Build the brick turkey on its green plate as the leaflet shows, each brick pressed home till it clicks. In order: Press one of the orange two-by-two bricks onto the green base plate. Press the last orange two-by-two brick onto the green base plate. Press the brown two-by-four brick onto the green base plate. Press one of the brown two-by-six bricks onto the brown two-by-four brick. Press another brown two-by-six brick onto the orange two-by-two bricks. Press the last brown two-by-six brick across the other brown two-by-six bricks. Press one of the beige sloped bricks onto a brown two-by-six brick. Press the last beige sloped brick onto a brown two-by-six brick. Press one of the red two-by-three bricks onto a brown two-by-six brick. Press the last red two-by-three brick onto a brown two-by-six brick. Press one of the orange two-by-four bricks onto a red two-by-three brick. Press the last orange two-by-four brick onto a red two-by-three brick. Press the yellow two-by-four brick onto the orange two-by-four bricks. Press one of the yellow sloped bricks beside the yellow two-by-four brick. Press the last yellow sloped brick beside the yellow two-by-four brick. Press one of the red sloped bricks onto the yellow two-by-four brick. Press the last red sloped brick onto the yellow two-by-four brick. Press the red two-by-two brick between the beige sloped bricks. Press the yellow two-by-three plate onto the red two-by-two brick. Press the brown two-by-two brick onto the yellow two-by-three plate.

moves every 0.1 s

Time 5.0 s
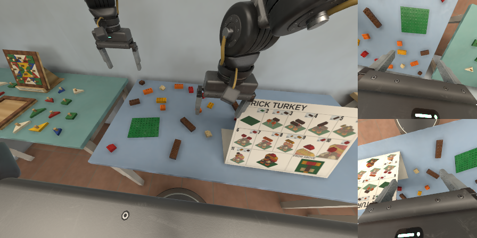C553 R533568311500600500401500511110e580465276 L449560366500600500401500511110e415485312

hold
R500498500 L500498500
R500494500e500494500 L500494500e500494500
R500487500e500487500 L500487500e500487500
R500481499e500481501 L500481500e500481500
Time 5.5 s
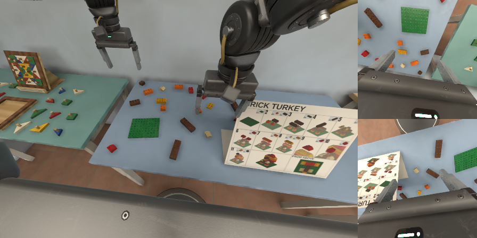C553 R533567311500600500401500511110e580464276 L449560366500600500401500511110e416484312

R500476499e500478499 L500476499e500478500
R500472500e501476497 L500472499e502475498
R500474500e501477497 L500474500e502476499
R500477500e500478499 L500476500e501477500
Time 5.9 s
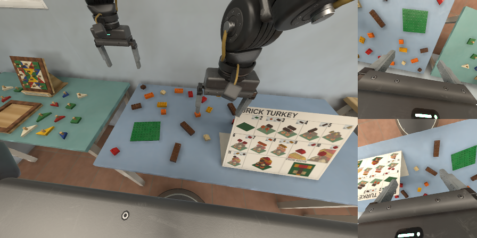C553 R533566311500600500401500511110e580465275 L449558366500600500401500511110e416484311

R500479500e500478500 L500479500e500479500
R500480500e500479501 L500480500e499479500
R500479500e500479501 L500480500e500479500
R500478500e500478500 L500478499e500478500
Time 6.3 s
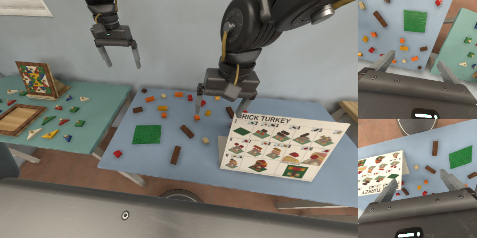C553 R533566311500600500401500511110e580465275 L449559366500600500401500511110e416484311

R500478500e500478500 L500478499e500478500
R500478500e500478500 L501478500e500478500
R500479500e500478501 L500479500e500479501
R500479500e500478500 L500478500e500479501
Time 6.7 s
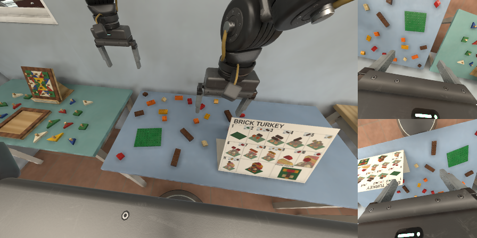C553 R533566311500600500401500511110e580463275 L449558366500600500401500511110e416483311

R500479500e500478500 L500478500e500479500
R500479500e500479500 L500479500e500479500
R500479499e500479500 L500479500e500479500
R500481499e500479502 L500481500e499480501
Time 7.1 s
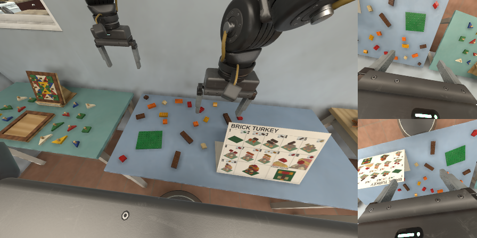C553 R533566311500600500401500511110e580465275 L449558366500600500401500511110e416484311

R500486500e499481504 L500486500e497482502
R500493500 L500494500
hold
hold
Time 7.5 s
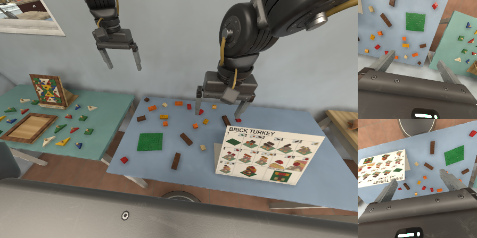C553 R533568311500600500401500511110e580465276 L449561366500600500401500511110e415486312

R501499500
hold
hold
B502500500
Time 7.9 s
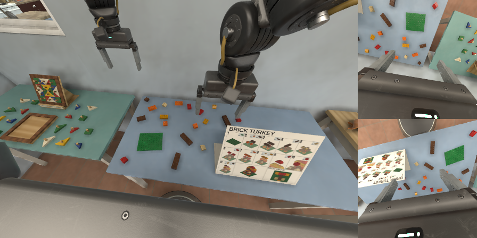C553 R533567311500600500401500511110e580465276 L449560366500600500401500511110e415485312

B511500500
B526500500
B541500501
B551500501
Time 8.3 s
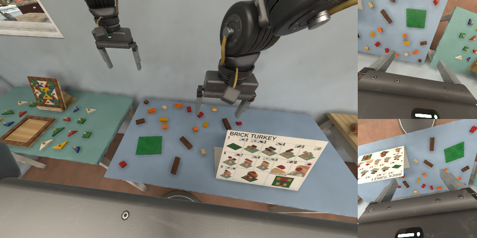C552 R533567311500600501401500511110e580465281 L449559366500600501401500511110e416485317

B553500501
B549500500
B539500500
B525500500
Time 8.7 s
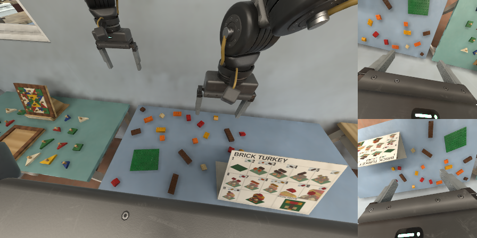C553 R533568310500600499401500511110e580465276 L449561365500600499401500511110e416485311

B509500502
B501500511
B499500526
R498499500 L498499499 B500500542
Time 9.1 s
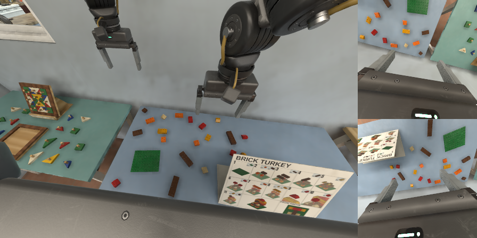C553 R533567311500600500401500511110e579465277 L449560366500600500401500511110e415485313

L496501502 B500500555
R497501503 L496502502 B500500564
B500500568
B500500567
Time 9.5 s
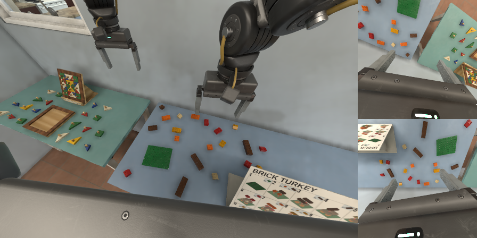C553 R533568311500600500401500511110e578465277 L448560365500600500401500511110e413485309

B500500565
B500500556
B500500545
L502500501 B500500530
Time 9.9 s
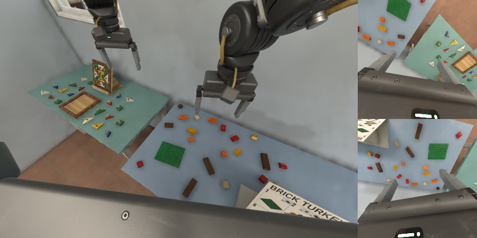C553 R533567311500600500401500511110e579465277 L448560366500600500401500511110e414485311

B500500514
R502500499 L503499500
hold
hold
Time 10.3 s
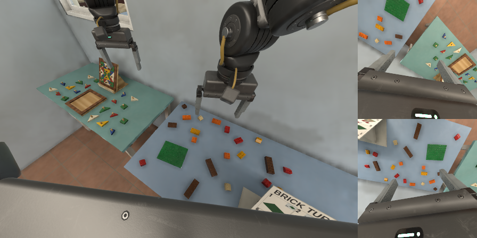C553 R533568311500600500401500511110e580465276 L449560366500600500401500511110e415485312

L500500500
R499499500
hold
hold
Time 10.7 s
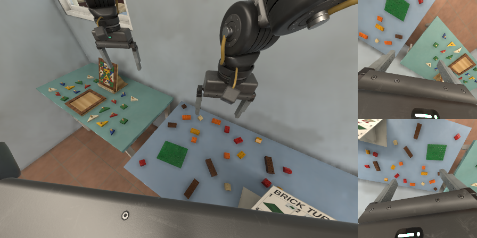C553 R533567311500600500401500511110e580465276 L449560366500600500401500511110e416485312

hold
hold
hold
R504510501500501500460e506507510 L506508498500501500460
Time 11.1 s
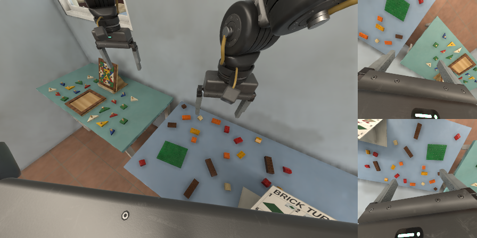C553 R533567311500600500401500511110e580465276 L449560366500600500401500511110e415485312

R510522501500504500460e513515521 L514519496500503500460
R519540503500513500460 L526534494500509500460
R525553505500522500500e518532539 L536544493500516500500
R529562505500529500460e522543545 L542551490500523500460
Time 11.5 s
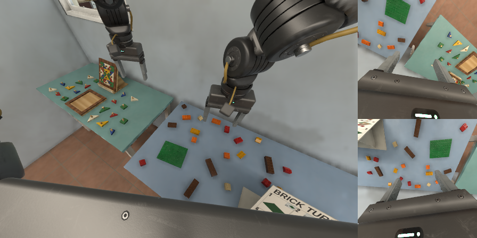C553 R538579312500600500403500523088e586474288 L456570364500600500402500520087e417491317

R530564505500533500468e528554546 L543553489500527500468
R530565504500535500500e533564544 L543554488500530499500e521533526
R529564504501536500500e536571539 L542554488500531499500e525535525
R529564504501536500500e534572530 L542554488500530499500e531532522
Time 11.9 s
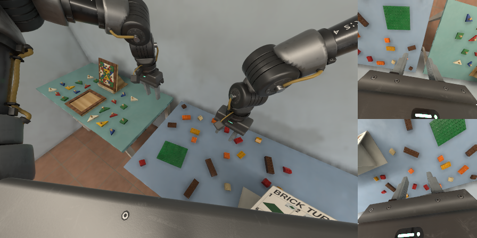C553 R551608314500600499428500569048e599499306 L475594359500600500420500560048e426502327

R530564504501536500500e535574521 L543555488500530500500e538530518
R530565504501536500500e537578512 L543555488500530500500e541532516
R530564504500535500500e534574504 L542553488500530500500e543533512
R530565505500535499500e532573496 L542554488500530499500e544534509
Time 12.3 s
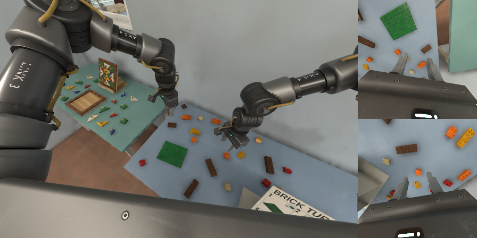C553 R562632315499600500465500594048e613530311 L491614355499600500447500585048e444516333

R529564505501535499500e528567491 L542554489501530499500e545538506
R526561504501531500500e521557489 L541554489501529499500e542546505
R522556504501525500500e514545489 L542554489501530500500e539553502
R515543503501515500500e507532493 L541554489500530500500e540556498
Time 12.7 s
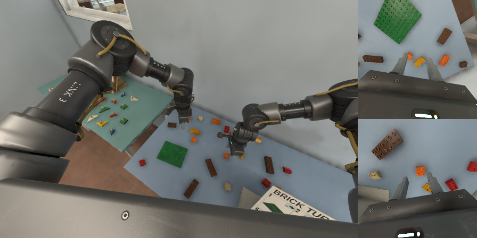C553 R574661317500600499514501599048e622554308 L510640349500600500493500600048e461534335

R508528502501507500500 L540553489500529500500e540556492
R502514502 L537552490501524499500e534556488
L531548492501518499500e529556486
R499500500 L521538494501510500500e521546486
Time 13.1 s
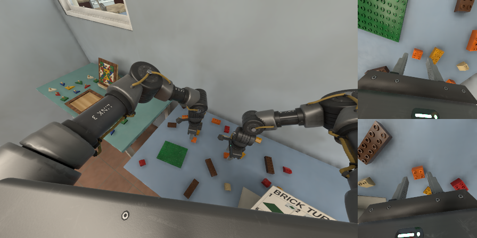C553 R576668317500600500520500598048e622559307 L525661345500600499528500596048e476557331

L510527497501504500500e511532490
L503513500501501500500e504516495
hold
hold
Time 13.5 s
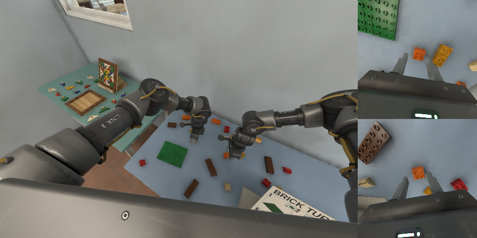C553 R576668317500600500520500598048e622559306 L528668344500600500532500595048e479566328

hold
hold
L500500500
R500500500
R500506502e502510497
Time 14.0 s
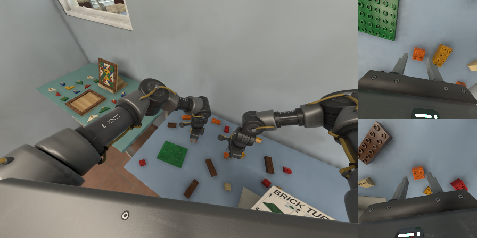C553 R576668317500600500520500598048e622559307 L528668344500600500531500595048e479566328

R500512503500499500500e502518495
R500515502e500518496
R500514501
R500510500
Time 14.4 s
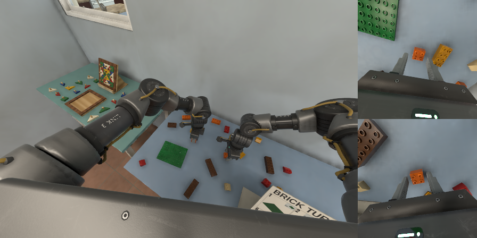C553 R576674318500600500519500598048e622566305 L528668344500600500531500595048e479566328

R500506500500500500460
R500503500500500500460
R499501500500500500460
R500500500500500500464
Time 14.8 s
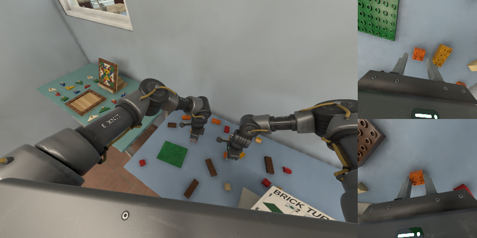C553 R576675318500600500519500598031e622567305 L528668344500600500531500595048e479566328

hold
hold
R499498500 L499499501
R498490500 L493494503
R493482500500502500500 L483489507
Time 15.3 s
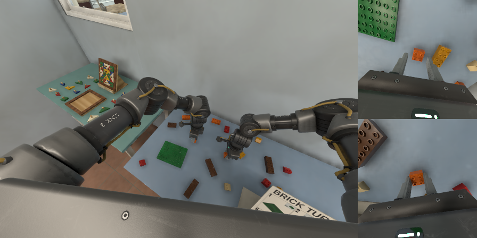C553 R576674318500600500519500598031e622566305 L527667345500600500531500595048e478565328

R477477499500510500500 L466486515
R459478499500519500500 L450487521
R444484500500529499500 L441489525
R437491500500535499500 L438491526e447485514
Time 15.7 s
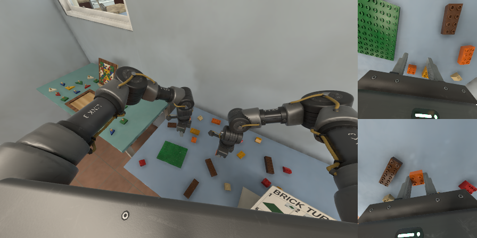C553 R558665318500600500549500587031e613564311 L507662354500600501531499595048e461560335

R434496499500538500500 L438492527e449485510
R435498499500539500500 L439492526e452486507
R434499499500540500500 L443492524
R434499498500540500500e435504513 L448493522
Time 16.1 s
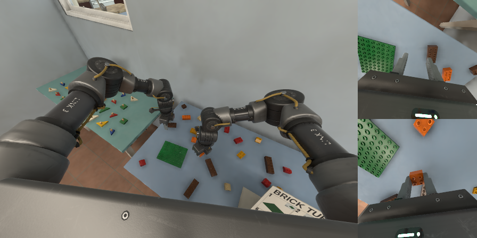C553 R535665318500600500583500555031e589569319 L485659363500600500531500595048e441554338

R433498499501540500500e433500509 L460495517
R434498499501539500500e435500504 L474497510
R434499499500539501500e435499499 L488498505
R435500499500539501500e436502494
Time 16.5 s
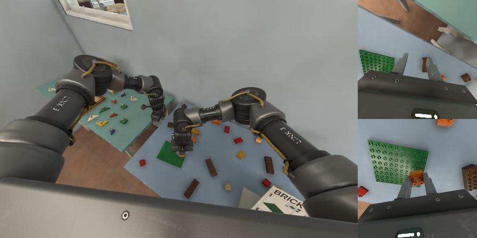C553 R507664317500600500600500502031e562569321 L473657368500600500531500595048e433552338

R440501499501533500500e442507489
R445503498501527500500e448510486
R461506499500516500500e462508488
R477508500500507500500
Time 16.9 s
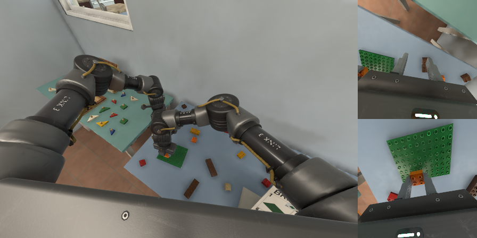C553 R485666317501600499593499464031e541572317 L473657368500600500531500595048e433552338

R491506501
hold
R500500500
hold
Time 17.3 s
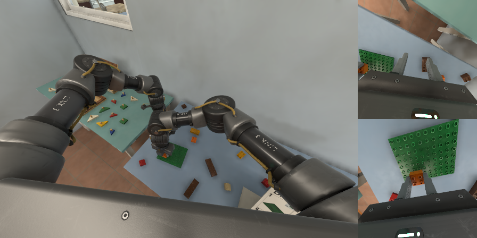C553 R483667317500600500593500463031e537573315 L473657368500600500531500595048e432552338

hold
R500504501
R501508502
R501511502
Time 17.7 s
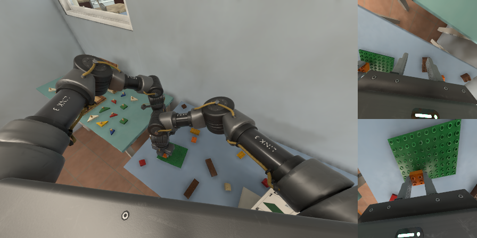C553 R483669318500600500593500463031e537574315 L473657368500600500531500595048e433552338

R501511501
R500508500
R500506500
R500504500
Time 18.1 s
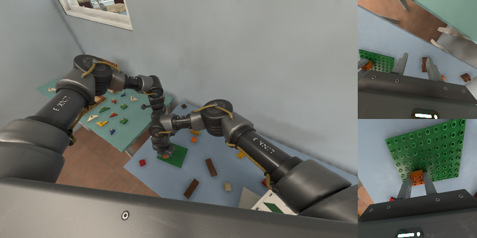C553 R483672318500600500593500463031e537576314 L473657368500600500531500595048e433552338

R500504500
R500504500
R500506499
R500507499
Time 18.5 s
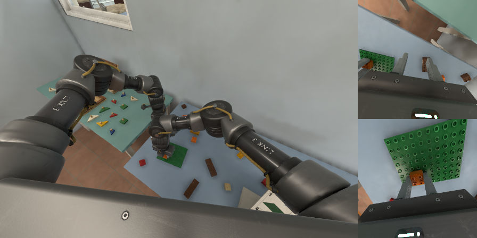C553 R483673318500600500593500463031e536577314 L473657369500600500531500595048e433552339

R500507500
R500506500
R500505499
R500503499
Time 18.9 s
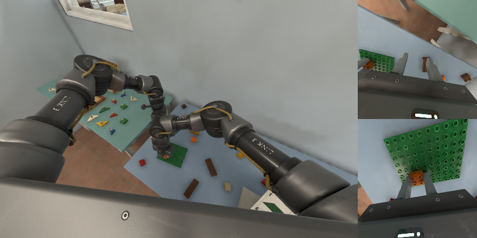C553 R483674318500600500593500463031e536577314 L473657369500600500531500595048e432552339

R500501499500500500500
hold
R500500500
hold
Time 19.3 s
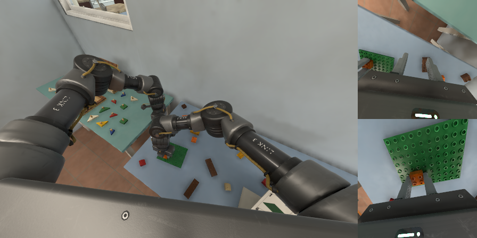C553 R483673318500600500593500463031e537577314 L473657368500600500531500595048e433552338

hold
hold
R500500500500500500518
hold
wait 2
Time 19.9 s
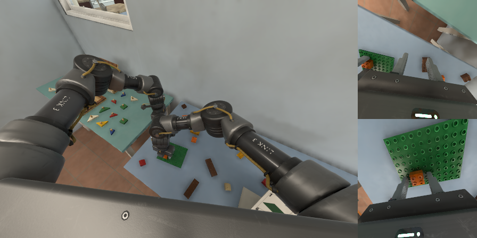C553 R483674318500600500593500463049e537577314 L473657368500600500531500595048e433552338

R500495500
R501485500
R509478505
R523477513
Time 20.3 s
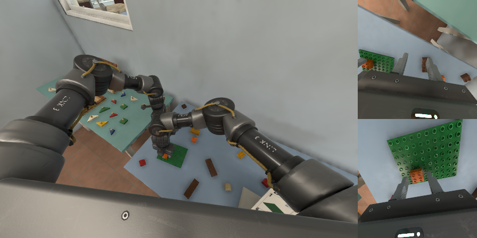C553 R484668319500600500593500463049e539574316 L473657368500600500531500595048e433552338

R539482523500499500500
R552488531
R559495535499498500500
R561498536499498500500
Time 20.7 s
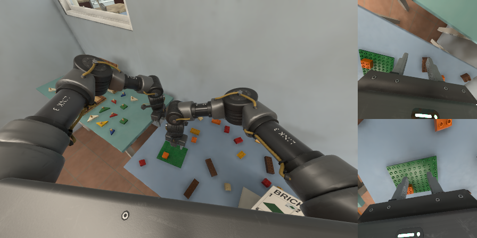C553 R503663330500600500593500464049e557569321 L473657368500600500531500595048e433552338

R558502534500498500500
R554505532500498500500
R544509526e528497500
R528512517
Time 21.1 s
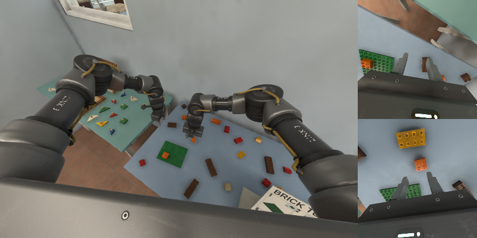C553 R525665343500600500594500467049e574567322 L473657368500600500531500595048e432552338

R514511509
hold
hold
hold
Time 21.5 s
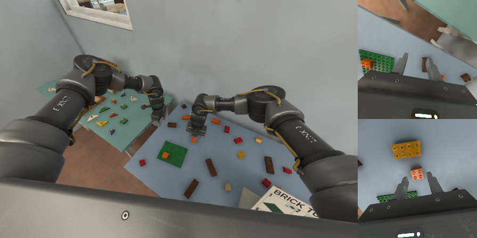C553 R529668345500600500594500467049e576568322 L473657368500600500531500595048e433552338

hold
R500507500
R499513500500499500500
R499516499
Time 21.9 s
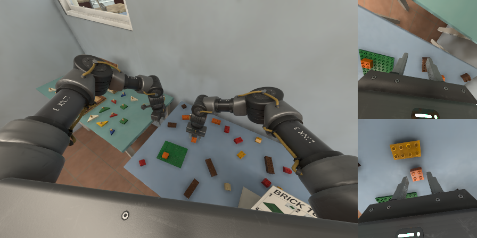C553 R529670345500600500595500467049e575570321 L473657368500600500531500595048e433552338

R499514500
R500511500
R500507500501500500460
R500503500501500500460
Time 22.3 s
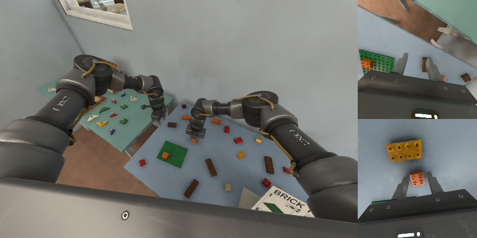C553 R528675345500600500595500468049e573573321 L473657368500600500531500595048e433552338

R500501499500500500460
hold
R500500500500500500467
hold
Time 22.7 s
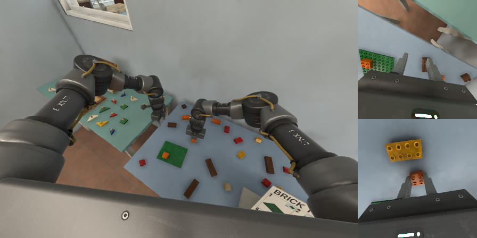C553 R528675345500600500595500468031e573573321 L473657368500600500531500595048e433552338

R500498500 L501500500
R498489498 L510503503500497500500
R495480494 L522508508500493500500
R483476481500501500500 L536515513500487500500
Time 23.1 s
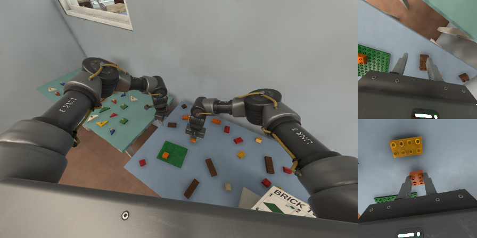C553 R527670343500600501595500468031e575570321 L479659371500600500525500597048e437554338

R469478466499502500500 L543520515500484500500
R458484455499502500500 L534521511500486500500
R453490449500502500500e467504499 L519520506500491500500
R452497448500502499500e461506497 L506513502501496500500
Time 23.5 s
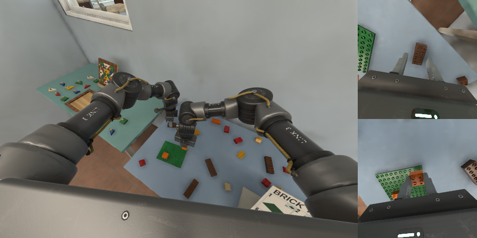C553 R512664328500600500594501465031e566570322 L490667374500600499509501600048e454565336

R455501452500502500500e456506495 L501505501
R468506465499502500500e465500496
R481508478
R492506490
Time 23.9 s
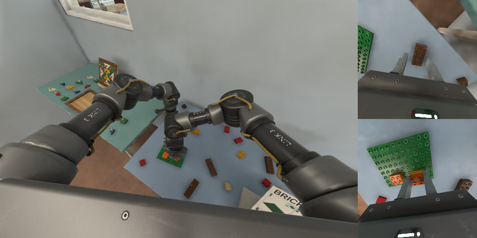C553 R498667312500600500593500463031e553571320 L491668375500600500508500600048e456566335

R498502497500500500500
R500500500
hold
hold
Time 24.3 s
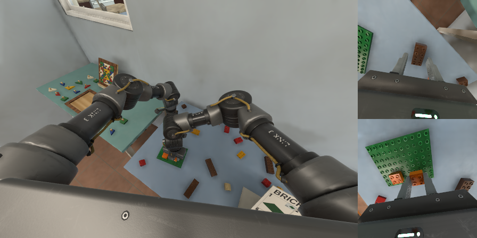C553 R498667312500600500593500463031e551571320 L491668375500600500508500600048e456566335

R500505500
R500509500
R500511500
R500511500
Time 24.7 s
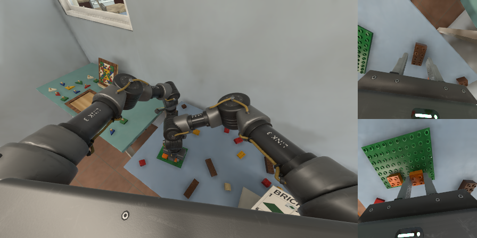C553 R498670312500600500593500463031e551573319 L491668375500600500508500600048e456566335

R500509499
R500506500
R500504500
R500504500
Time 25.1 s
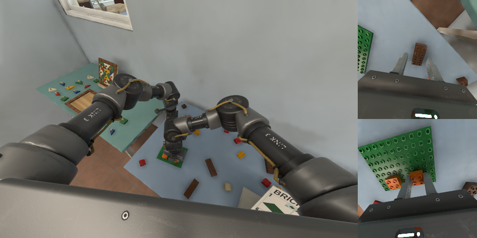C553 R498673312500600500593500463031e551575318 L491668375500600500508500600048e456566335

R500504499
R500505499
R500507499
R500507499
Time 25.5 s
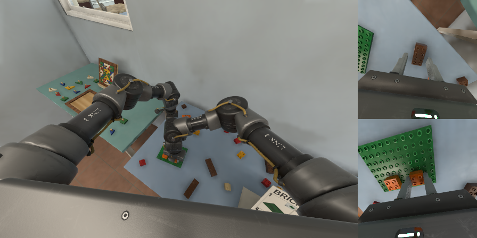C553 R498674312500600500593500463031e550576318 L491668375500600500508500600048e456566336

hold
hold
R500503500
R500501500
R500500500
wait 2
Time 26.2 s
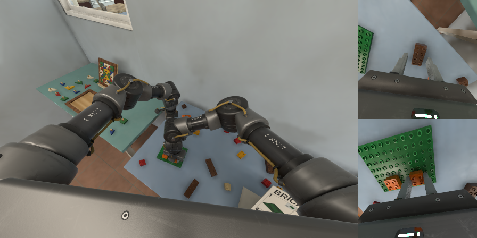C553 R498674312500600500593500463031e551576318 L491668375500600500508500600048e456566335

R500500499500500500518 L500506502
L501512503
L501516502
L500514501
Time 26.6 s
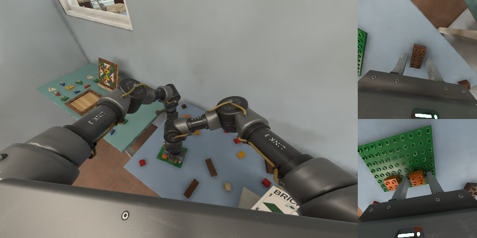C553 R498674312500600500593500463049e551576318 L491673376500600500508500600048e458569334

L500510500
R500500500 L500506501500500500460
L500504500500500500460
L500502500500500500460
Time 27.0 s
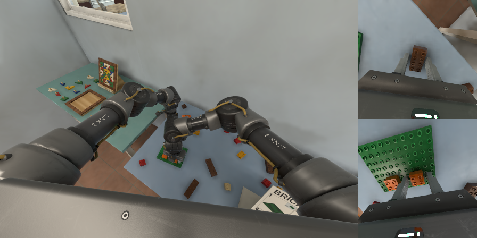C553 R498674312500600500593500463049e551576318 L491676376500600500508500600035e461573333

L500500500500500500460
L500499500500500500469
hold
R500498500 L500498500
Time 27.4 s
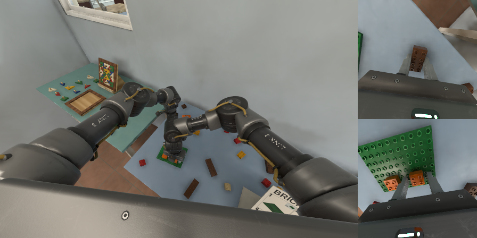C553 R498674312500600500593500463049e551576318 L491675376500600500508500600030e461573333

R501490500 L500491499
R504480500 L501484496
R519476498 L502479483500503500500
R537478497 L504478468500507500500
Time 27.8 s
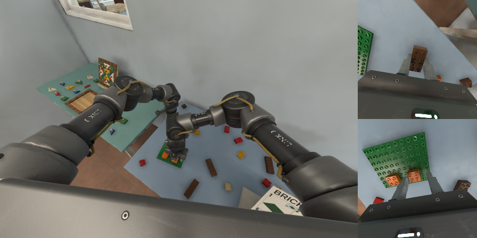C553 R503666311500600500593500463049e554572320 L492669371500600500511500599030e456567335

R556486497500499500500e553485508 L505481453499510500500
R565492496 L507487444499511500500
R568497495499498500500 L508493439499512500500
R568499495499498500500 L507498439499512500500e491497501
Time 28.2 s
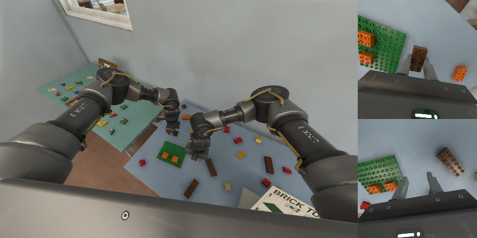C553 R529663310500600500594500465049e578568322 L494664349500600500526500596030e445561337

R568500496 L506501443499511500500e498501500
R568501496500498500500 L505503451499509500500e504505499
R569500496 L504506465499506500500e505506499
R569500495500498499500 L503508479
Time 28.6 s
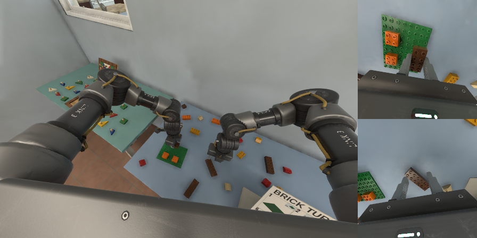C553 R557663308500600500594500467049e607565315 L496666332500600500537500593030e445562337

R568500495 L501506490500501500500
R568500496500498500500e560488460
R569500496500498500500
R569499496500498500500 L500500500
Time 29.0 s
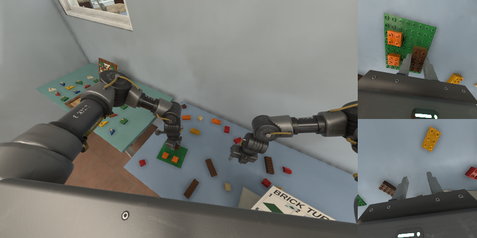C553 R585664307500600500595500470049e632560298 L496667330500600500537500593030e446564337

R568500495
R568500496500499500500
R568500496500498500500e532490453
R568501496e528493453
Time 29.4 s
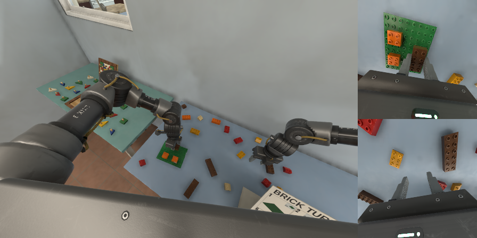C553 R613663305500600500596500472049e650556278 L496667330500600500537500593030e446563337

R564504496500498500500e522501456
R556507496e515503466
R540511497e507502483
R524512498
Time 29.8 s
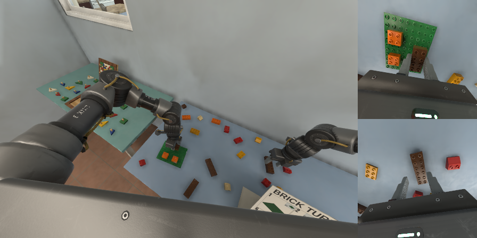C553 R632666304499600500596501473049e656556264 L496667330500600500537500593030e445564337

R510508500
hold
hold
hold
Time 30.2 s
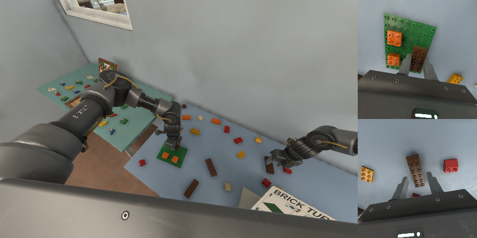C553 R635668303500600500596500473049e656557263 L496667330500600500537500593030e446563337

hold
L500505500
L499510500
L499512499
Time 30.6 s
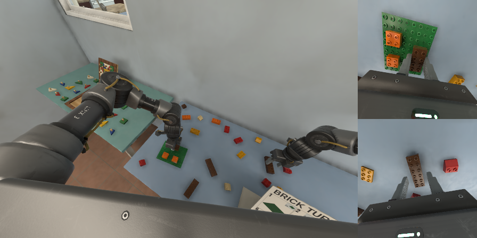C553 R635668303500600500596500473049e656557263 L496669330500600500537500593030e446565337

L500511499
L500508500
L500506500
L500504500
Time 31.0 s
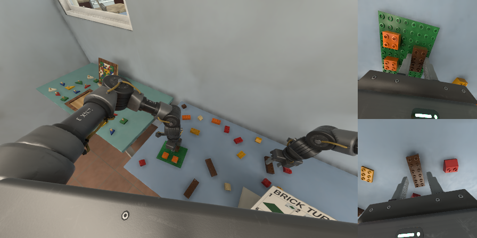C553 R635668303500600500596500473049e656557263 L496673330500600500537500593030e446568336

L500504500
L500505500
L500508499
L500510499
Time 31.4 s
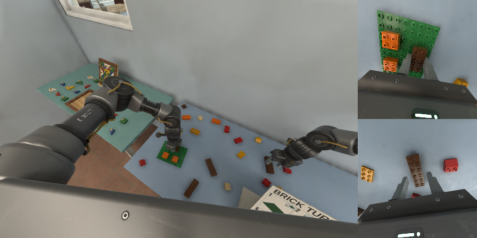C553 R635668304500600500596500473049e656557264 L496673331500600501537499593030e447569336

L500511499
L500511499
hold
L500505499
L500501499
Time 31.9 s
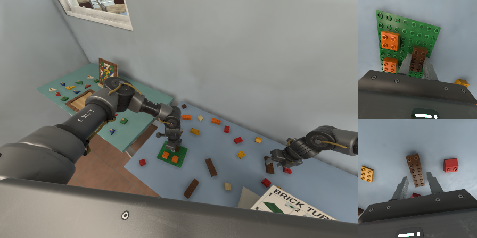C553 R635668304500600500596500473049e656557264 L496674331500600500537500593030e447569336

L500500499
hold
hold
R500505501 L500500500499500500518
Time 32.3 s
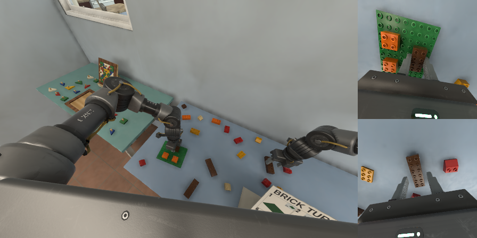C553 R635668304500600500596500473049e656557263 L496674330500600500537500593030e447569336

R500512503
R500516503
R499514502
R499510501
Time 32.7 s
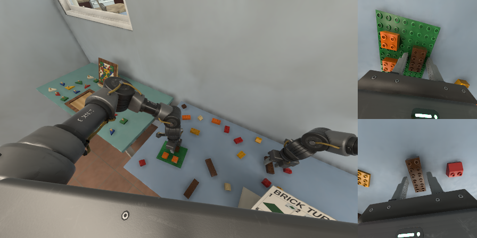C553 R635673304500600500596500473049e655560266 L496674330500600500537500593048e447569336

R499506500500500499460
R500503500500500499460
R500501500500500500460
R500500500500500500460
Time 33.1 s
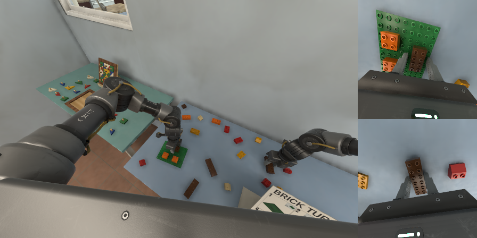C553 R635675305500600500596500473035e654561267 L496674330500600500537500593048e447569336

R500500500500500500490
R500500500500500500490
R500498500500500500490 L499498500
R498490500 L499489500
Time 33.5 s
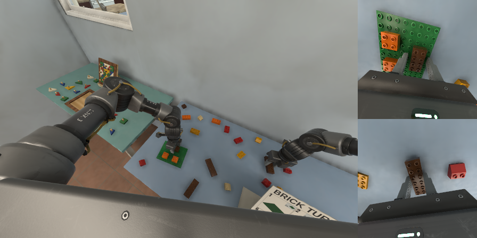C553 R635675305500600499596500473031e654561267 L496673330500600499537501593048e446569336

R493481501500499500500 L497479503
R475476504501496500500 L486474514
R456476508500491500500 L472474527
R441482511500485500500 L459480540e462476503
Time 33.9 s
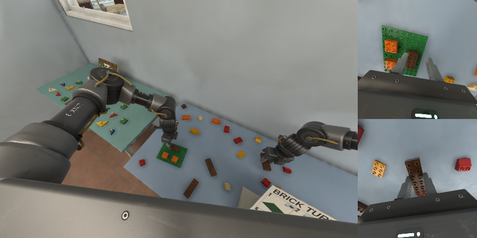C553 R622666307500600500598500481031e654558269 L488663338500600500538500593048e439561338

R434490513499480500500 L452487548e462478501
R431495513499477500500 L448490552
R432497513500477500500e463504552 L450492550
R433497512500478500500e458503551 L452492547
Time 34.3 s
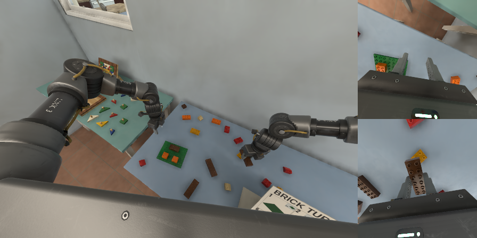C553 R595663312500600500599500513031e642559288 L468659358500600499538501593048e425554337

R433497512500478500500e453504549 L457492543
R432496512500477501500e448503546 L466494533
R433497512500477501500 L478497521
R432496512500477501500 L489498511
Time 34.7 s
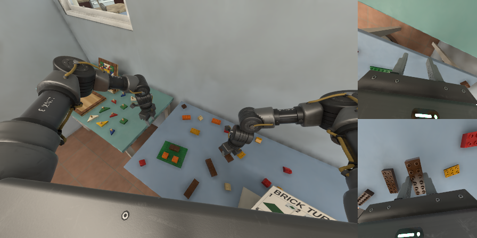C553 R567662317500600500590500544031e622560307 L456657370500600499538501593048e419552336

R432497512500478500500
R433496512500478500500
R431496512500477500500
R432496512500477500500
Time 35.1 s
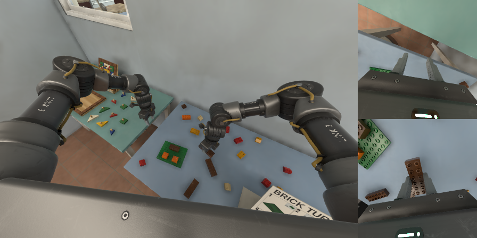C553 R543661321500600500574500567031e596561319 L456657370500600499538500593048e419552336

R431497512500477500500e430495515
R432497512500477500500e432496509
R433497513501478500500e432495504
R436499512501482501500e436498499
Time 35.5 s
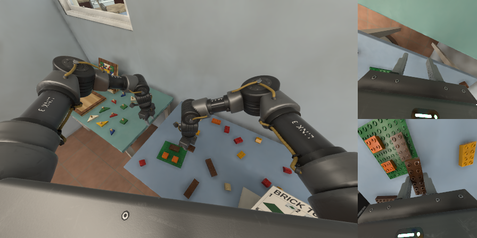C553 R512660327501600500546500589031e567560323 L456657370500600500537500593048e419552336

R444501510501487501500e445503495
R458505507500493501500e459506493
R475508504
R489506502
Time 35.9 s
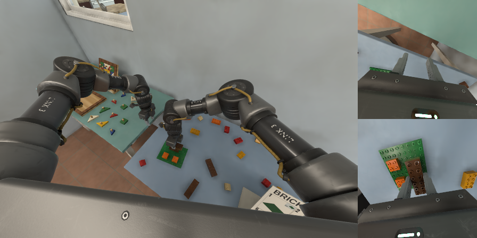C553 R497662330500600499538500593031e549562321 L456658370500600500537500593048e419552336

R497502501501500500500
hold
hold
hold
R501504499
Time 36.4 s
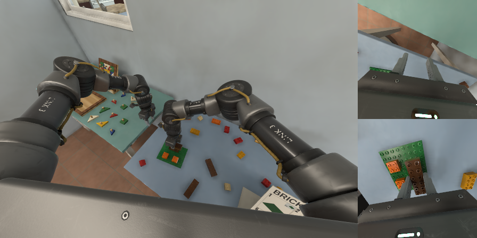C553 R496663330500600500538500593031e548563321 L456658370500600500537500593048e419552336

R501509499
R501511499
R500511500
R499508499
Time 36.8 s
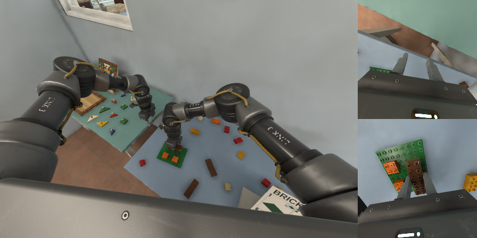C553 R496666330500600500538500593031e547565320 L456658370500600500537500593048e419552336

R499506500
R500504500
R501504500
R501505500
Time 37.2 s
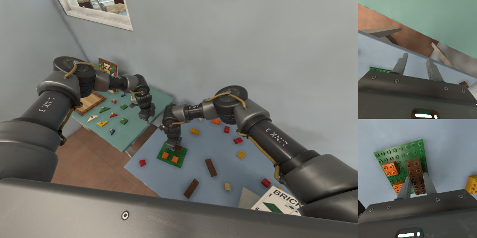C553 R496669330500600500538500593031e547567320 L456658370500600500537500593048e419552336

R501508500e502512498
R501511500e501514498
R501512500e503515497
R501510500
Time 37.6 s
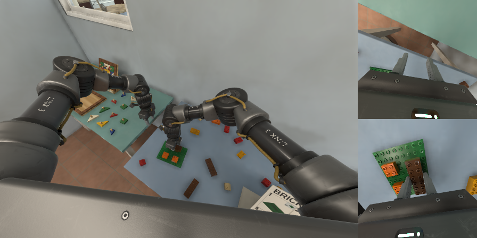C553 R496669330500600501538499593031e547569320 L456657371500600500537500593048e419552337

hold
R501505500
R501502500
R501501500
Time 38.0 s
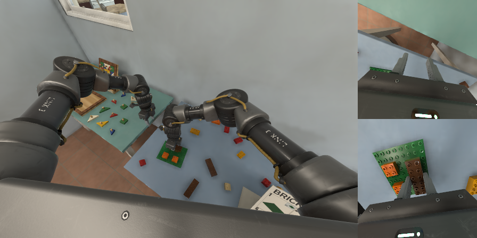C553 R496669330500600501538499593031e548570320 L456657370500600500537500593048e419552337

hold
hold
hold
hold
R500501499499500500518
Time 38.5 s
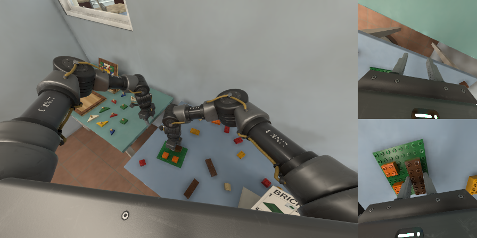C553 R496669330500600501538499593031e548570319 L456657370500600500537500593048e419552336

hold
hold
hold
hold
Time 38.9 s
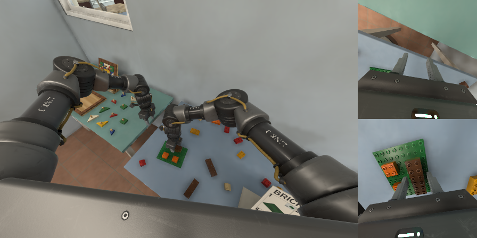C553 R496669330500600500538500593049e548570319 L456657370500600500537500593048e419552336

hold
R500494500
R500485500
R504479492500496500500
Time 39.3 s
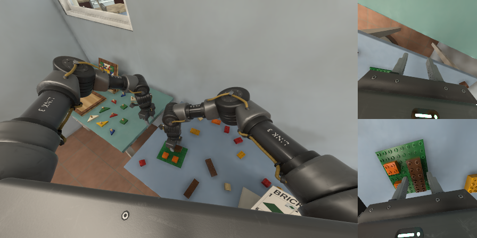C553 R496666329500600500537500593049e548568320 L456657370500600500537500593048e419552336

R510479478500488500500
R516484463500478500500
R521492451500468500500
R524499443500462500500
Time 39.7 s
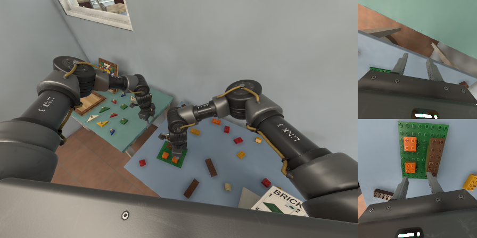C553 R503660313500600501503499600049e555563322 L456657370500600499537500593048e419552336

R524503440499460500500
R524505441499460499500
R525506440499459499500
R523508443499461500500
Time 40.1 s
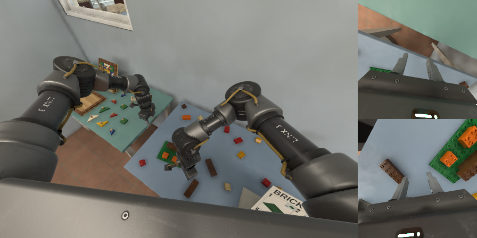C553 R513662289500600500448500585049e557565322 L456657370500600499537500593048e419552336

R522511447499465500500
R518513458500473500500
R511514473500485499500
R505511486500494499500
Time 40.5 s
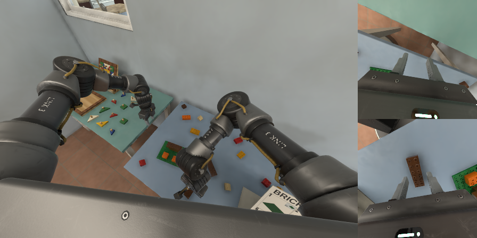C553 R519668274500600500424500565049e552573320 L456657370500600500537500593048e419552337

R502506495
hold
hold
hold
R500506501e507508500
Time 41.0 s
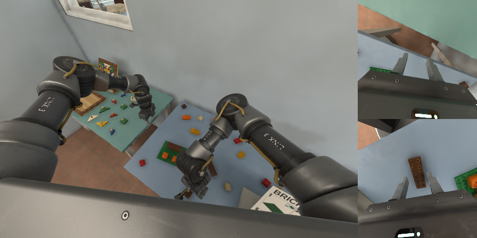C553 R520668274500600500423500564049e552574319 L456657370500600500537500593048e419552336

R500512502e514519497
R500515502
R501514501
R500511500
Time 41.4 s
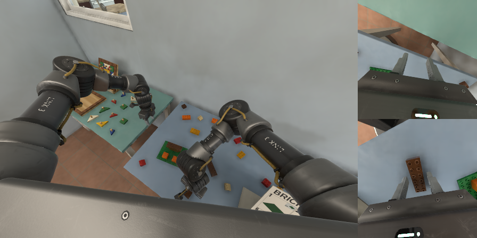C553 R519674274500600500423500564049e555581317 L456657370500600500537500593048e419552336

R500507500500500500460
R500503501500500500460
R500501500500500500460
R500500500500500500469
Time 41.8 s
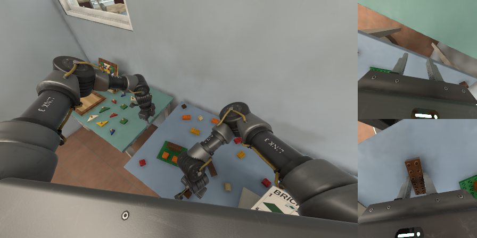C553 R520676274500600500423500564031e556582317 L456657370500600500537500593048e419552336

R500498500
R499489501500502500500
R495479505500505501500
R486474519500518500500
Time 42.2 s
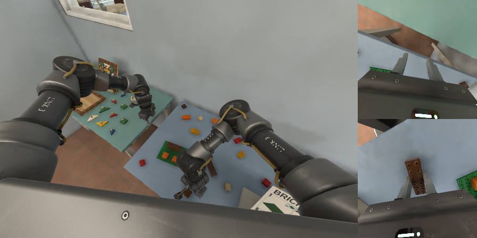C553 R519671275500600500425500566031e555579318 L456657370500600500537500593048e419552336

R477475532500531500500
R470480541500539500500
R468486545500542500500
R466490547500544500500
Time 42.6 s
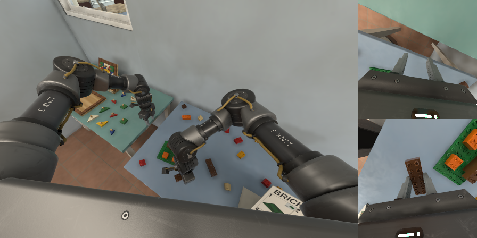C553 R510664288500600500460500592031e554570320 L456657370500600500537500593048e419552336

R467492546500543500500
R467494546501542500500
R469497543501538500500
R475502534501527500500
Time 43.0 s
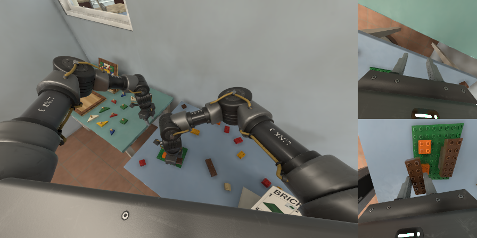C553 R495661309501600499525501597031e549568320 L456657370500600500537500593048e419552336

R484506522501514501500 L500500500
R492505510
R498503504501501500500
hold
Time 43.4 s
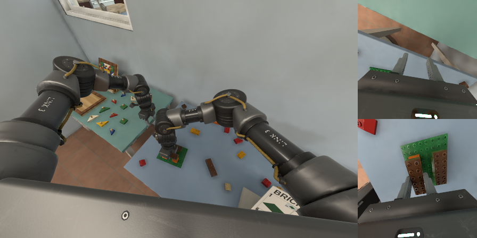C553 R490662315500600500537500593031e545569319 L456657370500600500537500593048e419552336

hold
hold
R501504499
R501508499
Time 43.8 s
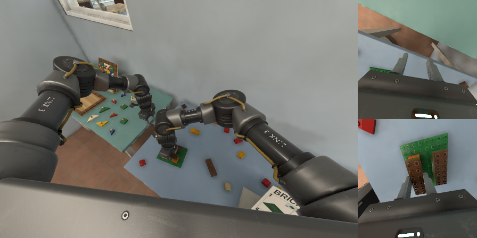C553 R490663315500600500537500593031e545570319 L456657370500600500537500593048e419552336

R501511499
R500510500
R500509499
R500506500
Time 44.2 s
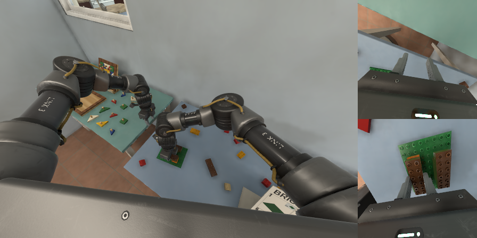C553 R490667315500600500537500593031e545573318 L456657370500600500537500593048e419552336

R500504500
R500504500
R500506500
R500508500
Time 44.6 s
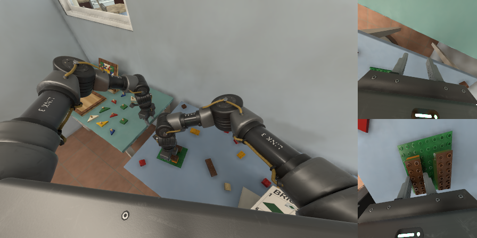C553 R490668315500600500537500593031e544573318 L456657371500600500537500593048e419552337

R500510500
R500512500
hold
hold
R500505500
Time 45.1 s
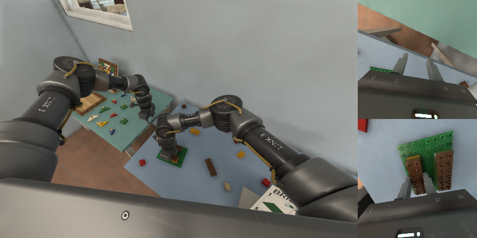C553 R490669316500600500537500593031e544574318 L456657371500600500537500593048e419552337

R500501500
hold
R500500500
hold
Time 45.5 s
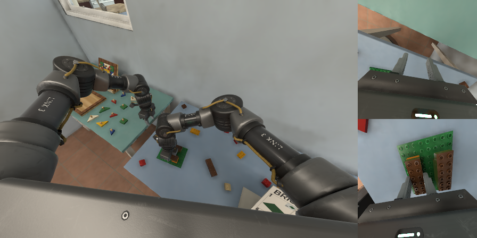C553 R490669315500600500537500593031e545574317 L456657370500600500537500593048e419552336

hold
hold
R500500499500500500518
hold
hold
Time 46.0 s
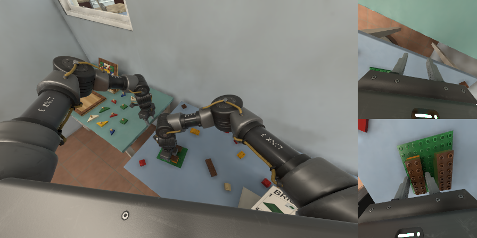C553 R490669315500600500537500593047e545574317 L456657370500600500537500593048e419552336

hold
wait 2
R500495500
R501486500
R508480498500503500500
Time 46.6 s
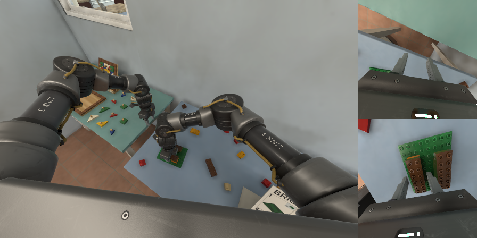C553 R490667315500600500537500593049e545572318 L456657370500600500537500593048e419552336

R521479495500508500500e522486509
R538485491500515500500e535483511
R553492488500523500500e546482511
R562499485499529500500e552486508
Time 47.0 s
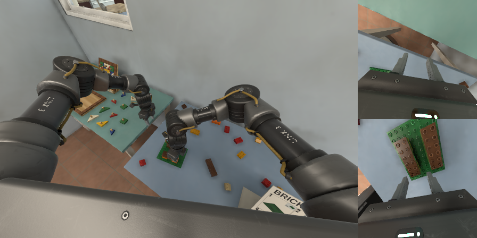C553 R504660312500600501555500583049e558566322 L456657370500600500537500593048e419552336

R564503483499531500500
R564504484500531500500
R564506483500531500500
R560508484499529499500
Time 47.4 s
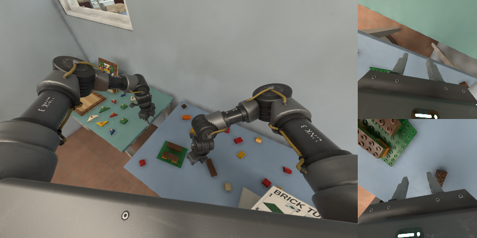C553 R530662305499600501585500552049e583566321 L456657370500600500537500593048e419552336

R556511486499526499500
R544513489499519500500
R527514493500510500500
R513511496500504499500
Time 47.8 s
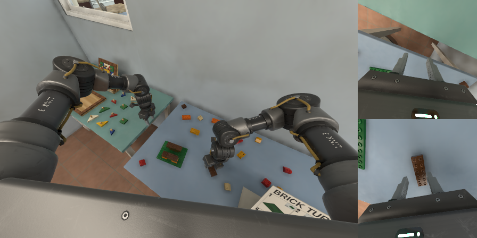C553 R548667300500600500597501526049e601571315 L455657370500600500537500593048e419552336

R504506499
R501501500500500500500
R500500500
hold
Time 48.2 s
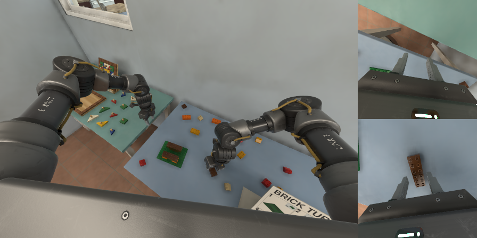C553 R550668300500600500597500525049e603572314 L456657370500600500537500593048e419552336

R500501500
R500506502
R500512503e498505499
R500515502
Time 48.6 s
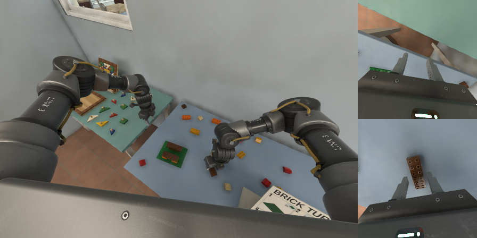C553 R549670301500600500597500525049e602573314 L456657370500600500537500593048e419552336

R500514501
R500510500
R500507500500500500460
R500503499500500500460
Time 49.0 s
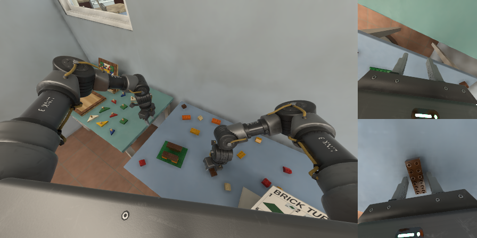C553 R549675301500600500597500525049e602576313 L456657370500600500537500593048e419552336

R500501500500500500460
R500500500500500500460
R500500500500500500468
hold
R500498500
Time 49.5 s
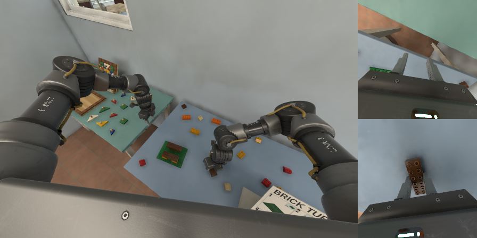C553 R549675301500600500597500525031e602577313 L456657370500600500537500593048e419552336

R499491500
R495483502500501500500
R482475507500506500500
R468472512500511500500
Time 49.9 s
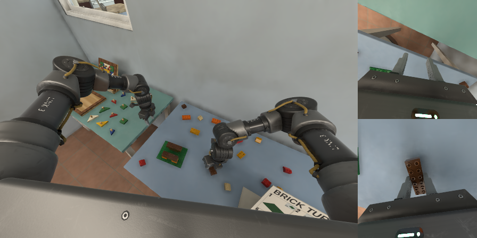C553 R548671302500600500597500524031e599572315 L456657370500600500537500593048e419552336

R454475517500516499500
R446480520500519499500
R443485521500520500500e442480514
R443487522500520500500e441480510
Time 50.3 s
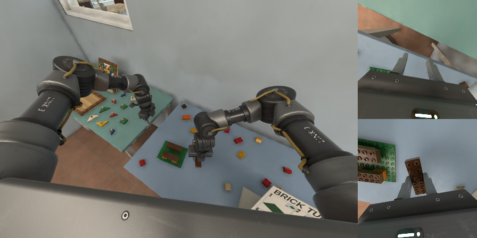C553 R526661310500600499600500497031e580566322 L456657370500600499537500593048e419552336

R443488522501520500500e445486505
R442489521501520500500
R447491520501517501500
R454495518500514501500
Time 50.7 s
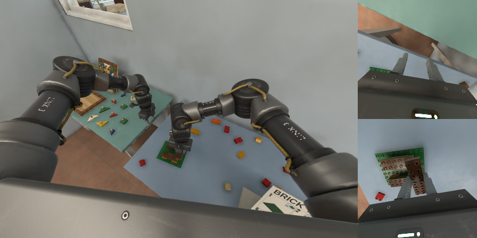C553 R506657318501600500596499473031e558562322 L456657370500600500537500593048e419552336

R467500513500509500500
R480504508
R491504503
hold
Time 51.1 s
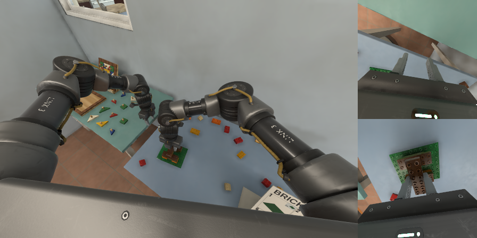C553 R493657322501600500593499463031e548563321 L456657370500600500537500593048e419552336

hold
hold
hold
R500505500
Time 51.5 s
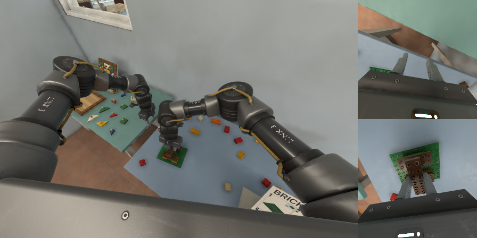C553 R493657322500600500593500463031e548564321 L456657370500600500537500593048e419552336

R501509500
R501511499
R500510500
R499509500500501501500
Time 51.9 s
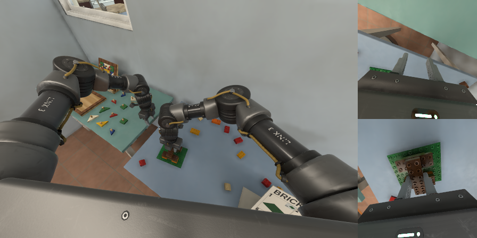C553 R493662322500600500593500463031e547566320 L456657370500600500537500593048e419552336

R500506500
R501504500
R501504500
R500506500
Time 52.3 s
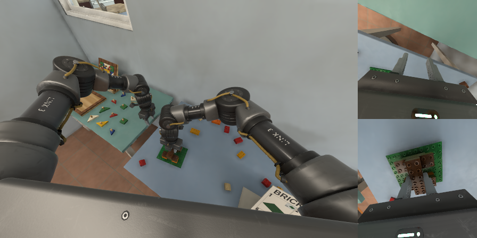C553 R493663322500600500593500462031e548568320 L456657370500600500537500593048e419552336

R500508500
R500510500
R500512500
hold
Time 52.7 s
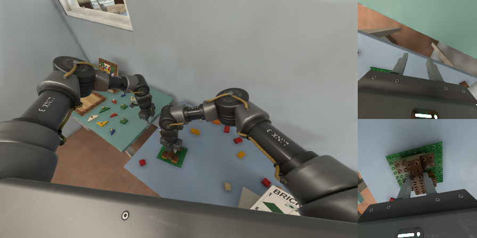C553 R493664323500600500593500462031e547569320 L456657371500600500537500593048e419552337

hold
R500505499
R500502499
R500501499
hold
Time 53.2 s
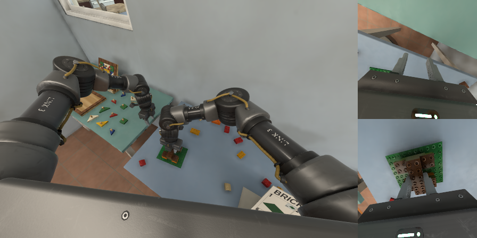C553 R493664322500600500593500462031e548568319 L456657370500600499537500593048e419552336

hold
hold
R500501500
R500501500500500500518
hold
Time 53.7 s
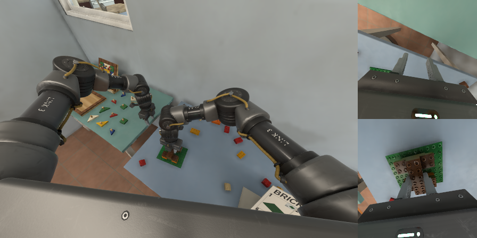C553 R493664322500600500593500462034e548569320 L456657370500600500537500593048e419552336

hold
hold
R500494500
R501484499
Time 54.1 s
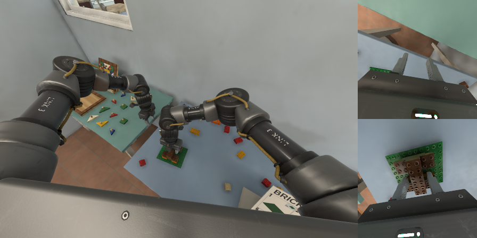C553 R493664322500600500593500462049e548568320 L456657370500600500537500593048e419552336

R509479494500496500500
R522480486499489500500
R536486477498480500500e534485508
R547494470497469500500e541487507
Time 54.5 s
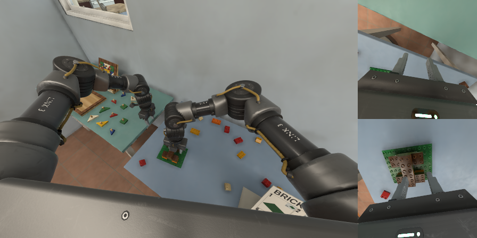C553 R501656317500600499597500476049e557562322 L456657370500600499537500593048e419552336

R553502466497462500500
R555505465496459500500
R554506465496458499500
R553507465496459498500
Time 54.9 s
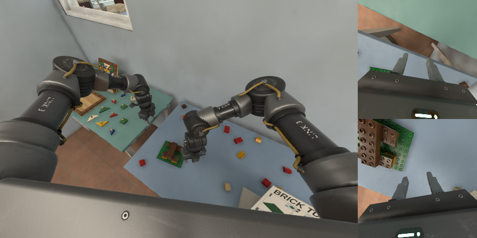C553 R523657303501600495595500531049e573561323 L456657370500600500537500593048e419552336

R554507465497459498500
R555507465497459498500
R554507466497459497500
R554507467497459497500e522508494
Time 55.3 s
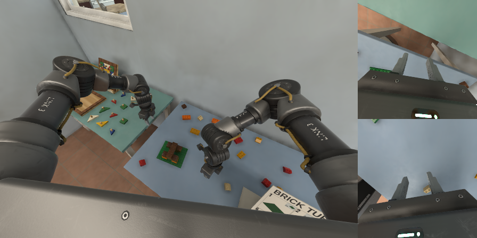C553 R545660289508600494562500579049e585563322 L456657370500600500537500593048e419552336

R552509468498462497500
R549511470499467497500
R540514475499475498500
R526515483499486499500
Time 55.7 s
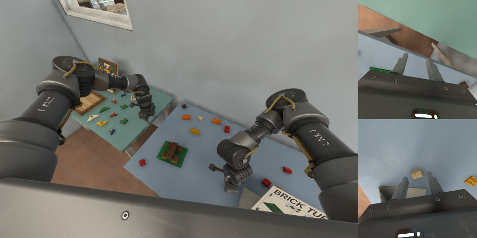C553 R564664277513599497519500598049e595570318 L456657370500600500537500593048e419552336

R513512492500495499500
R505506498
hold
R499500500
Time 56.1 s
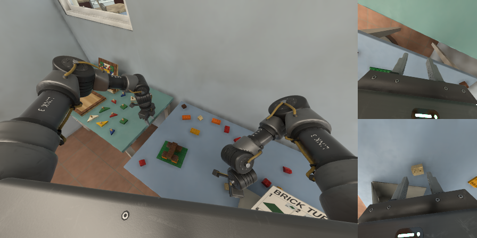C553 R568668275514599498515500599049e598574316 L456657370500600500537500593048e419552336

hold
R500501500
R500506501500500503500
R499512503500499505500
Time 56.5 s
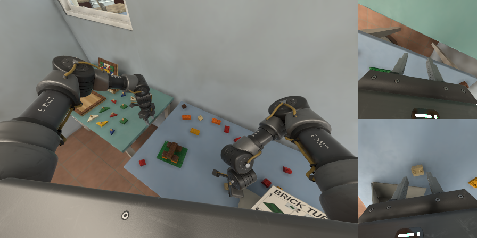C553 R568668275513599498515500599049e600574315 L456657370500600500537500593048e419552336

R500515502501499504500
R500515501501500502500e517515488
R500511500e513515488
R500507500500500501460e511510490
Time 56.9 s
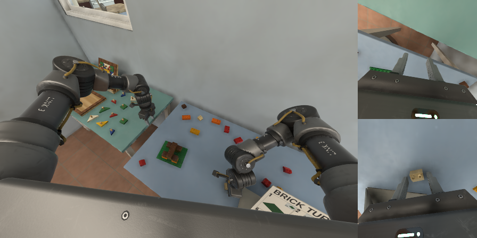C553 R567674276509600499514500599049e607580310 L456657370500600500537500593048e419552336

R500503500500500500460e505506495
R500501500500500500460e502502498
R500500499500500500460
hold
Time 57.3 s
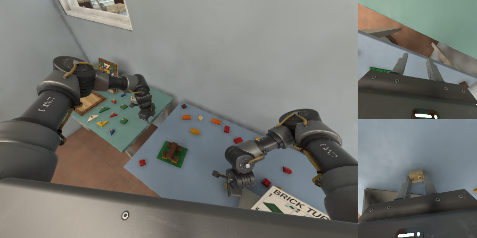C553 R568675276509600499514500599031e609581308 L456657370500600500537500593048e419552336

hold
R499498500
R498490501
R495482503
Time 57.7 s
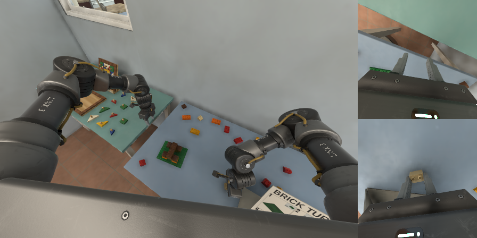C553 R567674276509600499514500599031e608580309 L456657370500600500537500593048e419552336

R482475510500502500500
R466474517500504500500
R453477524500505499500
R445483528500506499500e440471524
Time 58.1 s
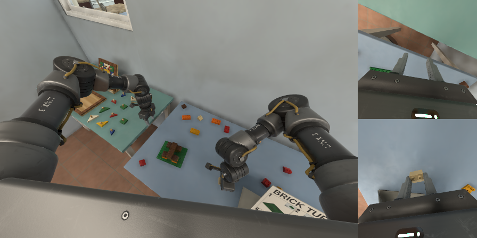C553 R558665281508600499518500598031e593572318 L456657370500600500537500593048e419552336

R442487530500506500500e441468519
R442489530500506501500e448475511
R442490529500506501500e455483506
R442491529500506501500
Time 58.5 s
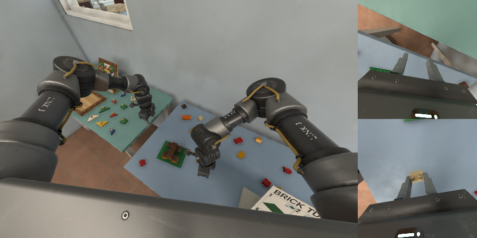C553 R532659294509600497527500596031e572561323 L456657370500600500537500593048e419552336

R442491530500506500500
R443491529500506500500
R447493527500506501500
R453497524501505501500
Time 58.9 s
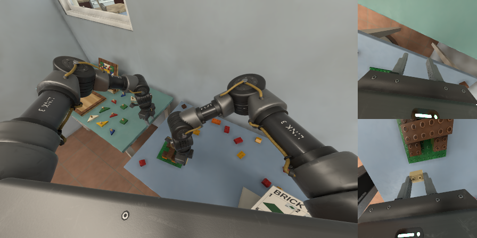C553 R511656305509600496534501594031e554558322 L456657370500600500537500593048e419552336

R466502518
R479505511
R491505505
hold
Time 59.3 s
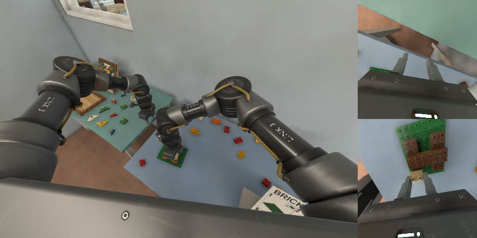C553 R498657312508600497538500593031e545559321 L456657370500600500537500593048e419552336

hold
hold
hold
R500504500
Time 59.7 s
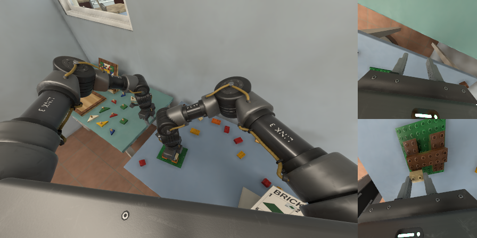C553 R498657312508600497537500593031e545559321 L456657370500600500537500593048e419552336

R500509500
R499512500
R499511500
R499508500
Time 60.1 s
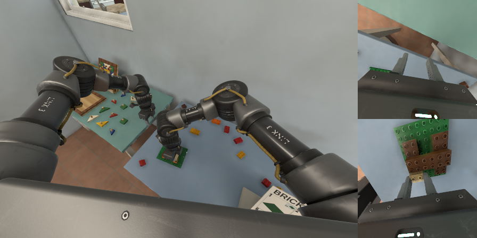C553 R498661312508600497537500593031e544562320 L456657370500600500537500593048e419552336

R500506500
R500504500
R500504500
R500504500
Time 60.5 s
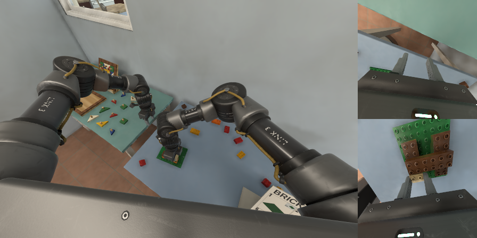C553 R498663312508600497538500593031e544564320 L456657370500600500537500593048e419552337

R500506500
R500507500
R500507500
hold
hold
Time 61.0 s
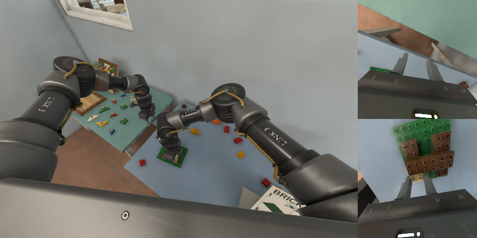C553 R498664312508600497538500593031e544564320 L456657371500600500537500593048e419552337

R500504500
R500501500
hold
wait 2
R500500500500500500500
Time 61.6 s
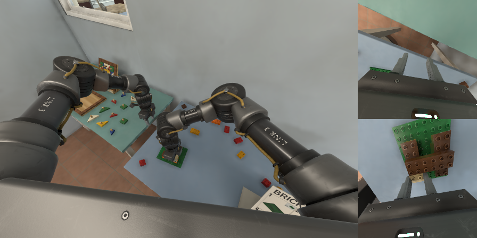C553 R498664312508600497538500593031e544564319 L456657370500600500537500593048e419552336

hold
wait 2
R500500500500500500518
hold
hold
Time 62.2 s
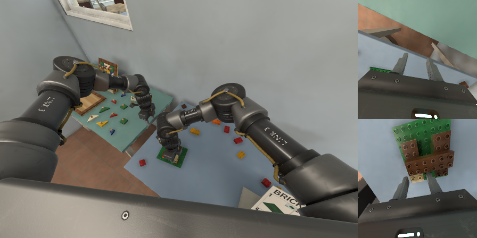C553 R498664312508600497538500593049e544564319 L456657370500600500537500593048e419552336

hold
R501496500 L500497497
R501487500 L499490490
R507480504 L498481481
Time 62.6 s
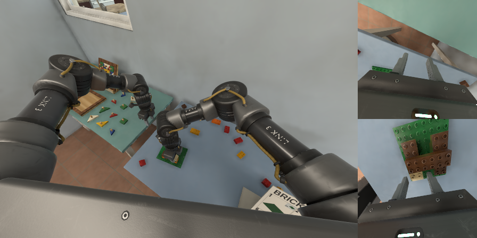C553 R498661312508600497537500593049e544563320 L455655368500600500537500593048e417551336

R520478514500500501500 L497471471
R535483525500500502500 L497467467
R549491535501501503500 L497473473500500500500
R556499540501500503500 L499483483
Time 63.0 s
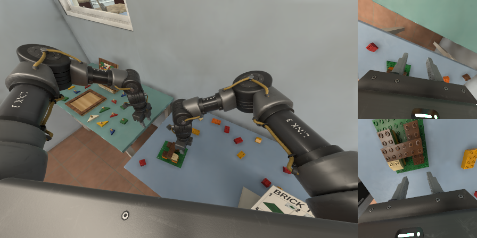C553 R513655324505600498538500592049e559556324 L454643357500600501537499593048e408542334

R558503543501500503500 L500492492
R557504542501500503500
R552504539501500503500
R547503534501500502500
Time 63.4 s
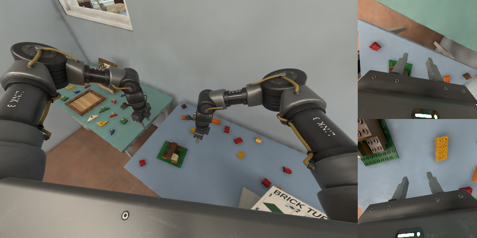C553 R536657340501600499538501593049e581554323 L454642355500600500537500593048e407541333

R535502525501500502500
R521501515
R509501507
hold
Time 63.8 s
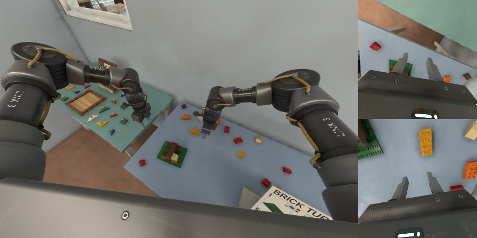C553 R543657346500600500538501593049e588554322 L454642355500600500537500593048e407541333

hold
hold
hold
B500500507
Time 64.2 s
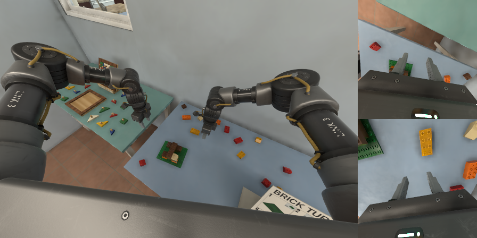C553 R543657346500600500538500593049e589554322 L454642355500600500537500593048e407541333

B500500522
B500500540
R497499500 L497501500 B500500553
L496501499 B500500562
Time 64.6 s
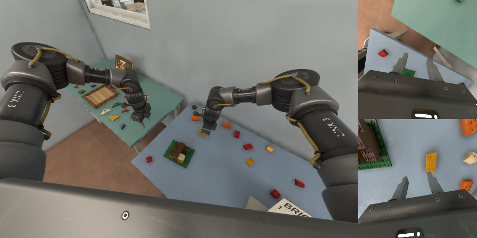C553 R543657346500600500538501593049e591554320 L454642355500600500537500593048e409541335

R498499500 L498500499 B500500564
L500499499 B500500560
B500500549
B500500536
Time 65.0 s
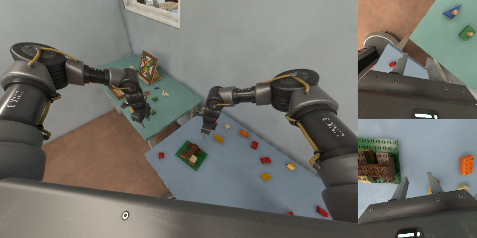C553 R543657346500600500538500593049e590554321 L454642355500600500537500593048e408541334

L502500500 B500500518
R502501500
R503501500 L503499501
hold
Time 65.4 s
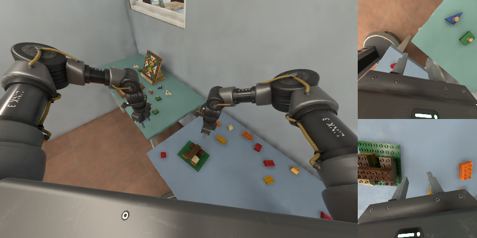C553 R543658346500600500538500593049e588554322 L454642355500600500537500593048e406541333

hold
R499499499
hold
hold
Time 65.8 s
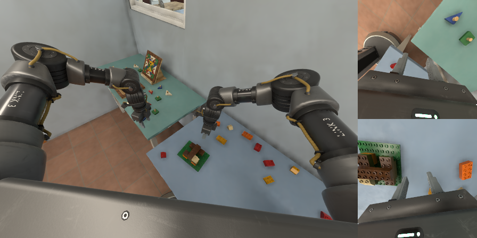C553 R544657346500600500538500593049e589554322 L454642356500600500537500593048e407541333

hold
R500501500 L500501500
R500506500e500506500 L500506500e500506500
R500515500e500515500 L500515500e500515500
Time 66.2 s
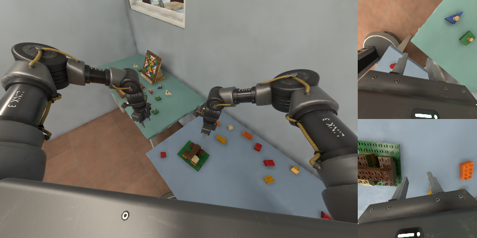C553 R543658346500600500538500593049e588553322 L454642356500600500537500593048e407540333

R500523500e500523500 L500523500e500522500
R500525500e500525500 L500525500e500525500
R500524500e500524500 L500524500e500524500
R500520500e501521500 L500520499e499522500
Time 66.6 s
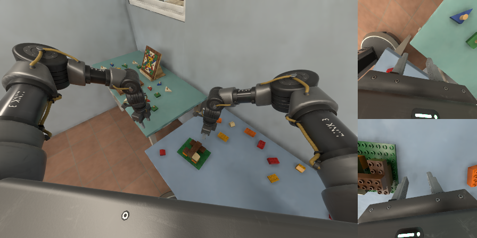C553 R543658345500600500538500593049e588555322 L454643355500600500537500593048e407542333

R500512500e501514500 L500512500e500514500
Re499505501
L500500500
hold
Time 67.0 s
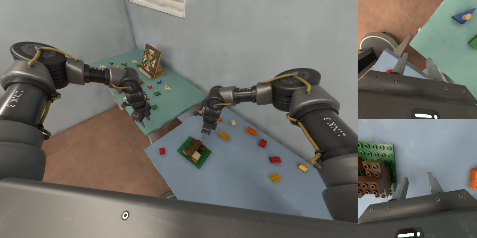C553 R543657346500600500538500593049e588553322 L454642356500600500537500593048e407541333

hold
hold
R507495503500501500500
R516490507500504500500
R532488515501513500500
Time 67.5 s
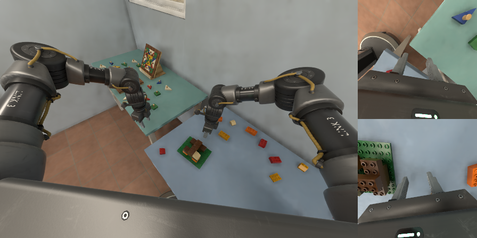C553 R546655347500600500540500592049e591552321 L454642355500600500537500593048e407541333

R546490521500521500500
R556492526500527500500
R558494527500529500500 L501500500
R559495527500529500500
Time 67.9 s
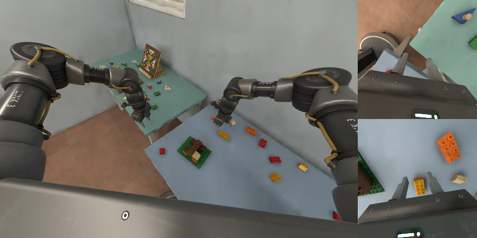C553 R564652355500600500565500576049e603551318 L454642356500600500537500593048e406541333

R560497528500529500500
R556500526500527500500
R548504523500523499500
R535508516501515499500
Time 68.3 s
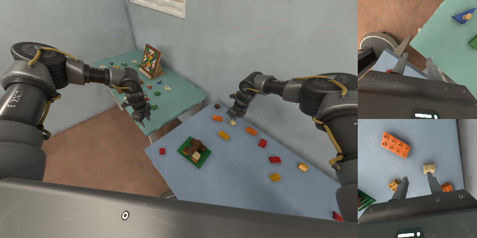C553 R587651366499600499589501545049e607553316 L454642356500600500537500593048e407541333

R520511509501507499500
R508507504
R502503502
R500500500500500500500
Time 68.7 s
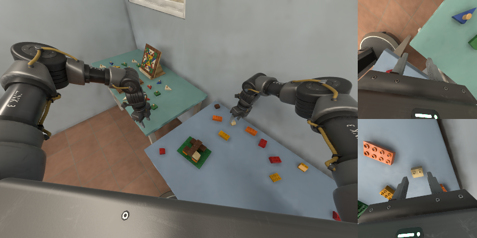C553 R595654370500600500593500536049e606556316 L454642355500600500537500593048e407541333

hold
hold
R500506500
R500512501500501500500
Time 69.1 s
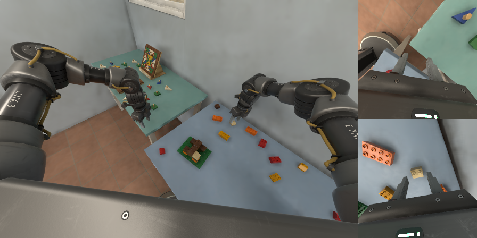C553 R595656370500600500593500536049e606557316 L454642356500600500537500593048e407541333

R500516501
R500514501
R500511500
R500506500501500500460
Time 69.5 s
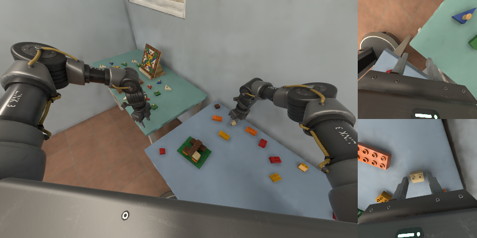C553 R595661370500600500594500535049e603561316 L454642355500600500537500593048e407541333

R500502500500500500460
R500501500500500500460
R499500500500500500467
R500498499
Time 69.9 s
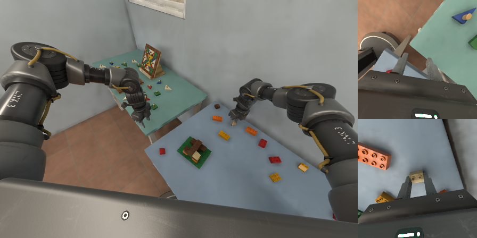C553 R595661370500600500594500535031e603562316 L454642356500600500537500593048e407541333

R498490498500501500500
R494480496500504500500
R481473488500515500500
R468473479500527500500
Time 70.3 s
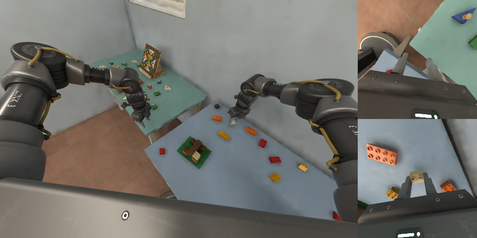C553 R590653367500600500598500522031e607557315 L454642355500600500537500593048e407541333

R460478475500535500500
R458485474499540500500e503495498
R457490473499543500500e497494501
R456492473500543500500e492496505
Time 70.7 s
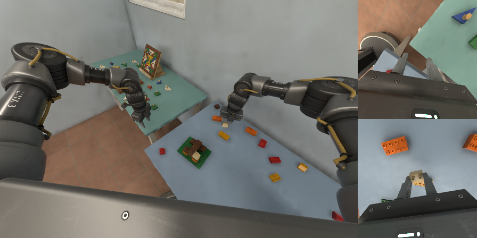C553 R575648358500600501596500473031e610554314 L454642356500600500537500593048e407541333

R457493473500542500500e489496506
R457492473499542501500e485491507
R457491474499543501500e480487509
R458492473499543500500e476489511
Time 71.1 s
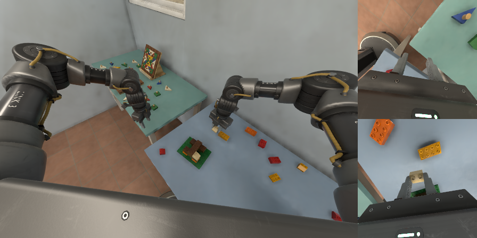C553 R555645346500600500558500419031e604552317 L454643356500600500537500593048e407541333

R457493472499543500500e474493511
R457491474500543500500e473493509
R457491474500543500500e468488510
R458492473500543500500e466490509
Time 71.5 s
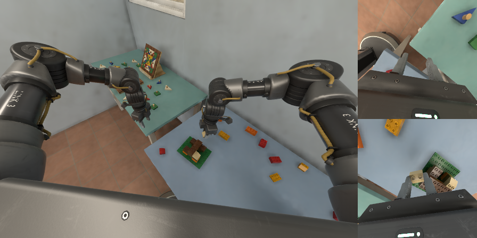C553 R540641336500600501510500400031e593547321 L454642356500600500537500593048e407541333

R458492473500543501500e464488508 Le501500500
R457494473500543501500e462492506 Le499500500
R456499472499540500500e459500506
R459504474499534500500e458501504 Le501500500
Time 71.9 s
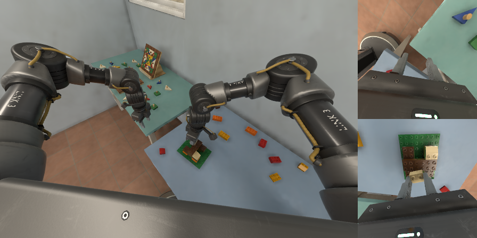C553 R520639323500600500447500415031e577545324 L454642355500600500537500593048e407541333

R470510481500522500500e468502503
R483513489500510501500
R493510495500504501500
hold
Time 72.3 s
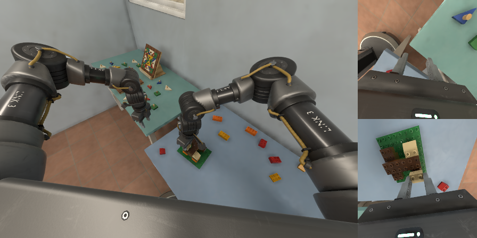C553 R514643319500600500435500424031e568547324 L454642356500600500537500593048e407541333

R500501500500500500500
hold
hold
R501504500
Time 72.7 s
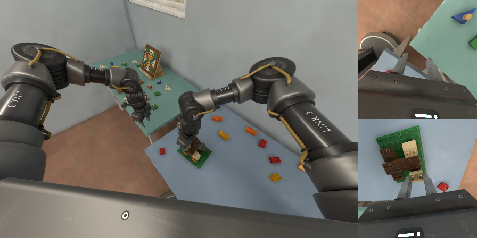C553 R514644319500600500435500424031e568547324 L454642356500600500537500593048e407541333

R501508501
R501511500
R501510500
R501508499
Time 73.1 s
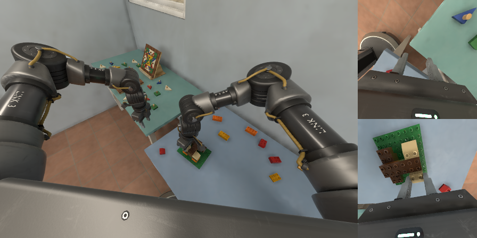C553 R514647319500600500435500424031e567550324 L454642355500600500537500593048e407541333

R501506499
R500505500
R500504500
R500504500
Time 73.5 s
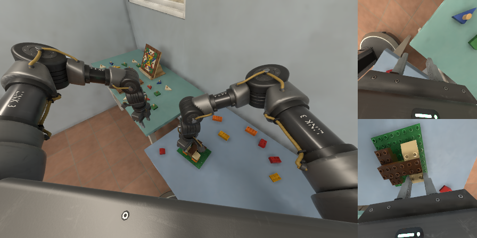C553 R514650319500600500435500424031e567552324 L454642356500600500537500593048e407541333

R500506500
R500507500
R500507500
R500506500
hold
R500503500
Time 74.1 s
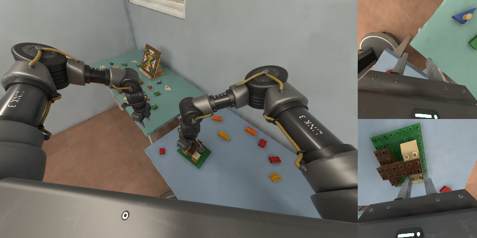C553 R514650320500600500435500424031e567553325 L454642356500600500537500593048e407541333

R500501500
hold
hold
hold
R500501500500500500518
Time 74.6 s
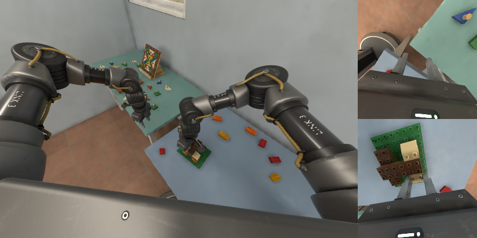C553 R514650319500600500435500424031e567553324 L454642356500600500537500593048e407541333

hold
hold
hold
R501494499
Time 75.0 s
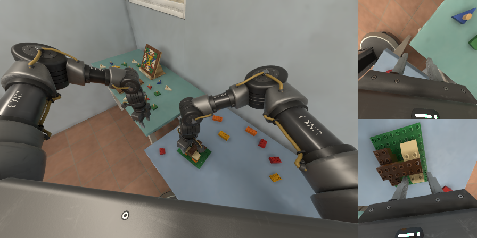C553 R514651319500600500435500424049e567553324 L454642355500600500537500593048e407541333

R501484499
R511478499500499500500
R527479497500497500500e527478500
R545485495500494500500
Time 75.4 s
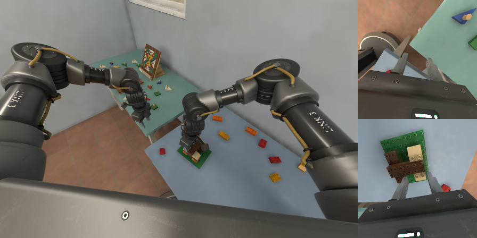C553 R517644319500600500436500423049e573547324 L454642355500600500537500593048e407541333

R559493494500491500500
R568500493499489500500
R569504493499488500500
R568505493500487500500e566498477
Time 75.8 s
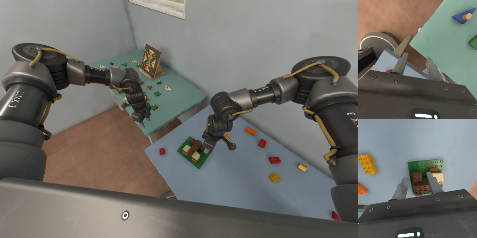C553 R545643316500600500449500414049e598545319 L454643355500600500537500593048e407542333

R567505492500487500500e564497472
R568505492500487499500e563498467
R568505493500487499500e560500462
R569506492500487500500e558500456
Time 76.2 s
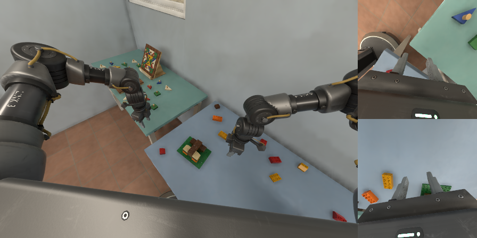C553 R573644313500600500466500406049e624543306 L454642356500600500537500593048e407541333

R568505493500487500500
R568505493500487500500
R568505493500487499500e546510445
R568505493500487499500e540509444
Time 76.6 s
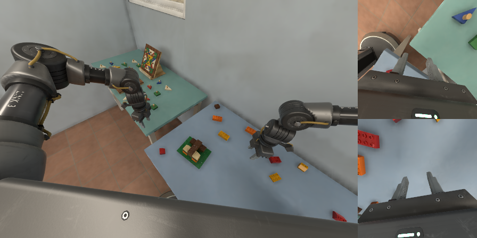C553 R600647310500600500483500401049e645545285 L454642355500600500537500593048e407541333

R569506492500487499500
R566508493500488500500e526508452
R560510494500490500500e518509460 Le500499500
R548513495500493499500
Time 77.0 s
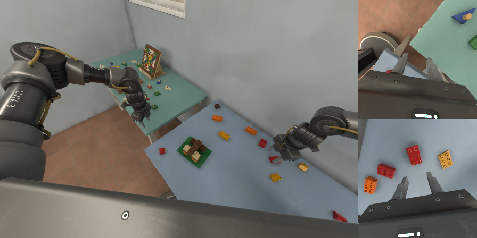C553 R627649307499600500500500400049e656548265 L454642356500600500537500593048e406541333

R530514497
R515512499
R505506500
hold
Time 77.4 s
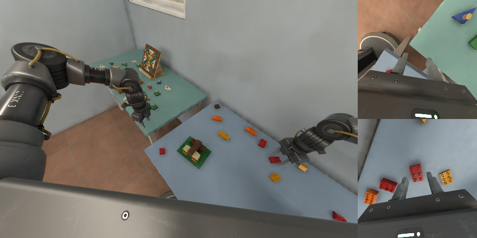C553 R636654307500600500503500400049e657550261 L454642355500600500537500593048e407541333

hold
hold
hold
R500506501
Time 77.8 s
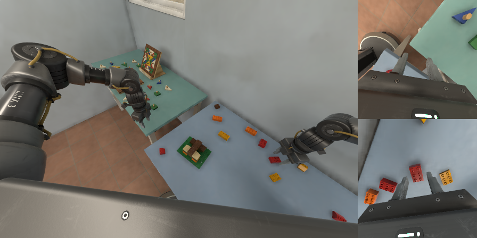C553 R636654307500600500502500400049e657550262 L454642356500600500537500593048e407541333

R500512502
R500515501
R500514500
R500511500
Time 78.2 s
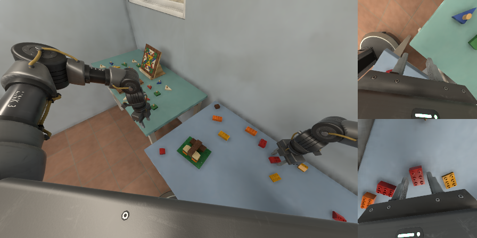C553 R636660307500600500502500400049e657553264 L454642355500600500537500593048e407541333

R500507500500500500460
R500502500500500500460
R500500500500500500460
R500500500500500500466
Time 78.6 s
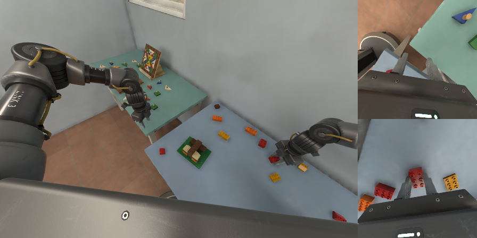C553 R636661307500600500502500400031e656554264 L454642356500600500537500593048e407541333

hold
hold
R499498499
R498490500
R493480501500501500500
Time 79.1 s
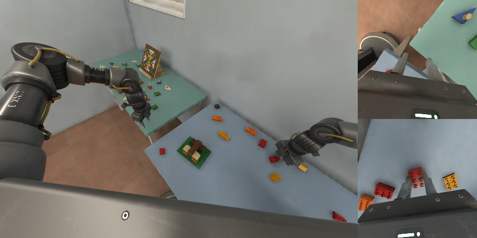C553 R635661307500600500502500400031e657553264 L454642355500600500537500593048e407541333

R476474503500505500500
R456474505500508500500e494489517
R442479508500512500500e486490533
R435485509499515500500
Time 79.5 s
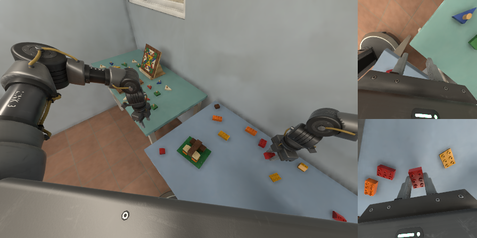C553 R623651309500600501494501400031e654549270 L454642356500600500537500593048e406541333

R432490509499516501500
R432492508500516501500
R432492507500516500500
R431492508500516500500e455499553
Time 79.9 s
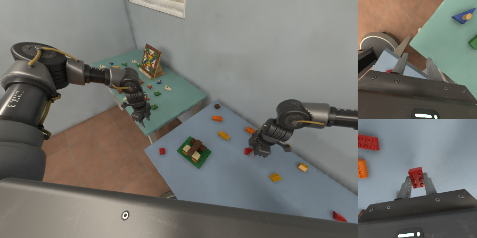C553 R592646312500600500470500405031e641549290 L454642356500600500537500593048e406541333

R431492509500516500500e448496552
R432492509500516500500
R432492509500516501500
R433492508500516501500e439493538
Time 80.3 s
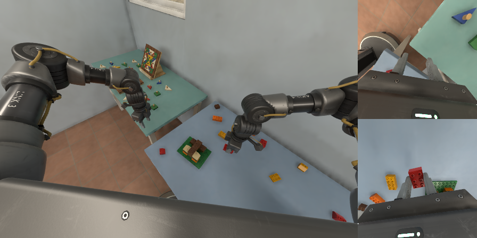C553 R568644316501600500452501412031e619549310 L454642355500600500537500593048e407541333

R435494508500514501500e436487532
R443497507500511500500e441491524
R457503505500507500500
R474506503
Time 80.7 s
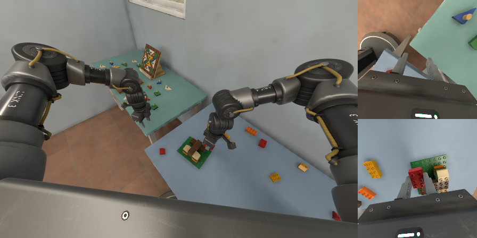C553 R543642319500600500437500423031e595546320 L454642355500600500537500593048e407541333

R489505501500501501500
hold
R500500500
hold
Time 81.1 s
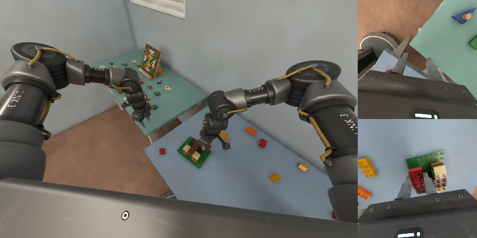C553 R538643319500600500435500424031e592547321 L454642356500600500537500593048e406541333

hold
hold
R501504500
R500509500
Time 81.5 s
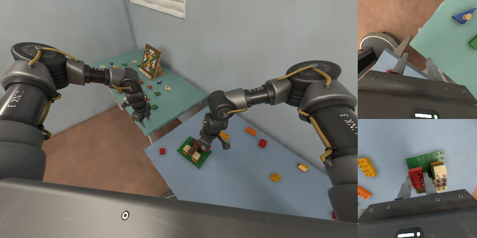C553 R539644319500600500435500424031e593548321 L454642356500600500537500593048e407541333

R500511501
R499510501
R499508500
R499506500
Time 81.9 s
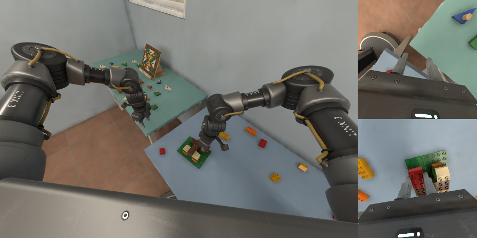C553 R538648320500600500435500424031e592551321 L454642355500600500537500593048e407541333

R500504500
R500504500
R500505500
R500506500
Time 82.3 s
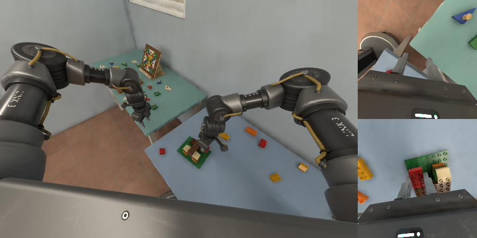C553 R538649320500600500435500424031e592552321 L454642356500600500537500593048e407541333

R500507500
R500507500
R500506500
R500505500
R500503500
R500501500
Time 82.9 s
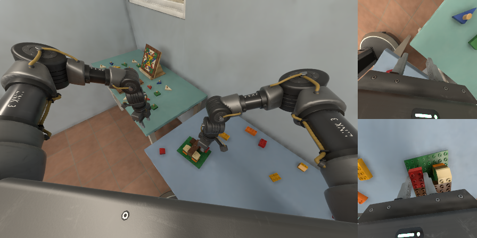C553 R538650320500600500435500424031e592553322 L454642356500600500537500593048e407541333

R500500500
hold
hold
R500500500500500500518
hold
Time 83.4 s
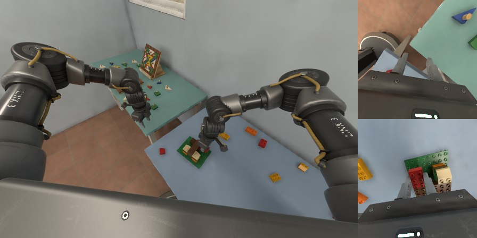C553 R538650320500600500435500424031e592553321 L454642356500600500537500593048e407541333

hold
hold
hold
hold
R501495499
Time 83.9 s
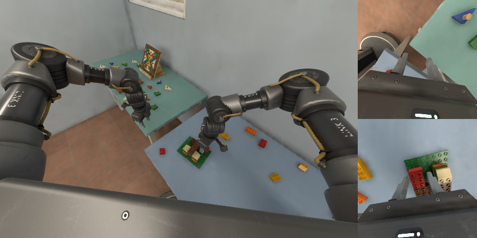C553 R538650320500600500435500424049e592553321 L454642356500600500537500593048e407541333

R501486499
R509479501500497500500
R524479503499493499500e523478495
R543485505499484498500e534478489
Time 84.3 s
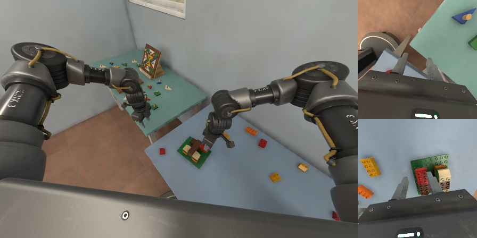C553 R545643321501600500441500419049e597547320 L454642356500600500537500593048e407541333

R558494507498473497500
R567501508498466496500
R568506508498464496500
R568506508499462495500
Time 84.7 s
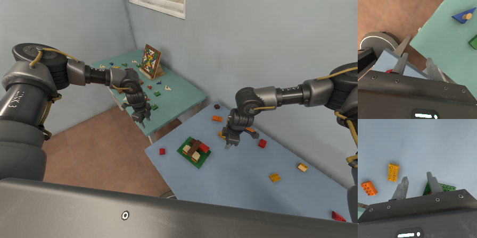C553 R571644324506600499484500401049e614543312 L454643355500600500537500593048e407542333

R568506509500462495500e540495474
R569506509501462495500e538495472
R567506509501463496500e542503466
R568506510502462496500e541507463
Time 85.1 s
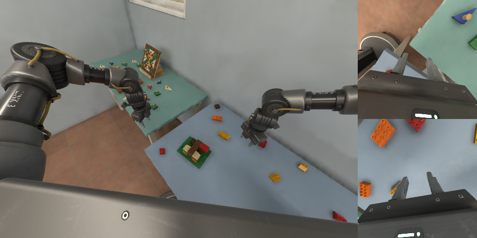C553 R595645327511599504530500405049e631542300 L454642355500600500537500593048e407541333

R567508509502462496500e542513458 Le500500500
R564509509503465496500e537513458
R560511508503470496500
R545514506502479497500
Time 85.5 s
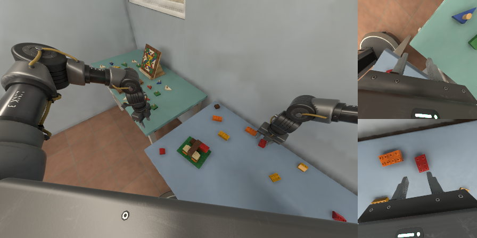C553 R624650331512598513574500432049e646547284 L454642356500600500537500593048e406541333

R529514505501488499500
R513512503
R505506501501499500500
hold
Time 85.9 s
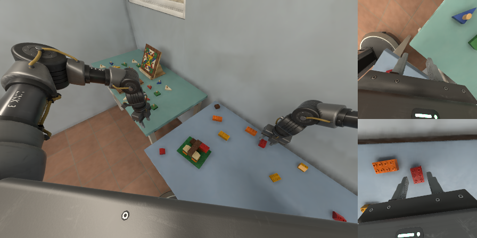C553 R630654332512598515578500438049e648549280 L454642355500600500537500593048e407541333

hold
hold
R499506501502500498500
R499512502504499497500e501515497
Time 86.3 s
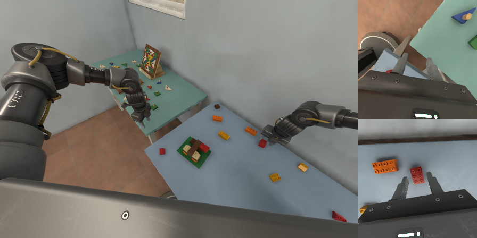C553 R630655332513598516578500437049e648550280 L454642356500600500537500593048e407541333

R499515501503499497500
R501514500
R500510501
R500506500501500500460
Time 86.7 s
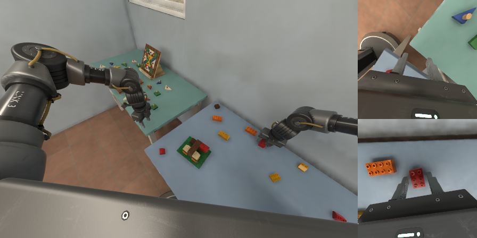C553 R630661333515597518579500438049e648555280 L454642356500600500537500593048e406541333

R499502500501500500460
R500501499500500500460
R500500500500500500460
R500500500500500500469
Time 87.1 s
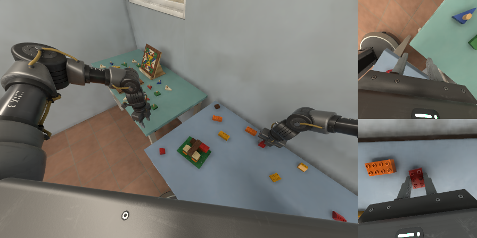C553 R630661332515597519579500438031e648555280 L454642356500600500537500593048e407541333

hold
R499498500
R498490500
R494481500500501500500
R477474500500508500500
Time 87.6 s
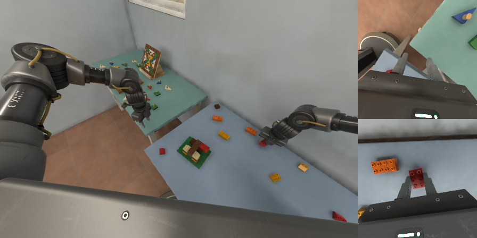C553 R628656332515597519578500437031e648553280 L454642356500600500537500593048e406541333

R458472500500515500500
R443477501500523500500e469489542
R437484502499528499500e457492553
R433489501499531500500e445489557
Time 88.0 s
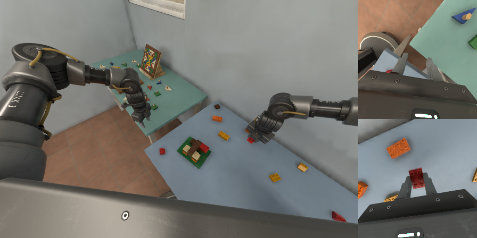C553 R608648333519597514557501418031e638550294 L454642356500600500537500593048e407542333

R434490500499531500500e437484554 Le500499500
R433489500500531500500e432481549 Le501499500
R434490499499531500500e429483541
R433490499499532500500e431483533
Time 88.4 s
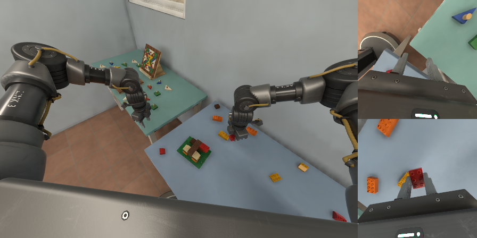C553 R578643333524597503511500401031e611542314 L454642356500600500537500593048e407541333

R433490500500532500500e431485526
R433491500500531500500e434487519
R432491500500531500500e437493514
R432491500500531500500e443498509
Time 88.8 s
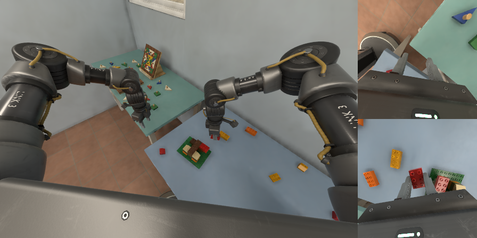C553 R550640333523597492467500406031e584538323 L454643355500600500537500593048e407542333

R433492500500531501500e445498505
R437499500500526501500e449503502
R445504500500520500500e454509500
R462511500500512500500
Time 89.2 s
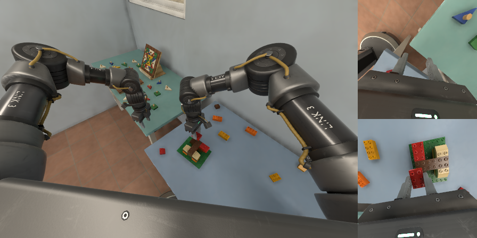C553 R526640333519597484437500422031e562539324 L454642355500600500537500593048e407541333

R480513500501505500500
R493511500
hold
R501500500500500501500
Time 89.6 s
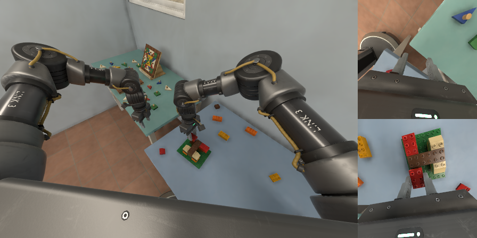C553 R522643333519597485436500424031e557543324 L454642355500600500537500593048e407541333

hold
hold
R500504500
R501508500
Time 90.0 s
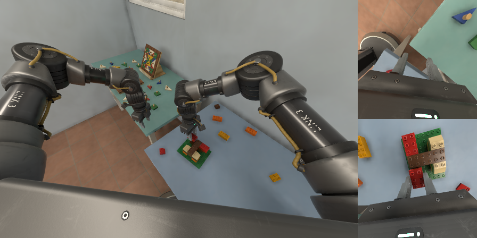C553 R523644333518597484435500424031e558543324 L454642356500600500537500593048e407541333

R501511500
R501511500
R501509499
R501506499
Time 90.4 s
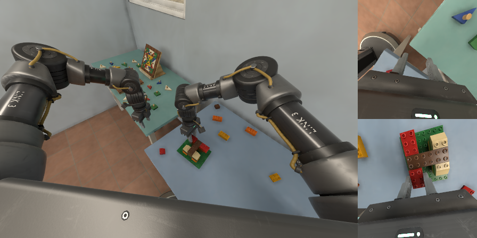C553 R523648333518597484435500424031e557547324 L454642355500600500537500593048e407541333

R500504500
R500504500
R500504500
R500505500
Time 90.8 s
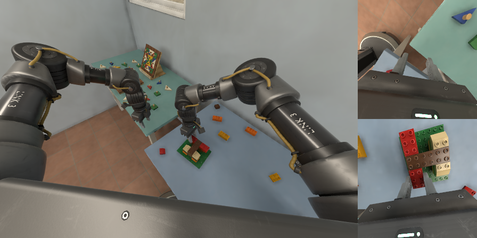C553 R523649333518597484435500424031e557548324 L454642356500600500537500593048e407541333

R500507500
R500508500
hold
hold
R500503499
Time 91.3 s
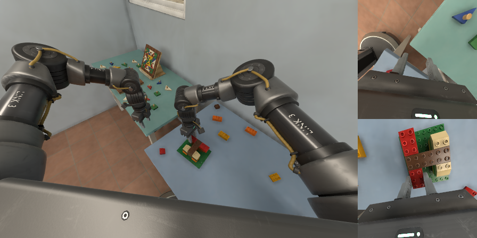C553 R523650333519597484435500424031e557548324 L454642356500600500537500593048e407541333

R500501499
R500500500
hold
hold
R500500499500500500518
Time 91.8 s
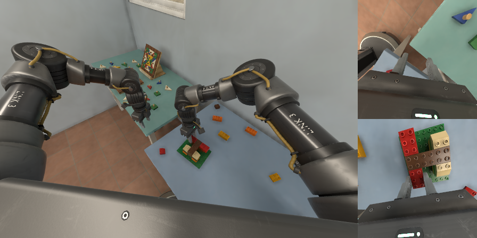C553 R523650333519597484435500424031e557548324 L454642356500600500537500593048e407541333

hold
hold
R500500500
R500494500
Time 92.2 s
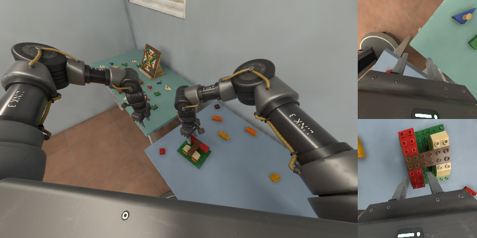C553 R523650333519597484435500424049e557548324 L454642356500600500537500593048e407541333

R501485501
R508479508501499501500
R520481519501496502500
R533488532502493503500e525482501
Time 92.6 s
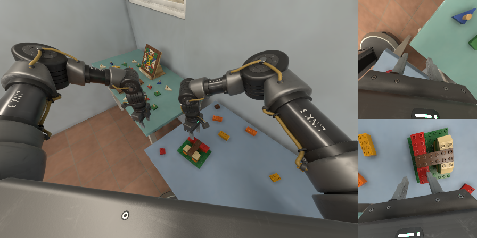C553 R528643338517598486438500421049e561543324 L454642356500600500537500593048e407541333

R543498542503489505500
R548505548504486506500
R551509550505486507500e539508499
R549510549505486507500e536515498
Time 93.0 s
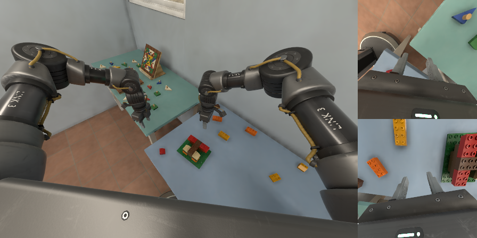C553 R548645357510599494454499411049e575541324 L454642355500600500537500593048e407541333

R549511548504486507500e530519499
R547513547503486507500e519524497
R544515544503488506500e508528498
R534517534502491505500e496531500
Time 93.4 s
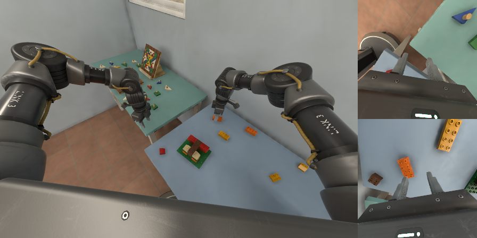C553 R566650375502600499471499404049e583550323 L454642355500600500537500593048e407541333

R522517522502494503500e492528499
R510514511
hold
hold
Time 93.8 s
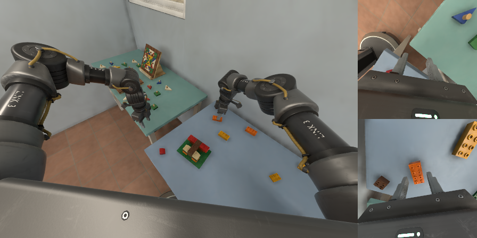C553 R570654380500600500474500403049e579559323 L454642355500600500537500593048e407541333

R500500500
hold
R500501500
R500506500
R500512500
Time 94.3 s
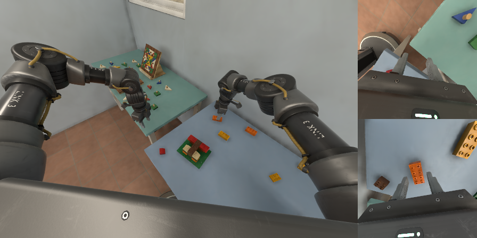C553 R570655380500600500474500403049e579559323 L454642355500600500537500593048e407541333

R500516500
R499515500
R500510500
R500507500500500500460
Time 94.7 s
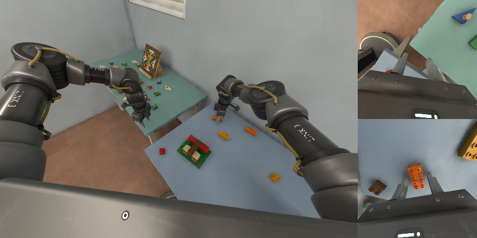C553 R571661380500600500474500403049e576565322 L454642355500600500537500593048e407541333

R500503500500500500460
R500501500500500500460
R500500500500500500469
R500498500
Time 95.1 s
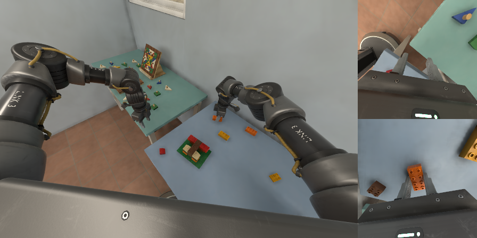C553 R571662380500600500474500403031e575566322 L454642356500600500537500593048e407541333

R499490498500501500500
R496480495
R485472484500505500500
R472469470500508500500
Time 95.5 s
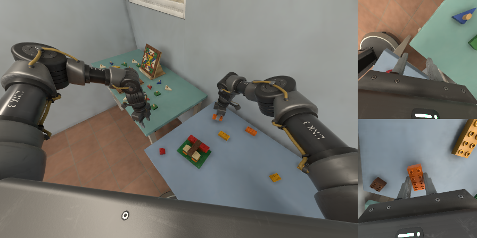C553 R569657378500600500473500404031e582558323 L454642355500600500537500593048e407541333

R462471460500511500500e530472497
R457476455499512500500e517481497
R454481452499513500500e507488499
R454483452499513500500e499491500
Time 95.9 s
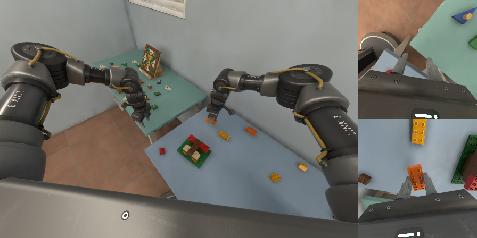C553 R551644360501600501456501410031e591550322 L454642356500600500537500593048e407541333

R454484451499513501500
R455485452499513501500e482483504 Le500499500
R456488453499513500500e473479505
R460491457499511500500e471486504
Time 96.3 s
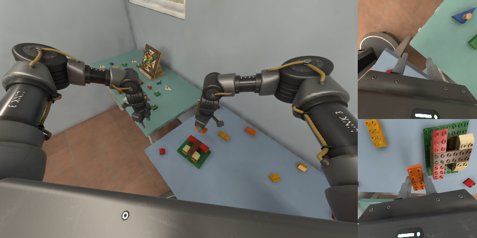C553 R535639343500600501442501418031e585544323 L454643355500600500537500593048e406542333

R471499468498507500500
R482504480
R493504491499501500500
hold
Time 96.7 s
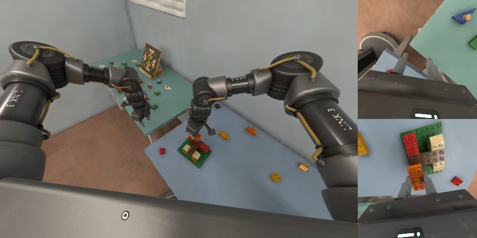C553 R524638332500600500435500424031e579543324 L454641355500600500537500593048e407540333

hold
hold
R499505500
R499510500
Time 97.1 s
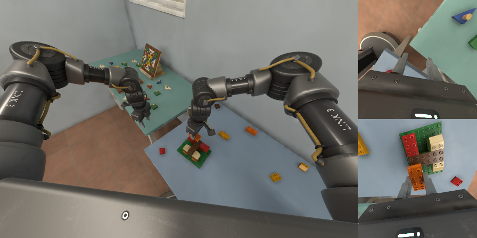C553 R524638332500600500435500424031e579544324 L454641356500600500537500593048e407541333

R499512499
R500510500
R500508500
R500506500
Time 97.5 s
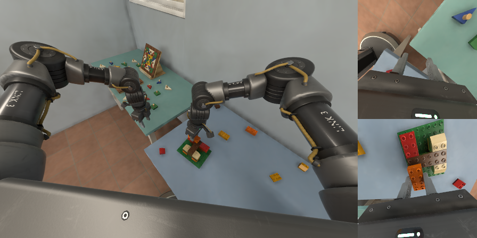C553 R524643332500600500435500424031e578547324 L454641355500600500537500593048e407541333

R500504500
R500504500
R500505500
R500508499
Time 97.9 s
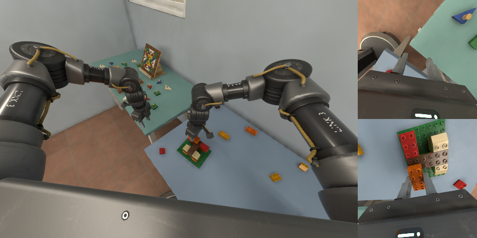C553 R524644332500600500436500424031e578548324 L454641356500600500537500593048e407541333

R500510499
R500512499
hold
hold
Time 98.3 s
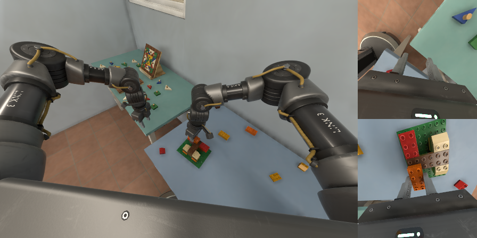C553 R524645332500600500436500424031e578549324 L454641356500600500537500593048e407541333

R500505499
R500501499
hold
R500500499
hold
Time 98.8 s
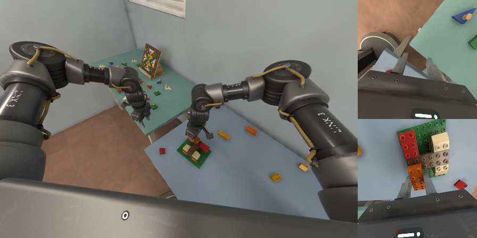C553 R524645332500600500435500424031e578549324 L454641355500600500537500593048e407540333

hold
hold
R500500500500500500518
hold
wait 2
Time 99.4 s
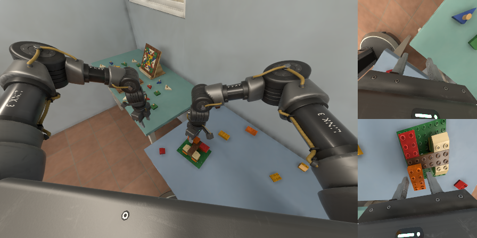C553 R524645332500600500435500424049e578549324 L454641356500600500537500593048e407541333

hold
hold
R500495500
R501484500
R512478502
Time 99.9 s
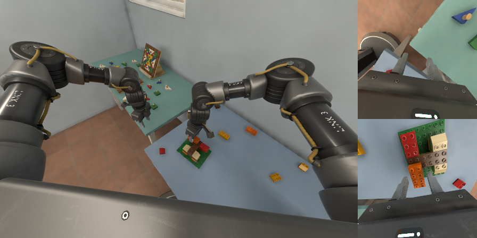C553 R525641332500600501436500424049e578547324 L454641355500600500537500593048e407541333

R529480506e529481496
R548490511e541486492
R561499514499501500500e551493488
R568506515e555500484
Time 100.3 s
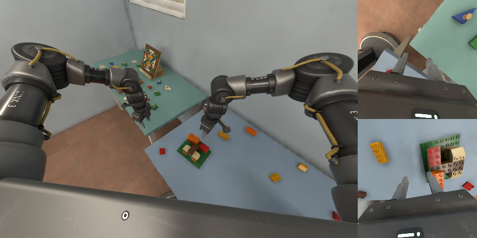C553 R541638336500600500435500424049e594543321 L454642356500600500537500593048e407541333

R570509516500501500500e553502481
R568509515e549503479
R569510515e545504478
R568510515500501500500e537502479
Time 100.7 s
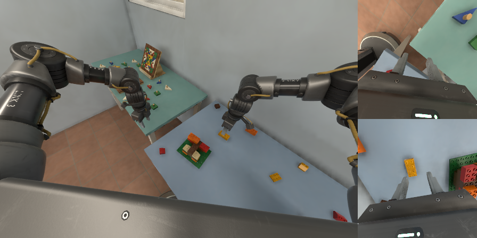C553 R573642343500600500434500424049e614543312 L454642356500600500537500593048e407541333

R569510516
R569511515
R569510516500501500500
R566512515
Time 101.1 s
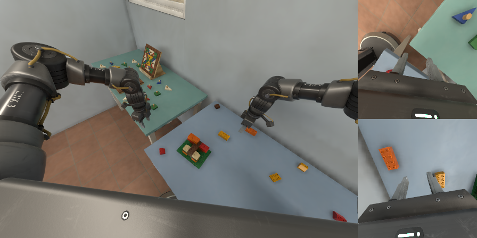C553 R598646348499600499434499425049e626545304 L454642355500600500537500593048e407541333

R562514514501501499500e511507492
R550517511
R532516507
R515513503
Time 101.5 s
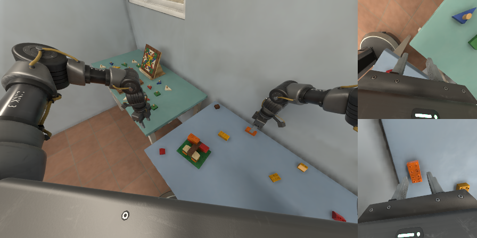C553 R619654353500600500433500426049e629550302 L454643355500600500537500593048e407541333

R505506502
hold
hold
R499500499
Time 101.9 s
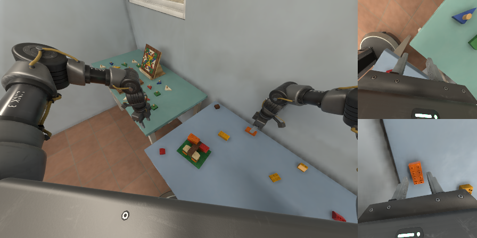C553 R620655353500600500433500426049e629551302 L454642356500600500537500593048e407541333

R499501500
R500506501500501500500
R500512501
R500515500
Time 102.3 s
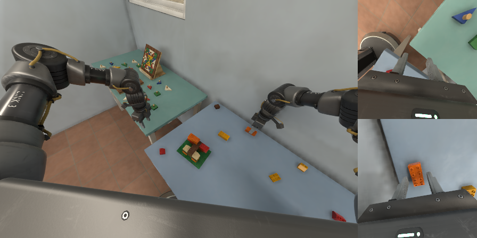C553 R620657354500600500432500426049e628553303 L454642356500600500537500593048e407541333

R500514501
R500511500
R500507500500501500460
R500503500500501500460
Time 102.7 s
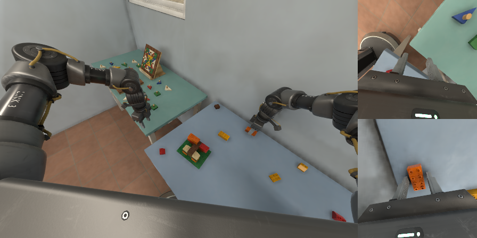C553 R620662354500600500432500427039e627556303 L454642356500600500537500593048e407541333

R500501500500500500460
R500500500500500500468
R500498500
R499490499
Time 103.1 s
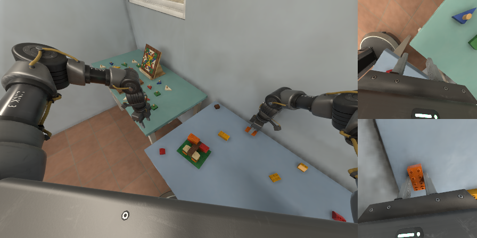C553 R620662354500600500432500427031e627557304 L454642355500600500537500593048e407541333

R495481498
R480474492
R464471486500499500500e506477498
R451475480e502480500
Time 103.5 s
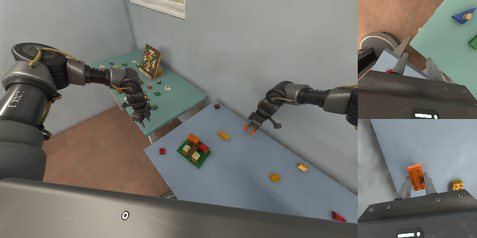C553 R612652351500600501432501427031e629549302 L454642355500600500537500593048e406541333

R445481477499499500500e496487504
R441485477e490492508
R440487477499499501500e485493512 Le501500500
R440489476e479494515
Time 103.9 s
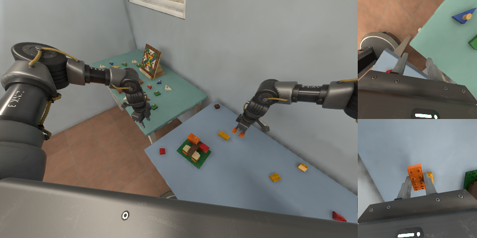C553 R586645340500600500433500426031e626545304 L454642355500600500537500593048e407541333

R440489476500499500500
R440488476500498500500
R440488476
R439489476
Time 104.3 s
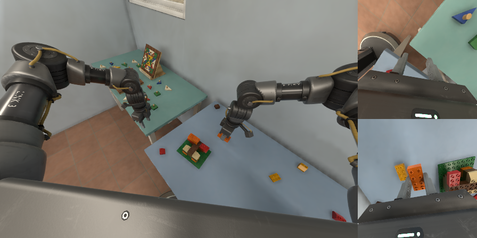C553 R562640331500600501434501425031e615543312 L454642356500600500537500593048e407541333

R441490476e456495521
R444492478499499500500
R451495481
R464500486
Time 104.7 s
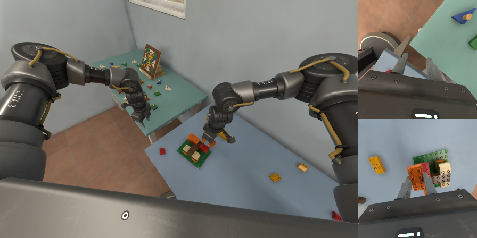C553 R541637322501600500435500424031e597542320 L454642356500600500537500593048e407541333

R479504491
R491504496500500501500
R497502498
hold
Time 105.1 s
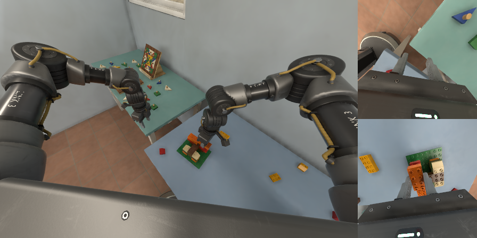C553 R537639321500600500435500424031e591544321 L454642355500600500537500593048e407541333

hold
R500500500
R500503500
R500507501
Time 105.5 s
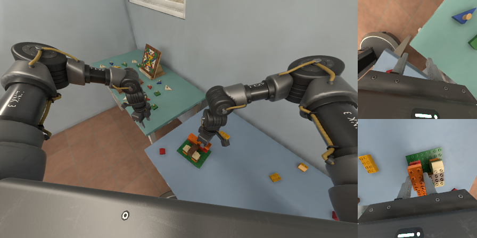C553 R537640321500600500435500424031e591544321 L454642356500600500537500593048e407541333

R500510501
R499511501
R499510501
R500507501
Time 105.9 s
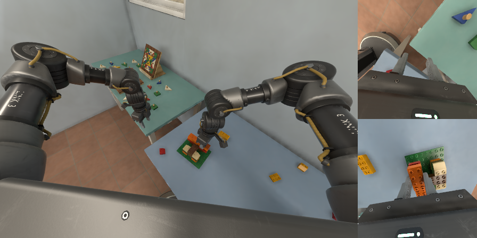C553 R536644321500600500435500424031e591548322 L454642355500600500537500593048e407541333

R500505500
R500504500
R500504500
R500506500
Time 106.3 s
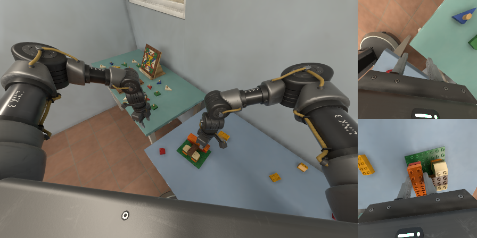C553 R536645321500600500435500424031e590549322 L454642356500600500537500593048e407541333

R500509500
R500511500
R500512500
hold
R500507500
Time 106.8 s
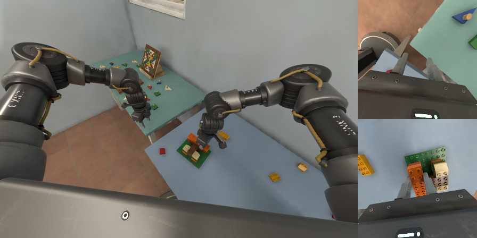C553 R536646322500600500435500424031e590550322 L454642356500600500537500593048e407541334

R500502500
R500500500
hold
hold
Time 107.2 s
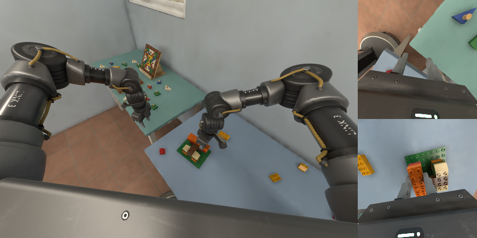C553 R536646321500600500435500424031e590550322 L454642355500600500537500593048e407541333

hold
hold
R500500499500500500518
hold
hold
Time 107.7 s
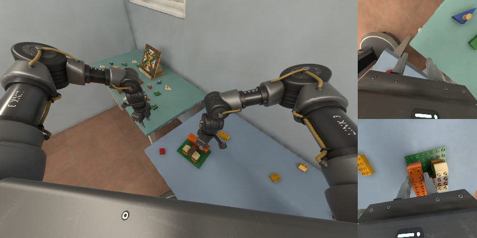C553 R536646321500600500435500424033e590550322 L454642355500600500537500593048e407541333

hold
hold
hold
R500498500e500496500
R501490500e501489501
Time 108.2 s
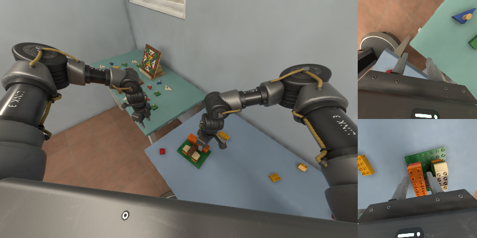C553 R536646321500600500435500424049e590550322 L454643355500600500537500593048e407541333

R502481501e504482500
R510477506
R521478515500501500500
R537494523
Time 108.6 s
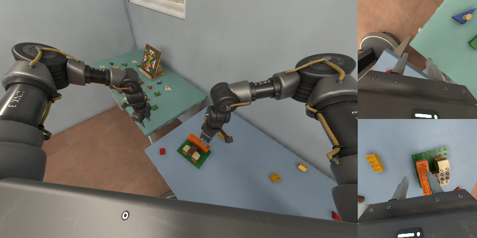C553 R542637325500600500435500424049e595543321 L454643356500600500537500593048e407541333

R548508530500502500500
R554519534
R553524533500502500500
R548527530e523514490
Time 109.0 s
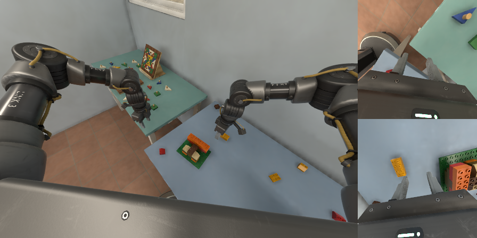C553 R560644337500600500433500426049e609546315 L454643355500600500537500593048e407541333

R542528526e515514493
R529525518500501500500e507512496
R516519510e502511499
R506510504
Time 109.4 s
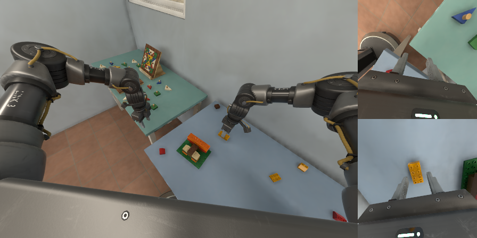C553 R574654345500600499432499427049e613550313 L454642355500600500537500593048e406541333

hold
R500500500
hold
hold
R500506501
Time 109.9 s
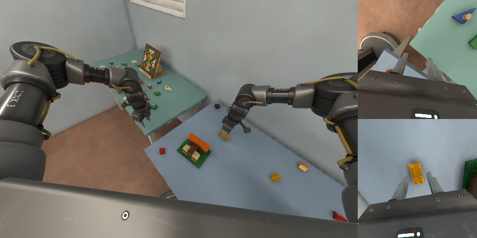C553 R574654345500600500432500427049e613551313 L454642356500600500537500593048e407541333

R500512501
R500515501
R500514500
R500511500
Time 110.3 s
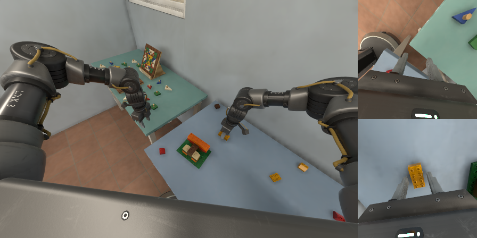C553 R574659345500600499432499427049e612555313 L454642355500600500537500593048e407541333

R500507500501500500460
R500503500501500500460
R500501500500500500460
R499500500500500500460
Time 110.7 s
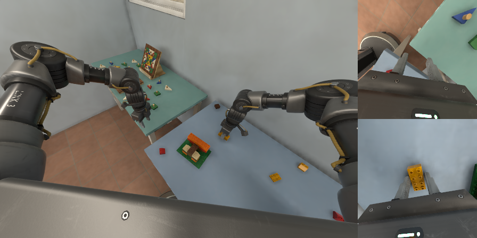C553 R574661345500600500432500427032e612556313 L454642356500600500537500593048e407541333

R499500500500500500468
hold
R500498499
R499490499
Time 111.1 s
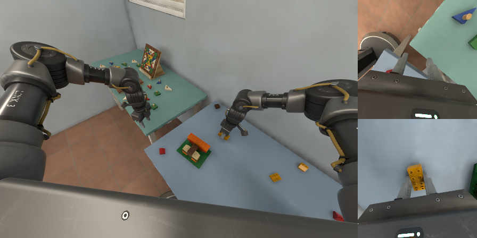C553 R574661345500600500432500427031e612556313 L454642355500600500537500593048e407541333

R496480498
R483470493
R468463486500499500500
R455463481e481476511
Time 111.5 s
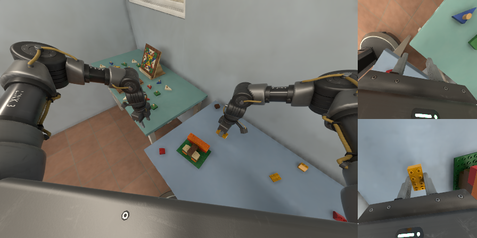C553 R565648342500600501432500426031e611550314 L454642356500600500537500593048e406541333

R449467478499498500500e472479513 Le500500500
R445471476499498500500e466483514
R445474475499498500500e463484514
R448477477
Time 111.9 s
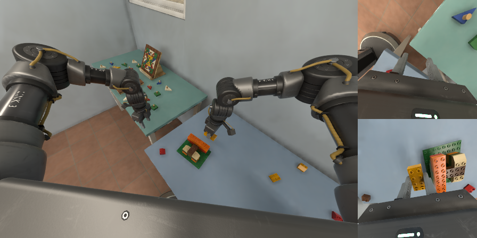C553 R543638332500600500434500425031e599544319 L454643355500600500537500593048e407542333

R453482480500499500500
R465492485500499500500
R478498491
R490502495
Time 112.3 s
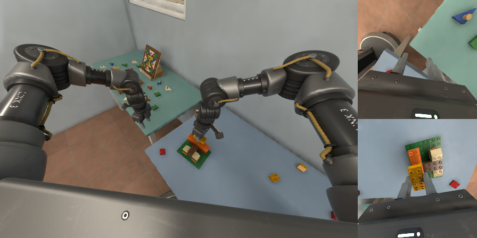C553 R531635327500600500435500424031e586542323 L454644355500600500537500593048e407542333

hold
hold
hold
hold
R500504500
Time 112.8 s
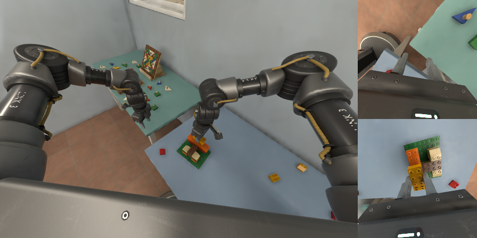C553 R530636326500600500435500424031e585542323 L454644356500600500537500593048e407542333

R500508500
R500511500
R500511500
R500509500
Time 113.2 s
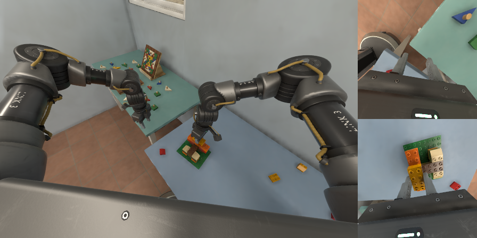C553 R530639326500600500435500424031e585545323 L454644356500600500537500593048e407542333

R500506500
R500504500
R500504499
R500505499
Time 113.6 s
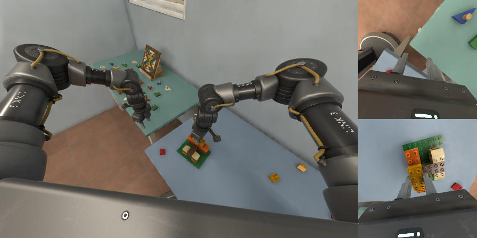C553 R530641327500600500435500424031e585547323 L454644356500600500537500593048e407542333

R500508499
R500511499
R501513499
R500513500
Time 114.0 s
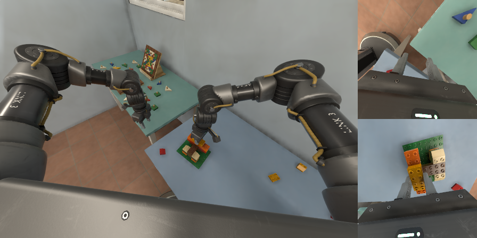C553 R530643327500600500435500424031e585548324 L454644356500600500537500593048e407542334

R500509500
R500505500
R500501500
R500500500
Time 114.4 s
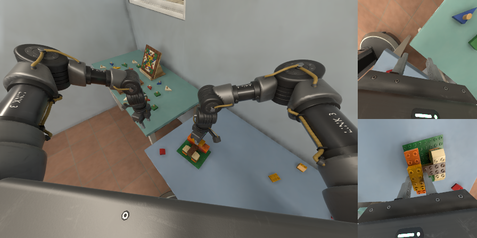C553 R530642326500600500435500424031e585548323 L454644355500600500537500593048e407542333

hold
hold
R500500499500500500518
hold
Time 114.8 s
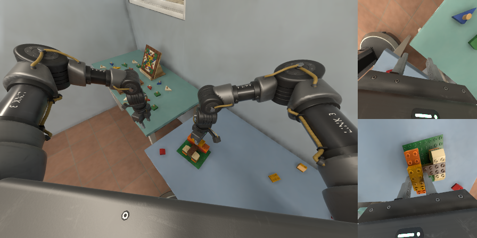C553 R530642326500600500435501424031e585548323 L454643356500600500537500593048e407542333

hold
hold
R500498500
R501489500
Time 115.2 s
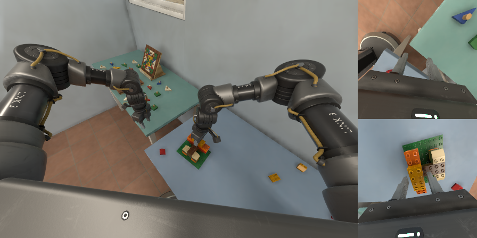C553 R530642326500600500435500424049e585548323 L454644356500600500537500593048e407542333

R505480499
R521479496500503500500e522480495
R539484492500507500500e534474490
R556494488499515500500e550481484
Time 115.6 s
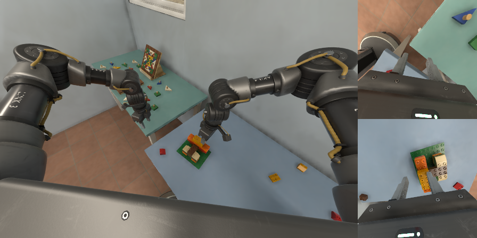C553 R541634324500600501430501429049e593539321 L454643355500600500537500593048e407542333

R564502486499521500500e558495479
R568507485500525500500e565506472
R570509485500527500500e564506466
R568510484499528500500
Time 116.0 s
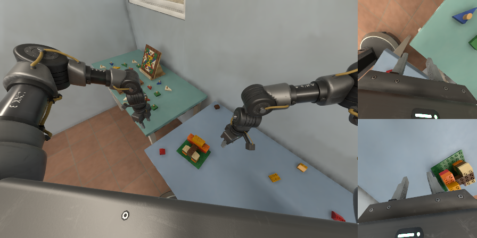C553 R565636319500600500411500454049e618539310 L454643355500600500537500593048e407542333

R569509485500528500500
R569510484500527500500
R570509485500527499500
R568509486500527499500
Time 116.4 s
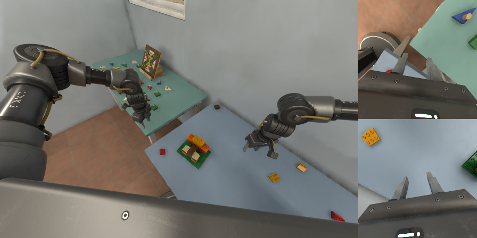C553 R597641312500600500400500496049e642543289 L454643356500600500537500593048e407542333

R568509485500527500500
R569509485500528500500
R569509485500528500500
R569510485500527499500
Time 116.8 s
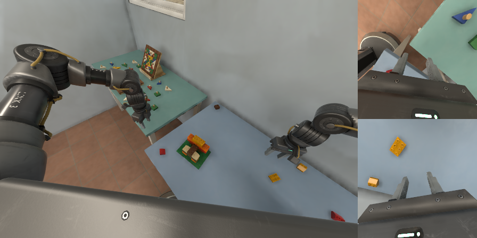C553 R625645306499600500406499535049e656547266 L454643356500600500537500593048e407542333

R569510485500527499500e516503457
R569510486500527499500
R567509486500526499500
R563512486500522500500
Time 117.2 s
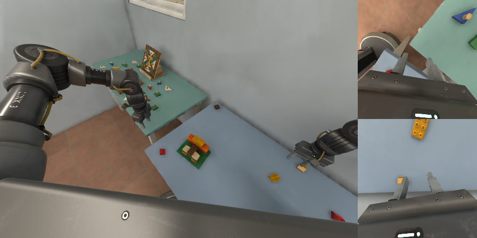C553 R653649300500600500425500567049e661548250 L454644356500600500537500593048e407542333

R557515488500517500500
R539516492500509499500
R523515496
R509509499
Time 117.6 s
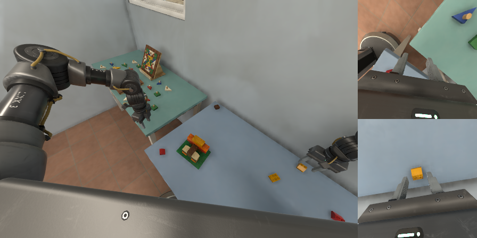C553 R667655297500600500434500575049e661551247 L454644356500600500537500593048e407542333

hold
hold
R499500500
hold
hold
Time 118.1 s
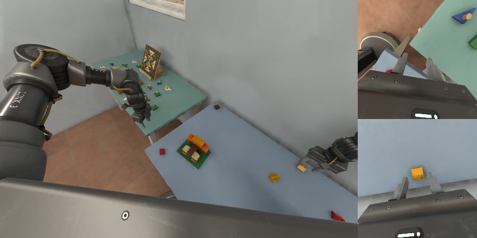C553 R668656297500600500434500575049e661551247 L454644356500600500537500593048e407542333

hold
hold
R499500500
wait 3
R500506501500501500500
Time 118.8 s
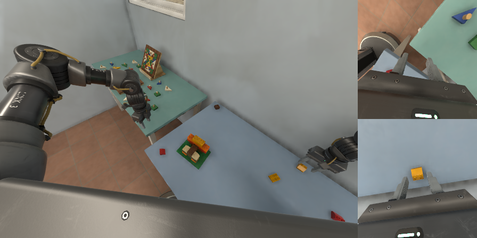C553 R667656297500600500434500575049e661551247 L454644356500600500537500593048e407542333

R501512501
R501515500
R501514500
R500511500
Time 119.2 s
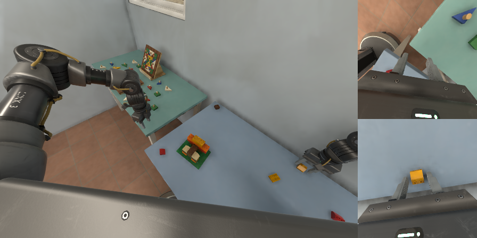C553 R668662297500600500434500575049e661554250 L454644355500600500537500593048e407542333

R500506500500500500460
R500503500500500500460
R500500500500500500460
R500500500500500500460
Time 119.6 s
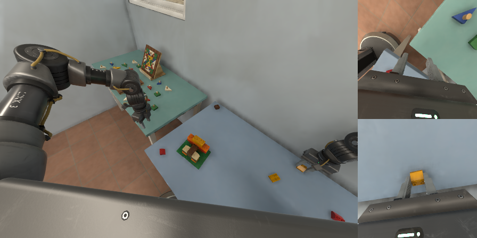C553 R668663297500600499434500575032e661554251 L454644356500600500537500593048e407542333

R500500500501500500468
hold
R500498500500500500500
R498489500
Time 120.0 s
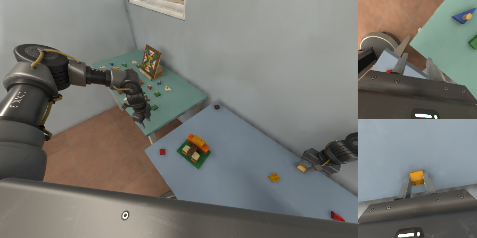C553 R668662297500600500434500575031e661554250 L454644356500600500537500593048e407542333

R492479501500498500500
R474472504500493500500
R454471508500486500500
R440477510499479500500
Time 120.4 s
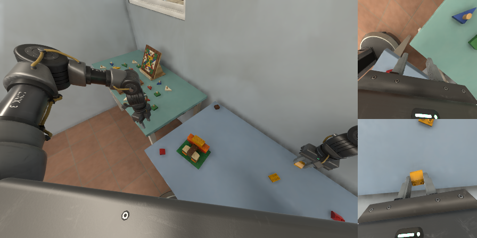C553 R655652300500600501425500566031e661551248 L454644356500600500537500593048e407542333

R433483511499474500500
R430487512499471501500e493494530
R431489511500471501500e489493539
R431489511500471501500
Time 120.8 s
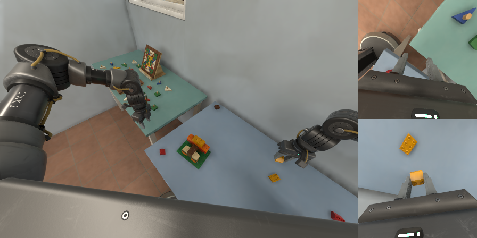C553 R627646304500600500405500531031e659549258 L454644356500600500537500593048e407542333

R429488511500470500500
R430488511499471500500
R430489512499471501500
R430489511499471501500e461494559 Le500499500
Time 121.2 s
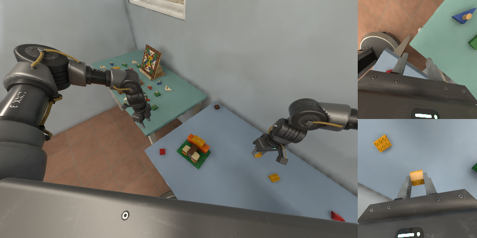C553 R598642309500600500401500489031e648547280 L454644355500600500537500593048e407542333

R430489511500471501500e455492558
R431488511500471500500e449492556
R430488511500470500500e440486554
R431489511500470500500e434479549
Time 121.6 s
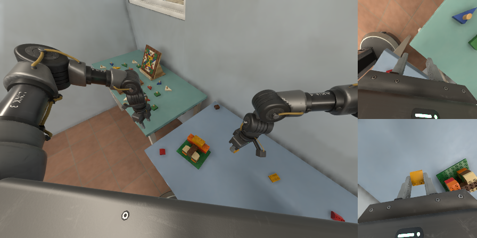C553 R570637313500600500414500449031e627544304 L454644355500600500537500593048e407542333

R431489512500472500500e432482542
R435491511500477501500e438492531
R441494509500482501500e444496524
R456501506500489501500
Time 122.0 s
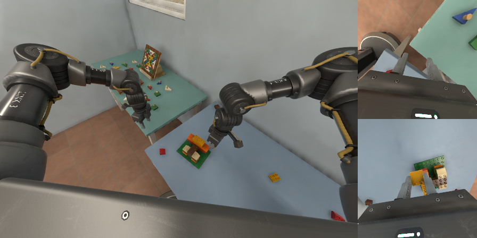C553 R544634318500600500433500426031e601539318 L454644355500600500537500593048e407543333

R472504505500495500500
R488505502
hold
hold
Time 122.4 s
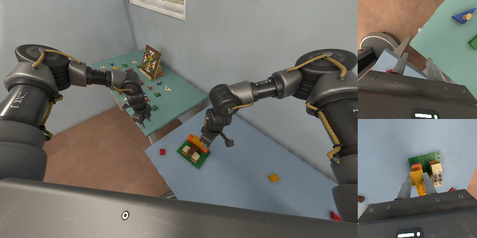C553 R539636318500600500435500424031e593540321 L454644355500600500537500593048e407542333

hold
hold
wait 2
R501500499
hold
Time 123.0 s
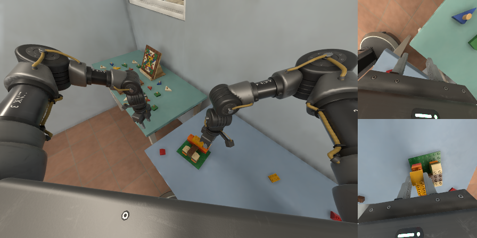C553 R539636318500600500435500424031e594540321 L454644355500600500537500593048e407542333

hold
hold
R500505500
R500510500
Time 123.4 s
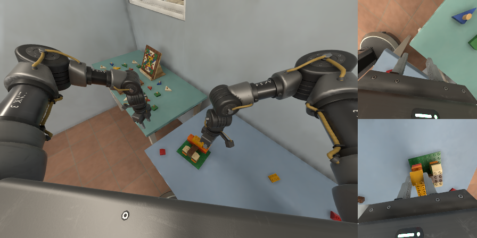C553 R540637318501600500435500424031e594541321 L454644356500600500537500593048e407542333

R499512500
R499510501
R499508501
R499506500
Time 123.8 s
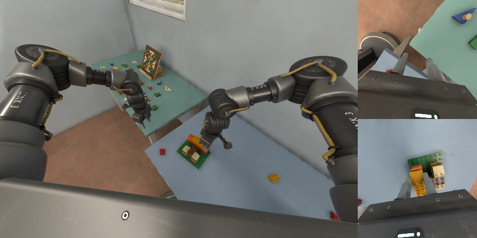C553 R539641319501600500435500424031e593545321 L454644355500600500537500593048e407542333

R499504500
R500504500
R500505500
R500506500
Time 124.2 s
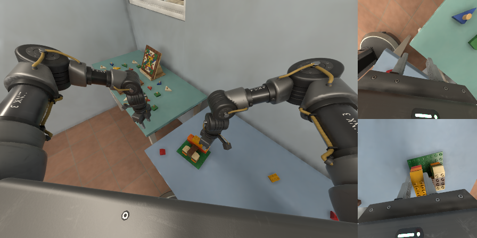C553 R539642319501600500435500424031e593546321 L454644356500600500537500593048e407542333

R500507500
R500507500
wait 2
R500503500
R500501500
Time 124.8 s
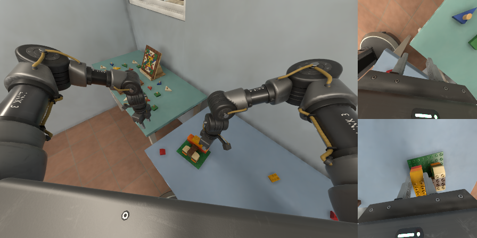C553 R539643319501600500435501424031e593546321 L454644356500600500537500593048e407543333

hold
R500500500
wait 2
R500500499500500501518
hold
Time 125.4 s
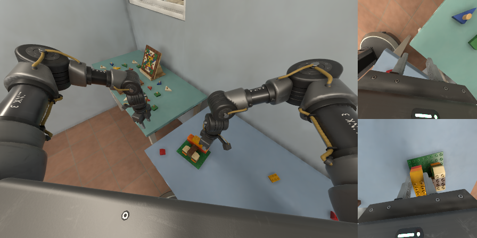C553 R539643319500600500435500424031e593546321 L454644356500600500537500593048e407542333

hold
hold
hold
hold
R500495500 L503501496500499500500
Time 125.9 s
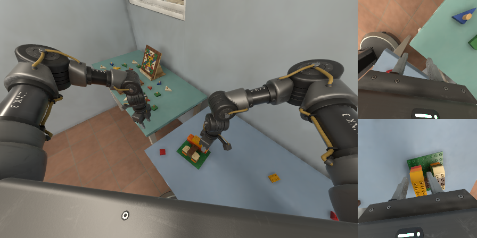C553 R539643318500600500435500424049e593547321 L454644356500600500537500593048e407542333

R501486500 L508502488500498500500
R509480497 L517505475500493500500
R524480490 L527507461500485500500
R541487484 L534509452500479500500
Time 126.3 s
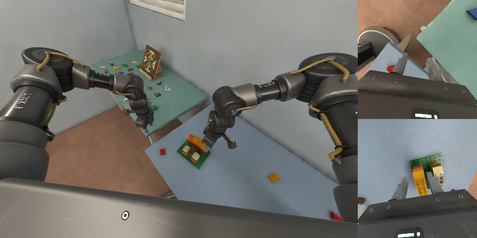C553 R544636317500600500435500424049e599541319 L461646346500600500527500596048e410545334

R554496479500501500500 L538511448500477500500e529517508
R560503477500502500500 L537513449500477500500e536519508
R561507476499502500500 L534515453500478500500e540519507
R561509475499502499500 L525517463499483500500e532521504
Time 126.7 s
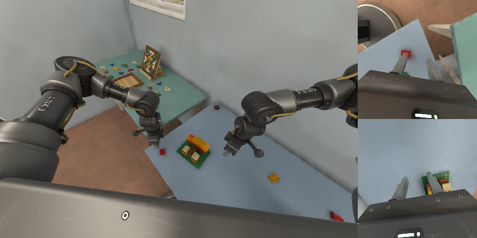C553 R563636309499600501434500425049e621542308 L473651328500600500499500600048e423553337

R560508474500502499500 L516516477499490500500
R559509470500502499500 L508513488499495500500
R558509467500502500500e552506440
R555508464500502500500e548507434
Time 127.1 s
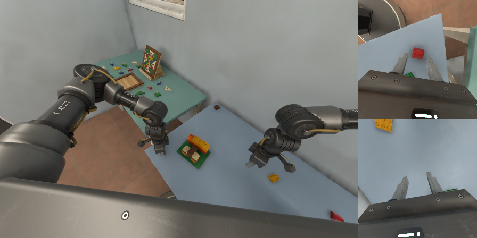C553 R591640296500600500431500427049e644545286 L479657319500600500485500599048e429558337

R553508460500502500500e544507426
R550509456500502500500
R546509454500502500500
R543509450500502499500
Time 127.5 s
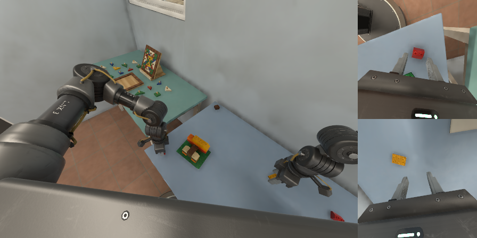C553 R611643279499600500429500429049e660548253 L479656319500600500485500599048e429558338

R539509447500502499500
R536508445500502499500
R535508443499503500500
R533508442
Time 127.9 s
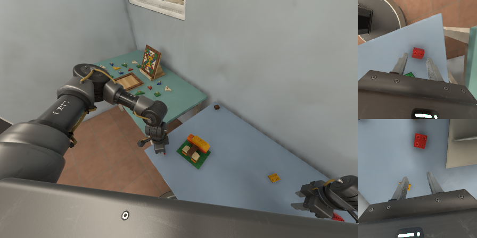C553 R625647260500600500428500431049e662552215 L479656319500600499485500599048e429558338

R532509442500502499500
R530511445500502499500
R528513449
R522515459
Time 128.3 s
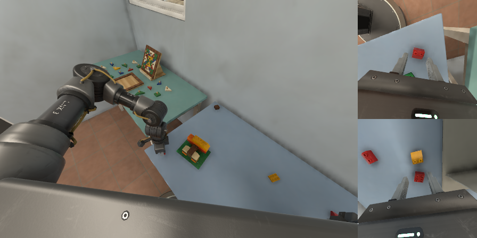C553 R639652235500600500425500433049e651551184 L479656320500600500485500599048e429558338

R514515475 L500501500
R507512488
hold
hold
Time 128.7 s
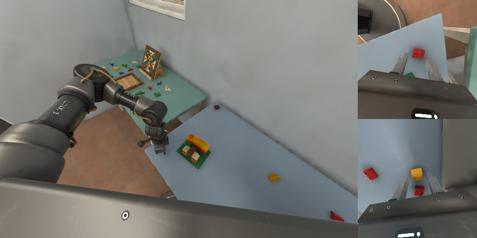C553 R643656227500600500426500433049e647552177 L479657319500600500485500599048e429558338

R500500500
hold
R500501500
R499506502500501500500
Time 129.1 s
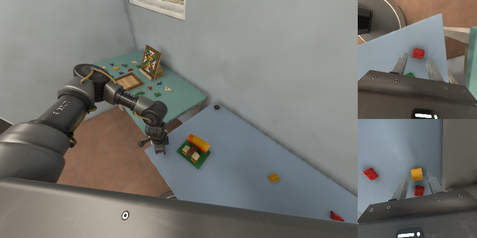C553 R643656227500600500425500433049e647552177 L479657319500600500485500599048e429558338

R499512503
R500515502
R500514500e500511502
R500510500e499509499
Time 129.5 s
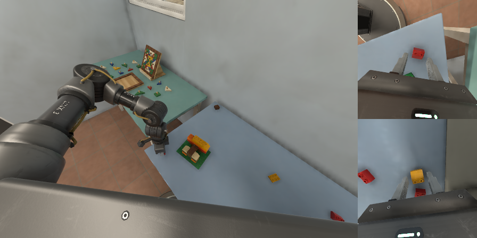C553 R643662228500600500425500434049e649555179 L479657319500600500485500599048e429558337

R499507500500500500460e501504502
R499503500500500500460
R500501500500500500460
R500500500500500500460
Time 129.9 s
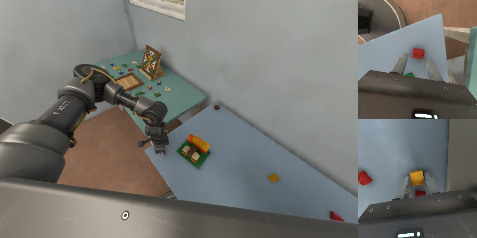C553 R643664228500600500425500434032e649556180 L479657319500600499485500599048e429558337

R500500500500500500469
hold
R500498500
R499490502
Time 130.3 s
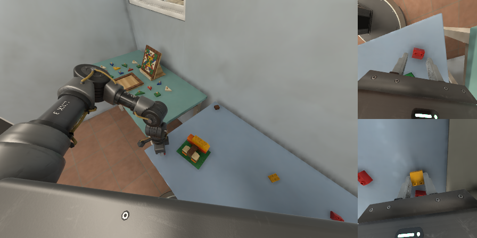C553 R643664228500600500425500434031e649556180 L479657319500600500485500599048e429558338

R496481506500499500500
R487475520500494500500
R477473536500487500500
R470479549500477500500
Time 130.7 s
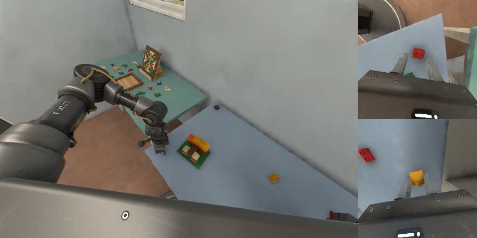C553 R638654236500600500431500428031e653552187 L479657320500600500485500599048e429559338

R467485555500468500500
R465490557500463500500
R464491558500461500500
R462491557500460501500
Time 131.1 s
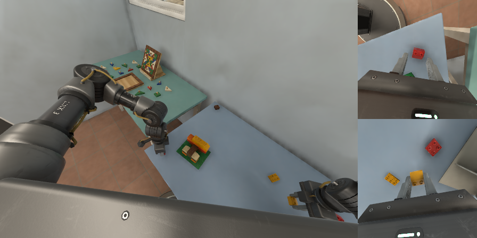C553 R622649262500600500481500402031e663551222 L479657319500600500485500599048e429558338

R462491556499460501500
R460490554500460500500
R458489553500460500500
R455487551500460500500e471489586
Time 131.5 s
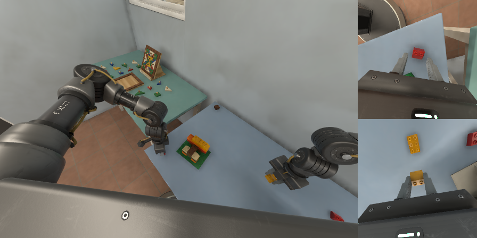C553 R606645284500600500537500407031e658551259 L479657319500600500485500599048e429558338

R453486549500460500500e463485580
R452486545501461500500e459485570
R449485543501460501500
R447484539500460501500
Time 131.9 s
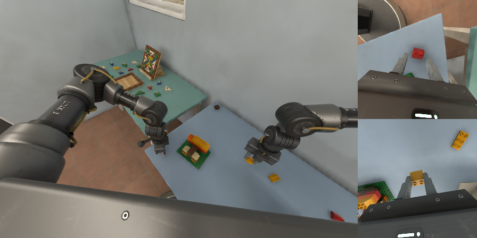C553 R586639302500600500581500442031e642545289 L479657319500600500485500599048e429558337

R446483537500461500500
R444482534500461500500
R443481532500461500500e446483539
R441481529500460501500e442480534
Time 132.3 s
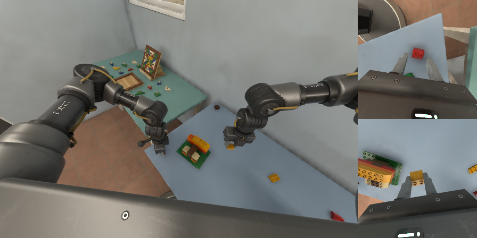C553 R566632314500600500599500487031e620539308 L479657319500600500485500599048e429558337

R440480527500460501500e439476529
R441480526501461500500e441478523
R441482526501461500500e442481518
R441488526500462501500
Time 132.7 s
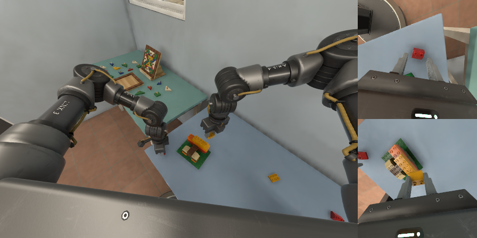C553 R538624327500600500587500549031e596530319 L479657319500600500485500599048e429558338

R443497526500465501500 L500499500
R455516520500474500500
R468530514501483500500
R483532507501491501500
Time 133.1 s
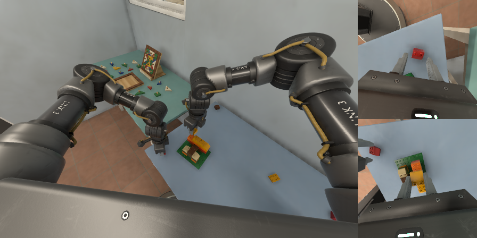C553 R522629334501600499568500574031e576533323 L480657319500600500485500599048e430558338

R494525503501496501500
R500514500
hold
R501501500
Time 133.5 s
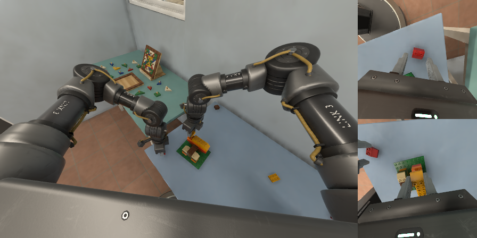C553 R520636335500600500565500576031e573538324 L479656319500600500485500599048e429558338

hold
hold
R501505499
R502509499
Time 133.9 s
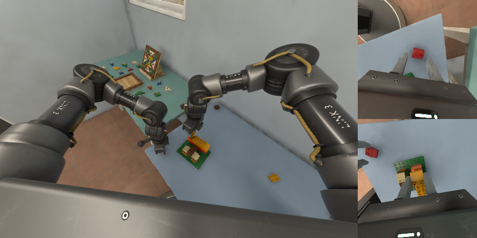C553 R520637335500600500565500576031e574539324 L479657319500600500485500599048e429558338

R501511499
R501510499500499500500
R500509499
R500506499500500500500
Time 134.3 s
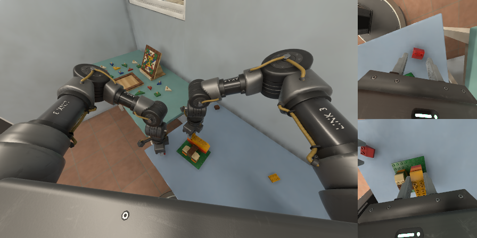C553 R521641334500600500564500576031e573542324 L479657319500600500485500599048e429558337

R500504499
R501504500
R500505500
R500506500
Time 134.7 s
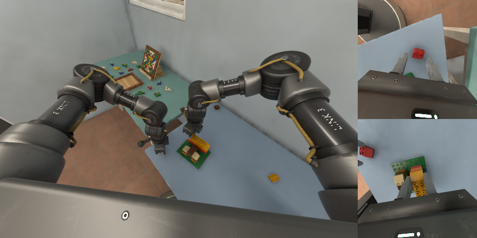C553 R521642334500600500565500576031e573543324 L479656319500600500485500599048e429558338

R501507500
R501508500
hold
hold
R501503500
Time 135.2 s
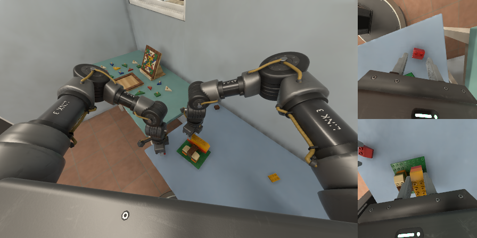C553 R521643335500600500565500576031e573544325 L479657320500600500485500599048e429558338

R501501500
hold
hold
hold
R500501500500500500518 L500506501
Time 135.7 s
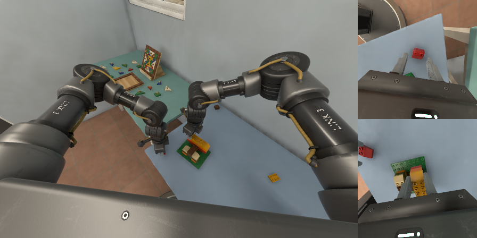C553 R521643334500600500565500576031e573544324 L479657319500600500485500599048e429558338

L501512502
L501515501
L500514500501501500500
L500511500
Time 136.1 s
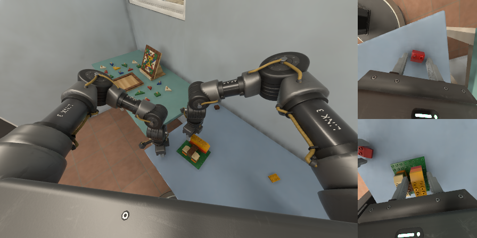C553 R521643334500600500565500576049e573544324 L479663320500600500486500599048e430563337

L500506500500500499460
L500503500500500499460
L500501500500500500460
L500500500500500500460
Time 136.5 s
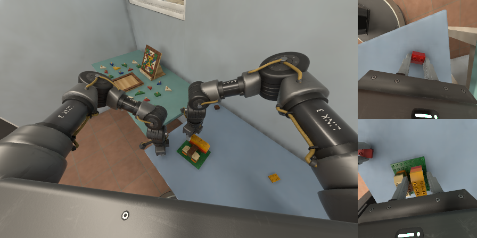C553 R521643334500600500565500576049e573544324 L480664320500600500486500599031e429564337

L501499500500500500469
hold
R500498500 L500499500
R501489500 L500492500
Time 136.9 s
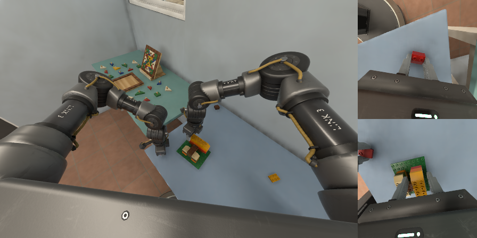C553 R521643334500600500565500576049e573544324 L480663320500600500486500599030e429564337

R504480498 L502481500500501500500
R517478489500502500500 L512468500500508500500
R533481480500504500500 L524460501500515500500
R549490472500509500500 L539460502500521501500e539466504
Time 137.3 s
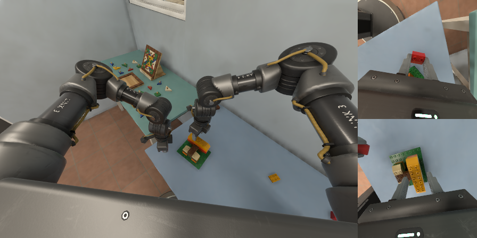C553 R530634329500600501568499573049e582538323 L486650320501600500500500600030e434555338

R557498468499513500500 L549464503500525501500e548466502
R560504466499516500500 L555470504500526500500
R560506465499518500500 L557474504500526500500
R559505465500519500500e556502475 L557476504500526500500
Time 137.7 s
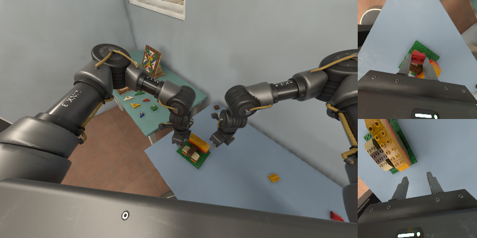C553 R554636315499600500583500556049e605539316 L508638322500600500537500593030e453544337

R559506465500519499500e556503471 L556477504501526500500
R559506465499519499500e558506465 L553480504501523499500
R559506465499519500500e559508457 L548485503500519499500
R560506465500519500500e559506449 L535493502500512499500
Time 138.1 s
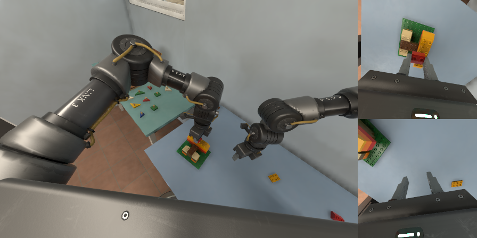C553 R576638303500600500594500534049e629540302 L527631323500600500561500579030e472537332

R559506466500519500500 L521500501
R558505466499519500500 L509502501
R557505465499519499500 L503501500500500500500
R558505465500519499500
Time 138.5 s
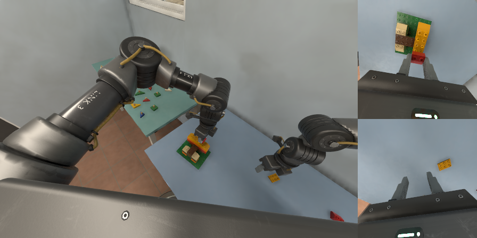C553 R603641287500600500600500504049e652544274 L533631323500600500565500576030e477537330

R559506465500518499500
R559506466500519500500 L499500500
R560506465500519500500
R559506465500519499500
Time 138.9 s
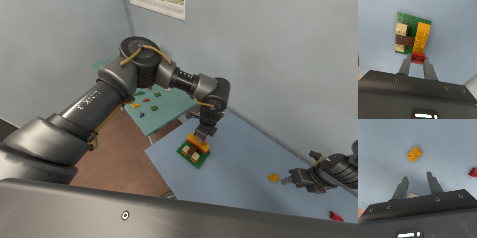C553 R627643273499600500597501478049e663549235 L533631324500600500565500576030e477537330

R558506465500519499500
R560505465500519499500
R560506466500519500500e490499445
R559507466500518499500e490493460
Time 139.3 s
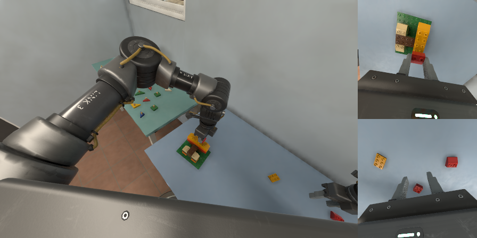C553 R648645260499600500589501455049e660552206 L533631324500600500565500576030e477537330

R558508467500517499500e491495470
R553514471500514499500e493502480
R545520475500509499500
R530522483500505499500
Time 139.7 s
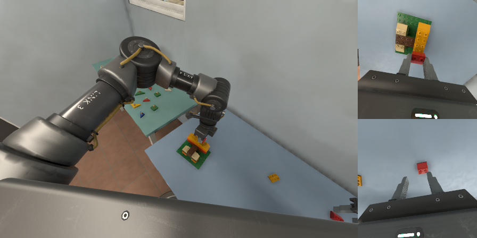C553 R672652246500600500578500438049e657551197 L533631324500600500565500576030e477537330

R516520491
R505512499
hold
R499500501
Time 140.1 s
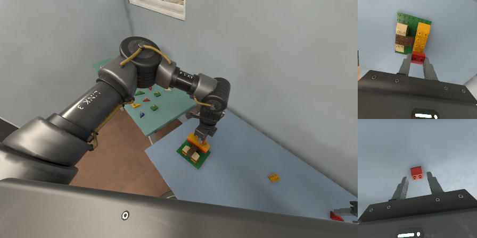C553 R674657245500600500578500437049e658551198 L533631324500600500565500576030e477537330

hold
hold
hold
hold
R498500501
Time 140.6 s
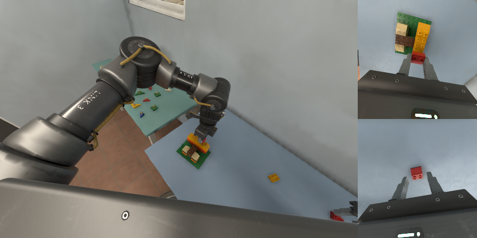C553 R674657245500600500578500437049e658551198 L533631324500600500565500576030e477537330

hold
hold
hold
R500499500e499507496 L500505500500501500500
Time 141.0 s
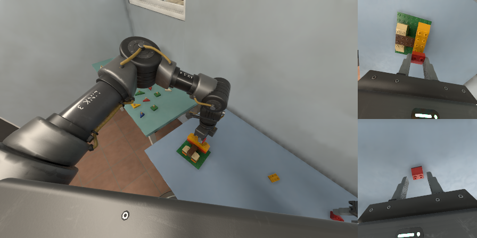C553 R674657246500600500578500437049e658552198 L533631324500600500565500576030e477537330

L500509501
L500511501
R500499500 L500509501
L499510500
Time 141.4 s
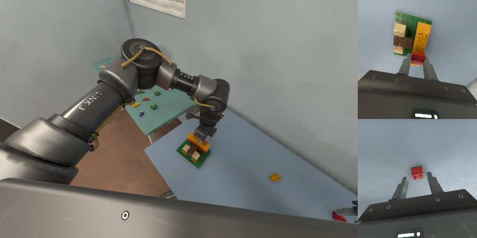C553 R674654245500600500578500437049e657551197 L533633324500600500565500576030e478538330

L499507500
L500504500
L500503500
L500504500
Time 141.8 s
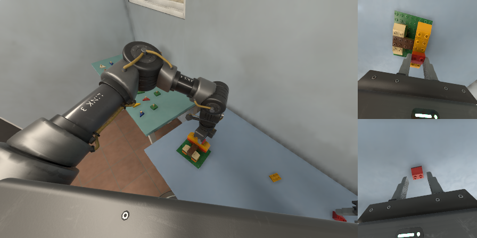C553 R674654245500600500578500437049e657551197 L533635324500600500565500576030e478540330

L500506500
L500507500
L500507500
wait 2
L500503500
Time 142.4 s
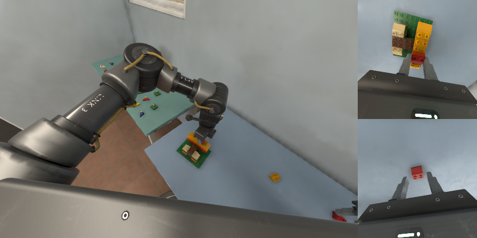C553 R674654246500600500578500437049e658551198 L533636324500600500565500576030e478541330

L499500500
hold
hold
hold
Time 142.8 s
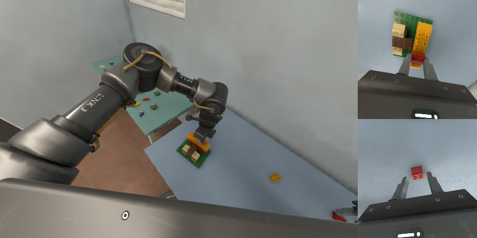C553 R674654246500600500578500437049e657551197 L533636324500600500565500576030e478541330

R500506500 L500500500500500500518
R500512501500501500500
R500515501
R500514500
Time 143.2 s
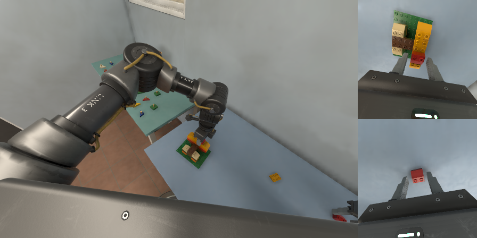C553 R674659246500600500577500437049e658551200 L533636324500600500565500576048e478541330

R500510499
R500506499500500500460
R499502500500500500460
R499501500500500500460
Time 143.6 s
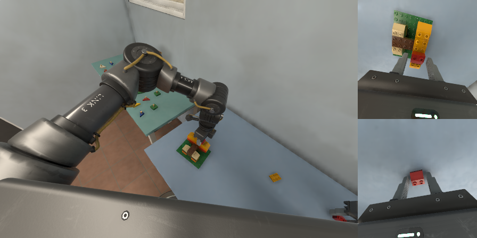C553 R674661246500600500577500437037e659551202 L533636324500600500565500576048e478541330

R500500500500500500460
R500500500500500500469
hold
R499498501 L500498500
R497490501 L499490500
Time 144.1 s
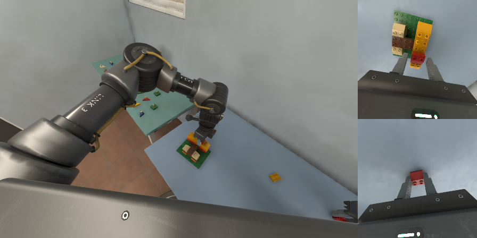C553 R674661246500600500577500437031e659551202 L533636324500600500565500576048e478541330

R493480504500499500500 L496481500
R478472512500496500500e497499491 L482480500
R461470521500492500500e500499500 L466486500
R447475530500487500500e504500513 L448497500
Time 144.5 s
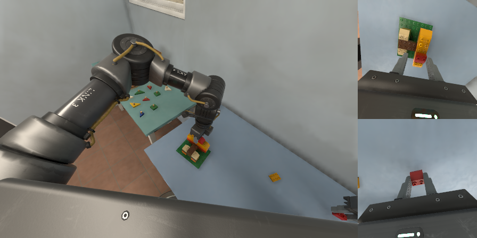C553 R668653249500600500580500439031e657551199 L528630324500600500565500576048e470536333

R441482534499483500500e509499528 L437506501
R439486536500481500500e511498539 L431512501
R440487535500480501500e511497550 L432513500
R439488534500480501500 L432514499
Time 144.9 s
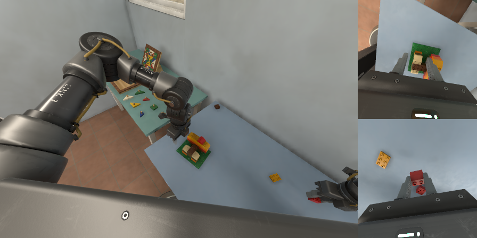C553 R642645264501600500593500463031e662550213 L500633324501600500565499576048e447537338

R439488534499480501500 L433515499e441508500
R439488534499480500500 L438517500
R440488535500480500500e491496588 L445517500
R439488535500480501500e482491592 L460517499
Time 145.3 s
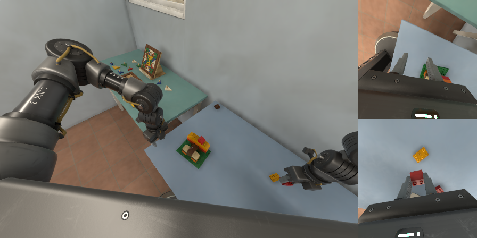C553 R617640278501600500600499491031e662550246 L475640324501600500565500576048e423541337

R439488534500480501500e470485594 L476515499
R440488534500480501500e460481591 L489509500
R441488534500480500500e450475586
R440488534500480500500e444476577
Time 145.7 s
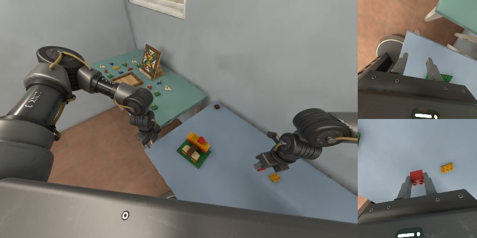C553 R592636293500600500598500520031e646542284 L468644324500600500565500576048e416545336

R440487533500480500500e441483564
R439487534500480501500e440485553
R439488534500480501500e442487544
R440488534500480501500
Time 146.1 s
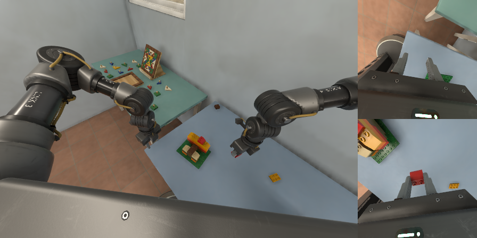C553 R567630306500600500589500546031e622535307 L468644324500600500565500576048e417544336

R439487535500480500500
R439488535500480500500
R440490534500482501500
R443495532501485501500e445494516
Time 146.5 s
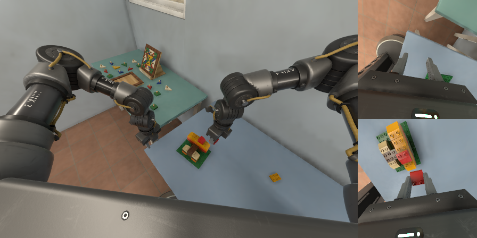C553 R543625321500600499572500569031e598532318 L468643324500600500565500576048e417544336

R450501528501490500500e449499513
R465509519501494500500e464507509
R481513511e479510505
R494511505e493507502
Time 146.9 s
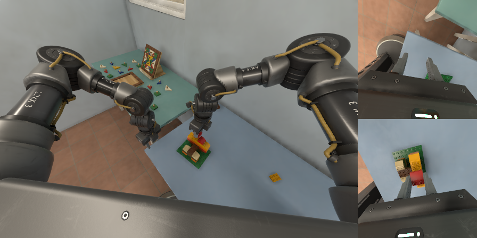C553 R527628329501600500565500576031e582533322 L468644324500600500565500576048e417544336

Re501505501
hold
hold
hold
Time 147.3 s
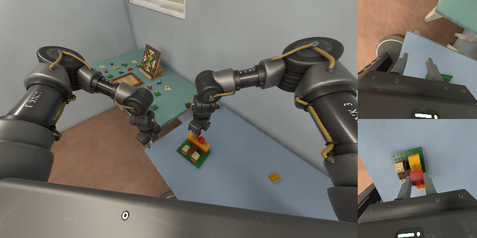C553 R526630330500600500565500576031e581535323 L468644324500600500565500576048e417545336

hold
hold
R502500499
hold
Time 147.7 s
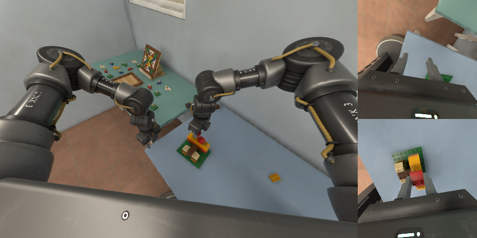C553 R527630330500600500565500576031e581535323 L468644324500600500565500576048e417545336

hold
hold
R499504499
R499509499
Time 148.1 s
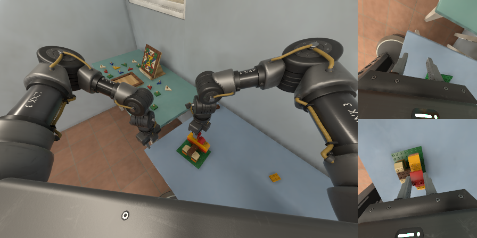C553 R527630329500600500565500576031e581535323 L468644324500600500565500576048e417545336

R500511499
R501510499
R501508499
R500506499
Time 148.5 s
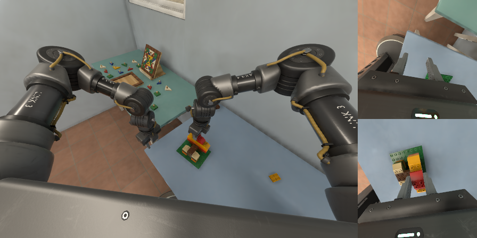C553 R527635329500600500565500576031e581539323 L468644324500600500565500576048e417545336

R500505500
R500504500
R500505500
R500506500
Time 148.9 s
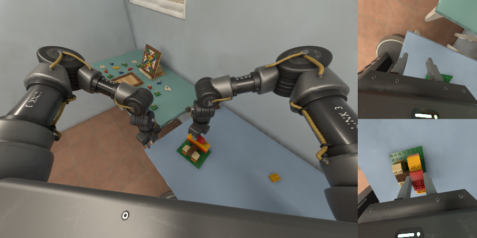C553 R527636329500600500565500576031e581540323 L468644324500600500565500576048e417545336

R500507500
R500507500
R500506500
hold
R500504500
R500501500
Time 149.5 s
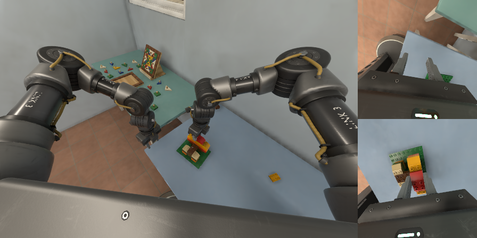C553 R527636329500600500565500576031e581540324 L468644324500600500565500576048e417545336

hold
hold
hold
R500501500500500500518
hold
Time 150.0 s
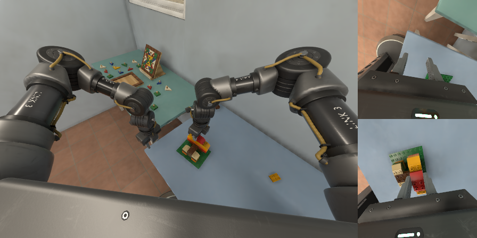C553 R527636329500600500565500576031e581540323 L468644324500600500565500576048e417545336

hold
hold
hold
hold
R500494499
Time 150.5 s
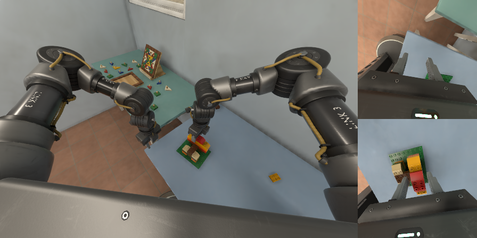C553 R527637329500600500565500576049e581540323 L468644324500600500565500576048e417545336

R501485499
R509480497
R524481492500501500500
R542488485500502500500e541487490
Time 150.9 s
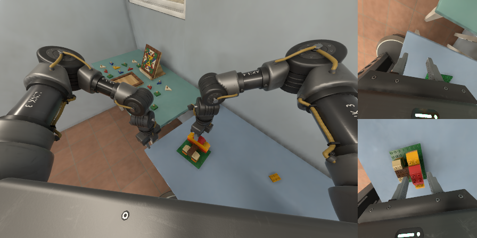C553 R531630327500600500565499576049e586536322 L468644324500600500565500576048e417545336

R555497481500504500500e554492485
R561505478499506500500e559501481
R562509478499507500500e561507476
R562510477500507500500e561508471
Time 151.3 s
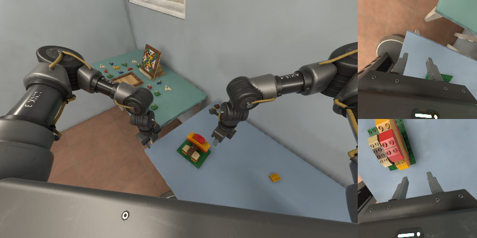C553 R551630320500600500570500572049e609535314 L468644324500600500565500576048e416544336

R561511475500507500500e557507467
R560511472499508500500
R558511469499508500500
R556512466500507499500
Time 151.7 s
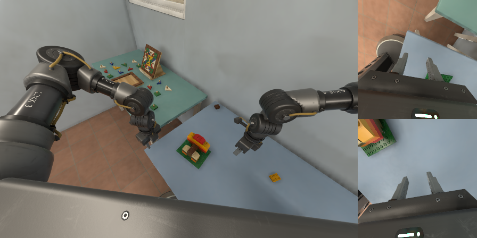C553 R579635308499600500578501563049e632538299 L468644324500600500565500576048e417545336

R555511462500507499500
R551511458500507500500
R547511455500507500500
R545511452500507499500
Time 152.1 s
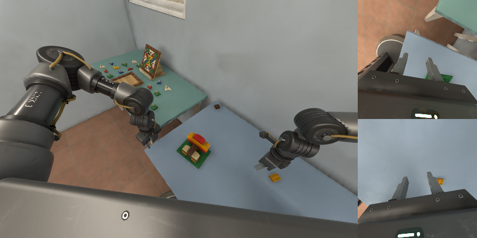C553 R598639294499600500583500556049e652544274 L468644324500600500565500576048e417544336

R542511449500507499500
R539511446500508500500
R535511445500508500500
R533511442499507500500
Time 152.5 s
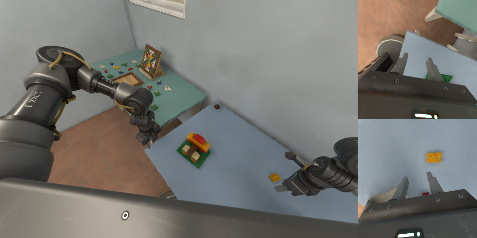C553 R617644270500600500589500545049e663550239 L468644324500600500565500576048e416544336

R532511443499507500500
R532513446500506499500e491501411
R529515451500505499500
R523516461
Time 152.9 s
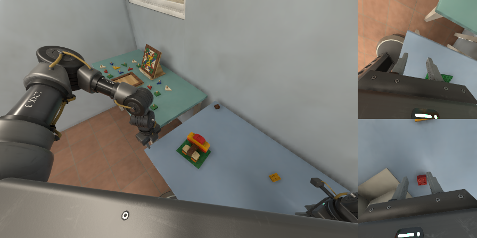C553 R629650248500600500593500538049e660551204 L468644324500600500565500576048e416544336

R515516476500502500500
R508512489
R503506496
hold
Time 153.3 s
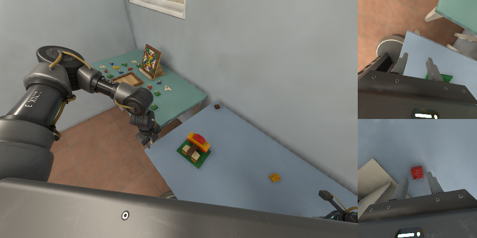C553 R634655241500600500593500536049e657550196 L468644324500600500565500576048e416544336

hold
hold
hold
hold
R499500501
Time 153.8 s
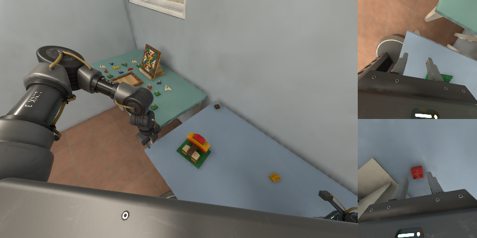C553 R634655241500600500593500536049e657550196 L468644324500600500565500576048e417544336

hold
hold
hold
R500506501500501500500
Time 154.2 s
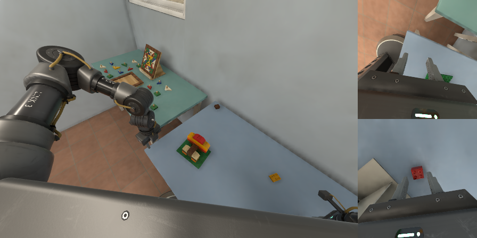C553 R633655241500600500593500536049e657550196 L468644324500600500565500576048e417544336

R500512501500502500500e505498512
R501515501500502500500e506496517
R500514501e506497515
R500510500e503499511
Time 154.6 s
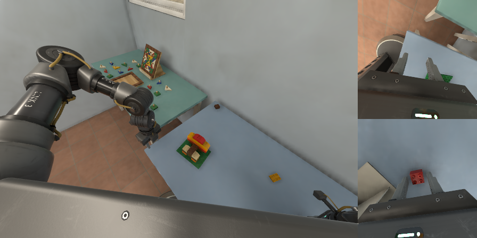C553 R633660242500600500594500534049e659549202 L468644324500600500565500576048e417544336

R500506499500500500460e502499507
R500503500500500500460e501500504
R500501500500500500460e501499503
R500500500500500500468e501499500
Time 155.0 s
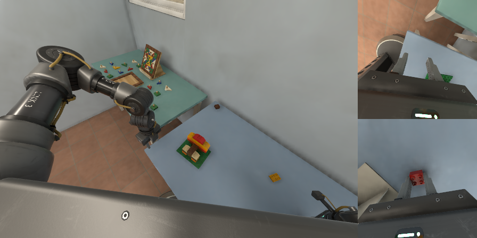C553 R634662242500600500594500534031e660549204 L468644324500600500565500576048e417544336

R499498500
R498490502
R496480506501501500500e498493496
R485474519500503500500
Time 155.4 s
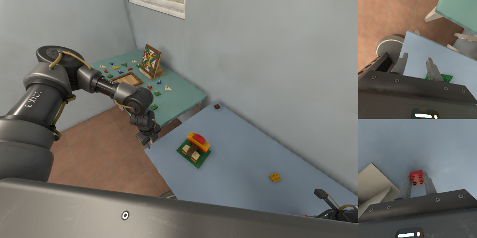C553 R632656243500600500594500533031e659548203 L468643324500600500565500576048e416544336

R474474534500506500500
R465480548499509500500
R461487553499513500500
R458490555499515500500
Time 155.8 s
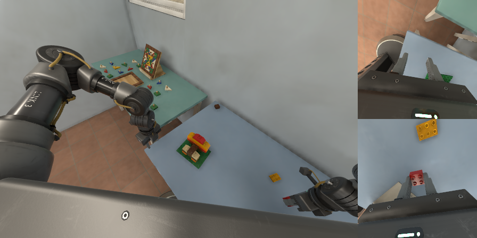C553 R618649262499600500598501519031e663552226 L468643324500600500565500576048e416544336

R457491555500515499500e491509601
R456491552500515499500e480503599
R454490550500515500500e472497591
R451489546500515500500e463490587
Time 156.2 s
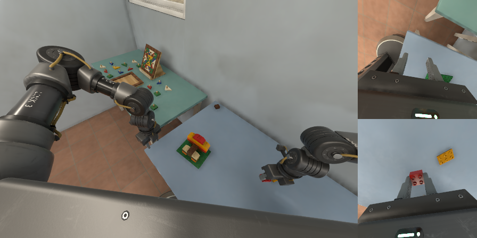C553 R602646281500600500600500501031e656554265 L468644324500600500565500576048e417544336

R449487543500515500500e454480583
R445485539500516500500e447477577
R443483535500516500500
R440482530500515500500e440480557
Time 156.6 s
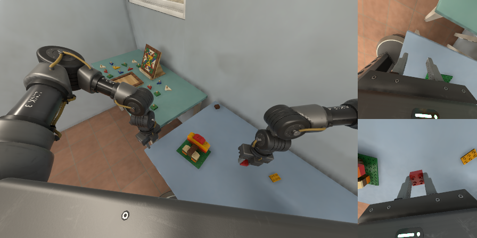C553 R577639299500600500597500477031e635546297 L468644324500600500565500576048e417544336

R439481526500515501500e436472549
R438480521500515501500e434471541
R437479518501515500500
R436480515500515500500
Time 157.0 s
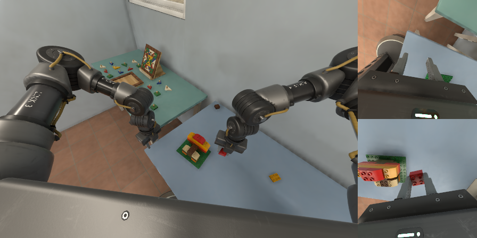C553 R552631307501600500590500457031e608536315 L468644324500600500565500576048e417544336

R436481514500516500500
R436487514500515501500
R439496513500514501500e442498512
R450514510500511501500e449511509
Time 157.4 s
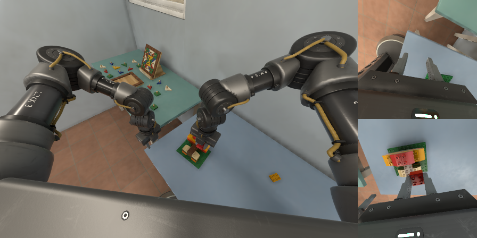C553 R526627313500600500579500439031e583532322 L468644324500600500565500576048e417545336

R465529507501507500500e462525507
R482532504e481528505
R494525502500502501500e492520502
R500514501500501501500e500510501
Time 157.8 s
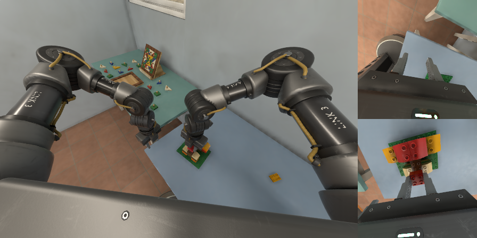C553 R519638314500600500576500435031e573541324 L468644324500600500565500576048e417544336

Re500505500
hold
hold
hold
hold
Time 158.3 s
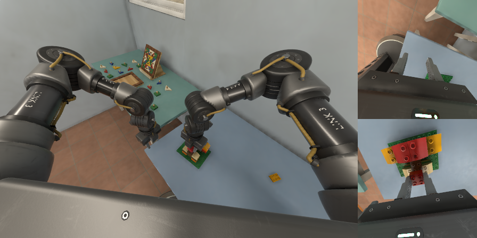C553 R519639315500600500576500435031e573542324 L468644324500600500565500576048e417545336

R502500499
hold
hold
hold
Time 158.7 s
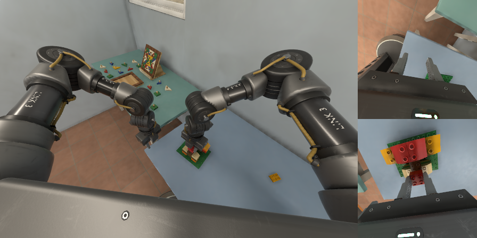C553 R520639314500600500576500435031e573542324 L468644324500600500565500576048e417545336

R499504500
R499508500
R499511499
R500510499
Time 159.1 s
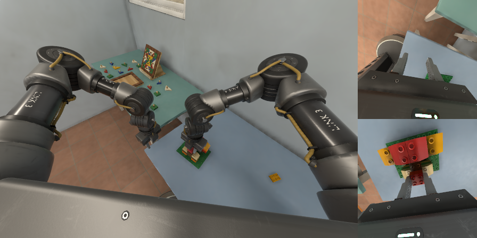C553 R519643314500600500576500435031e572545324 L468644324500600500565500576048e417545336

R500508500
R500506500
R500505500
R500504500
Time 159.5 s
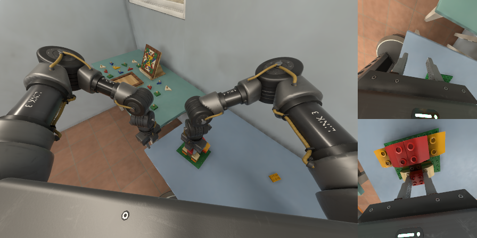C553 R520645314500600500576500435031e572547324 L468644324500600500565500576048e417545336

R500504500
R500505500
R500507500
R500508500
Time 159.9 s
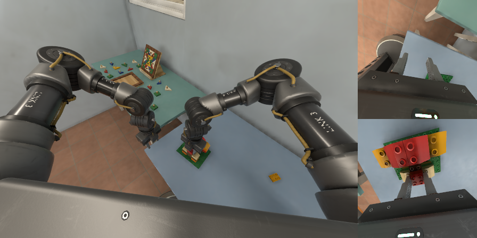C553 R520646315500600500576500435031e572548325 L468644324500600500565500576048e417545336

hold
hold
R500503500
R500501500
R500500500
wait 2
R500500500500500500518
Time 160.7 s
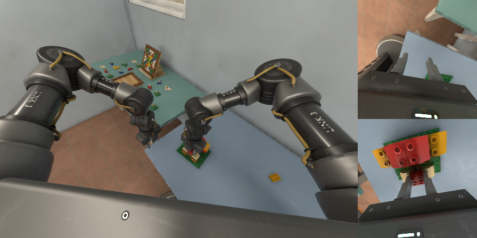C553 R520646314500600500576500435031e572548324 L468644324500600500565500576048e417545336

hold
hold
hold
hold
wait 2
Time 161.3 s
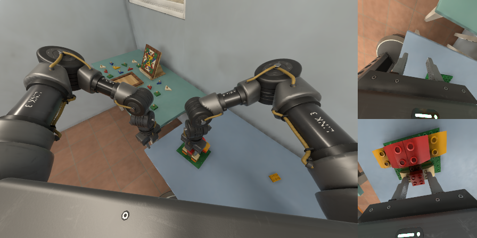C553 R520646314500600500576500435049e572548324 L468644324500600500565500576048e417545336

R500500499
R500494499
R500484500
R504470499500501500500
R511456497500503500500
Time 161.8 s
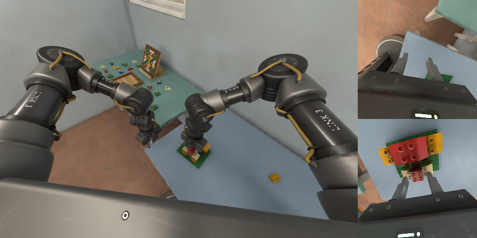C553 R520640314500600500576500435049e573543324 L468644324500600500565500576048e417545336

R524455493500505500500
R540466489500507500500e540469491
R554486485500509499500
R562503483499510499500
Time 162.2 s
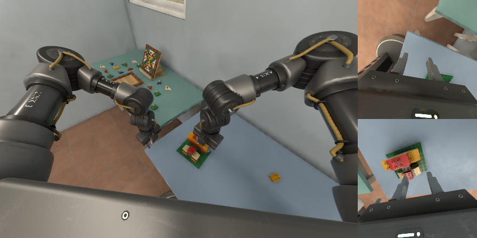C553 R535626310500600501569501428049e589531321 L468644324500600500565500576048e417545336

R564513482499510500500
R566518481499510500500
R564518481500510500500e564515471
R564518481500510500500
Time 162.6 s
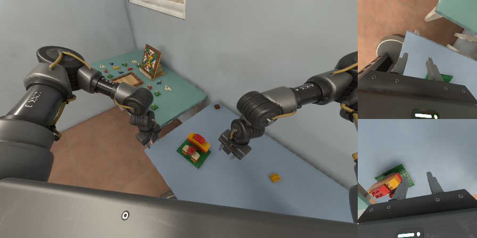C553 R561633303500600500558500419049e615538311 L468644324500600500565500576048e416545336

R564518482500510499500
R564519482500510499500
R564519482500510499500
R564518482500510500500
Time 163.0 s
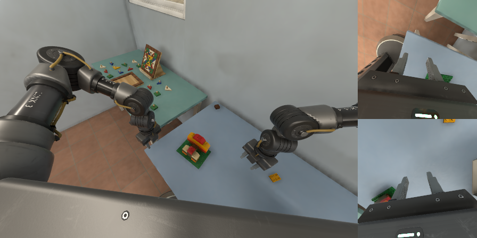C553 R587640296500600500546500411049e641545290 L468644324500600500565500576048e417545336

R565518481500511500500e549509426
R565519482500511500500
R561520483500509499500
R555521485500507499500
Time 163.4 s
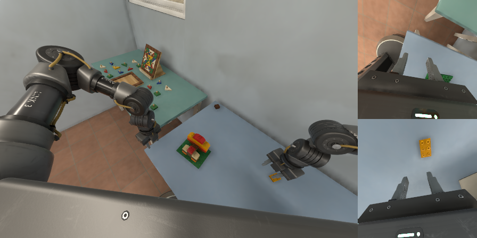C553 R613648288500600500533500406049e658549260 L468643324500600500565500576048e416544336

R543521488500505499500
R528519492
R513514496
R504507499
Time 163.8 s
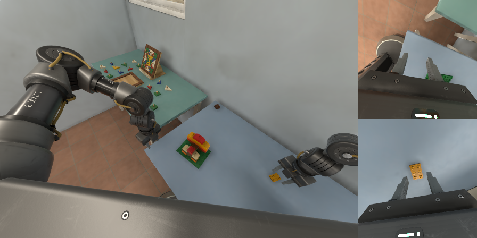C553 R626655285500600500529500404049e661552249 L468643324500600500565500576048e416544336

hold
hold
R500499500
R500500500
R500506501
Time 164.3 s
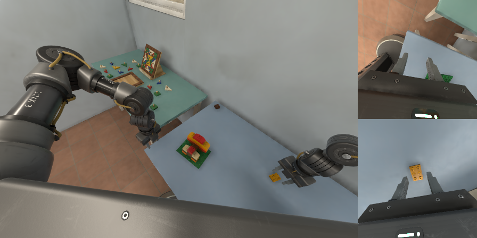C553 R626656285500600500529500404049e661552248 L468643324500600500565500576048e417544336

R500512502
R500515501
R500514501
R500511500
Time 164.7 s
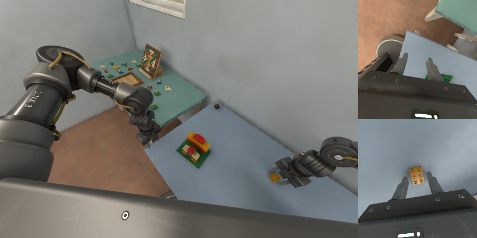C553 R626661285500600500529499404049e660554251 L468643324500600500565500576048e417544336

R500506500501500500460
R500503499500500500460
R500501500500500501460
R499500500500500501467
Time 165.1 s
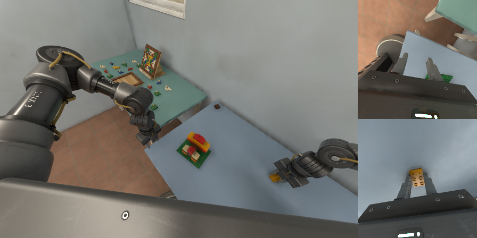C553 R626663285500600500529500404031e660555252 L468643324500600500565500576048e417544336

R499498500
R499491501
R495481502
R480472505500498499500
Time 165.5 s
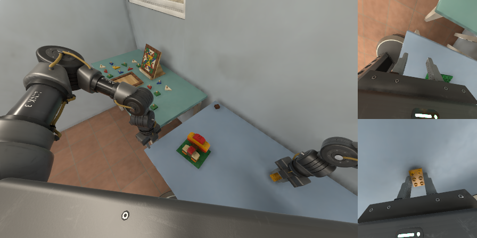C553 R626661285500600500529500404031e661553250 L468643324500600500565500576048e416544336

R463469509500496499500
R449472513500493500500
R443478516499491500500
R439481516499490500500
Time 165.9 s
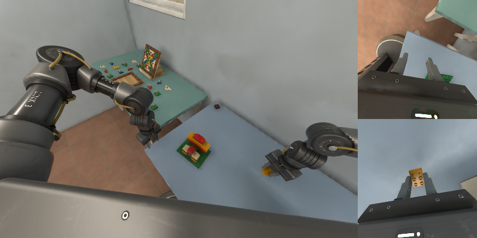C553 R607648290500600501537500407031e656551267 L468643324500600500565500576048e417544336

R438483516499490500500
R439484515500490500500e453492569
R438484516500490501500e446488566 Le500500501
R438483515500490501500e439482560
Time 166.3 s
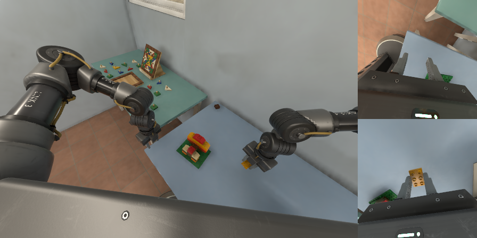C553 R582642297500600500550500413031e637548295 L468644324500600500565500576048e417544336

R438483516500490500500e432475555
R439484516500490500500e433477545
R439484516500490500500e436482535
R438484515500490501500e437484527
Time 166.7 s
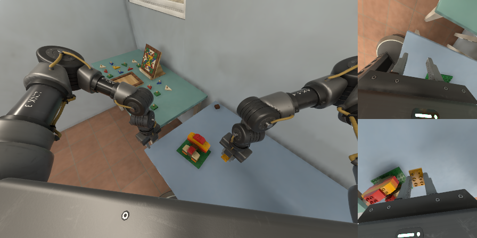C553 R557635303501600500562500421031e610539315 L468643324500600500565500576048e417544336

R438483515500490501500
R438485516500490500500
R440490515500490500500
R446500514500492501500
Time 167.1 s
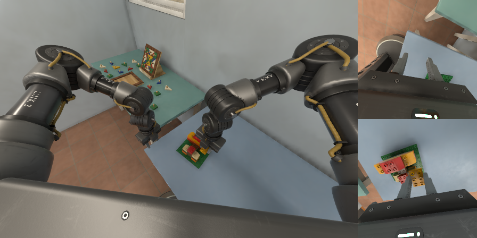C553 R531628310501600500572499431031e584533322 L468643324500600500565500576048e417544336

R455510512500495501500
R472517507500497501500
R487518503e484511502
R498511501e494506500
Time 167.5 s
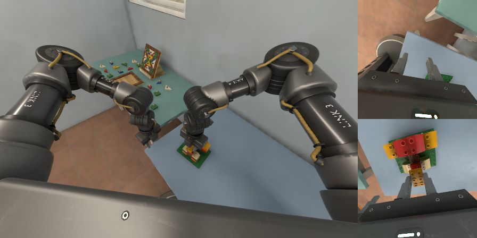C553 R519633313500600499576499435031e572538324 L468643324500600500565500576048e417544336

R501504500
hold
hold
hold
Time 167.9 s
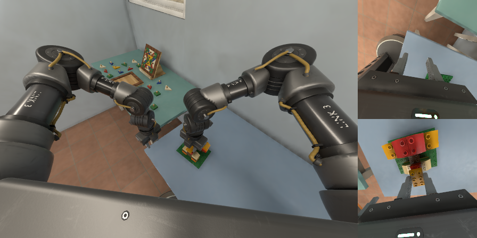C553 R518635313500600500576500435031e572539324 L468643324500600500565500576048e417544336

R500504500
R500509500
R500511500
R500511500
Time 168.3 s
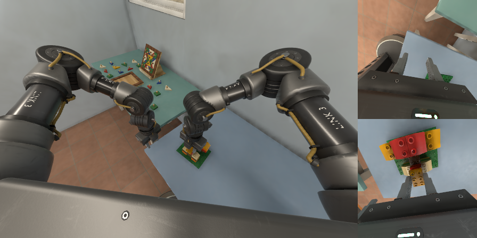C553 R518638313500600500576500435031e571541324 L468643324500600500565500576048e417544336

R500509500
R500506500
R500504500
R500504500
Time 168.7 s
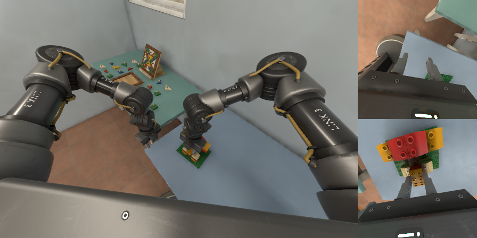C553 R518641313500600500576500435031e571544324 L468643324500600500565500576048e417544336

R500505499
R500507499
R500508499
R500509500
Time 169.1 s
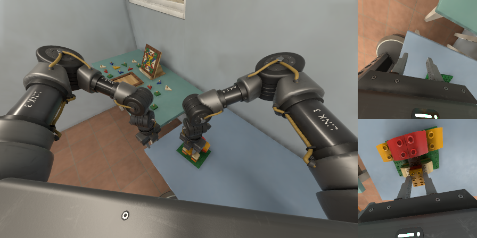C553 R518641314501600500576500435031e570544325 L468643324500600500565500576048e417544336

hold
hold
R500507500
R500505499
R500501500
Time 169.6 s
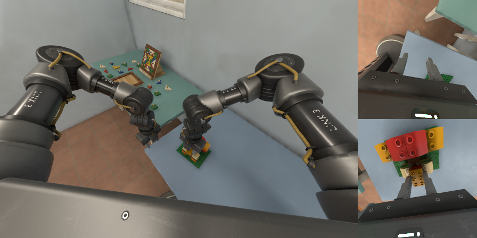C553 R518642313500600500576500435031e571545324 L468643324500600500565500576048e417544336

R500500500500500500500
hold
hold
R500500500500500500517
hold
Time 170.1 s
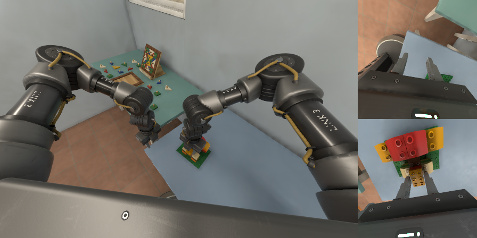C553 R518642313500600500576500435042e571545324 L468643324500600500565500576048e417544336

hold
hold
R500499499
R500491499
R499482499
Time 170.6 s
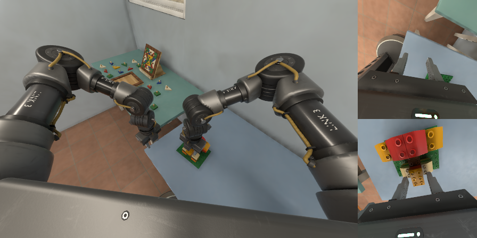C553 R518641313500600500576500435048e571544324 L468643324500600500565500576048e417544336

R494475496
R486473492
R474477485
R468484482
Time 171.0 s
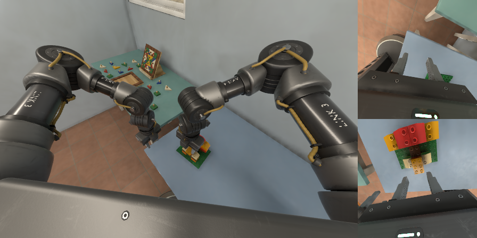C553 R514632311500600500576500435048e566536324 L468643324500600500565500576048e416544336

R471491483
R480495489
R490498495
hold
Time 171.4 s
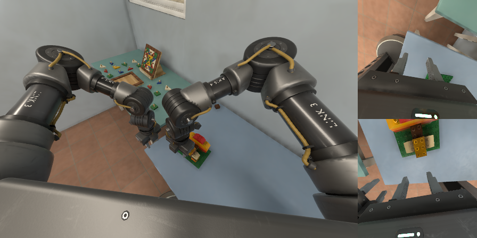C553 R504628305500600500576500435048e556535323 L468643324500600500565500576048e417544336

R500500499
hold
hold
hold
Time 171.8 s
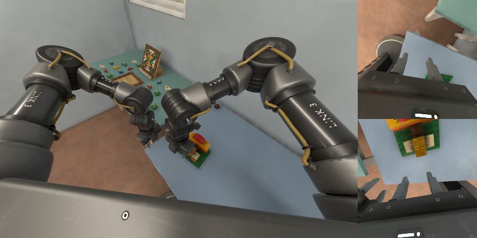C553 R504628305500600500576500435048e556535323 L468643324500600500565500576048e417544336

hold
R501497500e499494500 L500497500e502496500
R500492500e499489500 L500492500e502490500
R500486500e499484500 L500485500e501485500
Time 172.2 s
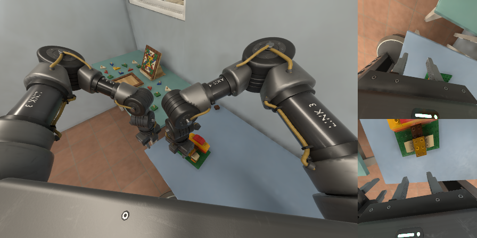C553 R504629305500600500576500435048e556535323 L468644324500600500565500576048e417544336

R500481499e500481500 L500480499e501481500
R500474500e501475500 L500474500e500476500
R500470500e501472499 L500471500e500472500
R500473500e501474499 L500473500e500474500
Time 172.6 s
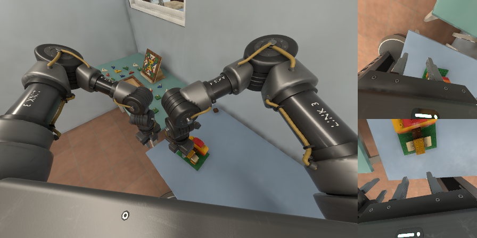C553 R504627305500600500576500435048e556535323 L468642324500600500565500576048e417544336

R500480500e500480500 L500480499e501480500
R500480500e500480500 L500480500e501481500
R500479500e500479500 L500479500e501480500
R500480500e500480500 L500479500e501480500
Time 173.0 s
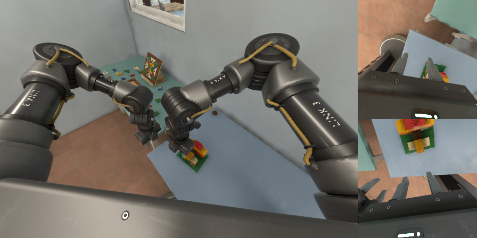C553 R504627305500600500576500435048e556534322 L468642324500600500565500576048e417544336

R500481499e500481500 L500481499e501481500
R500483499e500483500 L500483500e501483500
R500482500e500482500 L500482500e501483500
R500480501e500480500 L500480500e501481500
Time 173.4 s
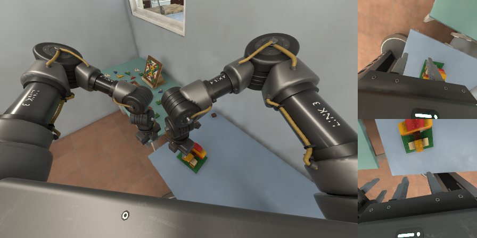C553 R504627305500600500576500435048e556534322 L468642324500600500565500576048e417543336

R501479500e500479500 L500479500e501480500
R501478499e500478500 L500478500e501479500
R500478499e500478500 L501478500e501478500
R500480500e500480500 L501480500e501480500
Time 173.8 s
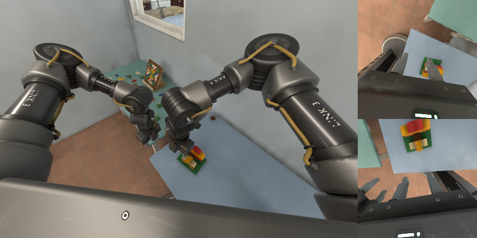C553 R504627305500600500576500435048e556534323 L468642324500600500565500576048e417544336

R500481500e500482500 L500481500e501482500
R500481500e500481500 L500481500e500481500
R500482500e500482500 L500482500e500482500
R500487500e499486501 L500487499e501486500
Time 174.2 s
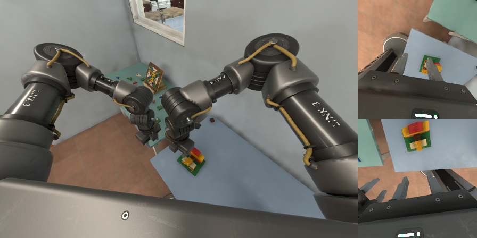C553 R504627305500600500576500435048e556534323 L468642324500600500565500576048e417544336

Re500492501
L500498500
hold
hold
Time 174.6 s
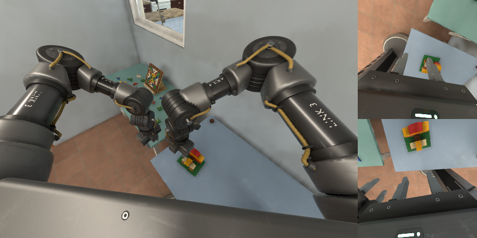C553 R504629305500600500576500435048e556535323 L468643324500600500565500576048e417544336

hold
hold
B500500499
B500500495
B500500489
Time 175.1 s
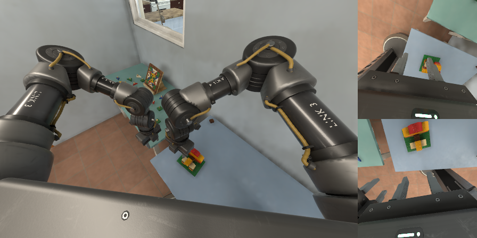C553 R504629305500600500576500435048e556535323 L468643324500600500565500576048e417544336

B500500482
B500500475
B500500470
R502499499 B500500464
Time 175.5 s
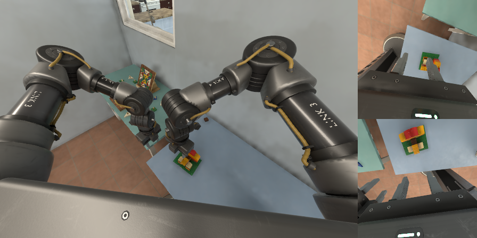C553 R504629305500600500576500435048e556535323 L468643324500600500565500576048e417544336

L501500500 B500500458
B500500452
B500500446
B500500441
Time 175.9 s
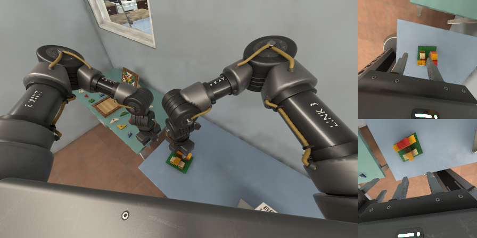C553 R504628305500600500576500435048e556534323 L468643324500600500565500576048e417544336

R501500500 B500500438
B500500434
L501499500 B500500430
B500500425
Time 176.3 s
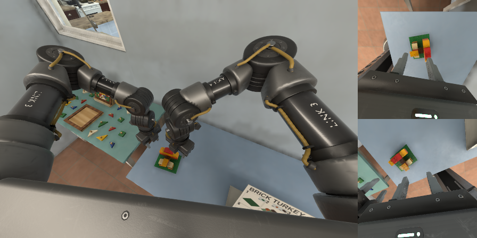C553 R504628305500600500576500435048e559534321 L468643324500600500565500576048e421544338

B500500423
L501500499 B500500420
B500500419
B500500416
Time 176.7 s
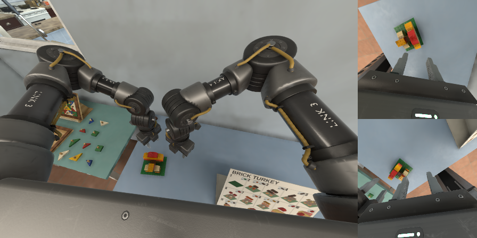C553 R504628305500600500576500435048e556534322 L469643324500600500565500576048e417544336

B500500417
B500500416
B499500415
B499500416
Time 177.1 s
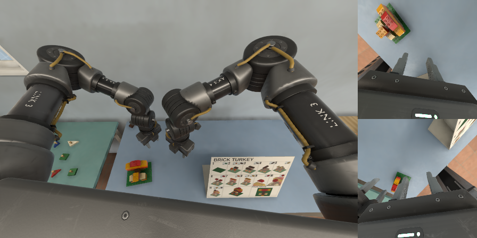C553 R504628304500600500576500435048e556534322 L469643324500600500565500576048e417544336

B500500417
B500500418
B500500421
B500500423
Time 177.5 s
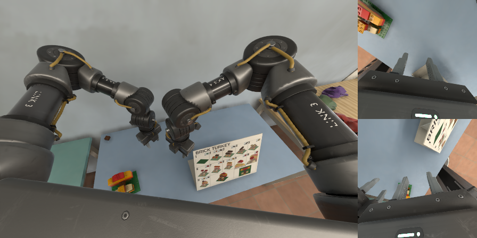C553 R504628305500600500576500435048e559534321 L469643324500600500565500576048e420544338

B500500425
B500500429
B500500434
B500500438
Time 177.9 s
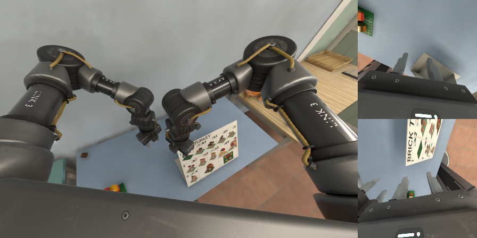C553 R504628305500600500576500435048e559534321 L469643324500600500565500576048e420544338

B500500444
B500500449
B500500454
B500500458
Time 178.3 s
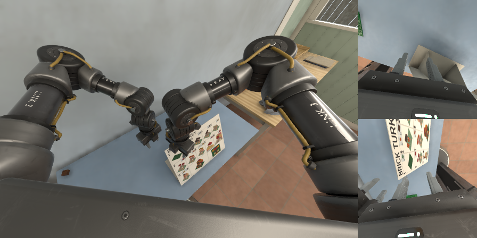C553 R504628305500600500576500435048e556534323 L469643324500600500565500576048e417544336

L499500500 B500500464
B500500471
B500500478
B500500483
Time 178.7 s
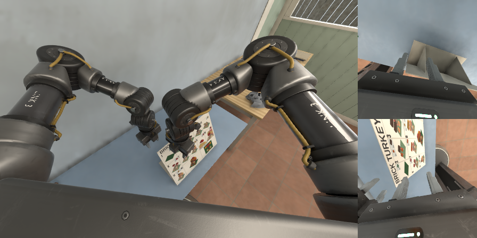C553 R504628305500600500576500435048e556534322 L468643324500600500565500576048e417544337

R498500500 L498500499 B500500490
hold
hold
hold
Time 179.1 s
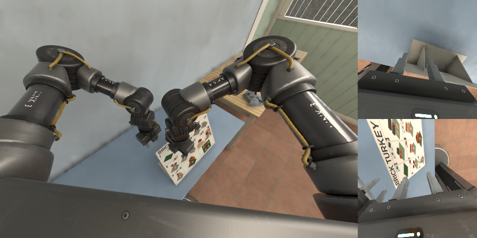C553 R504628305500600500576500435048e556535323 L468643324500600500565500576048e417544336

hold
hold
L491503497500499500500
L478507493500498500500
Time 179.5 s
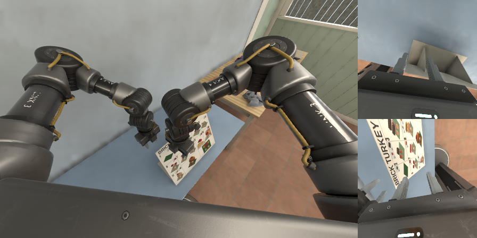C553 R503628305500600500576500435048e555535323 L465644323500600500564500576048e415544336

L460512488500492500500
L447516484500486500500
L439519482500477499500
L436521481499471499500e432514463
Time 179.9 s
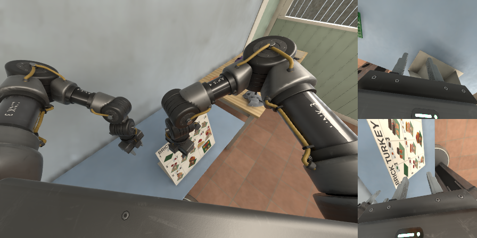C553 R504628305500600500576500435048e556534323 L444651317501600500544500590048e395550328

L437521481499468499500e431516453
L437520480500466499500e431518442
L436520480500466499500e435515434
L436520481500467499500
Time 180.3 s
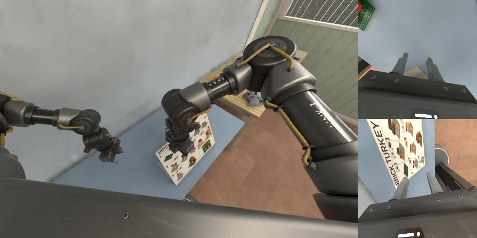C553 R504628305500600500576500435048e556534323 L418660309503600500498500600048e368557306

L436520482500466499500
L437520482500466499500
L437520481500466499500
L438519482501467500500
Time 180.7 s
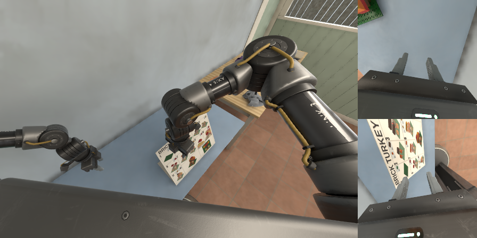C553 R504628305500600500576500435048e556534323 L396667303504600501457501590048e352557279

L436520481501467500500
L436520481501467499500
L435520481501466499500
L436520482501467500500
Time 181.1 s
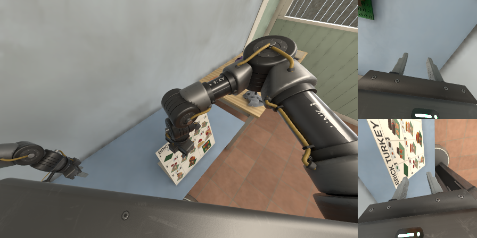C553 R504628305500600500576500435048e556534323 L366676294504600504417501556048e346555262

L437520482501467500500
L437519482502467500500
L436519482502466500500
L435520481501467500500
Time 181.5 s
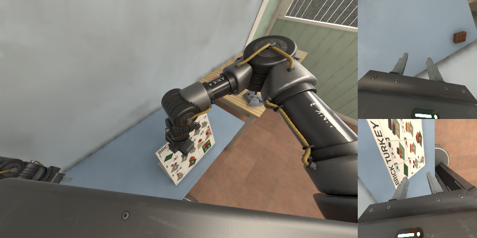C553 R504628305500600500576500435048e556534323 L339685287502600507401501511048e346556260

L437520483501468501500
L436521482501469501500e506530508
L441523483501475501500e509540507
L447525483501481501500
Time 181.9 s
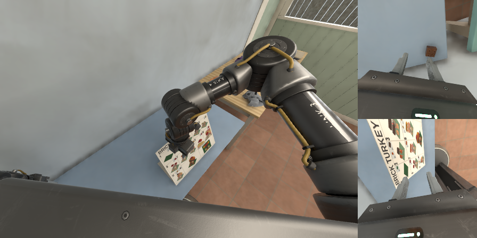C553 R504628305500600500576500435048e556534323 L314694279498600508404500473048e348567264

L463524488501490501500
L481519494501496501500
L493511498
hold
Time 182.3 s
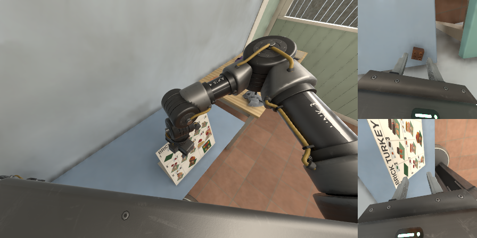C553 R504628305500600500576500435048e556535323 L307700277497600508406500467048e354583263

hold
hold
hold
L499507500502500500500
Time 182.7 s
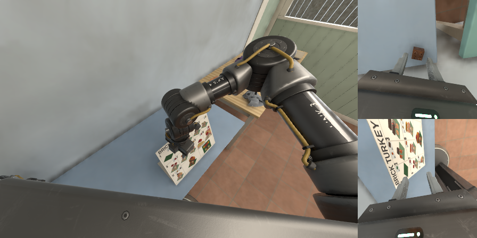C553 R504628305500600500576500435048e556534323 L307700277497600509406500467048e353583263

L499513501504499501500
L500516501
L499514501502499501500
L500511500
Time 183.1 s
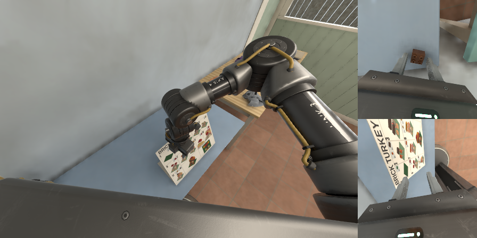C553 R504628305500600500576500435048e556534323 L307706278496599512406501466048e357592260

L501506499501500501460
L500502499500500501460
L500501499500500500460
L500500500500500500467
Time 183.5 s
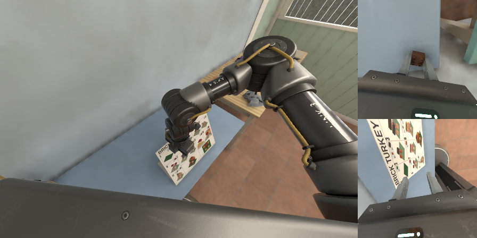C553 R504628305500600500576500435048e556535323 L306707277496599513406500466030e358595259

L501499500
L500490501
L501480500
L508469496500498500500
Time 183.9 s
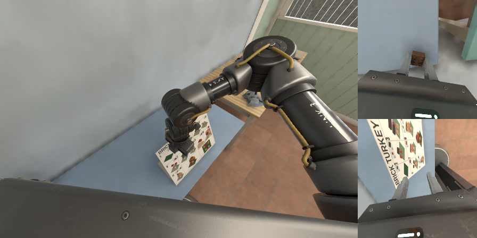C553 R504628305500600500576500435048e556534323 L307702277495599513406500465030e355587261

L517463491500497500500
L527461486500495499500
L541466480500492499500
L552472475500490499500
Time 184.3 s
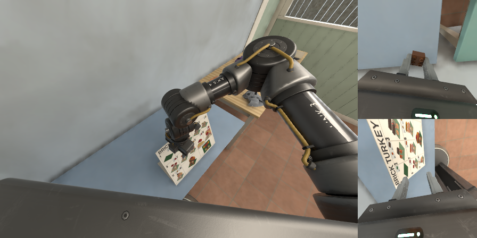C553 R504628305500600500576500435048e556535323 L320688271493599513410499457030e346562258

L557479472500490499500
L559484471500490499500
L559487471500490499500
L559487471500490499500
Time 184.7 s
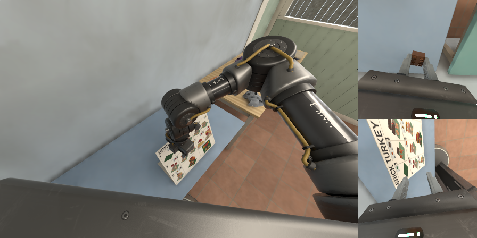C553 R504628305500600500576500435048e556535323 L343681259492599512417500444030e345550252

Re500499500 L560486471500490500500e499493492
L559486471500490500500
L560486471500490499500
L559487470500490499500
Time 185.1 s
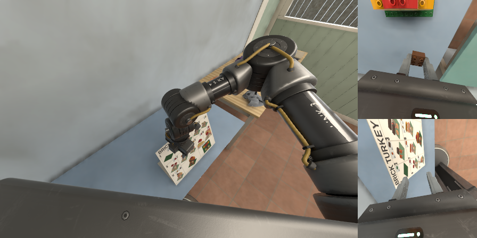C553 R504628305500600500576500435048e556534323 L368675247491599510426500433030e344549250

L558488472500490500500
L556488473500490500500e504541505
L552490475500491500500e508553497
L549493475500492500500e512564483
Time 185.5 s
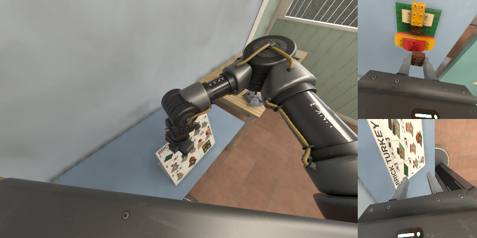C553 R504629305500600500576500435048e556534322 L390671236490599508435500424030e346564252

L545502477501493500500e519571468
L542512477501494500500e525570453
L529518483501496501500e521548459
L515520491e513525475
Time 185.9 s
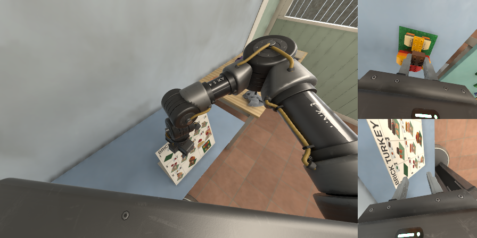C553 R504628305500600500576500435048e556534323 L404675229489599508441500419030e354589238

L505514499e505508491
hold
L500501501
hold
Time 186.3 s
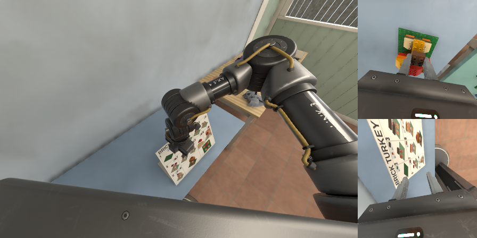C553 R504628305500600500576500435048e556534322 L405678228489599508441500419030e355591235

hold
L502505501
L502510502e502502500
L502512502e501501499
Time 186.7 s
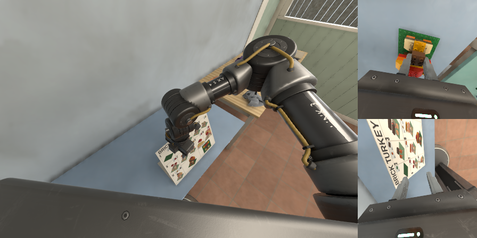C553 R504628305500600500576500435048e556534323 L405680229489599509441500419030e356591236

L501511500
L500508499500499500500
L500506499
L501504500
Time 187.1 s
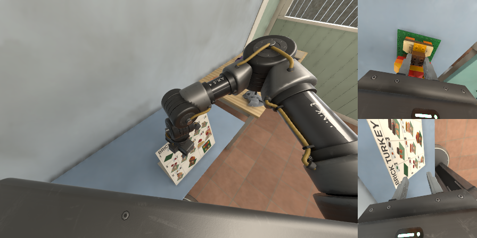C553 R504628305500600500576500435048e556534323 L406684229489599508442500419030e356592236

L500504500
L500504500
L500506500
L500507500
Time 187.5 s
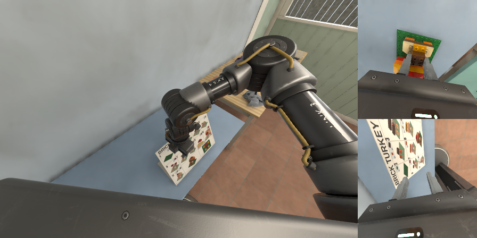C553 R504628305500600500576500435048e555534323 L405685229489599508442500419030e356592236

L500506500
hold
hold
L500503500
L500501500
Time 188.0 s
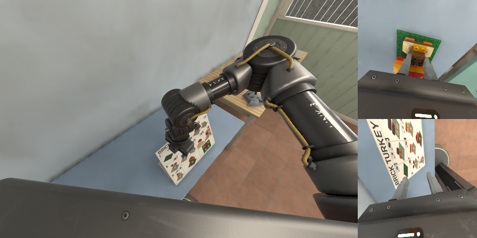C553 R504629305500600500576500435048e555534323 L405685229489599508442500419030e356592236

hold
hold
hold
L500500500
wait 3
L500500500500500500518
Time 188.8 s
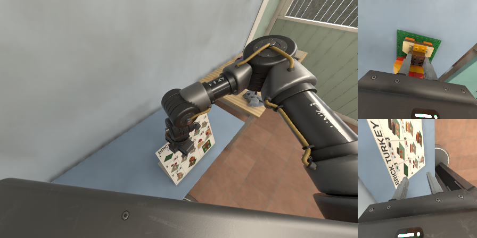C553 R504628305500600500576500435048e556534323 L406685229489599508442500419030e356592236

hold
hold
hold
hold
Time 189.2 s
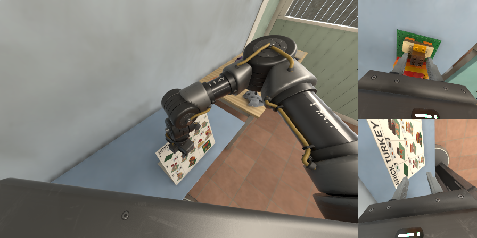C553 R504628305500600500576500435048e556534323 L406685229489599508442500419048e356592236

hold
L501497500
L500489500
L496481503
L488477511499501499500
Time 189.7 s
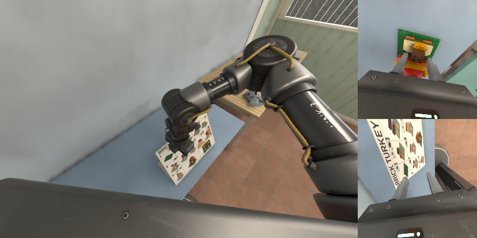C553 R504628305500600500576500435048e556534323 L405681229489599508442500419048e355590236

L480479521499501498500
L473484528498500497500
L469489529497500496500
L464491531497500496500
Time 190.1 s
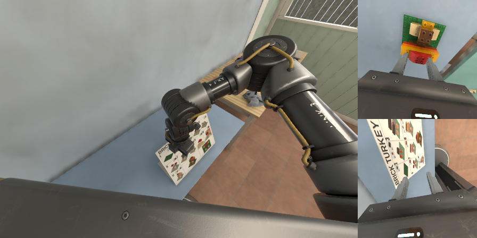C553 R504628305500600500576500435048e556534323 L397675238492599507441501419048e347568249

L460493532496500496500
L459495533496499496500
L459498533496499496500
L467502528497499496500
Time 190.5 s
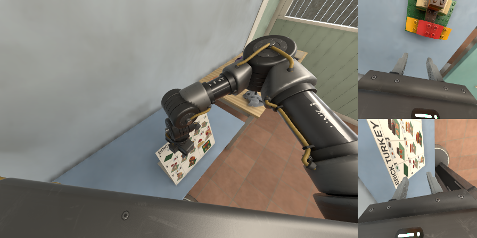C553 R504628305500600500576500435048e556534323 L379672253498600502441501419048e345548254

L477506520498500498500
L487507511
L495504505
hold
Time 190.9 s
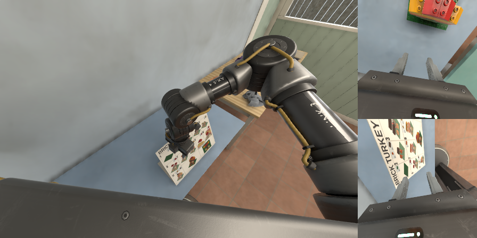C553 R504628305500600500576500435048e556534322 L373675259500600500441500419048e345547254

hold
hold
hold
hold
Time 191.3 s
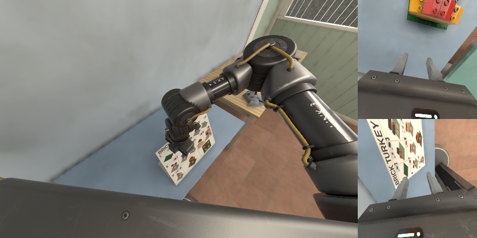C553 R504628305500600500576500435048e556534323 L373674259500600500441500419048e345547254

hold
hold
hold
hold
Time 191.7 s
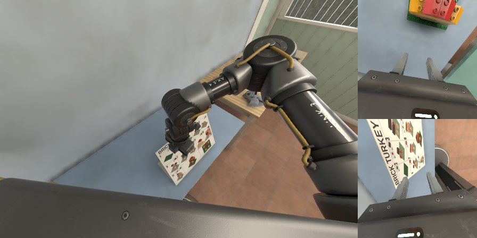C553 R504628305500600500576500435048e556534323 L373674259500600500441500419048e345547254

hold
hold
hold
hold
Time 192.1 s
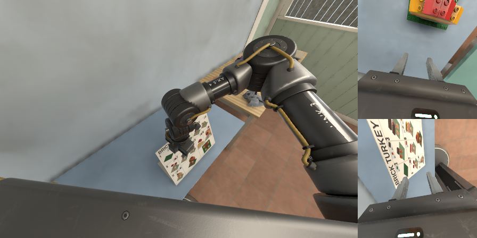C553 R504628305500600500576500435048e556534323 L373674259500600500441500419048e345547254

done
